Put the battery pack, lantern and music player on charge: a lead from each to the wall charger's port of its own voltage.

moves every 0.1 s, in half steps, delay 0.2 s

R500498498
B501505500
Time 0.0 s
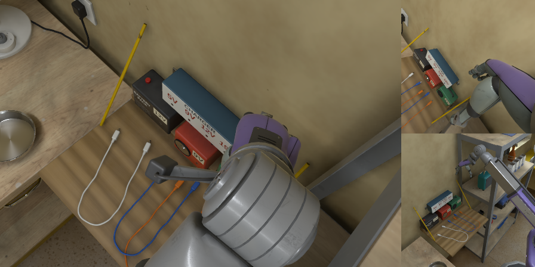C565 R522609292500600500538500593093t515490622i521603619m504605623r487605619l472601598e501573249

B504517500
B508533500
B511546500
B512553500
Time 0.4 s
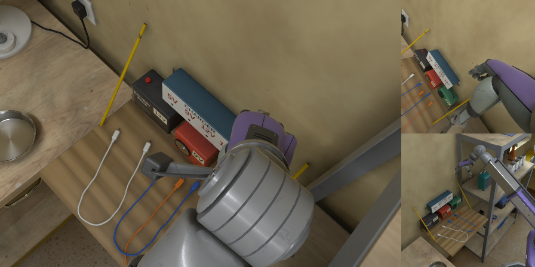C565 R518609295500600500538500593093t515490622i521603619m504605623r487605619l472601598e496573253

B513555500
B512549500
B509538500
B505522500
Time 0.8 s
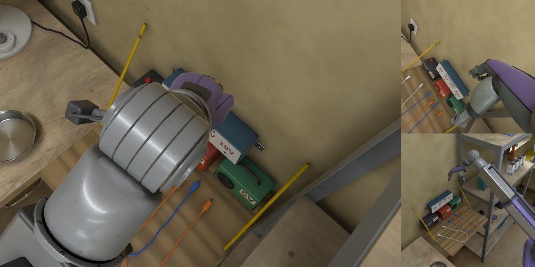C565 R499609309500600500538500593093t515490622i521603619m504605623r487605619l472601598e478573266

hold
hold
hold
hold
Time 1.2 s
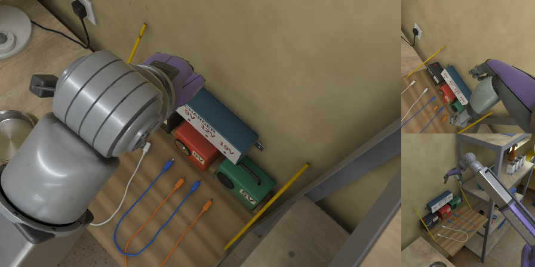C565 R495609312500600500538500593093t515490622i521603619m504605623r487605619l472601598e474573269

hold
hold
hold
hold
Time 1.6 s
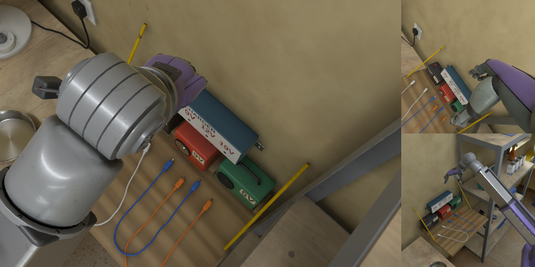C565 R495609312500600500538500593093t515490622i521603619m504605623r487605619l472601598e473573269

Ri499500500m500494501r500499500
Ri497500500m500474499r500482503l500494503
Ri496500500m501447484r501452496l501474507
Ri496500500m502443468r502439475l507445495
Rm502462467r503450462l509442474
Rr503474464l507463469
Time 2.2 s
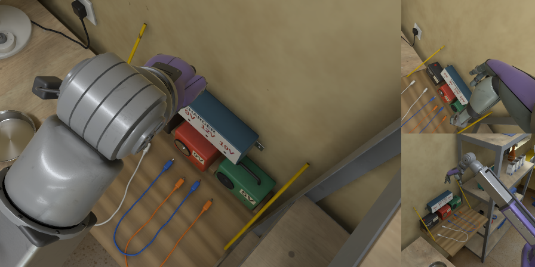C565 R495609312500600500538500593073t515490622i517603619m505552609r488557615l474571605e473573269

Ri499500500m501495491r501491481
Rr501499493l502497494
R500500498t500502500i500499500r500499497l502498495
R500506498502504500500t500505500i500496501
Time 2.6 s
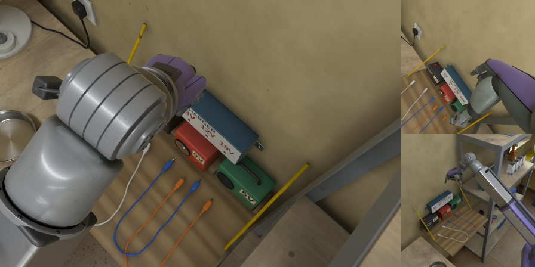C565 R495609312500600500538500593065t515490622i516603619m506536587r491532580l480534575e473573269

R502514496504508502500t500508500i500493502
R504528494508516501500t500510500i500491503r500500499
R507542491510524503500t500511500l501500499
R509556489514532503500t500511500i500494501
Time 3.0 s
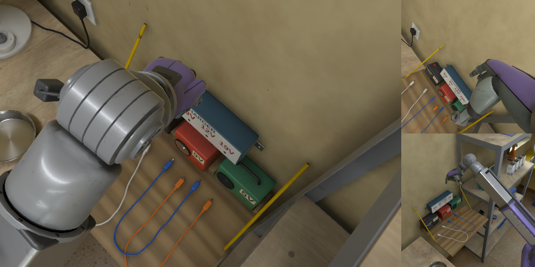C565 R495612312499600502542498591053t515498622i516596621m507536587r491531578l481532571e472576268

R511564489516536503500t500511500i499493501
R509568489516536503500t500509500i499492501
R509568489516536505500t500506500i500492501
R509570489516538505500t500504500i500491501
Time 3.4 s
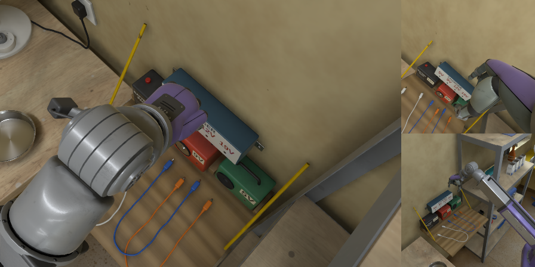C565 R497624310499599513561491578035t515512622i515587622m507536587r491531578l481532571e469589264

R511570489516538503500t500504500i500490500
R509568491516538503500t500504500i500490500
R509568491516538503500t500506500i500492500
R507568489516538503500t500506500i500495500
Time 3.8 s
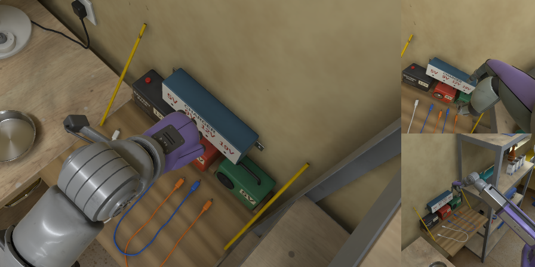C565 R499638309500597524579486559023t515517622i515575623m507536587r491531578l481532571e464604261

R507568489516536503500t500506500i500494500
R509570489516536505500t500507500
R509568491516536505500t500504500
R509568491516538505500
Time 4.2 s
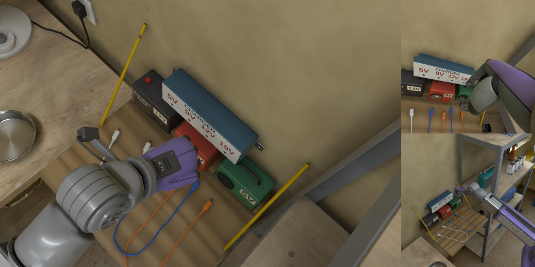C565 R501651308504594534592483536012t515525622i515568623m507536587r491531578l481532571e459618260

R507568491516538503500t501510497i502488498m500500498r500500498l501500499
R507570491516538503500t500502500i500499500m500501500r500500499l501500500
R509570491516538503500r500500501
R509568489514538505500t499497501m500500501r500500501
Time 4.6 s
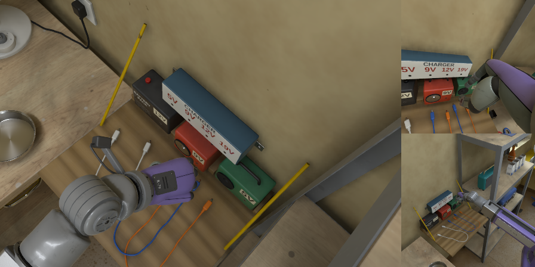C565 R503665307511590542598483510001t516532621i516560622m507536586r491531577l481532570e455631260

R509568491514538505500
R507568491516538505500
R507570491516538505500
R507570491516538505500
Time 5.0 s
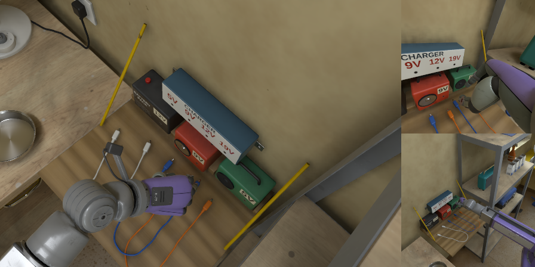C565 R505678306520586548598486484007t515529622i515565623m507536587r491531578l482532570e453643263

R509570491516538505500
R510568493516538505500
R510566493516536503500
R508562493514534503500
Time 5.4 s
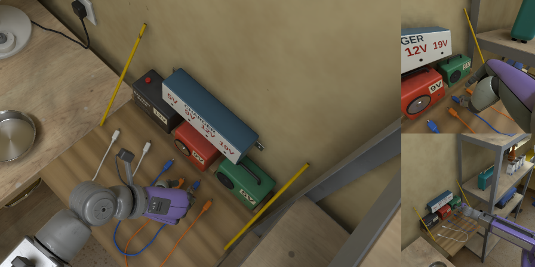C565 R507692305530581551591493459007t515529622i515566623m507536587r491531578l482532570e451655267

R506556494512530503500
R504540494508522503500
R504524496506514504500
R502510498502508502500
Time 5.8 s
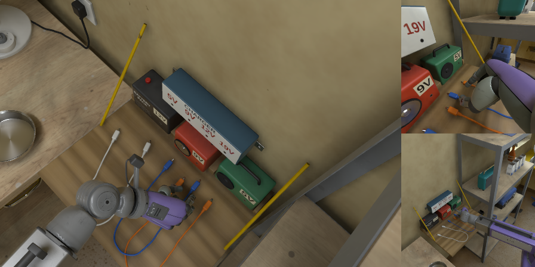C565 R509703304539577551581498441007t515529622i515566623m507536587r491531578l482532570e451665271

R500502498
hold
R500498498
hold
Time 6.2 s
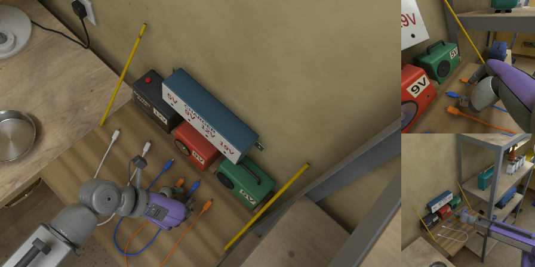C565 R509704303540577550579500438007t515529622i515566623m507536587r491531578l482532570e451666272

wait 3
R500498498
hold
hold
R509504507
R517512517502498500500
R526522528
R528528530500496500500
R520530527
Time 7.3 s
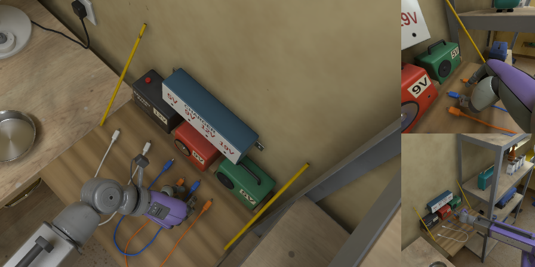C565 R511706306540576551579500439007t515529622i515566623m507536587r491531578l482532570e454668275

R509528515
R498520506
R498512502
hold
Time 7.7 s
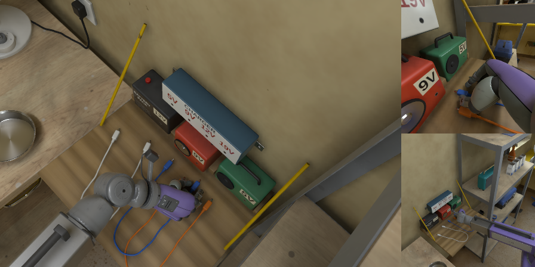C565 R514712310539577551580500440007t515529622i515566623m507536587r491531578l482532570e457672279

R500504500
hold
Rt498498501
Rt497498501
R502500498
R504496496500500500500
R508496493t496497501
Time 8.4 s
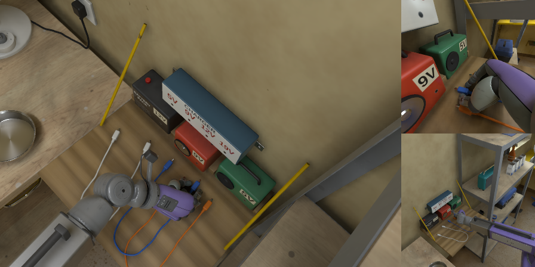C565 R514712311539576552580500440005t517530622i515566623m507536587r491531578l482532570e457673279

R510500493
R508502495t497499500
R504506498t497501499
Rt497502499
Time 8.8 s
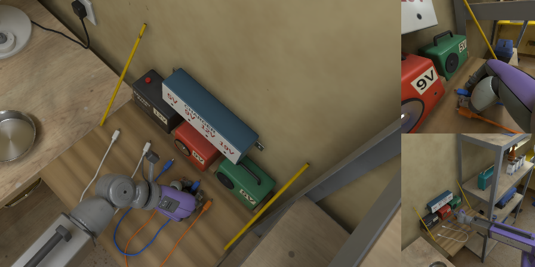C565 R515712310539576552580500440010t515526623i515566623m507536587r491531578l482532570e458672278

Rt497503499
hold
Rt497504499
Rt496505499
Rt498504500i500498500
R504498498t499503500i500499500
R504492500t500516495i502485496m500499498r500500498l501500499
Rt503533485i506467487m500498496r500499496l501499497
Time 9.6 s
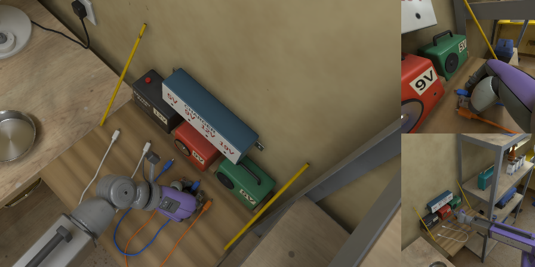C565 R515712310538576552580500440008t516528622i515565623m507536587r491531578l482532570e458672278

Rt506540476i509459477m500498496r500499496l502499496
R500502498t507541472i510457472m500498496r500499496l502499496
R500506498t508541472m500498496r500499496l502500496
R500508498t508538475i510459474m500498496r500499496l501500496
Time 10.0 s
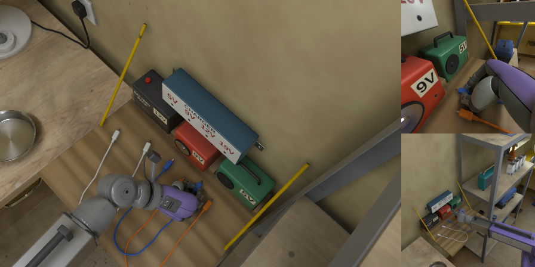C565 R516712310539577551580500440000t515536620i517557621m507534583r492530575l482531567e458672278

Rt507532480i508462479m500499496r500499496l501499496
Rt506528485i507467484m500499496r500499496l501500496
Rt504521490i505473489m500499496r500499496l501500496
Rt503514494i503481493m500499496r500499496
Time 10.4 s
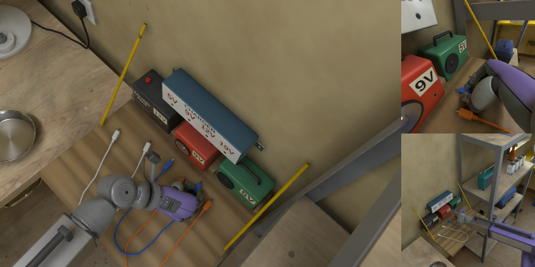C565 R516712310539576552580500440000t515538620i516559622m507532578r492529571l483530562e458673278

Rt502508497i502487496m500499496r500500496l500500498
Rt502505499i502491498m500500497r500500496
Rt501503499i501496499m500500499r500500499
R500500498t500501500i499500500m500500502r500500502l500500501
R500498498
Rt500500499i500501500
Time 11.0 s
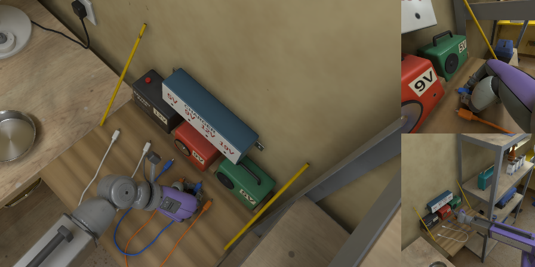C565 R516712310539576552580500440000t515535620i517559622m507531573r492528566l483530557e458673278

Rt500500499i500501500
R500500498t500499499
R500502498t500496500i499504501m500500501l501500501
R500504498t500501501i499502501m500505511r499503509l499502512
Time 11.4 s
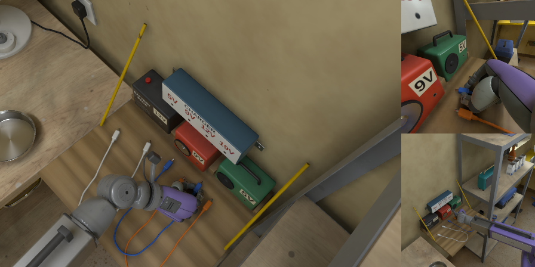C565 R516712310539577551580500440000t515534620i516561622m507531575r492528568l483530558e458673278

Rt501508499i501495499m500503508r499502506l500501509
Rt501514496i502486496m500501500r500501499l500501502
Rt500510498i501490498r500499496l501500496
Rt499501501i500501500m500499496r500499496
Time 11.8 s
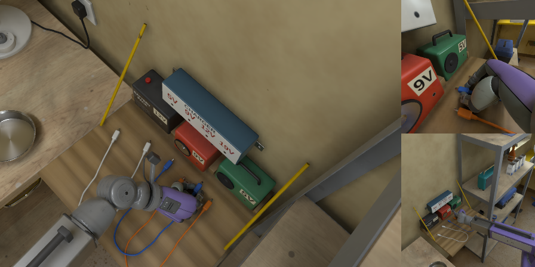C565 R516713310539576552580500440000t517537620i516560622m507534582r491531574l483531566e458673278

Rt499504500i500497500m500499496r500499496l501500498
Rt499507498i501491498m500499496r500499496l501500498
R502498500t500511495i502486496m500499496r500499496l501500497
R502496500t500512495i502486496m500500496r500499496
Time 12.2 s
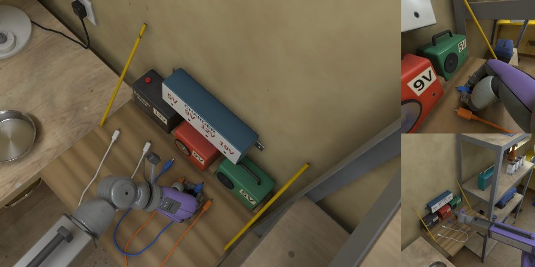C565 R515713310539576552580500440000t517537621i516561622m507533576r492529569l483531561e458673278

Rt500515494i502484495r500500496l500500498
Rt500510497i502490497m500500497r500500496
Rt500506499i501494499
Rm500500499r500501498
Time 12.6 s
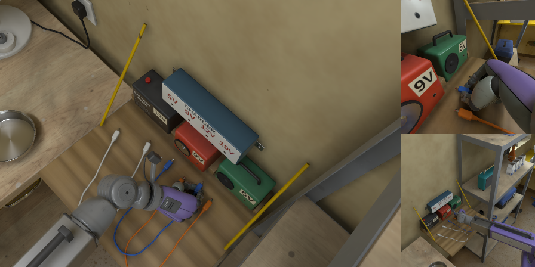C565 R516712310539577551580500440000t516537621i516560622m507533572r492529566l483531558e458673278

Rm500500501l501500501
Rl501500502
hold
R502488498
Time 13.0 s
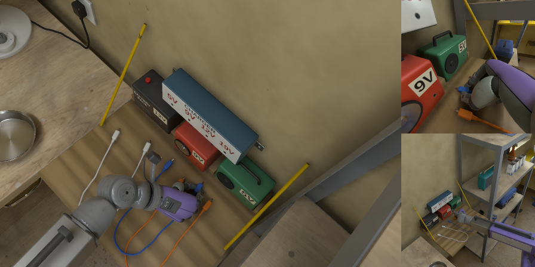C565 R516712310539577551580500440000t516537622i516561622m507533572r492529565l483531557e458673278

R504470498
R510444497
R512422495t501508497m500500501r499500499
R517418491498502498500
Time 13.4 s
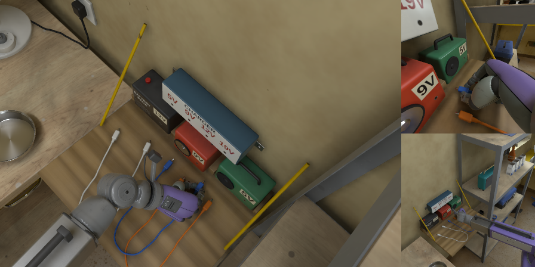C565 R517707310539577551580500440000t516537622i516561622m507533572r492529565l483531558e459668278

R523432482493504492500
R532454472487506485500
R537478459480510477500t502509497
R541494453476512474500m500500499
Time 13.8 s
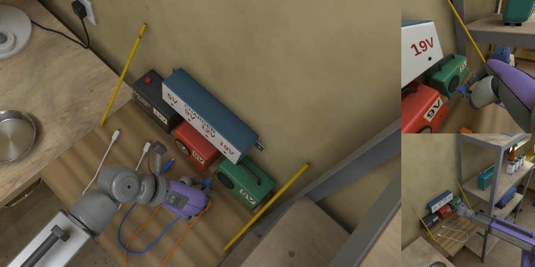C565 R521694306543577547579494438000t516537622i516561622m507533573r492529565l483531558e461659277

R541500451474512472500t501510496i501492498r500500498l501500500
R541510455476512474500t501512495i501490497m500500498
R537524461480510477500t501513495i502488497
R532542476489506485500t501514494i502486496r500500498
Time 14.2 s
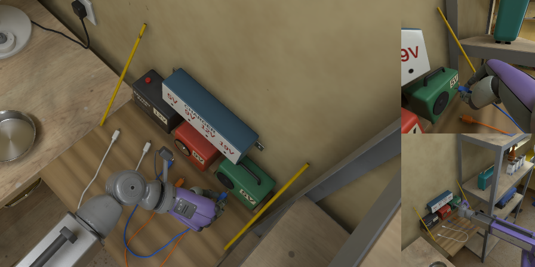C565 R530694297559574531571470436000t516538621i516561622m507533572r492529565l483531558e464665277

R527556488t501509497i502491498m500500499l500500499
R524556500t500507497i501492498
R519538507t500506498i501493499l501500501
R513518507m500500501l501500502
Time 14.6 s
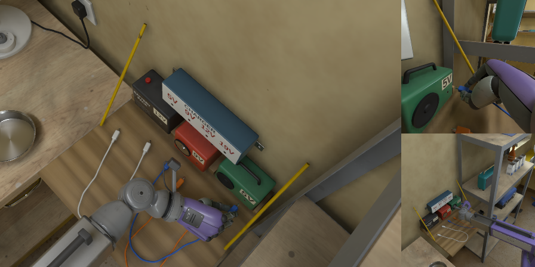C565 R536704294565572526567463436000t516538621i516561622m507533570r492529564l483531556e468676277

R506504504m500500502r499500500
Rl501500502
hold
hold
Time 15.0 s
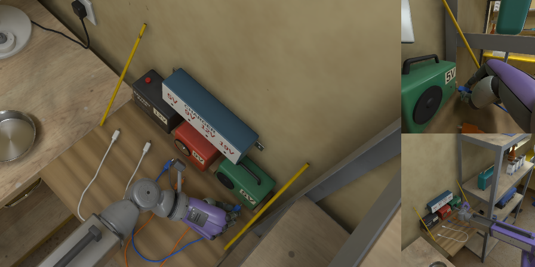C565 R538706295565572526567463436000t516537621i516561622m507533572r492529565l483531558e470678278

R500498502500502500500
R502500506
R507500508
R509500507
R509498507
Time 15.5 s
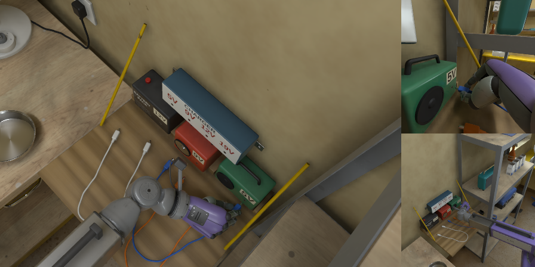C565 R538706296565572525566463435000t516537621i516561622m507533572r492529565l483531558e470678280

R506498506
R506498506
R506498506
hold
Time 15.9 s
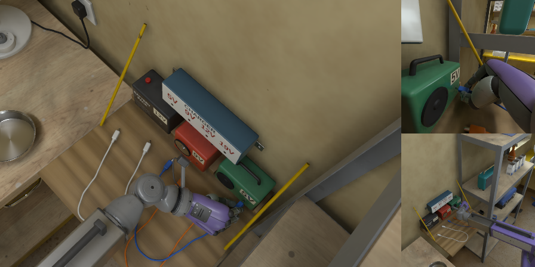C565 R540706298565572525566463435000t516537621i516561622m507533572r492529565l483531558e472678281

Rt502509497
Rt502511496i501492498m500500499
Rt502512495i501490497r500500498l501500500
Rt502513495i502487497m500500498
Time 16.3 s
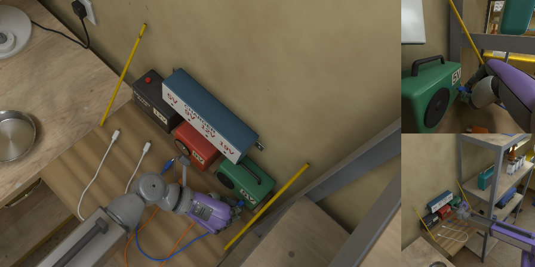C565 R540706298565572525566463435000t516538621i516561622m507533572r492529565l483531558e472678282

Rt502514494i502485496
Rt503518492i503480494
R500500502507498491500t504526486i505473489
R500504502515496485500t504527485i505472489
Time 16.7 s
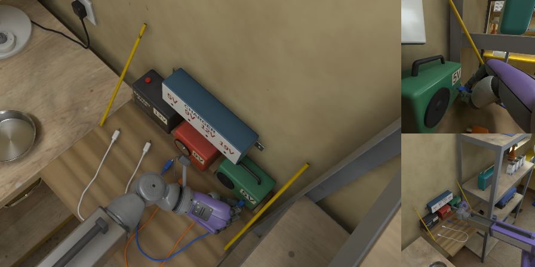C565 R540706298565572525566463435000t516538621i516561622m507533570r492529565l483531557e472678282

R500506504521494481500t504528485i505471488
R502504504519494481500
R505502508513498487500
R507504510507504491500
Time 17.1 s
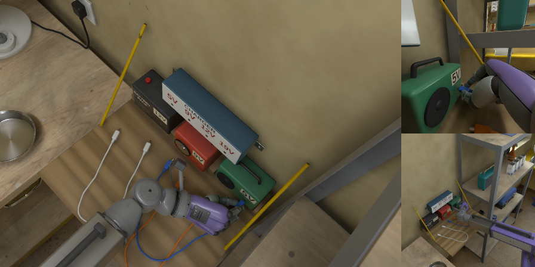C565 R540706299572561534564463433000t516540621i517561622m507533570r492529565l483531557e470683279

R509502513504508496500t504526487i505470488l501500500
R509502513502508498500
R509500513502506498500
R509500511502504498500
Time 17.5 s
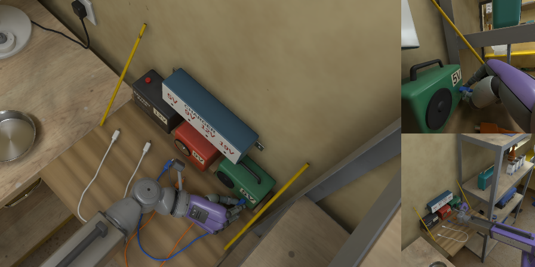C565 R541707300575557533560463429000t514540620i516561622m507533570r492529564l483530557e471686282

R509502509502504498500
hold
R509502507
hold
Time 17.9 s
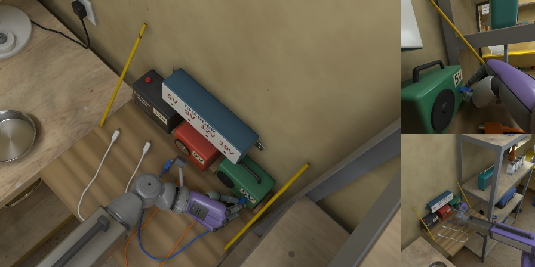C565 R541706301577556531557463427000t512540620i516562622m507533570r492529564l483530557e471686284

hold
R504500502498492502500
R500496496496488504500
R500496494
R498498496498494502500
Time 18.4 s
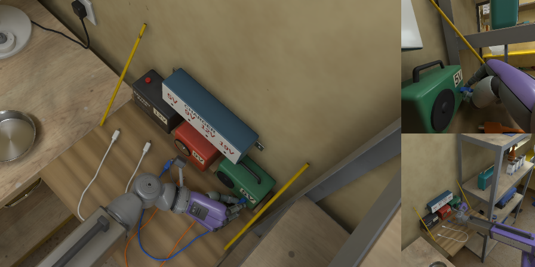C565 R541706301575557533560463429000t513540621i516561622m507533570r492529564l483530557e471685282

R498498496500498500500t506528486i506470487
Rt505524488i505473489m500500499r500500498
Rt505526487i505471488
Rt504519492i504479493
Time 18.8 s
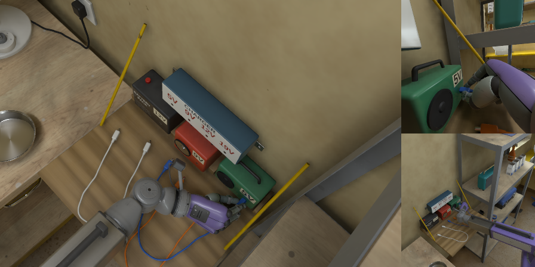C565 R541706300574558534562463431000t513539621i516561622m507533570r492529564l483530557e471685281

Rt503513496i502486496l500501500
Rt503514495i501484495
Rt503517493i500480494
Rt503515493i501483494m500500501r499500501l501500502
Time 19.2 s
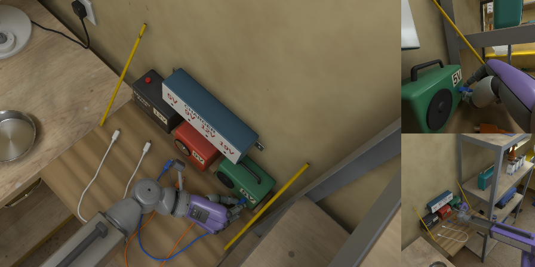C565 R541706300574558534561463431000t514539622i518561622m507533570r492529563l482531556e470685281

Rt502506497i500491498m500501508r499500504l501500506
Rt502495499i500502500m499503515r499501510l500500508
Rt502492500i499506501m499503511r500501507l500500508
Rt502492501i499506501m499503508r500501504
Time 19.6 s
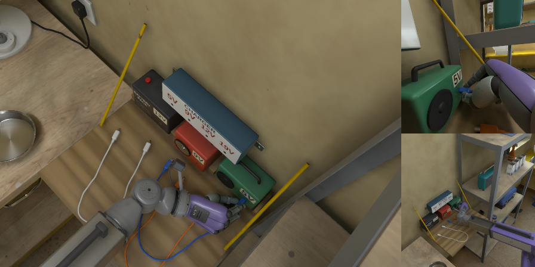C565 R541706300574558534562463431000t513536621i516561622m507534578r492529569l482531561e471685281

Ri499505501m500501505r500501503
Rt500498500i500501500m500501503r500501503l500501502
R500498496r500501503l500501502
R496488494r500501503l500501502
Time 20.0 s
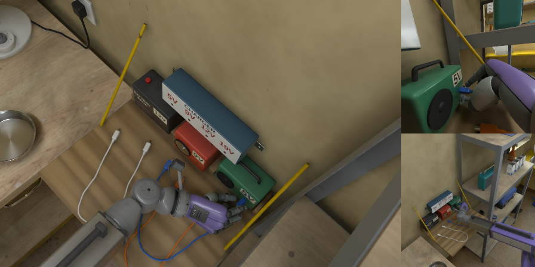C565 R541706300574558535562463431008t515529622i515567623m506536587r492530575l482531566e470685280

R489478489l500501504
R469464484
R448458480500500502500
R425462485503498508500
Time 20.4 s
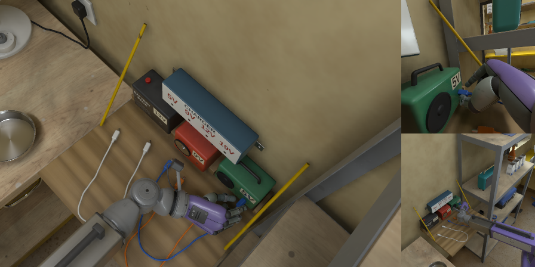C565 R539703298574558535562463431007t515529622i515566623m506537587r492531578l482532570e468682279

R413472492505496518500
R408486504508492528500
R409492514510488533500
R413496520510488535500
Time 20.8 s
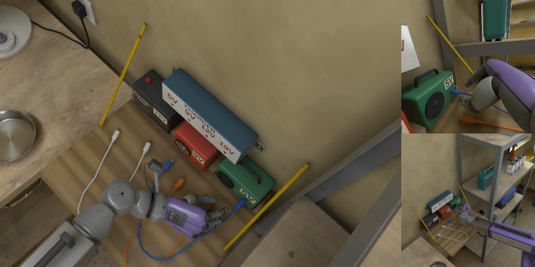C565 R523698297567564538567471431007t515529622i515566623m506537587r492531578l482532570e455672274

R413498522511488537500
R419508522508490533500
R429520521508490528500
R449530520505494518500
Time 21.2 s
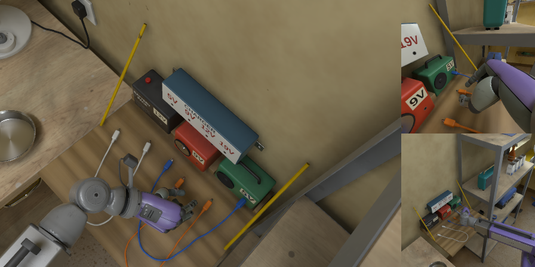C565 R505698301548574547576492435007t515529622i515566623m506537587r492531578l482532570e445663272

R469534516503496510500
R487524509
hold
hold
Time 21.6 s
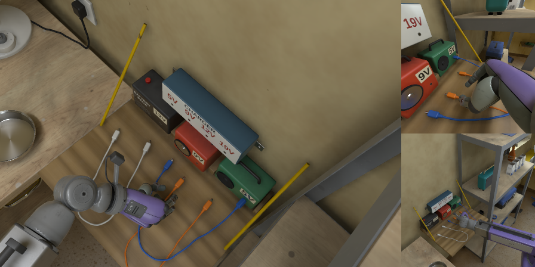C565 R498704305540577550578500438007t515529622i515566623m506537587r492531578l482532570e442666273

hold
R511504509
R519512521
R528520532
R528524534
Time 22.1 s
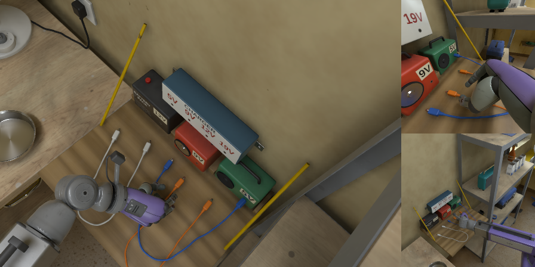C565 R499705307540577550578500438007t515529622i515566623m506537587r492531578l482532570e443667275

R522528527
R513528515
R506522504
R502512500
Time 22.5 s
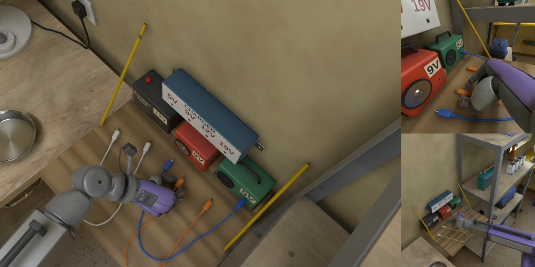C565 R503711312540577550578500438007t515529622i515566623m506537587r492531578l482532570e447671281

R500506498
hold
hold
R502498498t499500500i500501500
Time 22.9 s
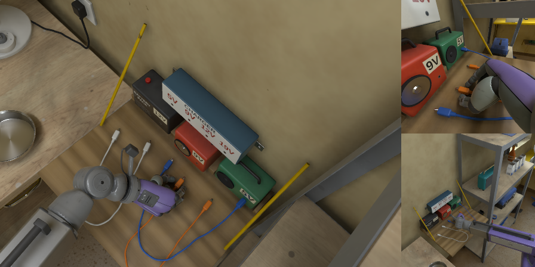C565 R504712313540576550578500438007t516529621i515566623m506537587r492531578l482532570e448673281

R502496498t499503501i500498500
hold
Rt499504500
Rt499505500i500497500
Rt499505499i500495499
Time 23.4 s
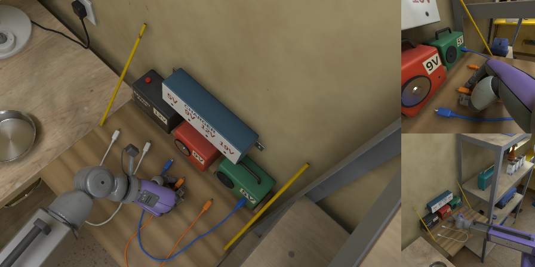C565 R504712313540577550578500438003t516532622i515564623m506537587r492531578l482532570e448672281

Rt500504500i501495499
Rt500504500
Rt500505498i500497499m500499499r500500499
R500492500t501511495i501490498m500498496r500499496l501499497
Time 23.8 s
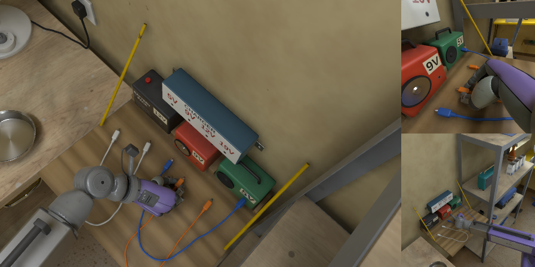C565 R504712312540577550578500438000t515535623i516561622m506537587r492531578l482532570e448672281

R500476502500502500500t501516493i502485496
R507466510500506502500t501509496i502489497m500498496r500499496l502499496
R515464521498514502500t501504499i501494499m501498496r500499496l502500496
R522474529498516502500m501499496r500499496l501499496
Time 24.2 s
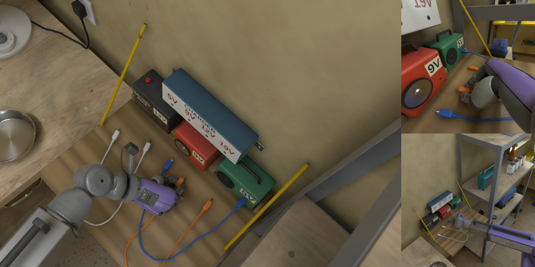C565 R504709313541577550577500436000t515537621i516560622m506535583r492531575l483531567e448669282

R522486527t501505498m500499496r500499496l501499496
R515496517500504500500t501508497i501493498m500499496r500499496l501500497
R508500505m500499496r500499496
Rt501508498m500499496r500499496l500501498
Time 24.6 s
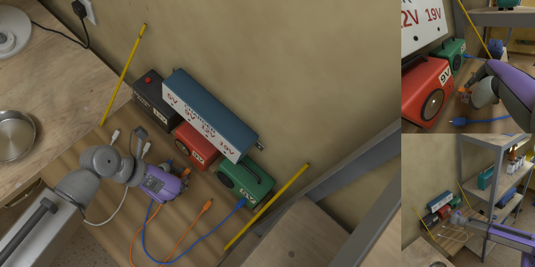C565 R508706318543578546572500431000t515536622i516560622m507533578r492529570l484530561e452666290

hold
hold
R502500502500504500500m500501499r500500498
R506500506500506500500
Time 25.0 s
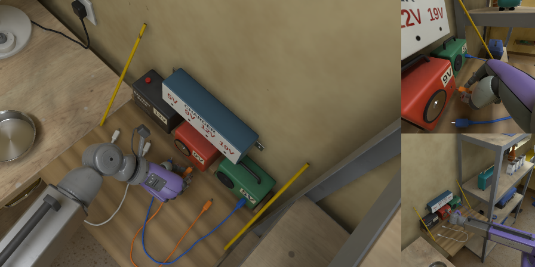C565 R508706318544578545572500431000t515537622i516560622m507532574r492528567l483531559e452667291

R509500507
R509498507
R508498505
R508498505
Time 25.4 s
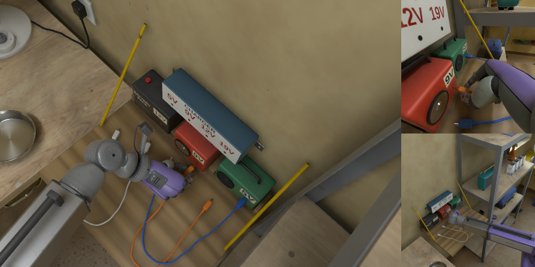C565 R510706320545578544570500429000t515537622i516561622m507533573r492528567l483531559e453667293

R506498506
R506498506
Rt502508497i501492498m500500499r499501498
Rt503510497i502490498m500500498l501500499
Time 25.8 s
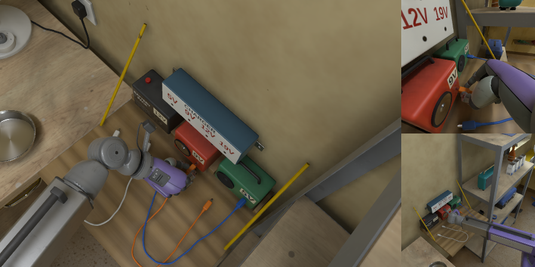C565 R511706321545578544570500429000t514537622i516561622m507533573r492528567l483531559e455667295

Rt503511496i502488497r500500497
Rt503512495i502486496m500500498r500500497
Rt503514494i502484495r500500497
R502500502504500496500t505522490i504476492
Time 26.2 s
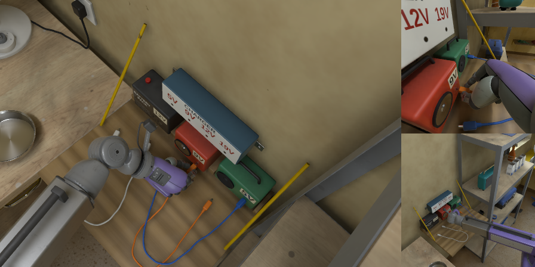C565 R511706321545578544570500429000t514538622i516560622m507533571r492529565l483531557e455667295

R500502504511502489500t506527486i506472488
R498504506517504483500t506528486i506471488
R499504508521504481500
R503502510517506483500
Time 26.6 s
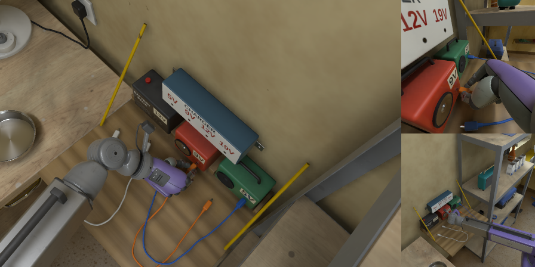C565 R511706321550572548569500428000t515538621i516559622m507533570r492529565l483531557e453669294

R505502514509508489500
R509502515504510496500
R511502517502510498500
R513502517502510500500
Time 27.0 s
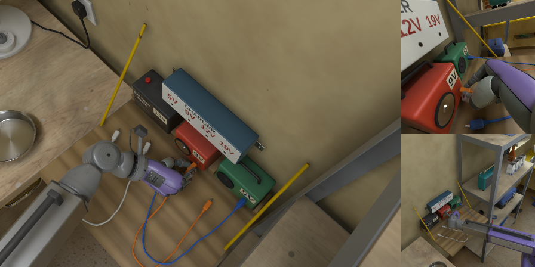C565 R511706323558565550565500424000t513539621i516560622m507533570r492529565l483531557e451673296

R513502517500508500500
R513504517500506500500t508527486i506470487l500500499
R511504513
hold
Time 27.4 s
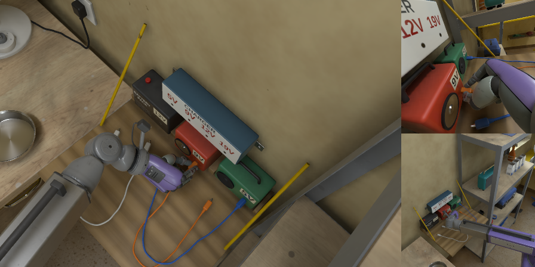C565 R512706324561565546560500420000t510540620i516561622m507533570r492529565l483531557e452673300

R509504509
hold
Rt509525488l501500501
hold
Rt510527486i507467485
Rt510528485i507465484
R507506510
R507506512
R509506515500502500500
R511506515
R513506515
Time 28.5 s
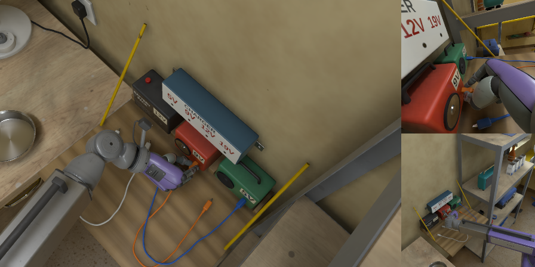C565 R513706324562564545560500420000t510541620i516561622m507533570r492529564l483531556e452673301

hold
R511506513
hold
R511506511502498500500
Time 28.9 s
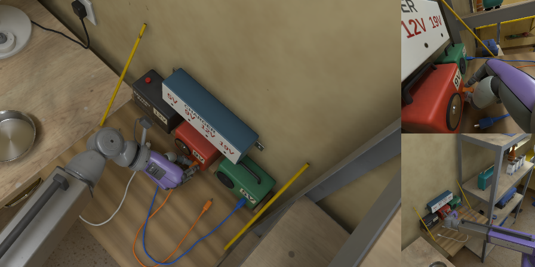C565 R513706325562565544558500419000t508542619i516561622m507533570r492529564l483531556e453673302

hold
hold
R506502502500490500500
R502500494500484500500
R499500492500486500500t511528485
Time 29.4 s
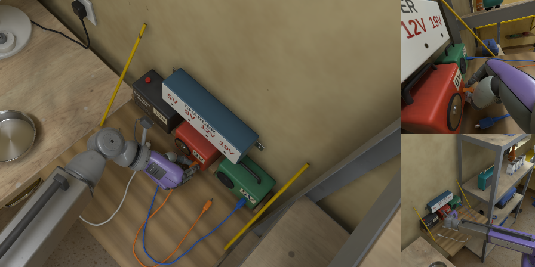C565 R513706325561564546560500420000t508541619i516561622m507533570r492529564l483531556e452673301

R500498494
Rt509527486i506470487m500499499
R500498498t509529484i506468486
Rt509531483i506467485
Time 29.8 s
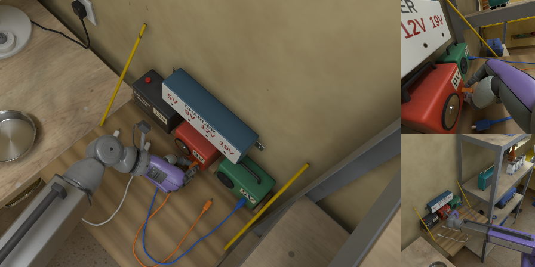C565 R513706324559565549564500423000t510540620i516560622m507533570r492529564l483531556e452673297

Rt508524488i505474490
Rt507519492i503479493
Rt503510496i501489497
Rt500501500i501500500r500500501l500500501
Rt500500499r500499500l500500501
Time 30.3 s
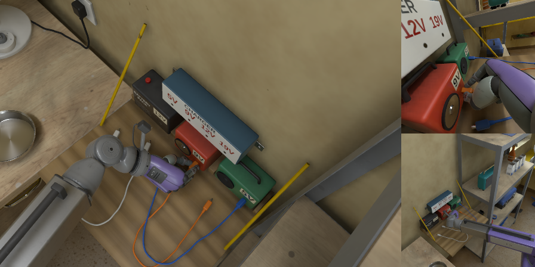C565 R513706324559564549564500423000t509539621i516561622m507532570r492529564l483531556e452673297

Ri501500500r500500499l500500499
Rt501500500i499500500r500500499l500500499
Rt500499500
Rt501495500i499504500m500500501r500500501l500500501
Rt503491501i499506501m500500503r500500503l500500506
Rt504494501i499504500m500502510r499501509l500500509
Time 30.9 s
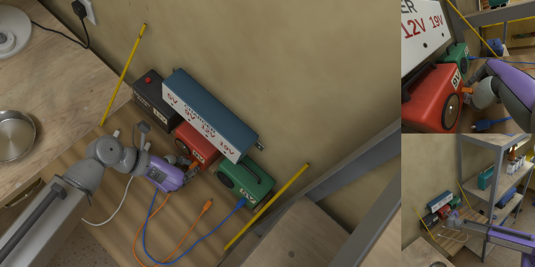C565 R513706324559564549564500423000t509537621i516563622m507532570r492529564l483531556e452673297

Rt504494501i500504500m500501507r499501507l500501510
Rt503495500i500503500m499503510l500500504
Rt502496500i500502500m499502507r500501503l500501502
Ri499500500m500502507r500501503l500501502
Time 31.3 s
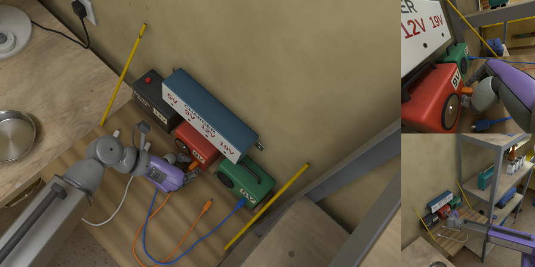C565 R513706324559564549564500423007t514529622i515569623m507533578r492529573l482531565e452673297

Ri500499500m500501503r500501503
Rm500501502r500501503l500501502
Rl500500504
Rm500501501
hold
R500496498t500501500
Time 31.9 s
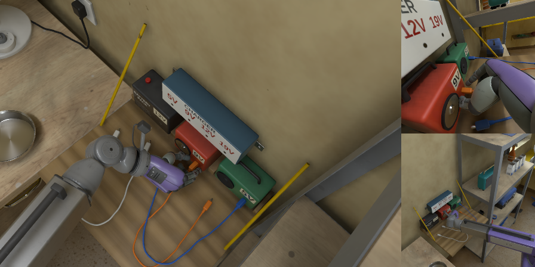C565 R513706324559564549564500423012t515526621i515570623m506536586r492531578l482532570e452673297

R496488494t500503500i500497500
R489476489
R473464482t500499500i500499500
R456460477t501509498i501492499m500499499r500500498l501500499
R442464478498494502500t500500501i500499500m500499500r499500500l500501501
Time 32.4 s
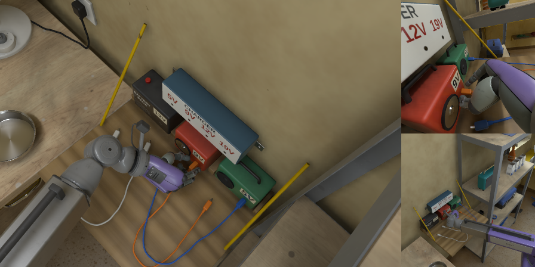C565 R511703323559564549564500423008t515528621i515567623m506537587r492531578l482532570e450669295

R435474487496486502500t501506499i501493499m500500499r500500499l500501500
R440486496492474505500t500497501i500503500m500500501r500500501l500500501
R446494508490468507500
R451496511491464509500
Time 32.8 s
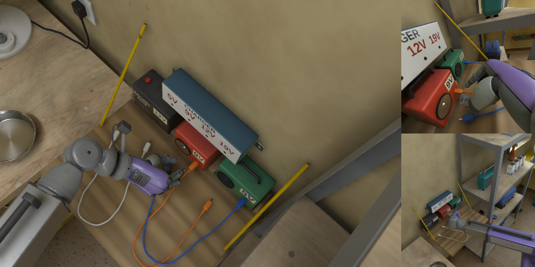C565 R500697320555566551569499427001t515532621i516562622m506536586r491531578l482532570e440664289

R451496513491462509500i499502500
R453496513490462507500
R455500515490464507500
R457512515492468507500
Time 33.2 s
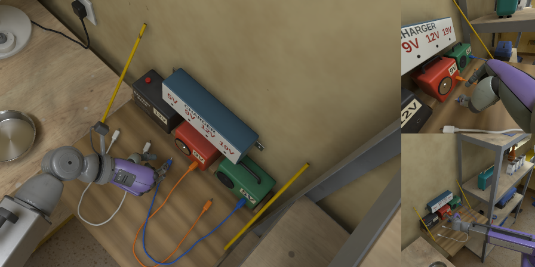C565 R490697323538572558584499446007t515529622i515566622m506536587r492531579l482532571e435661283

R461526517494474506500
R471536514
R483536509498494502500
R492522505
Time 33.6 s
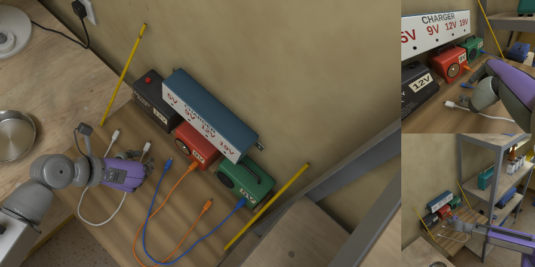C565 R481700326524576560593500463007t515529622i515566622m506536587r492531579l482532571e432663281

hold
hold
R502498496
hold
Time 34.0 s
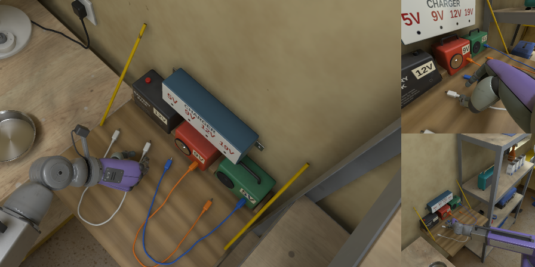C565 R479704327523577560594500465007t515529622i515566622m506536587r492531579l482532571e431665281

hold
R502498498
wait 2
R502500500
R505504510
R508510522
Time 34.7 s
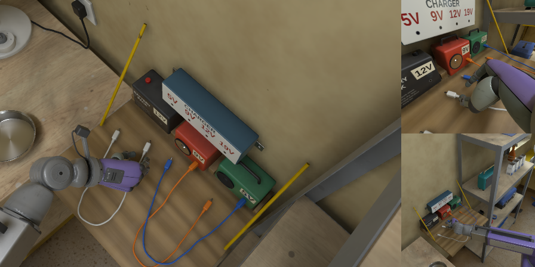C565 R479704327523577560593500465007t515529622i515566622m506536587r492531579l482532571e431665281

R510518535
R513524541
R510528533
R507528520
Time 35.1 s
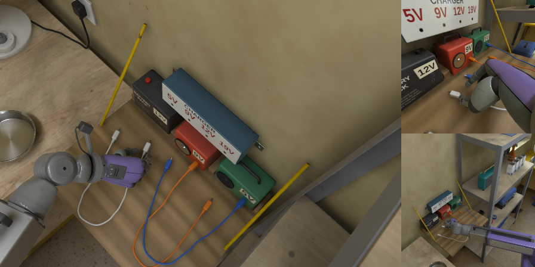C565 R481707332523577560593500464007t515529622i515566622m506536587r492531579l482532571e433668287

R502520506
R502512500
hold
hold
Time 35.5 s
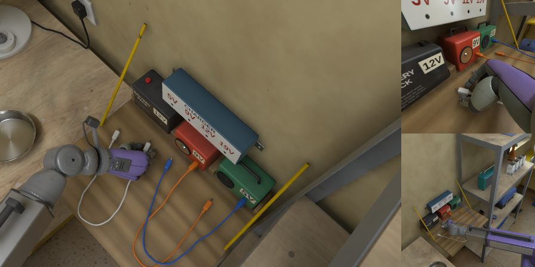C565 R482712336523577560593500464007t515529622i515566622m506536587r492531579l482532571e434672290

R500500498t499500500
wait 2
Rt499503500i500502500
Rt499504500i500500501
Rt499505500i500501500
Rt499504500i500499500
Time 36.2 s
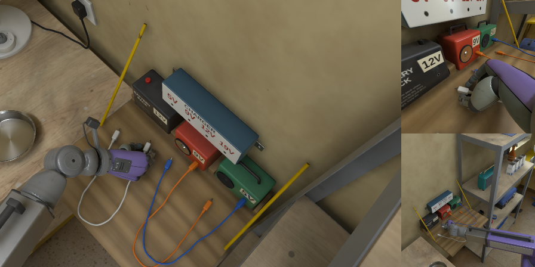C565 R482712336522577560593500465005t516531622i515567623m506536587r492531579l482532571e434672290

Rt499504500i501496500
Rt498504500
Rt498504500i500497500
Rt498504500i500497500
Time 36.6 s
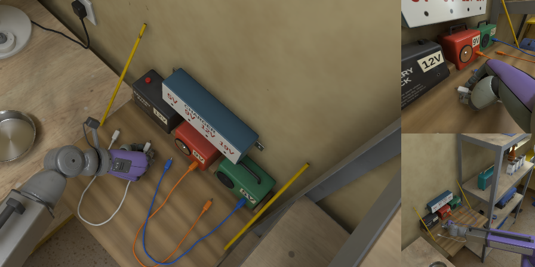C565 R482712336522577560593500465000t517535622i516564623m506536587r492531579l482532571e434672290

Rt498505499i500495499
Rt499501499i500499500r500500499
Rt499507497i501494499m500500498r500500498l501500499
Rt500513494i502487497m500498496r500499496l502499497
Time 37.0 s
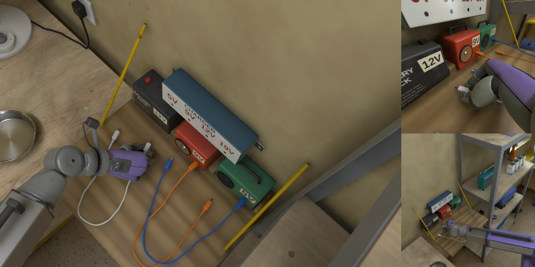C565 R482712336522577560594500465000t517537623i516562622m506536587r492531578l482532571e434672290

Rt500514494i502486496m500498496r500499496l502499496
Rt500509497i501493499m500498496r500499496l502499496
Rt500507498i501495499m500498496r500499496l502499496
Rt499507498i501494499m500498496r500499496l501499496
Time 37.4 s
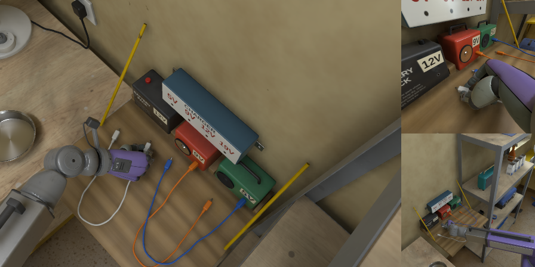C565 R482712336523577560593500464000t517538622i516561622m506534583r492530575l483531566e434672290

Rm500499496r500499496l501500497
Rm500499496r500499496
Rm500499496r500499496l500501498
hold
Rm500500497r500500496l500501499
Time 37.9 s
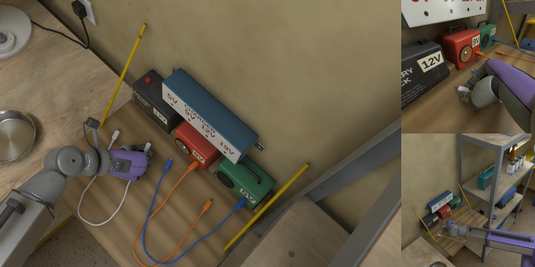C565 R482712336523577560593500464000t516538622i516561622m506532576r492529569l483530560e434672290

R502498498
R502488498
R500476500500502500500t500507497m500501498r500500497l501500500
R498468504500510500500
R497468512500518500500
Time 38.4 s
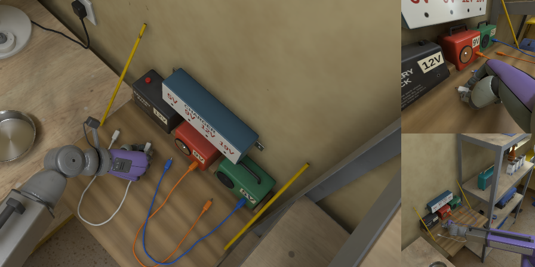C565 R482711336523577560593500464000t516538622i516561622m506532574r492529567l483531559e434671290

R497478518500526500500
R496488522500532500500
R498492522500536500500
R498494524498536500500
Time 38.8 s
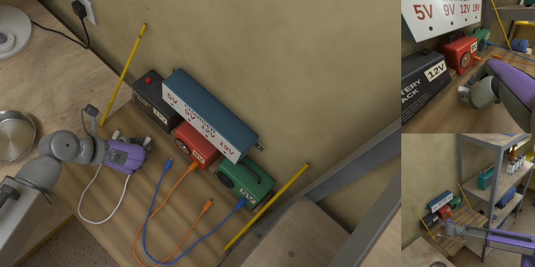C565 R482706339532577555587500450000t516538622i516561622m506533572r492529566l483531559e432667299

R502496524498532500500
R504498524498524500500
R509498519500516500500
R511500513
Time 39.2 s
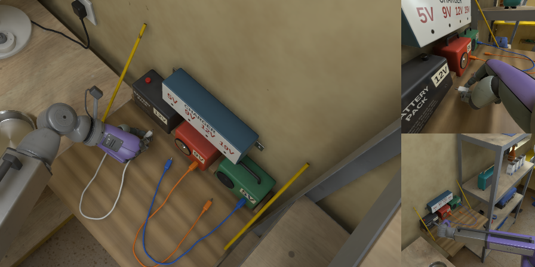C565 R482706343543578547574500433000t516538622i516561622m506533572r492529566l483531558e431667313

R508500505
Rt502507498r499501498
hold
hold
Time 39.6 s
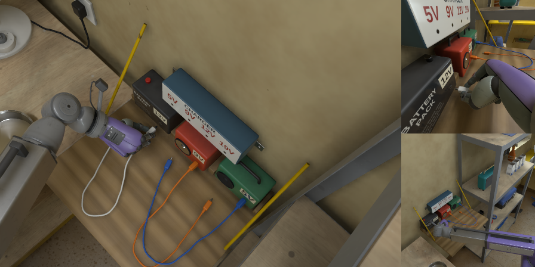C565 R484706346544577545572500431000t516537622i516561622m506533572r492529566l483531558e432667316

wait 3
R500498498
hold
hold
R504498502
R506498504
R508496505500502500500
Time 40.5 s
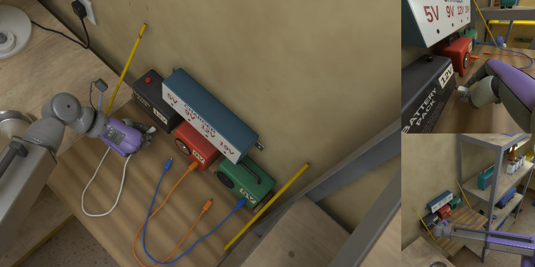C565 R484706346544577545572500431000t517537622i516561622m506533572r492529566l483531558e432667316

R508496505
R508498505
R508498505
R508498505
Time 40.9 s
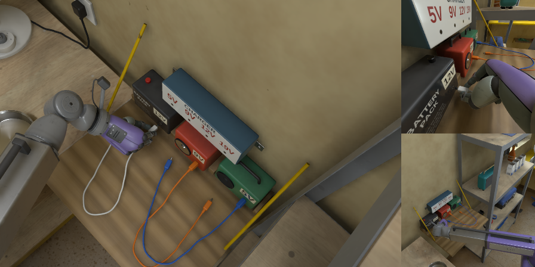C565 R485706347544578545571500430000t517537622i516561622m506533572r492529566l483531558e433667318

R506498506
R504498504
Rt503509497i501493498
Rt503511496i501491498m501500499r500500497l501500500
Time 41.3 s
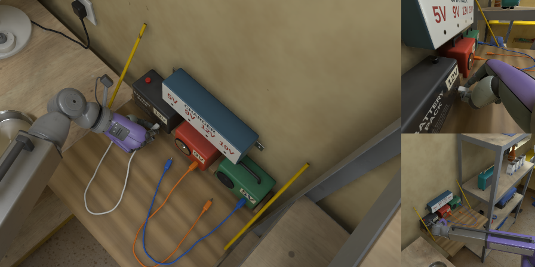C565 R486706348544578545571500430000t516537622i516561622m506533572r492529566l483531558e434667319

Rt503512495i501489497m501499498l500500499
Rt503513495i502487497
R502500500502500500500t504517493i503481495m500500499
R500500502508500493500t505525487i505472489l501500501
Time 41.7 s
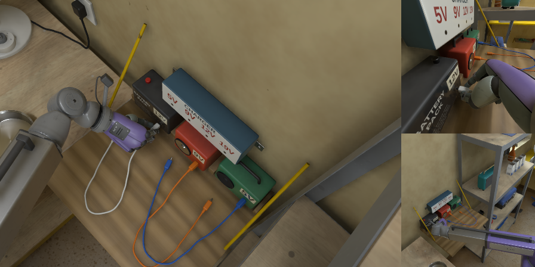C565 R486706348544578545571500430000t516539621i516562622m507533571r492529565l483531557e434667319

R500502504515502487500t505527486
R500504506521504481500t505529485i506471488l501500500
R501504508521506481500m500500499
R503502510513506487500
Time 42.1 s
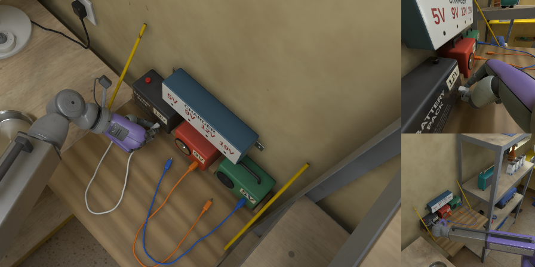C565 R486706349549572549571500429000t517539621i516561622m507533571r492529564l483531557e432670318

R507502514506508494500
R511502515502508498500t503528485
R511502515502508498500
R511500513502508500500
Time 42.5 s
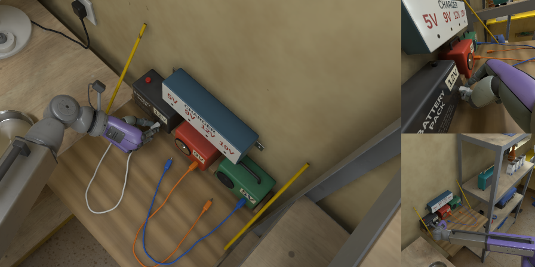C565 R486706350557565551567500426000t516540621i516561622m507533570r492529564l483531557e431674320

R511500513500506500500
R511502511500504500500
R511504509500502500500
hold
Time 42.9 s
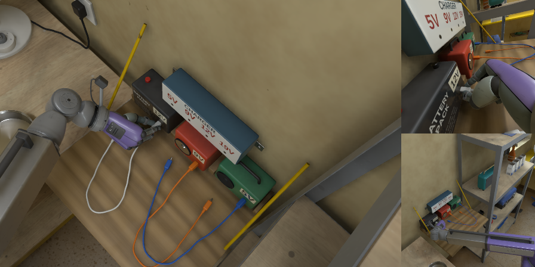C565 R487706351559564548563500423000t512541620i516562622m507533570r492529564l483531557e431673324

hold
R511504507
R508502505
R504500500500492500500
R500498494500486500500
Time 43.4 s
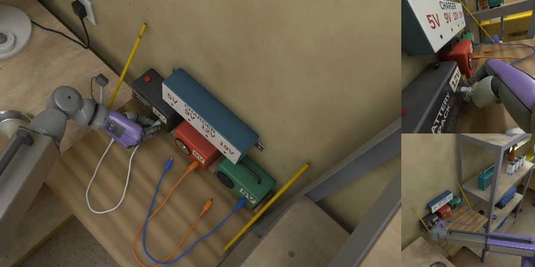C565 R487706352560565548562500422000t511541620i516562622m507533570r492529564l483531557e431673324

R500498494
R500498494
hold
hold
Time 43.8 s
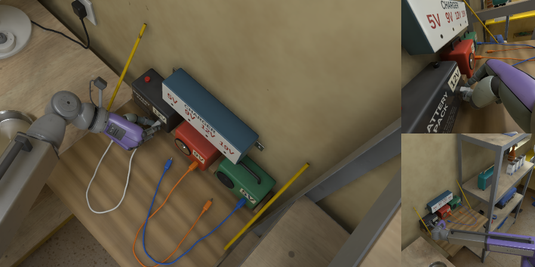C565 R487706351557565551567500426000t513541621i516562622m507533570r492529564l483531557e431673320

Rt505519492i504478493r500500498
Rt504512495i503485496
Ri502485496
R500496496t503515494i501484495
Rt503513495i501485496
hold
Rt503517493i502482495
Rt503516494i502485496
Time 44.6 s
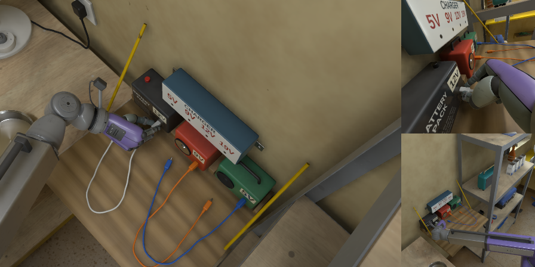C565 R487706351557565551567500426000t513539622i516562622m507533570r492529564l483531556e431673320

Rt504518492i503483495
Rt502509497i501492498r500500499
Rt500500499i499500500r500500501
Rt500499500i499500500r499500500
Rt500499500i500501500r500500499
Rt500499500r500500499
Rt500499500i500501500
Rt500494500i499504501m500500502r500500501l500500501
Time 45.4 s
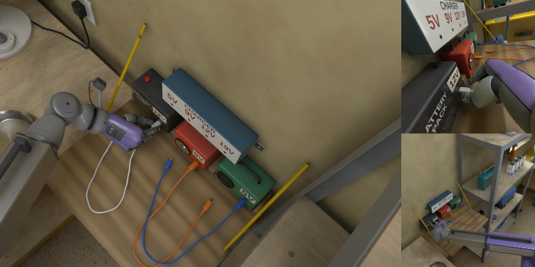C565 R487706351557565551567500426000t513537622i516564622m507533570r493529564l483531556e431673320

Rt501490500i499509500m500500506r499501505l500500506
Rt502490500i500507500m499500509r499501506l500499507
Rt501498500i500499500m499502508l500501507
Rt501498500i500499500m500501505r500500506l500501504
Rt501497500i500501500m500501503r500500505
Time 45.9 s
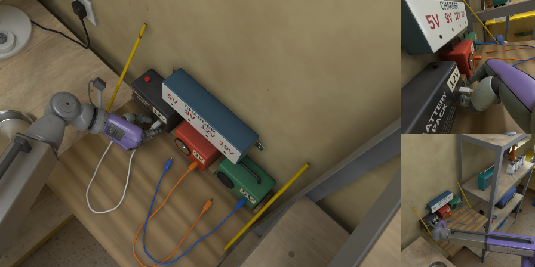C565 R486706351557565551567500426010t514527622i515571623m507533577r492530570l483530562e431673320

Rm500501503r500500504l500501502
Rm500501503r499502504l500501506
Rt500499500m500501503
Rm499502504
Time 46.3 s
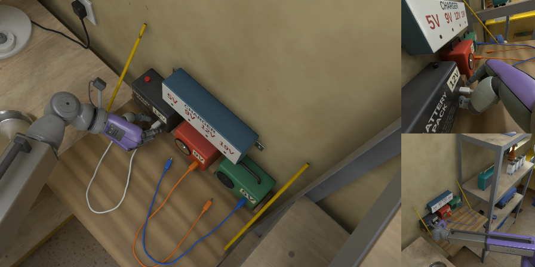C565 R486706351557565551567500426013t515525622i515571623m507534582r492530576l482532566e431673320

hold
Rm500501502
R498490494
R495480490
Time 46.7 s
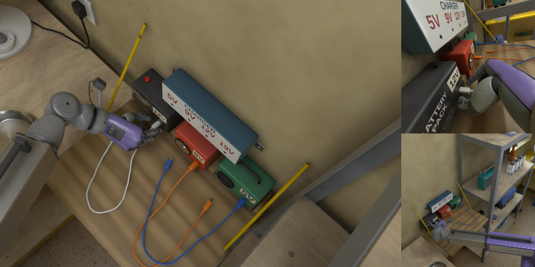C565 R487706351557565551567500426014t515524622i515571623m506536586r491532579l482532570e431673320

R488468475
R481460457
R482460439498494502500
R491468424496488502500
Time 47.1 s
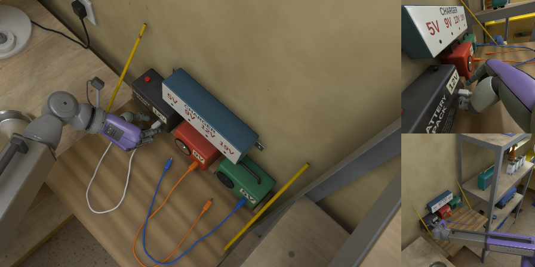C565 R485702348557565551567500426014t515524622i515571623m506536587r491532579l482532570e429669316

R508482419492480505500
R521490420490472507500
R529494426489466511500
R531496428487464511500
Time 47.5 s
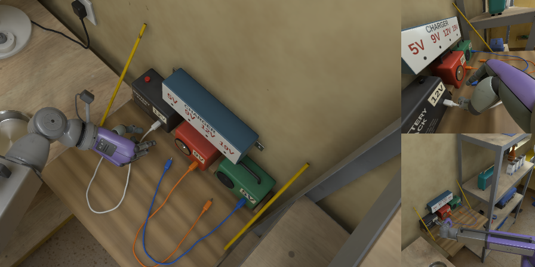C565 R484697334550568554574499433014t515524622i515571623m506536587r491532579l482532570e430664298

R531506432489468509500
R530520438490474507500
R525532452494482504500
R518536471
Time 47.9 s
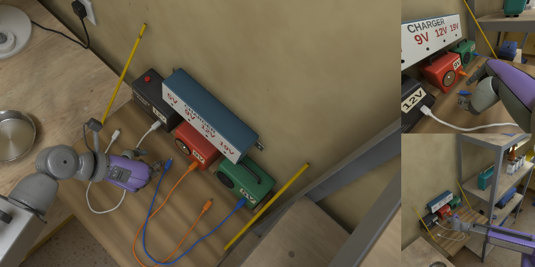C565 R489698321533575558587500451014t515524622i515571623m506536587r491532579l482532570e437662279

R511528485
hold
R502502498500500500500
hold
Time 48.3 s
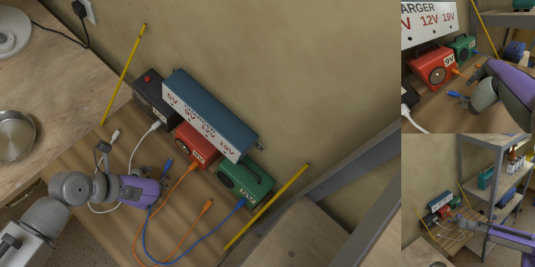C565 R492704316528576558590500456014t515524622i515571623m506536587r491532579l482532570e440666274

hold
R500498498
hold
hold
R500500500
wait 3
R507502510t500502500i500495499
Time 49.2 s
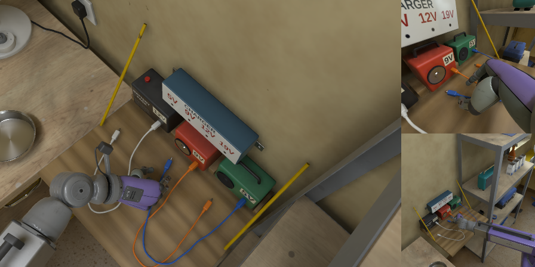C565 R492704316528576558590500456014t515524622i515571623m506536587r491532579l482532570e440666275

R514510521500498500500t500501500
R518518535500496500500t500508498i501489498m500499499r500499498l500500499
R521524537t500501500i500502500m499500500r500500499l500500501
R516526529500498500500t500502501i500502501
R511528517t500503499i500501500m500501500r500500499l500500501
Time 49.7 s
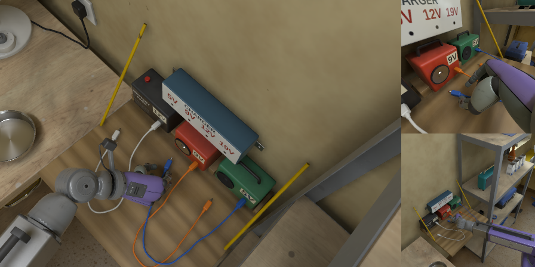C565 R494707321527576558591500458005t515529621i516563622m506536586r491531578l482532570e443668280

R504520506t501516495i502486497m501499496r500499496l501500497
R500512500t500500501i500501500m501500500r500500499l500501501
R500506498t500502500i500501500r500500499l500501501
Rt501511496i501490497m500499498r500499497l501500499
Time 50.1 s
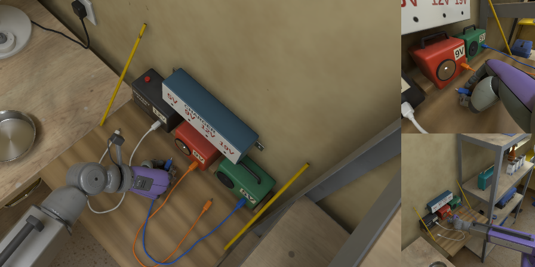C565 R496712325527576559591500458000t516536619i516560621m506536584r491531577l482532568e445672282

Rt503524489i504476492m500498496r500499496l502499496
Rt502519492i503481494m500498496r500499496
Rt501509497i500490498m500498496r500499496l502500496
Rt501503499i498496499m500499496r500499496l501499496
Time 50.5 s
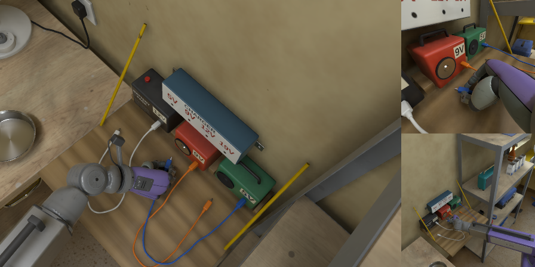C565 R496712325527576559591500458000t516538619i519560622m507535583r491531575l483531566e445673282

Rt502502499i500497499m500499496r500499496l501499496
R500498498m500499496r500499496l501499496
Rt501508499i501492498m500499496r500499496
Rm500499496r500499496l500500498
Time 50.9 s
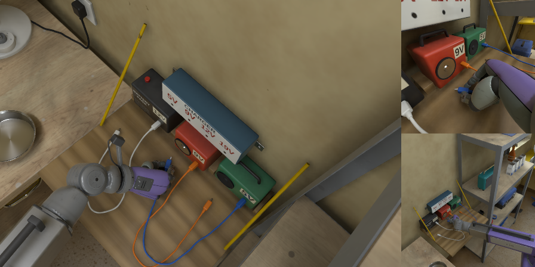C565 R496712325527576559591500458000t516537620i516561622m507533578r491530571l483530561e445673282

Rm500499496r500500496l500501499
Rm500500497r500500496l500501499
Ri501493498
Rl501500501
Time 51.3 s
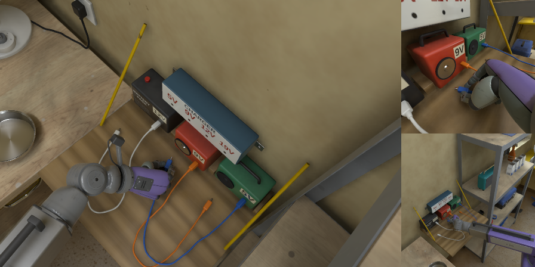C565 R496712325527576559591500458000t516537621i516561622m507532572r492529567l483531558e445672282

Rr500501498
R500496498t501506498
R500482498
R498462500
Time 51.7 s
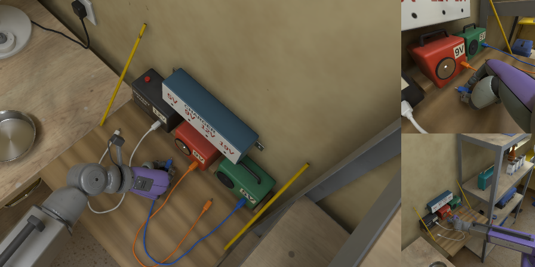C565 R496712325527576559591500458000t516537621i516561622m507532572r492529566l483531557e445672282

R494438504498504500500
R489420513498510502500
R480410525498520502500
R469406538496526502500t500508497i501492498
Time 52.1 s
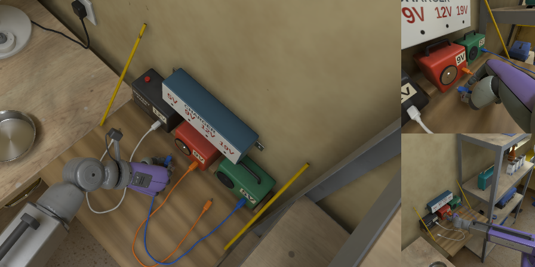C565 R495702326528577557590500456000t516537621i516561622m507532572r492529566l483531557e444664284

R463404547494532502500t500510497i501490498m500500499r500500498
R463406549494532502500t501512496i502488497r500500497l501500500
R471416548496530502500t502513495i502486496m500500499
R483432543498524502500t502514494i502484496m500500499
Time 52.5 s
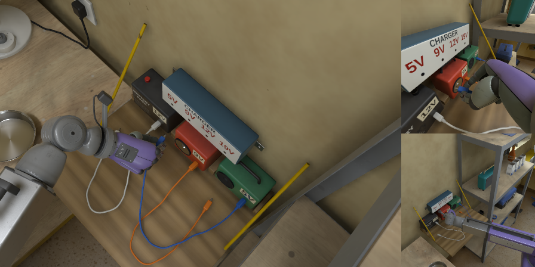C565 R489684333537580548579500439000t515538621i516561622m507532571r492529565l483531557e438648300

R503460538498514502500t502515493
R516484531
R522498523500502500500t502515494i502487496
R517500517t502510496i501493498
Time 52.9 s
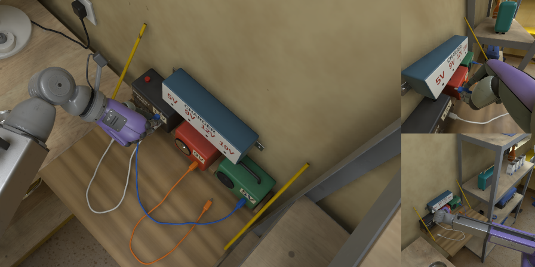C565 R489675341541581543572500431000t515537621i516559622m507532570r492529565l484531557e437639313

R511500507t501508497i500496499l500500501
Rm500500501r499500499l500500502
Ri501495499m500500502
hold
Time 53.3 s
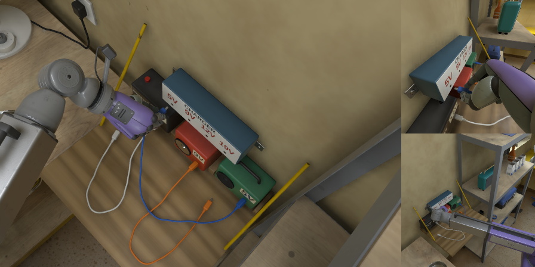C565 R491676344541581543572500430000t515537621i516560622m507532570r492529565l483531557e439640316

hold
R504498500
R508498501500502500500
R512498503
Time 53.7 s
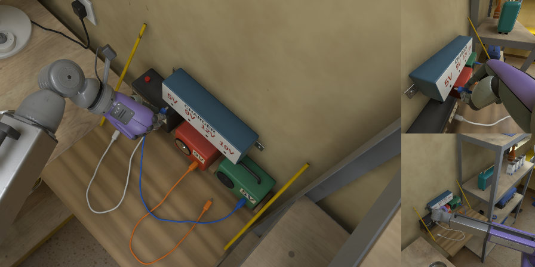C565 R491676344541581543572500430000t515537621i516561622m507532572r492529565l483531557e440640316

R510498503
R508498503
R506498504
R506498504
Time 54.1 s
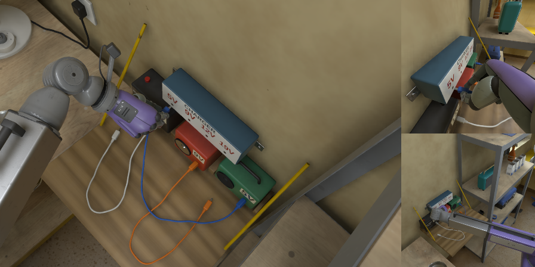C565 R493676345542581542571500430000t515537621i516561622m507532572r492529565l483531557e441640317

R506496504
R506496502
Rt502509497i500493498
Rt503510497i501492498m500500499
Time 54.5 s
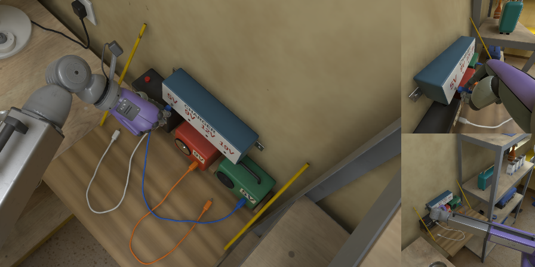C565 R494675346542581542571500430000t515537621i516561622m507532572r492529565l483531557e442640319

R502500500t504511496i502489497r500500498l501500501
Rt504512496i502487497m500500498l501500500
R502500500502500498500t504517492i503482494m500500499l501500501
R500500502509502491500t505527486i505471489
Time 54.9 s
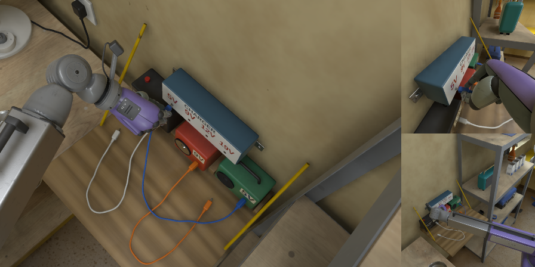C565 R494676346542581542571500430000t515538621i516561622m507532571r492529565l483531557e442640319

R498502504517504485500t506529484i506469487
R496504504521504479500t506529484i506468486l501500501
R496504506523502478500
R498504506522502476500
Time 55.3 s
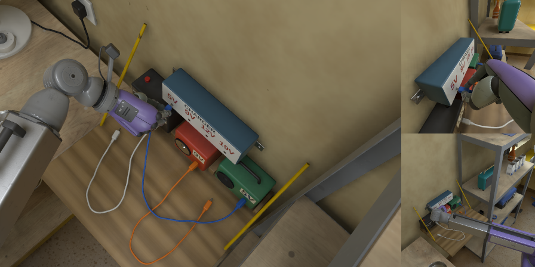C565 R494676346549573548570500428000t514539621i516561622m507532571r492529565l483531557e439643317

R500502506521502479500
R503502508513504485500
R505500508506504494500
R505500508
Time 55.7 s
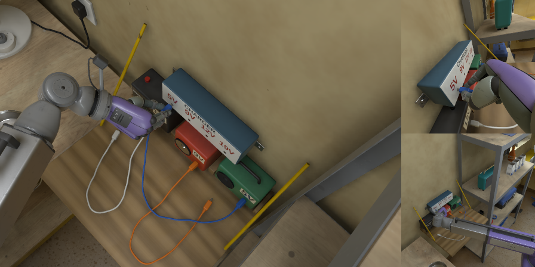C565 R494676347559560554568500427000t514540620i516561622m507532571r492529565l483531557e436650315

hold
hold
hold
R507498510502502500500t508528484i506469487m500500499r500500498l500501500
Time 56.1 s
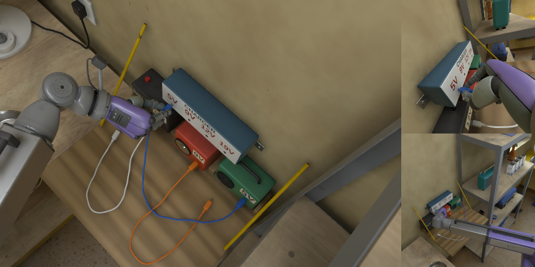C565 R494676347560559554567500426000t514540620i516561622m507532571r492529565l483531557e435650316

R507498514502504500500
R509500515500506500500
R509502515500506500500
R509500513500506500500
R509500511
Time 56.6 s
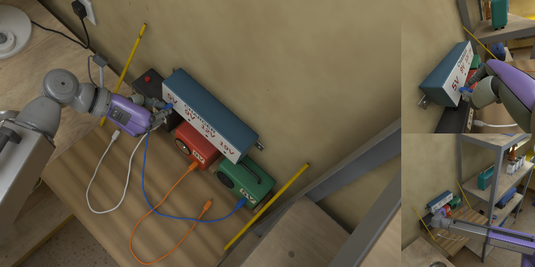C565 R494676348562559552564500423000t514540620i516562622m507532570r492529564l483531556e436650319

R511502511502502500500
Rt509526486
hold
R509502509
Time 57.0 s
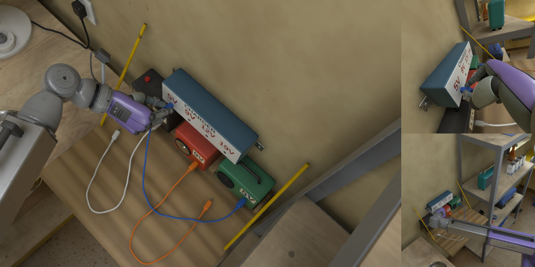C565 R495676349563559550562500421000t513542619i516563622m507532570r492529564l483531556e436650321

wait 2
R504500502500492498500
R502498494500486498500
R499498492
Rt510526486i507466486
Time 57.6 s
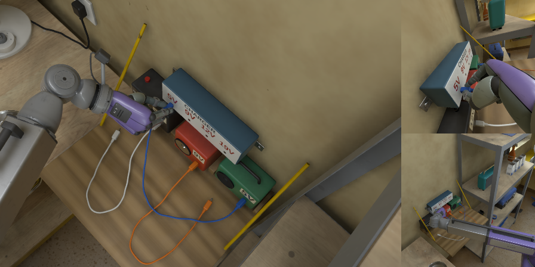C565 R495676348562559552565500424000t514541620i516562622m507532570r492529564l483531556e436650318

hold
Rt508525487i505471489
Rt508528485i506469487
Ri506468486
R500496498
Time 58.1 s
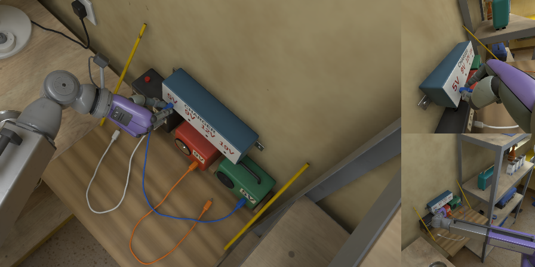C565 R494676348561559553566500425000t515540620i516561622m507532570r492529564l483531556e436650317

Rt504515494i502483495
Rt500499500i501500500r500500501
Ri500501500r499500500
Rr500500499
R500498496t501500500i500499500r500500499
Rt500498500i500499500m500500501r500500501
Rt501494500i500503501m500500502l500500501
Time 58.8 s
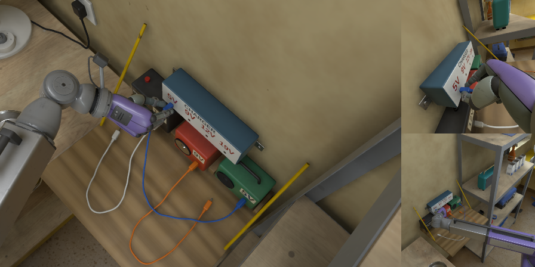C565 R494676348561559553566500425000t515538621i516564623m507532570r492529564l483531556e436650317

Rt500490500i499506500m500501508r500501505l500499505
Rt500492501m500501506r500501506l500499508
Ri499502500m499502510l500500506
Ri500499500m499502506r499501503l500500506
Ri500498500m500502505r499501503l500500505
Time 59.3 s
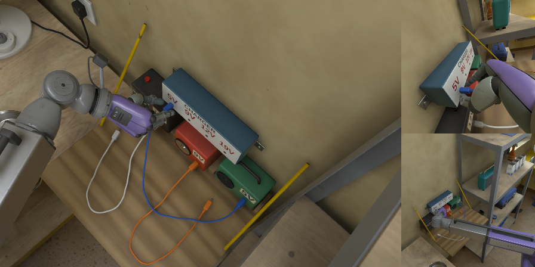C565 R494676348561559553566500425008t515529621i515569623m507533577r492530570l482530562e436650317

Rm500501503r500501503
Rm500501503r500501503l501501502
Rm500501504r500501502l501501502
R500496498r500500502
R498488494l500501502
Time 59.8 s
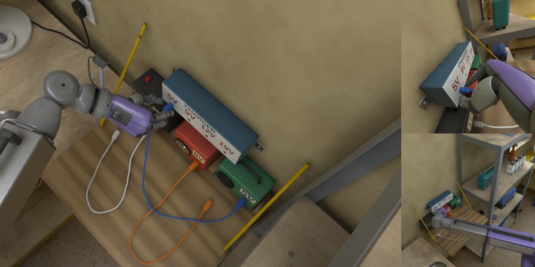C565 R494676348561559553566500425009t515528622i515568623m506536585r492532576l482531568e436650317

R493478486r500500501
R490466467
R490460447500498502500l500501501
R503462422498498502500l500501501
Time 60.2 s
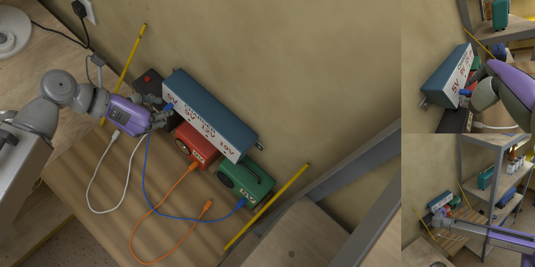C565 R493672346561559553566500425009t515528622i515568623m506536587r492532578l482532570e435647314

R515472405496496504500
R535484395492492507500
R549490394489488511500
R557494396487486513500
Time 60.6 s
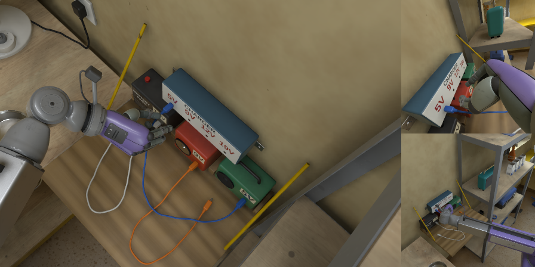C565 R495667329557562554569500427009t515528622i515568623m506536587r492532578l482532570e437641297

R559496396487484513500
R557496396487484513500
R557502398487486513500
R548520414489488511500
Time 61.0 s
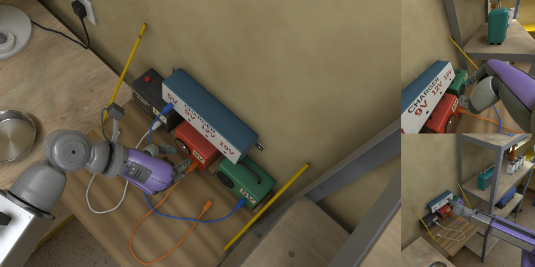C565 R506667309546571554576500435009t515528622i515568623m506536587r492532578l482532570e448637277

R540544435490492507500
R527574458494496502500
R518596475
R515610483500500500500
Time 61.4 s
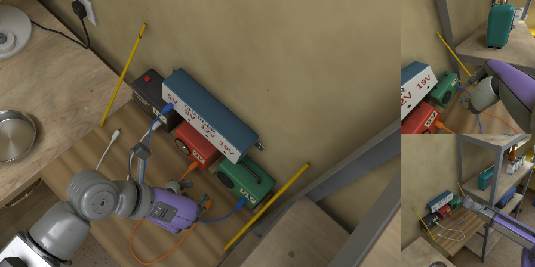C565 R514675296539577551580500440009t515528622i515568623m506536587r492532578l482532570e455641265

R513606485
R509588487
R505562492
R504532494
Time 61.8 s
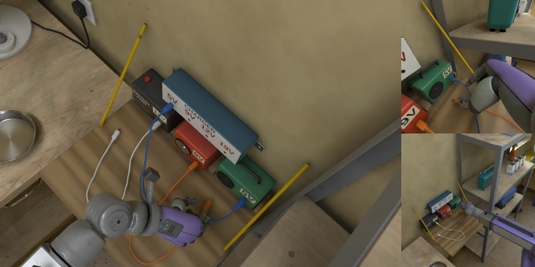C565 R517695293539576552580500440009t515528622i515568623m506536587r492532578l482532570e457658262

hold
hold
hold
hold
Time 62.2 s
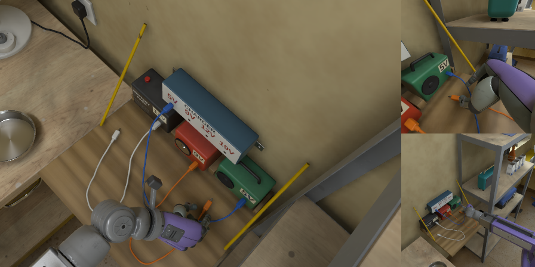C565 R517699292539576551580500440009t515528622i515568623m506536587r492532578l482532570e458662262

R507504512500498500500
R518512523500494500500
R524520532500492500500
R524526530500494500500
R518534523500496500500
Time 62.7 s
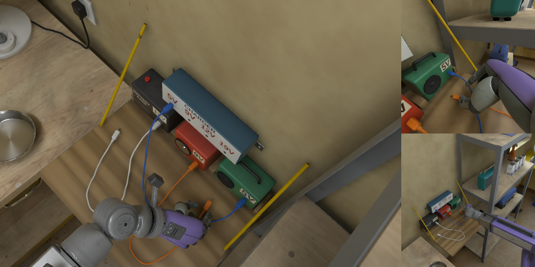C565 R519701295537577552581500442009t515528622i515568623m506536587r492532578l482532570e461663264

R509540509
R500538498
R496532494
R496522494
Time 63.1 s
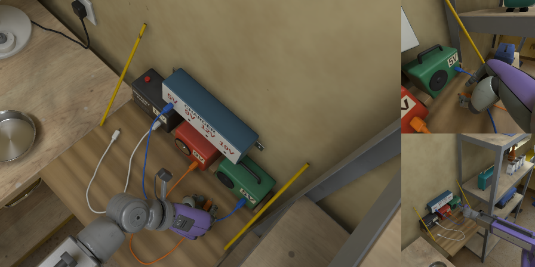C565 R522708299536577553583500444009t515528622i515568623m506536587r492532578l482532570e463669267

R498514496
hold
hold
R500500498
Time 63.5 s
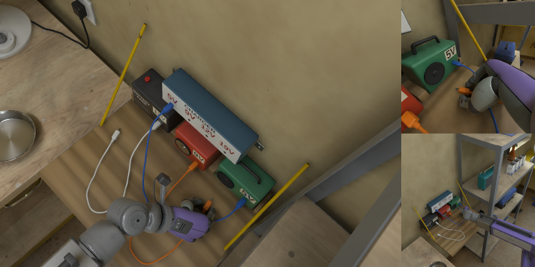C565 R522712299536577553583500444009t515528622i515568623m506536587r492532578l482532570e463672266

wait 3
Rt499501501i500497500
Rt499504500i501494499
Rt499505500
Rt499506500
Rt499505500i500502501
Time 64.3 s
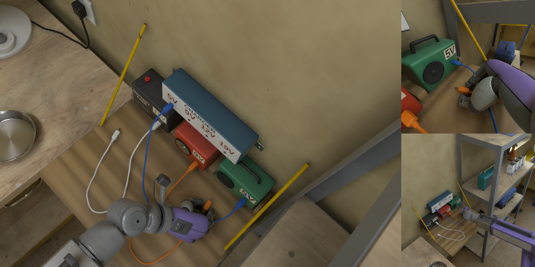C565 R521712299536577553583500444005t516529622i516563622m506536587r492532578l482532570e463672266

Rt499505500
Rt499505499i500501500
Rt499505500i500497500
Rt499505500i500499500
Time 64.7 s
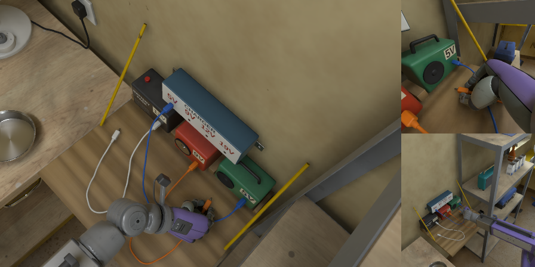C565 R521712299536577553583500444000t516535622i516564623m506536587r492532578l482532570e463672266

Rt499500500i499504501
Rt499509497i500495499m500500499r500499499l501500500
Rt500515494i502487497m500498496r500499496l501499496
Rt501518492i503482495m500498496l502499496
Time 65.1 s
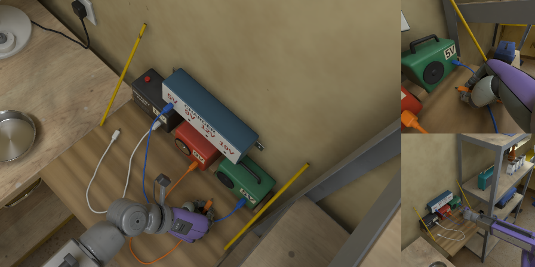C565 R521712299536577553583500444000t516538623i515565623m506536587r492532578l482532570e463672266

Rt500512495i502489497m500498496r500499496l502499496
Rt500507497i501494499m500498496r500499496l501499496
Rm500498496r500499496l501499496
Rm500498496r500499496l501499496
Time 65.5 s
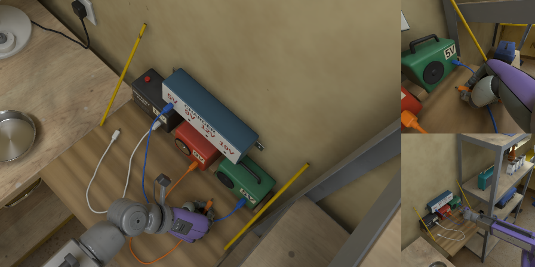C565 R522712299536577553583500444000t516540622i516563622m506535584r492530574l483531565e463672266

Rm500499496r500499496l501500497
Rm500499496r500499496
Rm501499496r500499496l500501499
Rm501499496l500501499
hold
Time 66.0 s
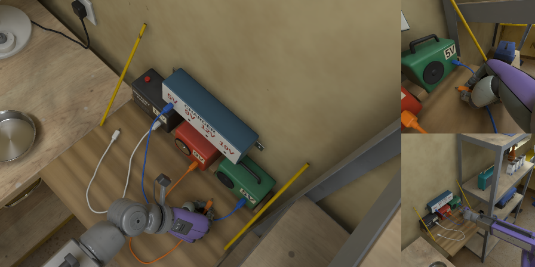C565 R522712299536577553583500444000t516539622i516563622m507533577r492529568l483531559e463672266

R500492502m500500497r500500498
R498480504
R495464512500502500500
R489450521500504502500
R482440531498510502500
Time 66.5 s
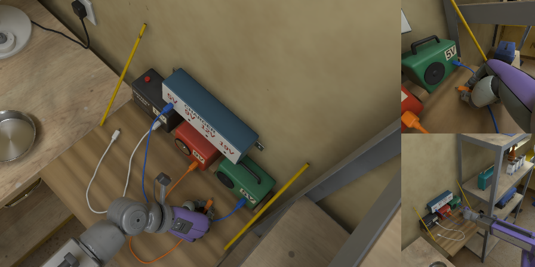C565 R521710299536577553583500444000t516539622i516563622m507533574r492529567l483531559e463670267

R473436540494518504500
R463436547494522504500t500509497i501493498m500500498r499501498
R459436551494520504500t500511496i501491498m500500497l501500500
R457438551496514502500t500512496i501488498r500500497
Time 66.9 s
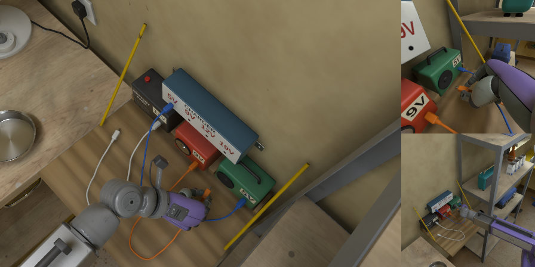C565 R517699306539579548578500437000t516539622i516563622m507533574r492529567l483531558e459659278

R454442553t501513495i502486497m500500498r500500497l500500499
R452444554t502514494i503484496
R449446552500500500500t502517493i502484496
R453448551t501512495i501489497m500500499r500500498l501500500
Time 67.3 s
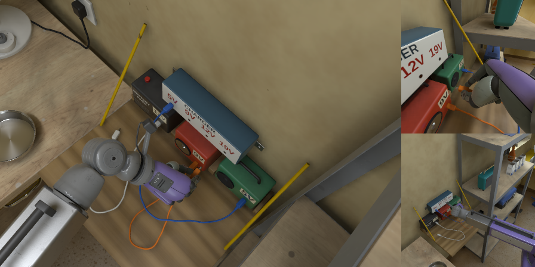C565 R509688316541580543572500431000t515540622i516563622m507533571r492529565l483531557e452649291

R455450551t501507497i501494499
R470458552t501508497i501494499m500500501r500500499l501500501
R487470549l501500502
R505484542m500500502
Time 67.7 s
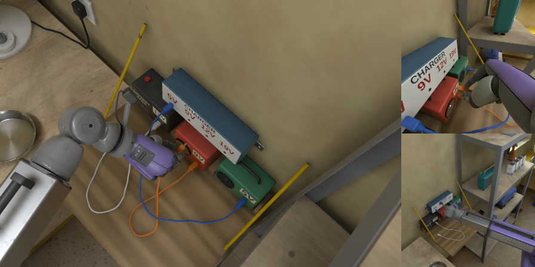C565 R500678326541580543572500431000t515539622i516563622m507533570r492529564l483531556e446641300

R514494529
R515500515
hold
hold
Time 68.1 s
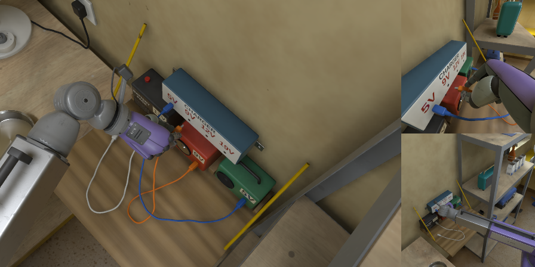C565 R500675334541580543572500431000t515539622i516563622m507533572r492529565l483531557e447640307

hold
R502496500500504500500
R504496504500508502500
R506498506
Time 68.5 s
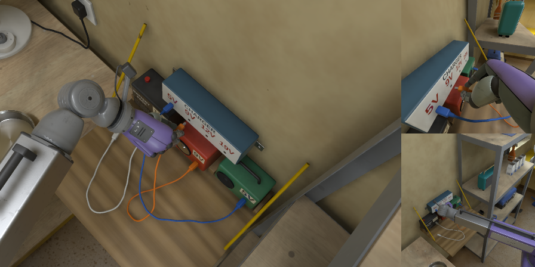C565 R501676334542580542572500430000t515539622i516563622m507533572r492529565l483531557e448640307

R508498505
R508498503
R506498504
R506498504
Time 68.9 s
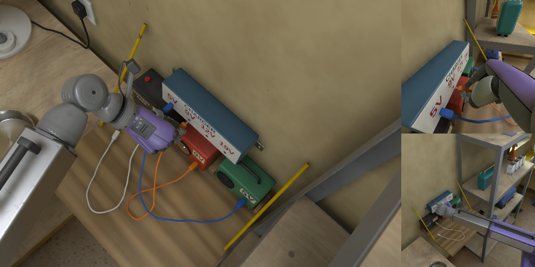C565 R503676336542581541570500428000t515539622i516563622m507533572r492529565l483531557e449639310

R506498504
hold
hold
Rt503511496i501492498
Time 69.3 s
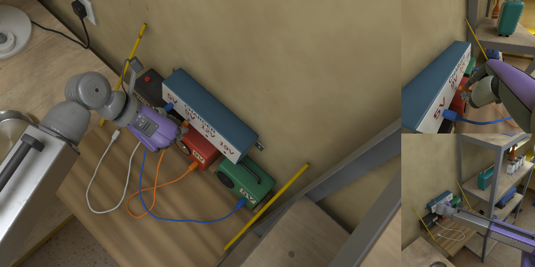C565 R504676337542581541570500428000t515539622i516563622m507533572r492529565l483531557e450639311

Rt503512495i501491498m500500499
Rt503510496i501492498m500500498l500500501
R500500500506502496500t503512495i501488497
R498500502513502487500t503514494i502485496
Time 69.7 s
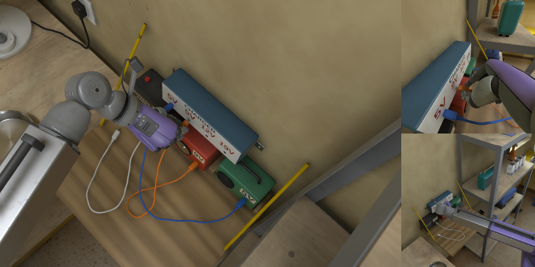C565 R503676337542581541570500428000t515540621i516564622m507533571r492529565l483531557e450639311

R496502502519504481500t504516493i503483496l501500500
R496502502521504479500t504519491i503480494
R498502504520504477500t504521490i504476493
R500504504520504477500t505524488i505473491
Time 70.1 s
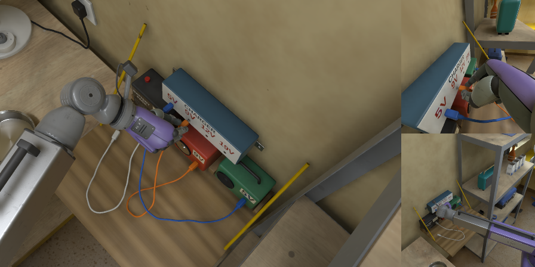C565 R503676337551571548568500427000t516541621i516564622m507533570r492529564l483531557e447644309

R502504504517504481500t505527485i505470489
R504502506511504489500t505530482i506468487
R505500508t506530483
hold
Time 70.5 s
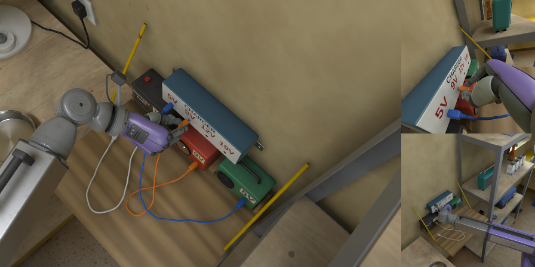C565 R503676338561559553566500425000t515542621i516563622m507533570r492529564l483531557e443650308

R504498504500500500500r499500498
hold
hold
R504500506500502500500
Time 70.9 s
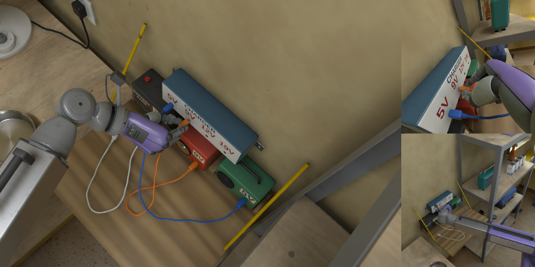C565 R503676338561559553565500424000t515542621i516563622m507533570r492529564l483531557e443650308

R507500510
R509500511502506500500
R509500513502508500500
R509500513
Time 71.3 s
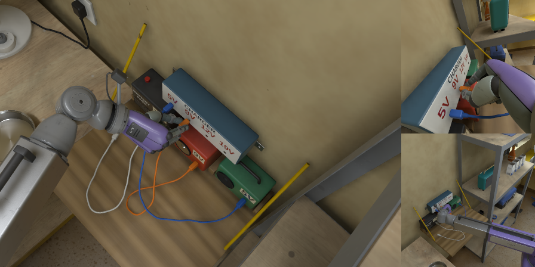C565 R504676339562559551564500423000t515543621i515564622m507533570r492529564l483531557e444650310

R511500511500504500500
Rt507526485
hold
hold
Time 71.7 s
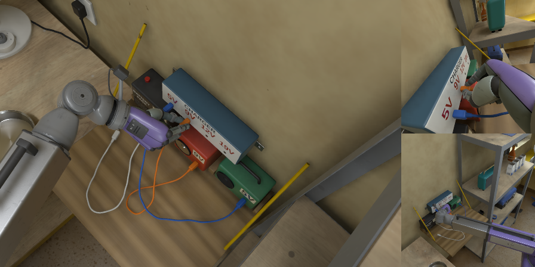C565 R504676339564559549560500420000t513544620i515565623m507533570r492529564l483531557e444650313

R504500502500494500500
R500498494500488500500
R499498492
R499498492500494500500
Rt506520490i504474491m500499499
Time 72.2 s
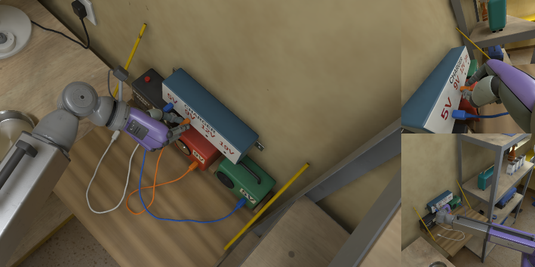C565 R504676339562559551564500423000t515543621i516564623m507533571r492529564l483531557e444650309

R498496496t505512495i502483496r500500498l500500499
Rt502516493i499481494
Rt502520491i496478493r500500499l501500500
Rt504524488i502474491l501500501
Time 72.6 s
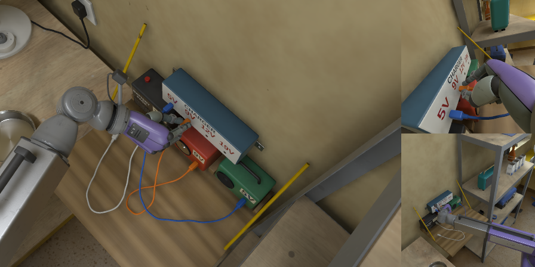C565 R504676338561559552565500424000t515541622i520563623m507532570r492529563l482531556e444650309

Rt505527485i504471489
Rt505523488i504475491m500500502r500500501l500500502
Rt503507495i501487497m500501508r500500503l501499505
Rt502491500i500501500m499503513r499501509l500501509
Rt502487501i500504501m499503513l500501509
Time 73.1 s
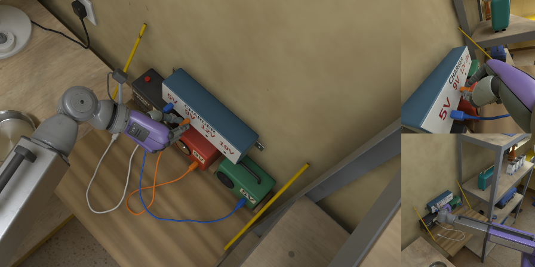C565 R504676339561559552565500424000t513541621i516563622m507533572r492528565l483530558e444649309

Rt501487501i499505501l500501507
Rt500492500i499504500m500502505r500501503l500501503
Rt500498500r500501503l500501502
Ri500501500r500501503l500501502
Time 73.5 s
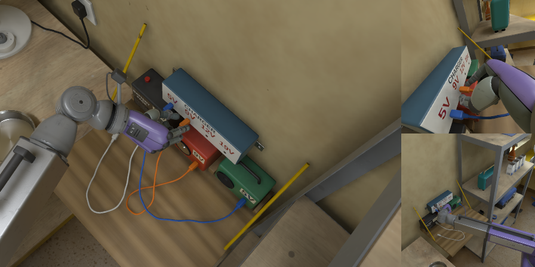C565 R503676339561559552565500424009t515527622i515568623m506536586r491530574l482531566e443649309

Ri500499500r500501503l500501502
Ri500499500l500501502
Rl500500503
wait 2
R497488492
R489476487
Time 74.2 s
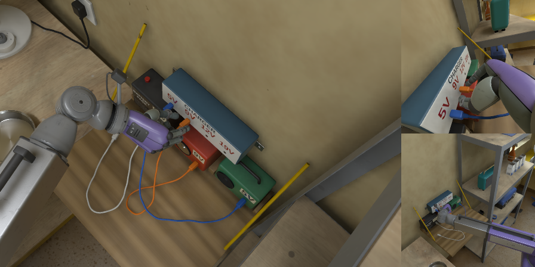C565 R504676338561559552565500424010t515527622i515568623m506537587r492531578l482532570e443649309

R469462480
R446456476500498500500
R426462477498490502500
R414474480494482504500
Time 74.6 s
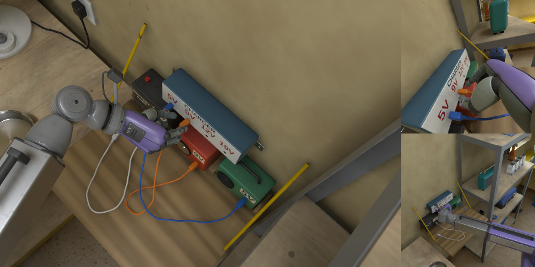C565 R500671336561559552565500424010t515527622i515568623m506537587r492531578l482532571e439644305

R413486486488472507500
R415492492487466509500
R419496496485462511500
R420496498485462511500
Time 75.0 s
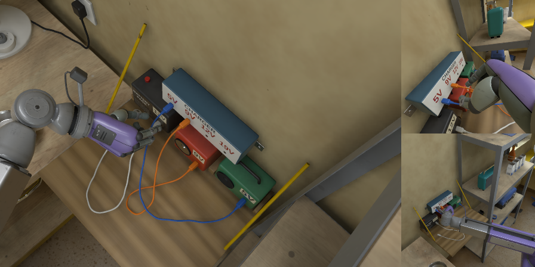C565 R483667333552564557574499433010t515527622i515568623m506537587r492531578l482532571e426640296

R420498498485462511500
R426506497487464511500
R440532498489472509500
R460562501492482507500
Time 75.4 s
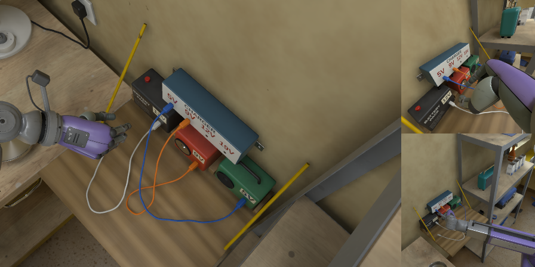C565 R467667333532573560589499454010t515527622i515568623m506537587r492531578l482532571e417637288

R478594506
R488610505500496502500
R492618505
R494614502
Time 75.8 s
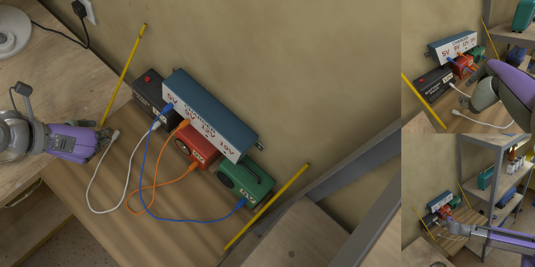C565 R459680334523577560593500464010t515527622i515568623m506537587r492531578l482532571e414648287

R496592502
R498568500
R498536500
hold
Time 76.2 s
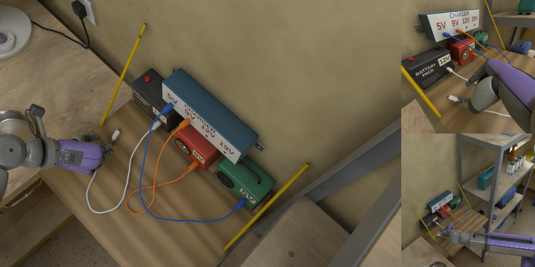C565 R458701335523576561593500464010t515527622i515568623m506537587r492531578l482532571e413664287

hold
hold
hold
R505504510500502500500
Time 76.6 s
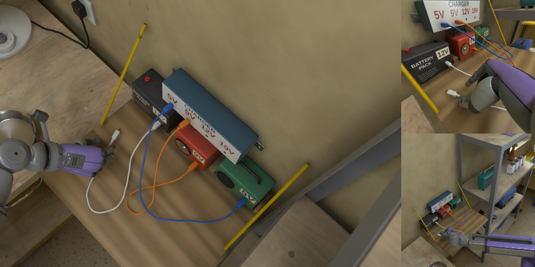C565 R457704335523576560593500464010t515527622i515568623m506537587r492531578l482532571e413665288

R510510523500504500500
R515518537500506500500
R517524541500506500500
R512528533500506500500
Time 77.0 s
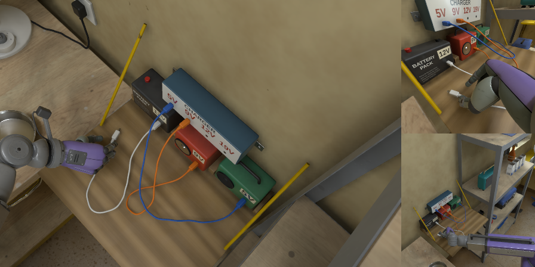C565 R459706339524576560593500462010t515527622i515568623m506537587r492531578l482532571e414667293

R507528520
R504520506
R502512500
hold
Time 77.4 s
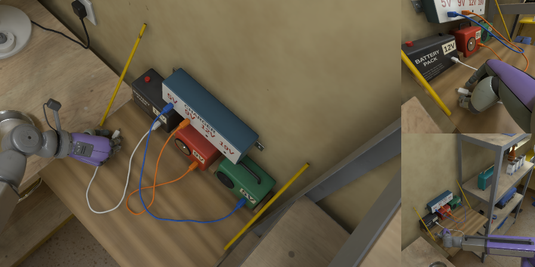C565 R461712344526577559592500460010t515527622i515568623m506537587r492531578l482532571e416672299

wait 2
Rt500501500
Rt499505500i500497500
hold
Rt499505500i500497500
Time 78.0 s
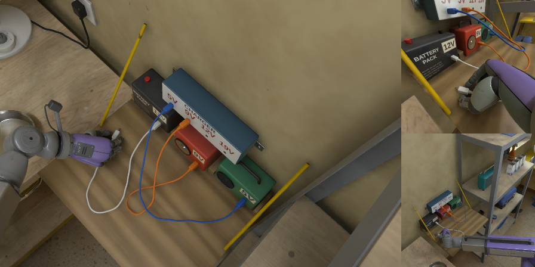C565 R461712344526577559592500460008t516529622i515567623m506537587r492531578l482532571e416672299

Rt500505500i501496500
Ri501495499
Rt500504500i501495499
Rt499504500
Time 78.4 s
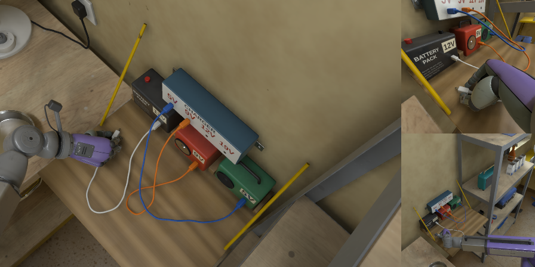C565 R461712344526577559592500460000t516535622i516562622m506537587r492531578l482532571e416672299

Rt500504498m500499499r500500499l501500500
Rt501509496i501493499m500498496r500499496l501500497
Rt501512495i502489498l502499496
Rt500505498i501494499m500498496r500499496l502499496
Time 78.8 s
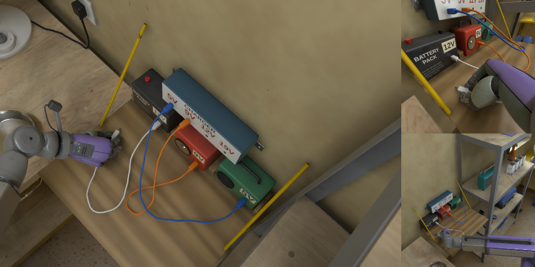C565 R461712344526577559592500460000t516537622i516561622m506536586r492531577l482532570e416672299

Rm500498496r500499496l501499496
Ri500495499m500498496r500499496l501499496
Rm500499496r500499496l501500496
Rm501499496r500499496
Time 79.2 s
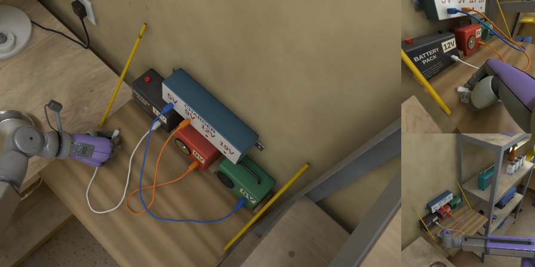C565 R461712344526577559592500460000t516536622i517560622m506533580r492530573l483530564e416672299

Rm501499496r500499496l500500498
hold
Rt501506498m500500497r500500496l500500499
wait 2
R502480498
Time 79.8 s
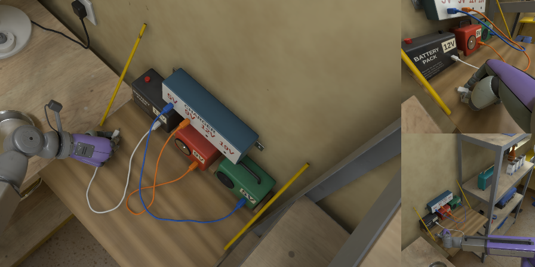C565 R461712344526577559592500460000t516536622i516560622m507532574r492529568l483530560e416672299

R502460496
R506430494498504500500
R509412489498512502500
R517394483498522502500
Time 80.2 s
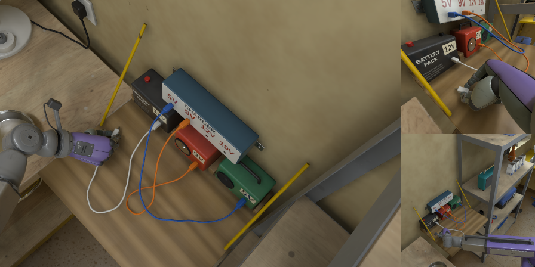C565 R461708344526577559592500460000t516536622i516560622m507532574r492529567l483530559e416667299

R524390476496528502500t501507497i501494498m500500498r500500497l501501500
R528388474496532502500t501509497i501492498m500500497l501501499
R530388472496532502500t501510496i501490497r500500497
R536396469496530502500t502511496i502488497m500500498r499500497l500500499
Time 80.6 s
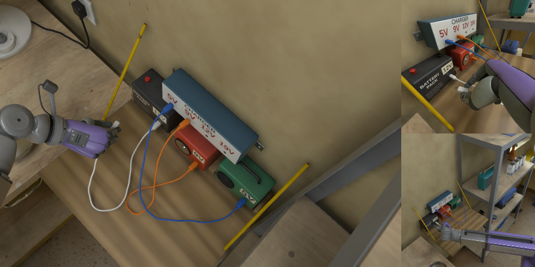C565 R464688340532578553585500447000t516537621i516560622m507532573r492529566l483531559e418649302

R548414467496526502500t502513495i502486496
R571446461496518502500
R591474454t501516494i502484495r500500498
R605492449
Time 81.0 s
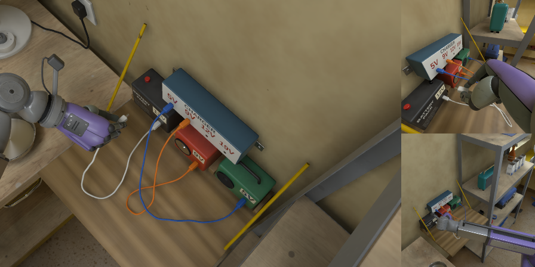C565 R472670335540580544574501432000t516537621i516560622m507532570r492529564l483531557e425634305

R607498448t501511496i502490497
R609498448t501509497i501491498m500500499
R603502453t502510496i502489497
R584508468t502512496i502487497
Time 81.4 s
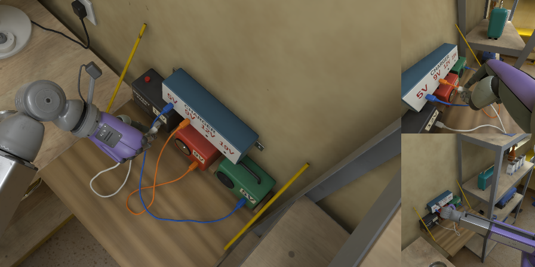C565 R492668325540581543572500431000t515537621i516560622m507532570r492529564l483531557e442633297

R561518488t502514495i502485496
R541524507t502515494i503484495
R529528516t501512496i501491498
R519526517t501508498i501495499m500500501
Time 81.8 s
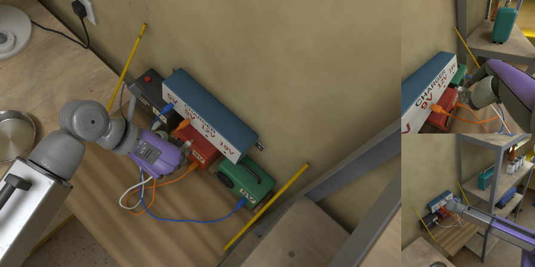C565 R507670321540581543572500431000t516536622i516559622m507532569r492529564l483531557e454636295

R513520513m500500502r500501499l501500501
R508510505r500501500l501500502
Rt501508497i500495499m500500502
hold
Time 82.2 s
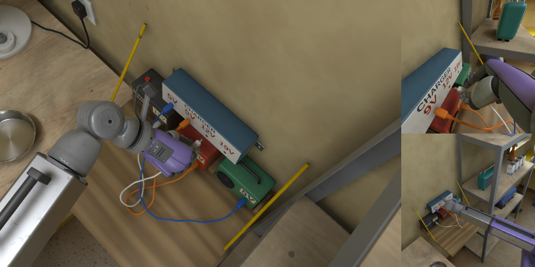C565 R511675324541581543572500431000t516536622i517559622m507532571r492529564l483531557e456640298

hold
hold
R502498502
R504498504502500498500
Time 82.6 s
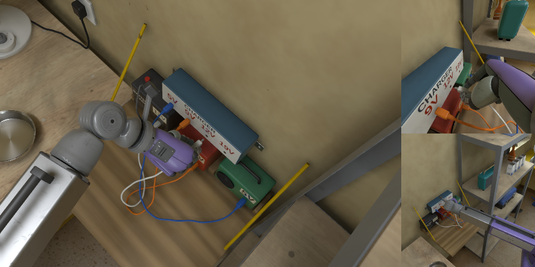C565 R511676324541581543572500431000t516536622i516560622m507532572r492529565l483531558e456640298

R506498506
R506498506
R506498506
R506498504
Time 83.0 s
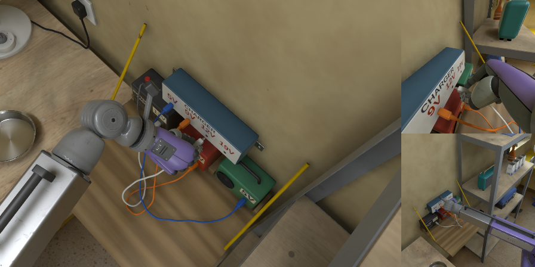C565 R512676325541580543572500431000t516536622i516560622m507532572r492529565l483531558e457640299

R506498504
R506498504
hold
Rt502509497i501492498
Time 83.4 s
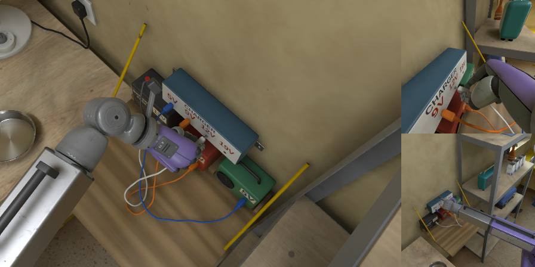C565 R513675327541580543572500431000t515536622i516560622m507532572r492529565l483531558e458640300

Rt502511496i501490497m500500499
Rt503512496i502488497r500500498l501500500
Rt503514495i502487496m500500498
R502500502504502496500t504522490i504478492m499500500l501500501
R500502502511502489500t505529485i506469487r499500499
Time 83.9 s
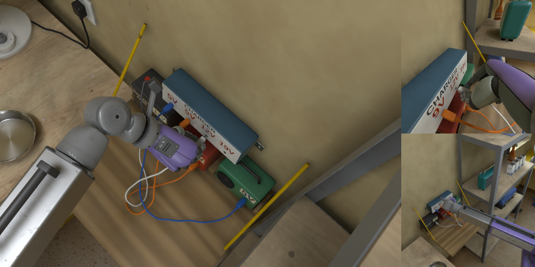C565 R514675327541580543572500431000t515537622i516560622m507532571r492529565l483531557e458640300

R498504504519502483500t506530484m500500499l500500501
R498504504523502478500i506469486r499500498
R500504506523504478500l501500500
R500504506523504478500r500500498l501500500
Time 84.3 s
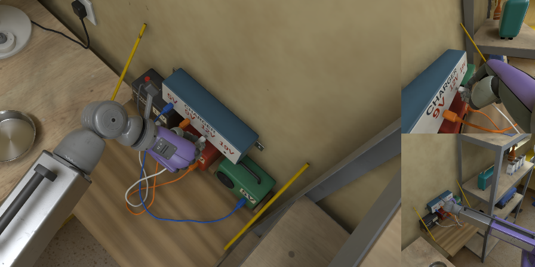C565 R514676327548573548571500430000t515538622i516559622m507532571r492529565l483531557e455644298

R503504508519504481500
R505502510
R507500510504502496500
hold
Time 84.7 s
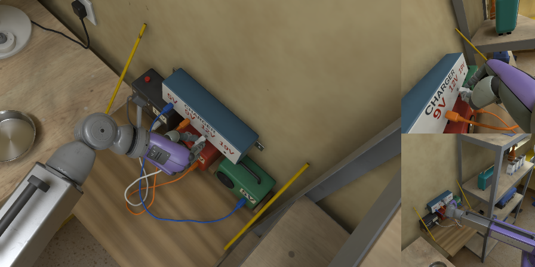C565 R514676327558560555569500427000t514538621i516560622m507532570r492529564l483531557e452650297

hold
hold
R509502509502502500500
R511502511502506500500
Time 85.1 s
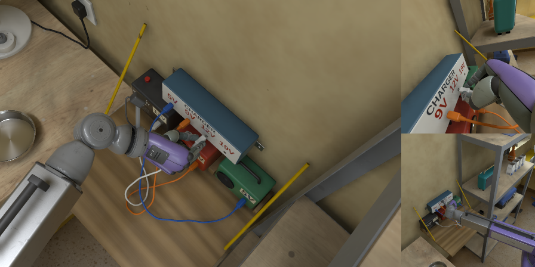C565 R514676328559559555568500427000t514538621i516560622m507532570r492529564l483531557e452650297

R511502513500506500500
R511502515500506498500
R513502515500506498500
R513504515t510528485
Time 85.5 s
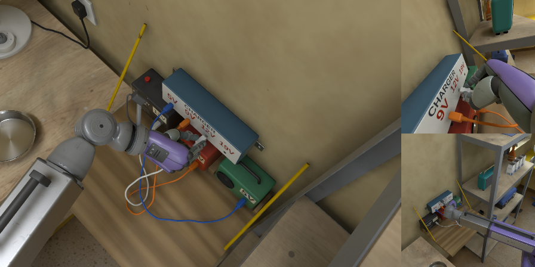C565 R514676328562559552565500424000t512539621i516560622m507532570r492529564l483531557e452650300

R513504515500502500500t508528485
R511504511
hold
R504502506502500500500
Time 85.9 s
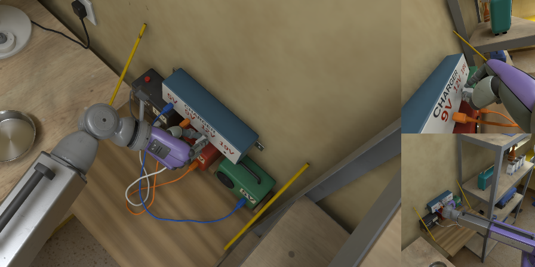C565 R515676329563559550563499422000t511539621i516560622m507532570r492529564l483531557e453650302

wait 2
R504502504t508529484i506467485
R504500504500498500500
R507502508500500500500
R507502510500502500500
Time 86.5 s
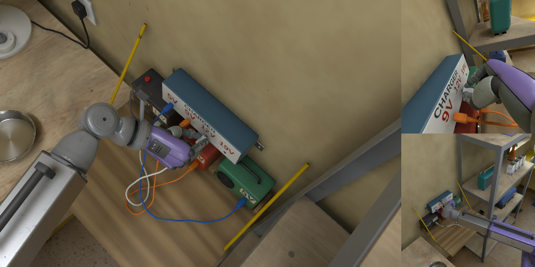C565 R515676329564558551562500422000t511539621i516560622m507532570r492529564l483531557e453650302

R509502511500504500500
R511502511
hold
Rt510530484i506466484
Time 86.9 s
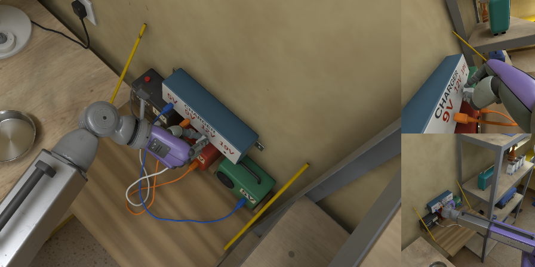C565 R516676330565558549561500421000t510540620i516560622m507532570r492529564l483531557e454650304

hold
hold
R507504512
hold
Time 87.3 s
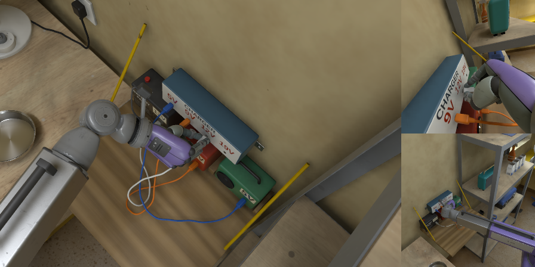C565 R516675330565558549561500420000t509541620i517561622m507532570r492529564l483531557e454650304

R507504514
R507504516
R509506517
R509508517
R511508513
R513508511
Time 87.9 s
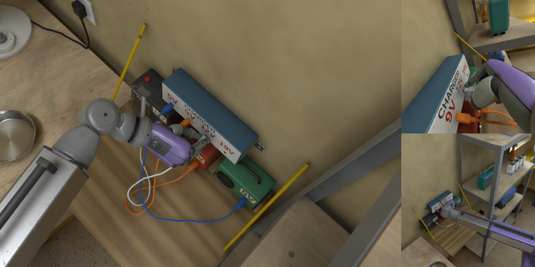C565 R516675330565558549560499420000t507542619i516562622m507533570r492529564l483531557e454650305

R513506511
hold
hold
R509506513
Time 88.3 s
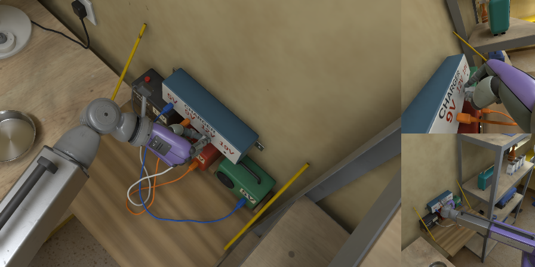C565 R516675330565558549560499420000t507543619i517562622m507533570r492529564l483531557e454650305

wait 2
R504502504500490502500
R502498496500484502500
R502498496502486500500
hold
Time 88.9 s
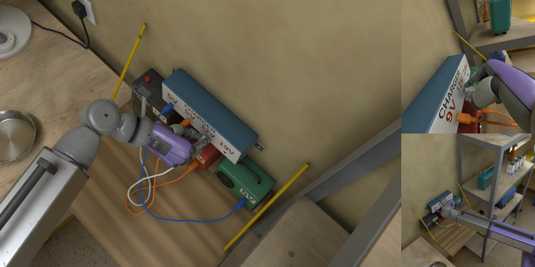C565 R516675330562559552564500423000t507542619i517561622m507533570r492529564l483531557e454649302

hold
R500498500
hold
Rt511525487i505468486m500500501r499500500l500500502
Rt509511495i502482494m500500503r500500504l500500506
Rt507494501i499498500m500502509r499501509l500501511
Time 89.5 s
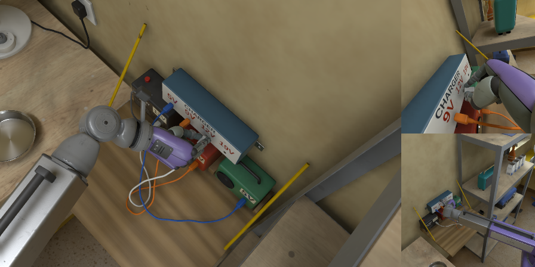C565 R516675330561558554566500425000t508542620i517561622m507533570r492529564l483531557e454650300

Rt507488502i499505500m500502510r500501507l500501507
Rt507489502i499506501m499503509l500501504
Rt504491502m499503508r500501503l500501503
Rt504492501i500502500m500502506
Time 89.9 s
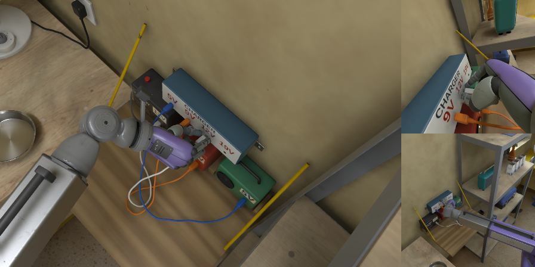C565 R516675330561558554566500425001t513533621i515565623m507535580r492530573l482531565e454650300

Rt504492501i500499500r500501503
Ri500499500m500500502r500501503l500501502
Rt504494502
R502500502500500500500l500500503
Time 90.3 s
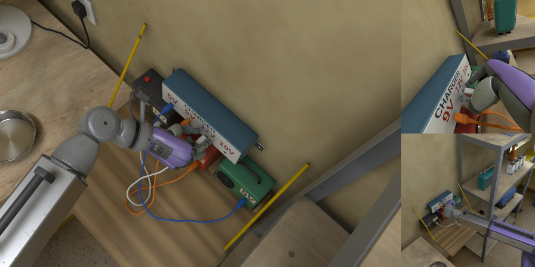C565 R516675330561558554566500425008t514529621i515566623m506536587r492531577l482532568e453650300

Rt505495502
R502500502
R502500500t505495502
R500502496500496500500
R495504490500492500500
R491504485500490500500
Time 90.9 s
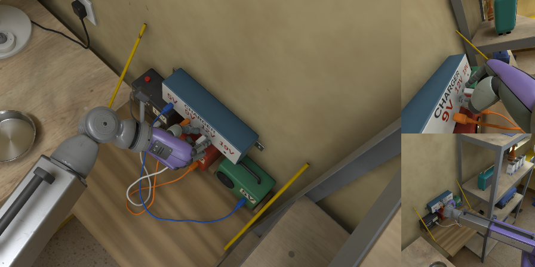C565 R516675329560559554567500426008t515528622i515566623m506536587r492532578l482532571e453650299

R489504483500490500500t501499500
R493502486500492500500t497503499
Rt496504499
hold
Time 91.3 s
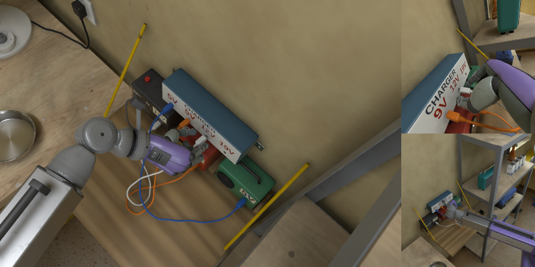C565 R514676327557559558572500430011t518525623i515566623m506536587r492532578l482532571e452651294

hold
Rt500504500i501496500
Rt500506499i501495499
Rt500505500i501495499
Rt500505500i500498500
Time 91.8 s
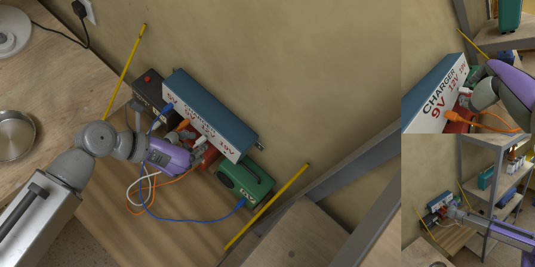C565 R514676327556559558572500431005t515530622i516564622m506536587r492532578l482532571e452651294

Rt500504500i499505501
Rt500504500i499507501
Rt500504498i500499500m500500499r500499499l501500499
Rt501510496i501490498m500498496r500499496l501499497
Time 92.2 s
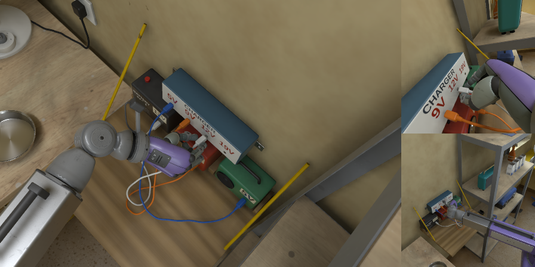C565 R514676327556559558572500431000t515535622i516564623m506536587r492532578l482532571e452651294

Rt502514493i502484496m500498496r500499496l502499496
Rm500498496r500499496l502499496
Rt502514495i502486497m500498496r500499496l502500496
Rt501513495m500498496r500499496l501499496
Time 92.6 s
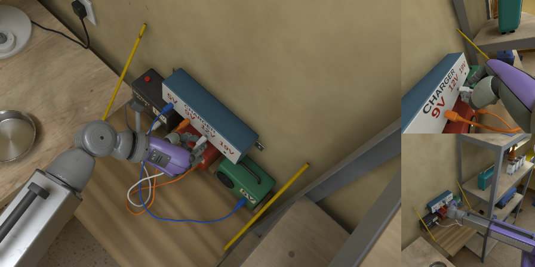C565 R514676327556559558572500431000t515539620i516562622m506535584r492531575l483531567e452651294

Rm500499496r500499496l501499496
Rm501499496r500499496l501499496
Rm501499496r500499496
Rm500499496r500499496l500500498
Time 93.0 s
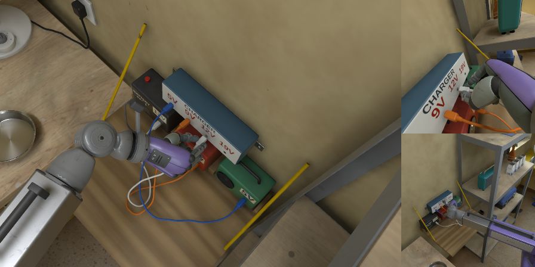C565 R514676327556559558572500431000t515539621i516562622m507533578r492529570l484530560e452651294

Rm500499496r500499496
Rm500499496r500500496l500501499
hold
Rt502516493i503483495m500501498l500501499
R500498504500504500500t503526487i505473490m500501498r499501498
R501498510500508500500t503527485i505471488r499501498
R501498512500508500500t504529485i506469487
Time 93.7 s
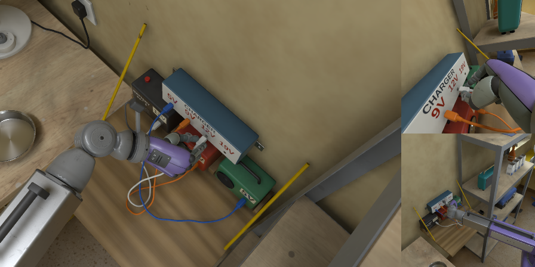C565 R514676327556559558572500430000t515539621i516562622m507532572r492528565l483531557e452651294

R503500512502506500500i506468486m500500499r500500498
Rt505527486i506467486
hold
R506500506500500500500
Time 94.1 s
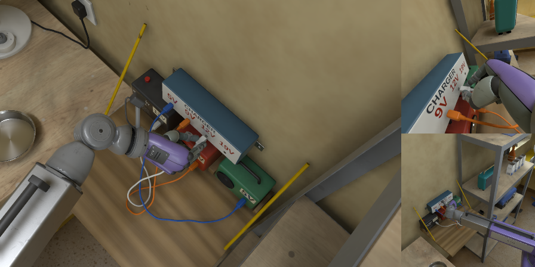C565 R514676328559559555568500427000t514542620i516563622m507533570r492529564l483531557e452651298

hold
hold
hold
R507502510500502500500
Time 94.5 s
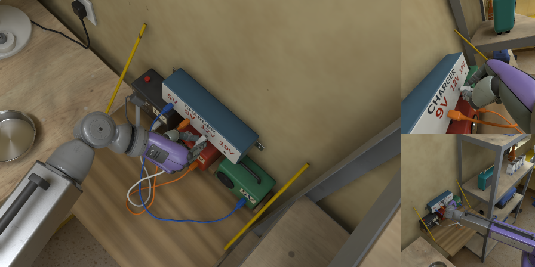C565 R514676328560559555567500426000t514542620i516563622m507533570r492529564l483531557e452650298

R507504514500504500500
R509504515500506500500
R511504517
R513504515500504500500t507525487
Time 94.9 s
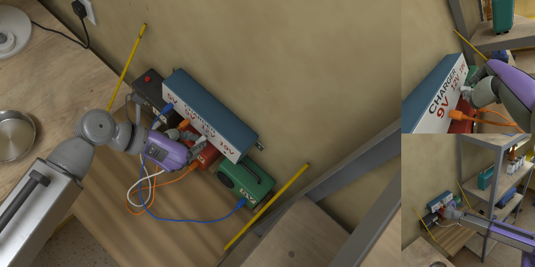C565 R514676329561559553565500424000t513542620i516563622m507533570r492529564l483531557e452651300

R513504515502504500500
Rt508526486
R511504513
R511504513
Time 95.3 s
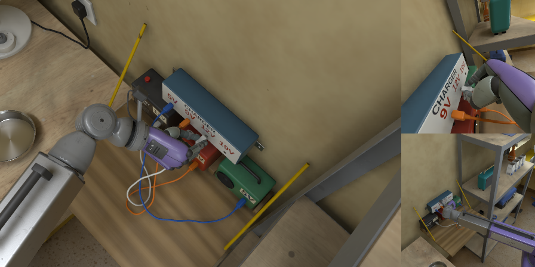C565 R514676329563559551562500422000t511542620i516563622m507533570r492529564l483531557e452651302

hold
hold
R511504511500498500500
hold
Rt509527485i506466486
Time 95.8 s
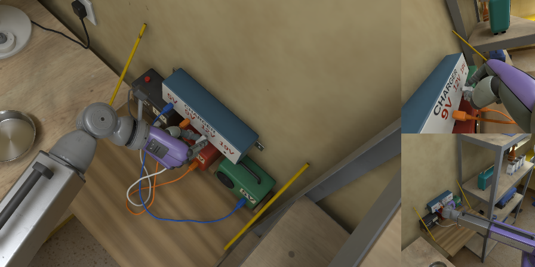C565 R514676329563559551562500422000t510543619i516563622m507533570r492529564l483531557e453650303

R509504509i506465485
hold
R509506513500500500500
R511504515500502500500
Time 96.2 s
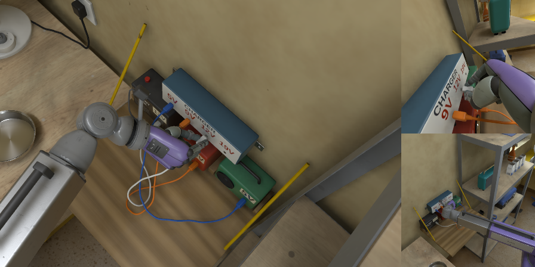C565 R515676329563559551562500422000t509543619i516564622m507533570r492529564l483531557e453650302

R511504515500502500500
hold
R511504513
hold
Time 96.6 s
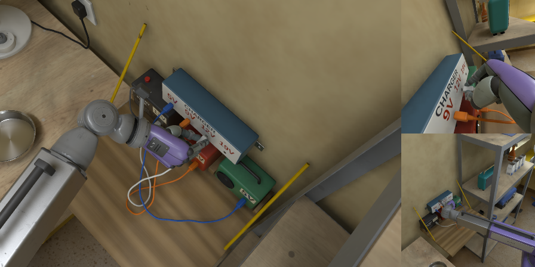C565 R515676330564559549561500420000t508544618i516564623m507533570r492529564l483531557e453650304

hold
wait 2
R507506514
R507506516
R507504518
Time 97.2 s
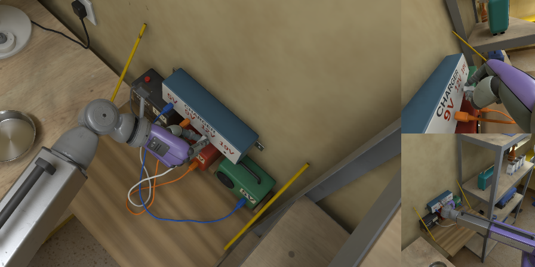C565 R515676330564559549561500420000t507544618i516564623m507533570r492529564l483531557e453650304

R509506517
R511508517
R511510515
R513508513
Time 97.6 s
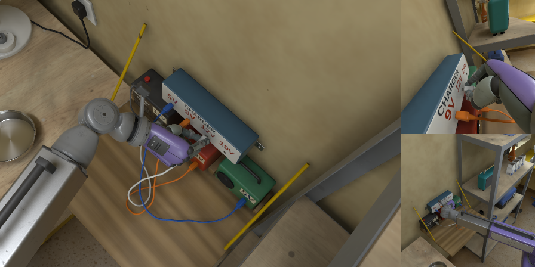C565 R515676330565559549560500420000t507545618i516565623m507533570r492529564l483531557e453650305

hold
R511504513
hold
R509506513
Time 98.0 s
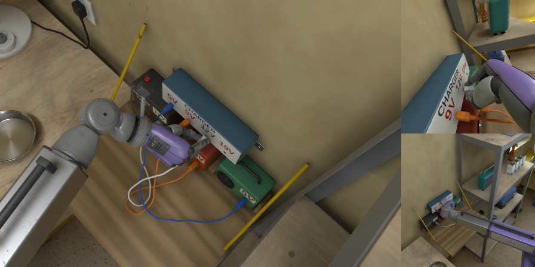C565 R515676330565559549560500420000t507545618i517564623m507533570r492529564l483531557e454650305

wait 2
R504502504500492500500
R502498496500484500500
R502498496
R500498498502492500500
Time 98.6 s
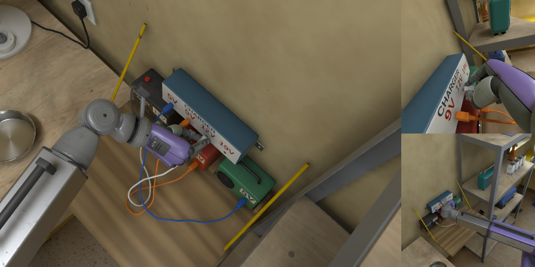C565 R515676330563559551564500423000t507545618i517564623m507533570r492529564l483531557e453650302

hold
hold
Rt511525486i505465485
Rt510516492i504473491m500500503r500500502l501500502
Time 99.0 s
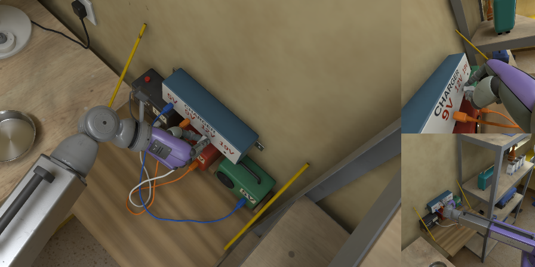C565 R515676330561559553566500425000t508544618i517564623m507533570r492529564l483531557e453650300

Rt508499500i500489498m500502510r500500503l500501509
Rt507487503i500501500m500502511r499501509
Rt507486503i500503501m500501507l499501511
Rt504488502m499502508l500501507
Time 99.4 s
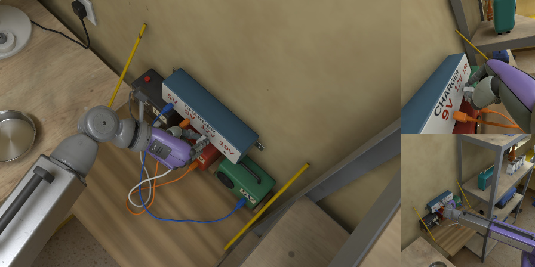C565 R515676330561559554566500425000t512538620i516563622m507534578r492529570l482531563e453650300

Rt501495501i500502500m499502507r500501503
Rr500501503
Rr500501503l501501502
Ri500499500
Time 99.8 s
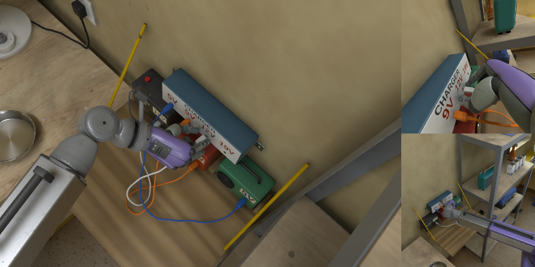C565 R515676330561559554566500425007t515529622i515567623m506536586r492531576l482532569e453650300

hold
Rl500500501
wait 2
R497500492500498500500t502499500
R493502484500494500500
R488502479500492500500t501499500
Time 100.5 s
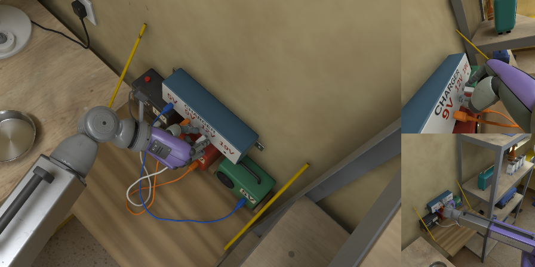C565 R515676330560559554567500425007t515529622i515566623m506536587r491531578l482532571e453650300

R488502479500492500500t499501500
R488500479500492500500t499501500
R489502481500494500500
R491500487500496500500
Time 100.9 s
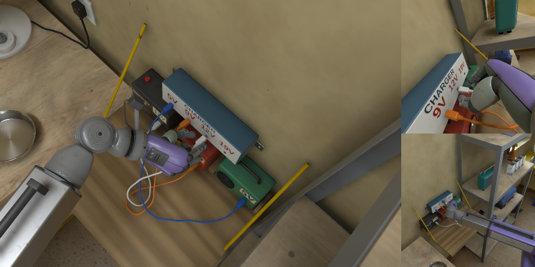C565 R513676326557559557571500429007t515529622i515566623m506536587r491531578l482532571e451651294

hold
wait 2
Rt499503500i500496499
Rt500505500i501495499
Rt500505500i500498500
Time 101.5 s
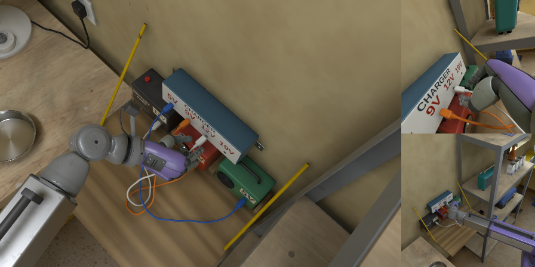C565 R512677325556559558572500430007t515529622i515566623m506536587r491531578l482532571e450651292

Rt500505500i500502501
Rt500504500
Rt500504500i500498500
Rt500504500i500496499
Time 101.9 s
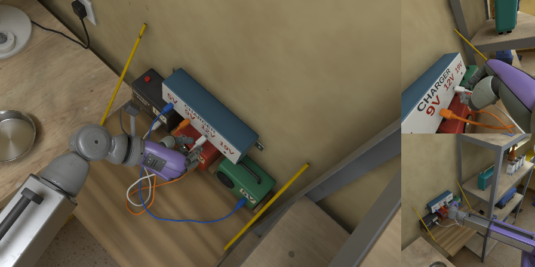C565 R512677325556559558572500430000t515535622i516564622m506536587r491531578l482532571e450651292

Rt500505500i501495499
Rt500500499i500501500
Rt501505497i501497499m500500499r500500498l501500499
Rt501511495i501491498m501498496r500499496l501499497
Rt502513495i502487497l502499496
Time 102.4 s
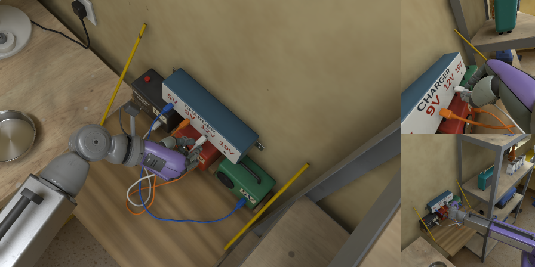C565 R511677325556559558572500430000t515538622i516562622m506536587r491531578l482532571e450651292

Rt501505499i500495499m500498496r500499496l502499496
Rt501505499i501496499m500498496r500499496l501500497
Rt501508498i501494499m500498496r500499496l501500497
Rt501509497i501493498m500498496r500499496
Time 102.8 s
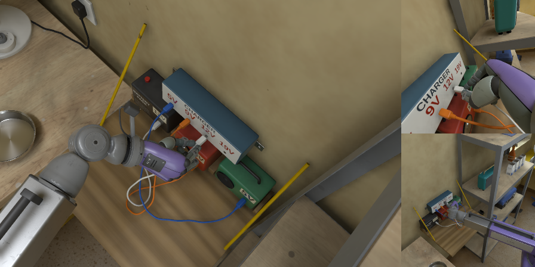C565 R511677325557559558572500430000t515541621i516558621m506535584r492530573l483531565e450651291

Rt501510496i501491497m500498496r500499496l501500498
Rt501512496i501490497m500498496r500499496l501500498
Rt501507498i501495499m501499496r500500497
Rm501499496l500500501
hold
Rt501509498i501494499m500499498r499501501l500501503
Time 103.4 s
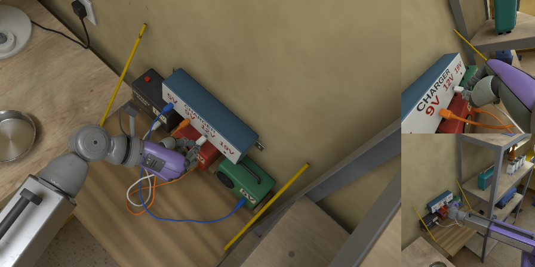C565 R511677325557559558572500430000t515541621i517557621m507535580r492529569l483531562e450651291

R504500506500504500500m500499499
R507500512500508500500m500499500r500500501
R509502515500510500500t501510497i501494498r500500501l501500502
R513502519500512500500
R516504523500512500500
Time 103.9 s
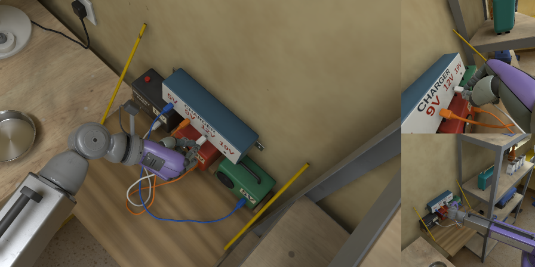C565 R511676325558559556569500428000t514542622i517556621m506535580r492530571l482531564e450651294

R520504525502512500500
R522506525502510500500
R522508523500508500500
R520510523500504500500
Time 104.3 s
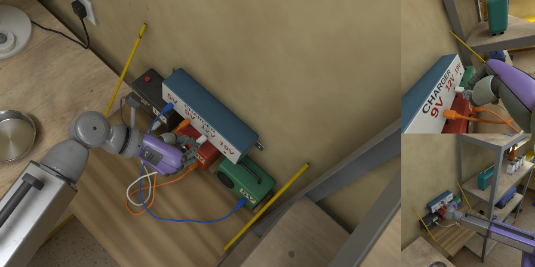C565 R512676327563559551563500422000t513543622i517557621m506535580r492530572l482531564e451650300

R519510521
R519510521
hold
hold
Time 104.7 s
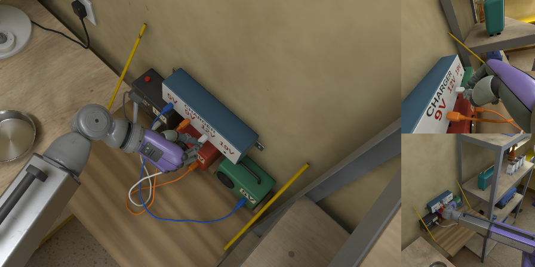C565 R512676327565559548560500420000t512544621i516559621m506536580r492530572l482531564e451650302

R510504505500490500500
R502500494500484500500
R499498492500486500500
R498498494
Rm500499500
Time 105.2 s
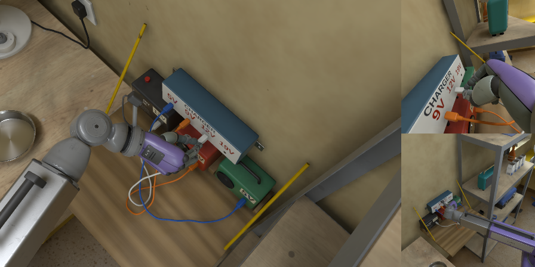C565 R512675326561559553565500424000t513542622i517556621m506535580r492530572l482531564e450650297

hold
hold
Rt501507497
Rt501502498i500501500m500499501r500500501l500501502
Rt500492500i498508502m500500502r500501503
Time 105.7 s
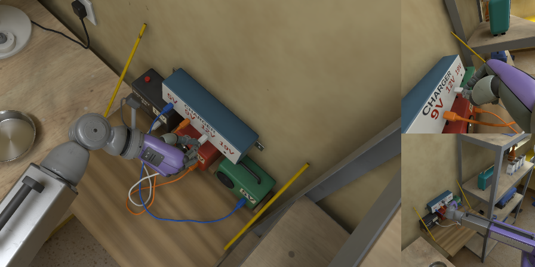C565 R512675326561559553566500425000t515544622i517554620m506536580r492530572l482531564e450650296

Rt500485500i498513502m500501503l500502504
Rt500486500i498513502r499501503l500501502
Rt500491500m500501502r499501503l500501502
Ri500502500m500500502r500500502l500500502
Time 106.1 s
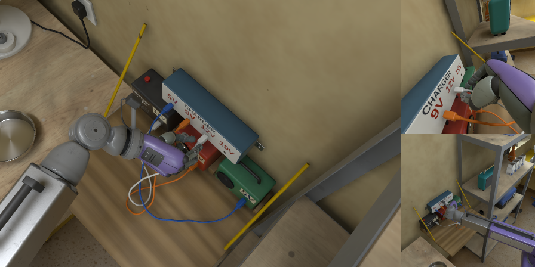C565 R512676326561559553566500425005t515531622i515566622m506536583r492531576l482532568e450650296

hold
Rm500500501
Rm500500501l500500501
Rm500500501
Rm500500501l500500501
hold
R500496496t500495501i499506501
R495488492t500491501i499509501
R487476485t500489500i500511500
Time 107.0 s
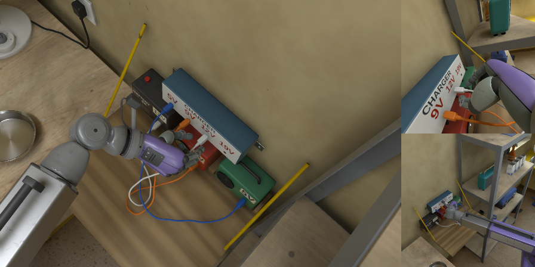C565 R512676326561559553566500425010t515527622i515568622m506537586r492531578l482532570e450650296

R472462468t500490500i500510500
R455450453500498500500
R434448442498496502500t500496500
R420456441494496506500
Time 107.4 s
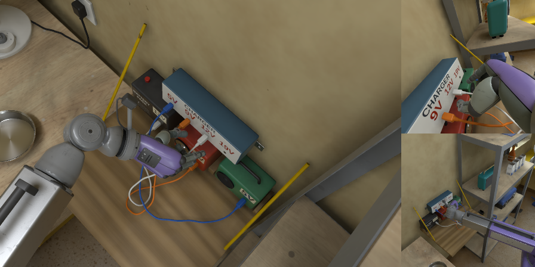C565 R508671322561559553566500425028t515515622i515581623m506537586r492531578l482532570e445644291

R406466448489492513500
R403476459485490515500
R418484470487490513500
R440488478491494511500
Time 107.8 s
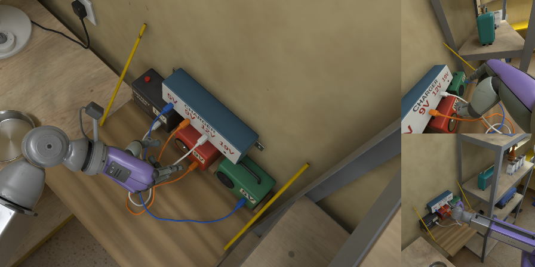C565 R492663312555564553569500428032t515513622i515582623m506537586r492531578l482532570e432636280

R469494488
hold
hold
hold
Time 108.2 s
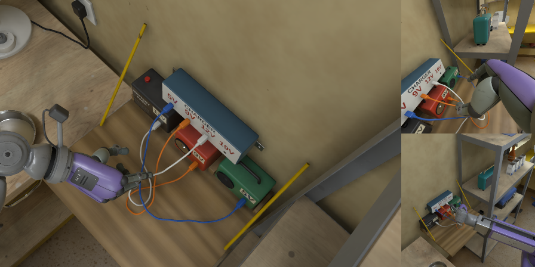C565 R481661308550570551572500430032t515513622i515582623m506537586r492531578l482532570e426633277

hold
hold
hold
hold
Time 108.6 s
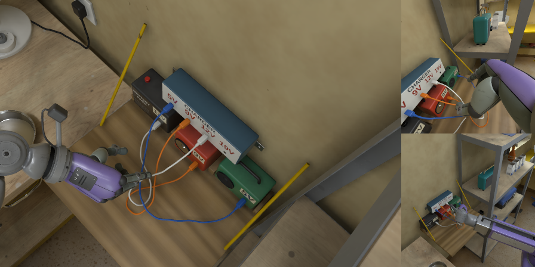C565 R481661308550570551572500430032t515513622i515582623m506537586r492531578l482532570e426633277

hold
hold
hold
hold
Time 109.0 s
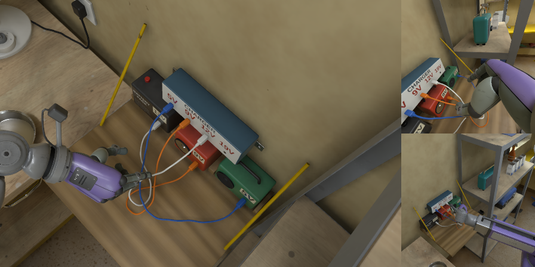C565 R481661308550570551572500430032t515513622i515582623m506537586r492531578l482532570e426633277

hold
hold
hold
hold
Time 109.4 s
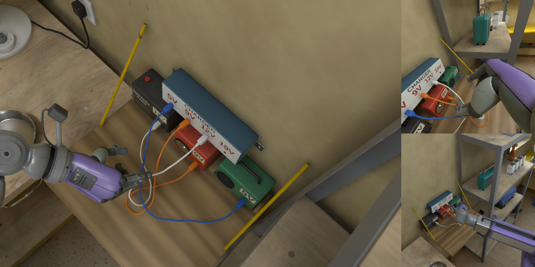C565 R481661308550570551572500430032t515513622i515582623m506537586r492531578l482532570e426633277

done
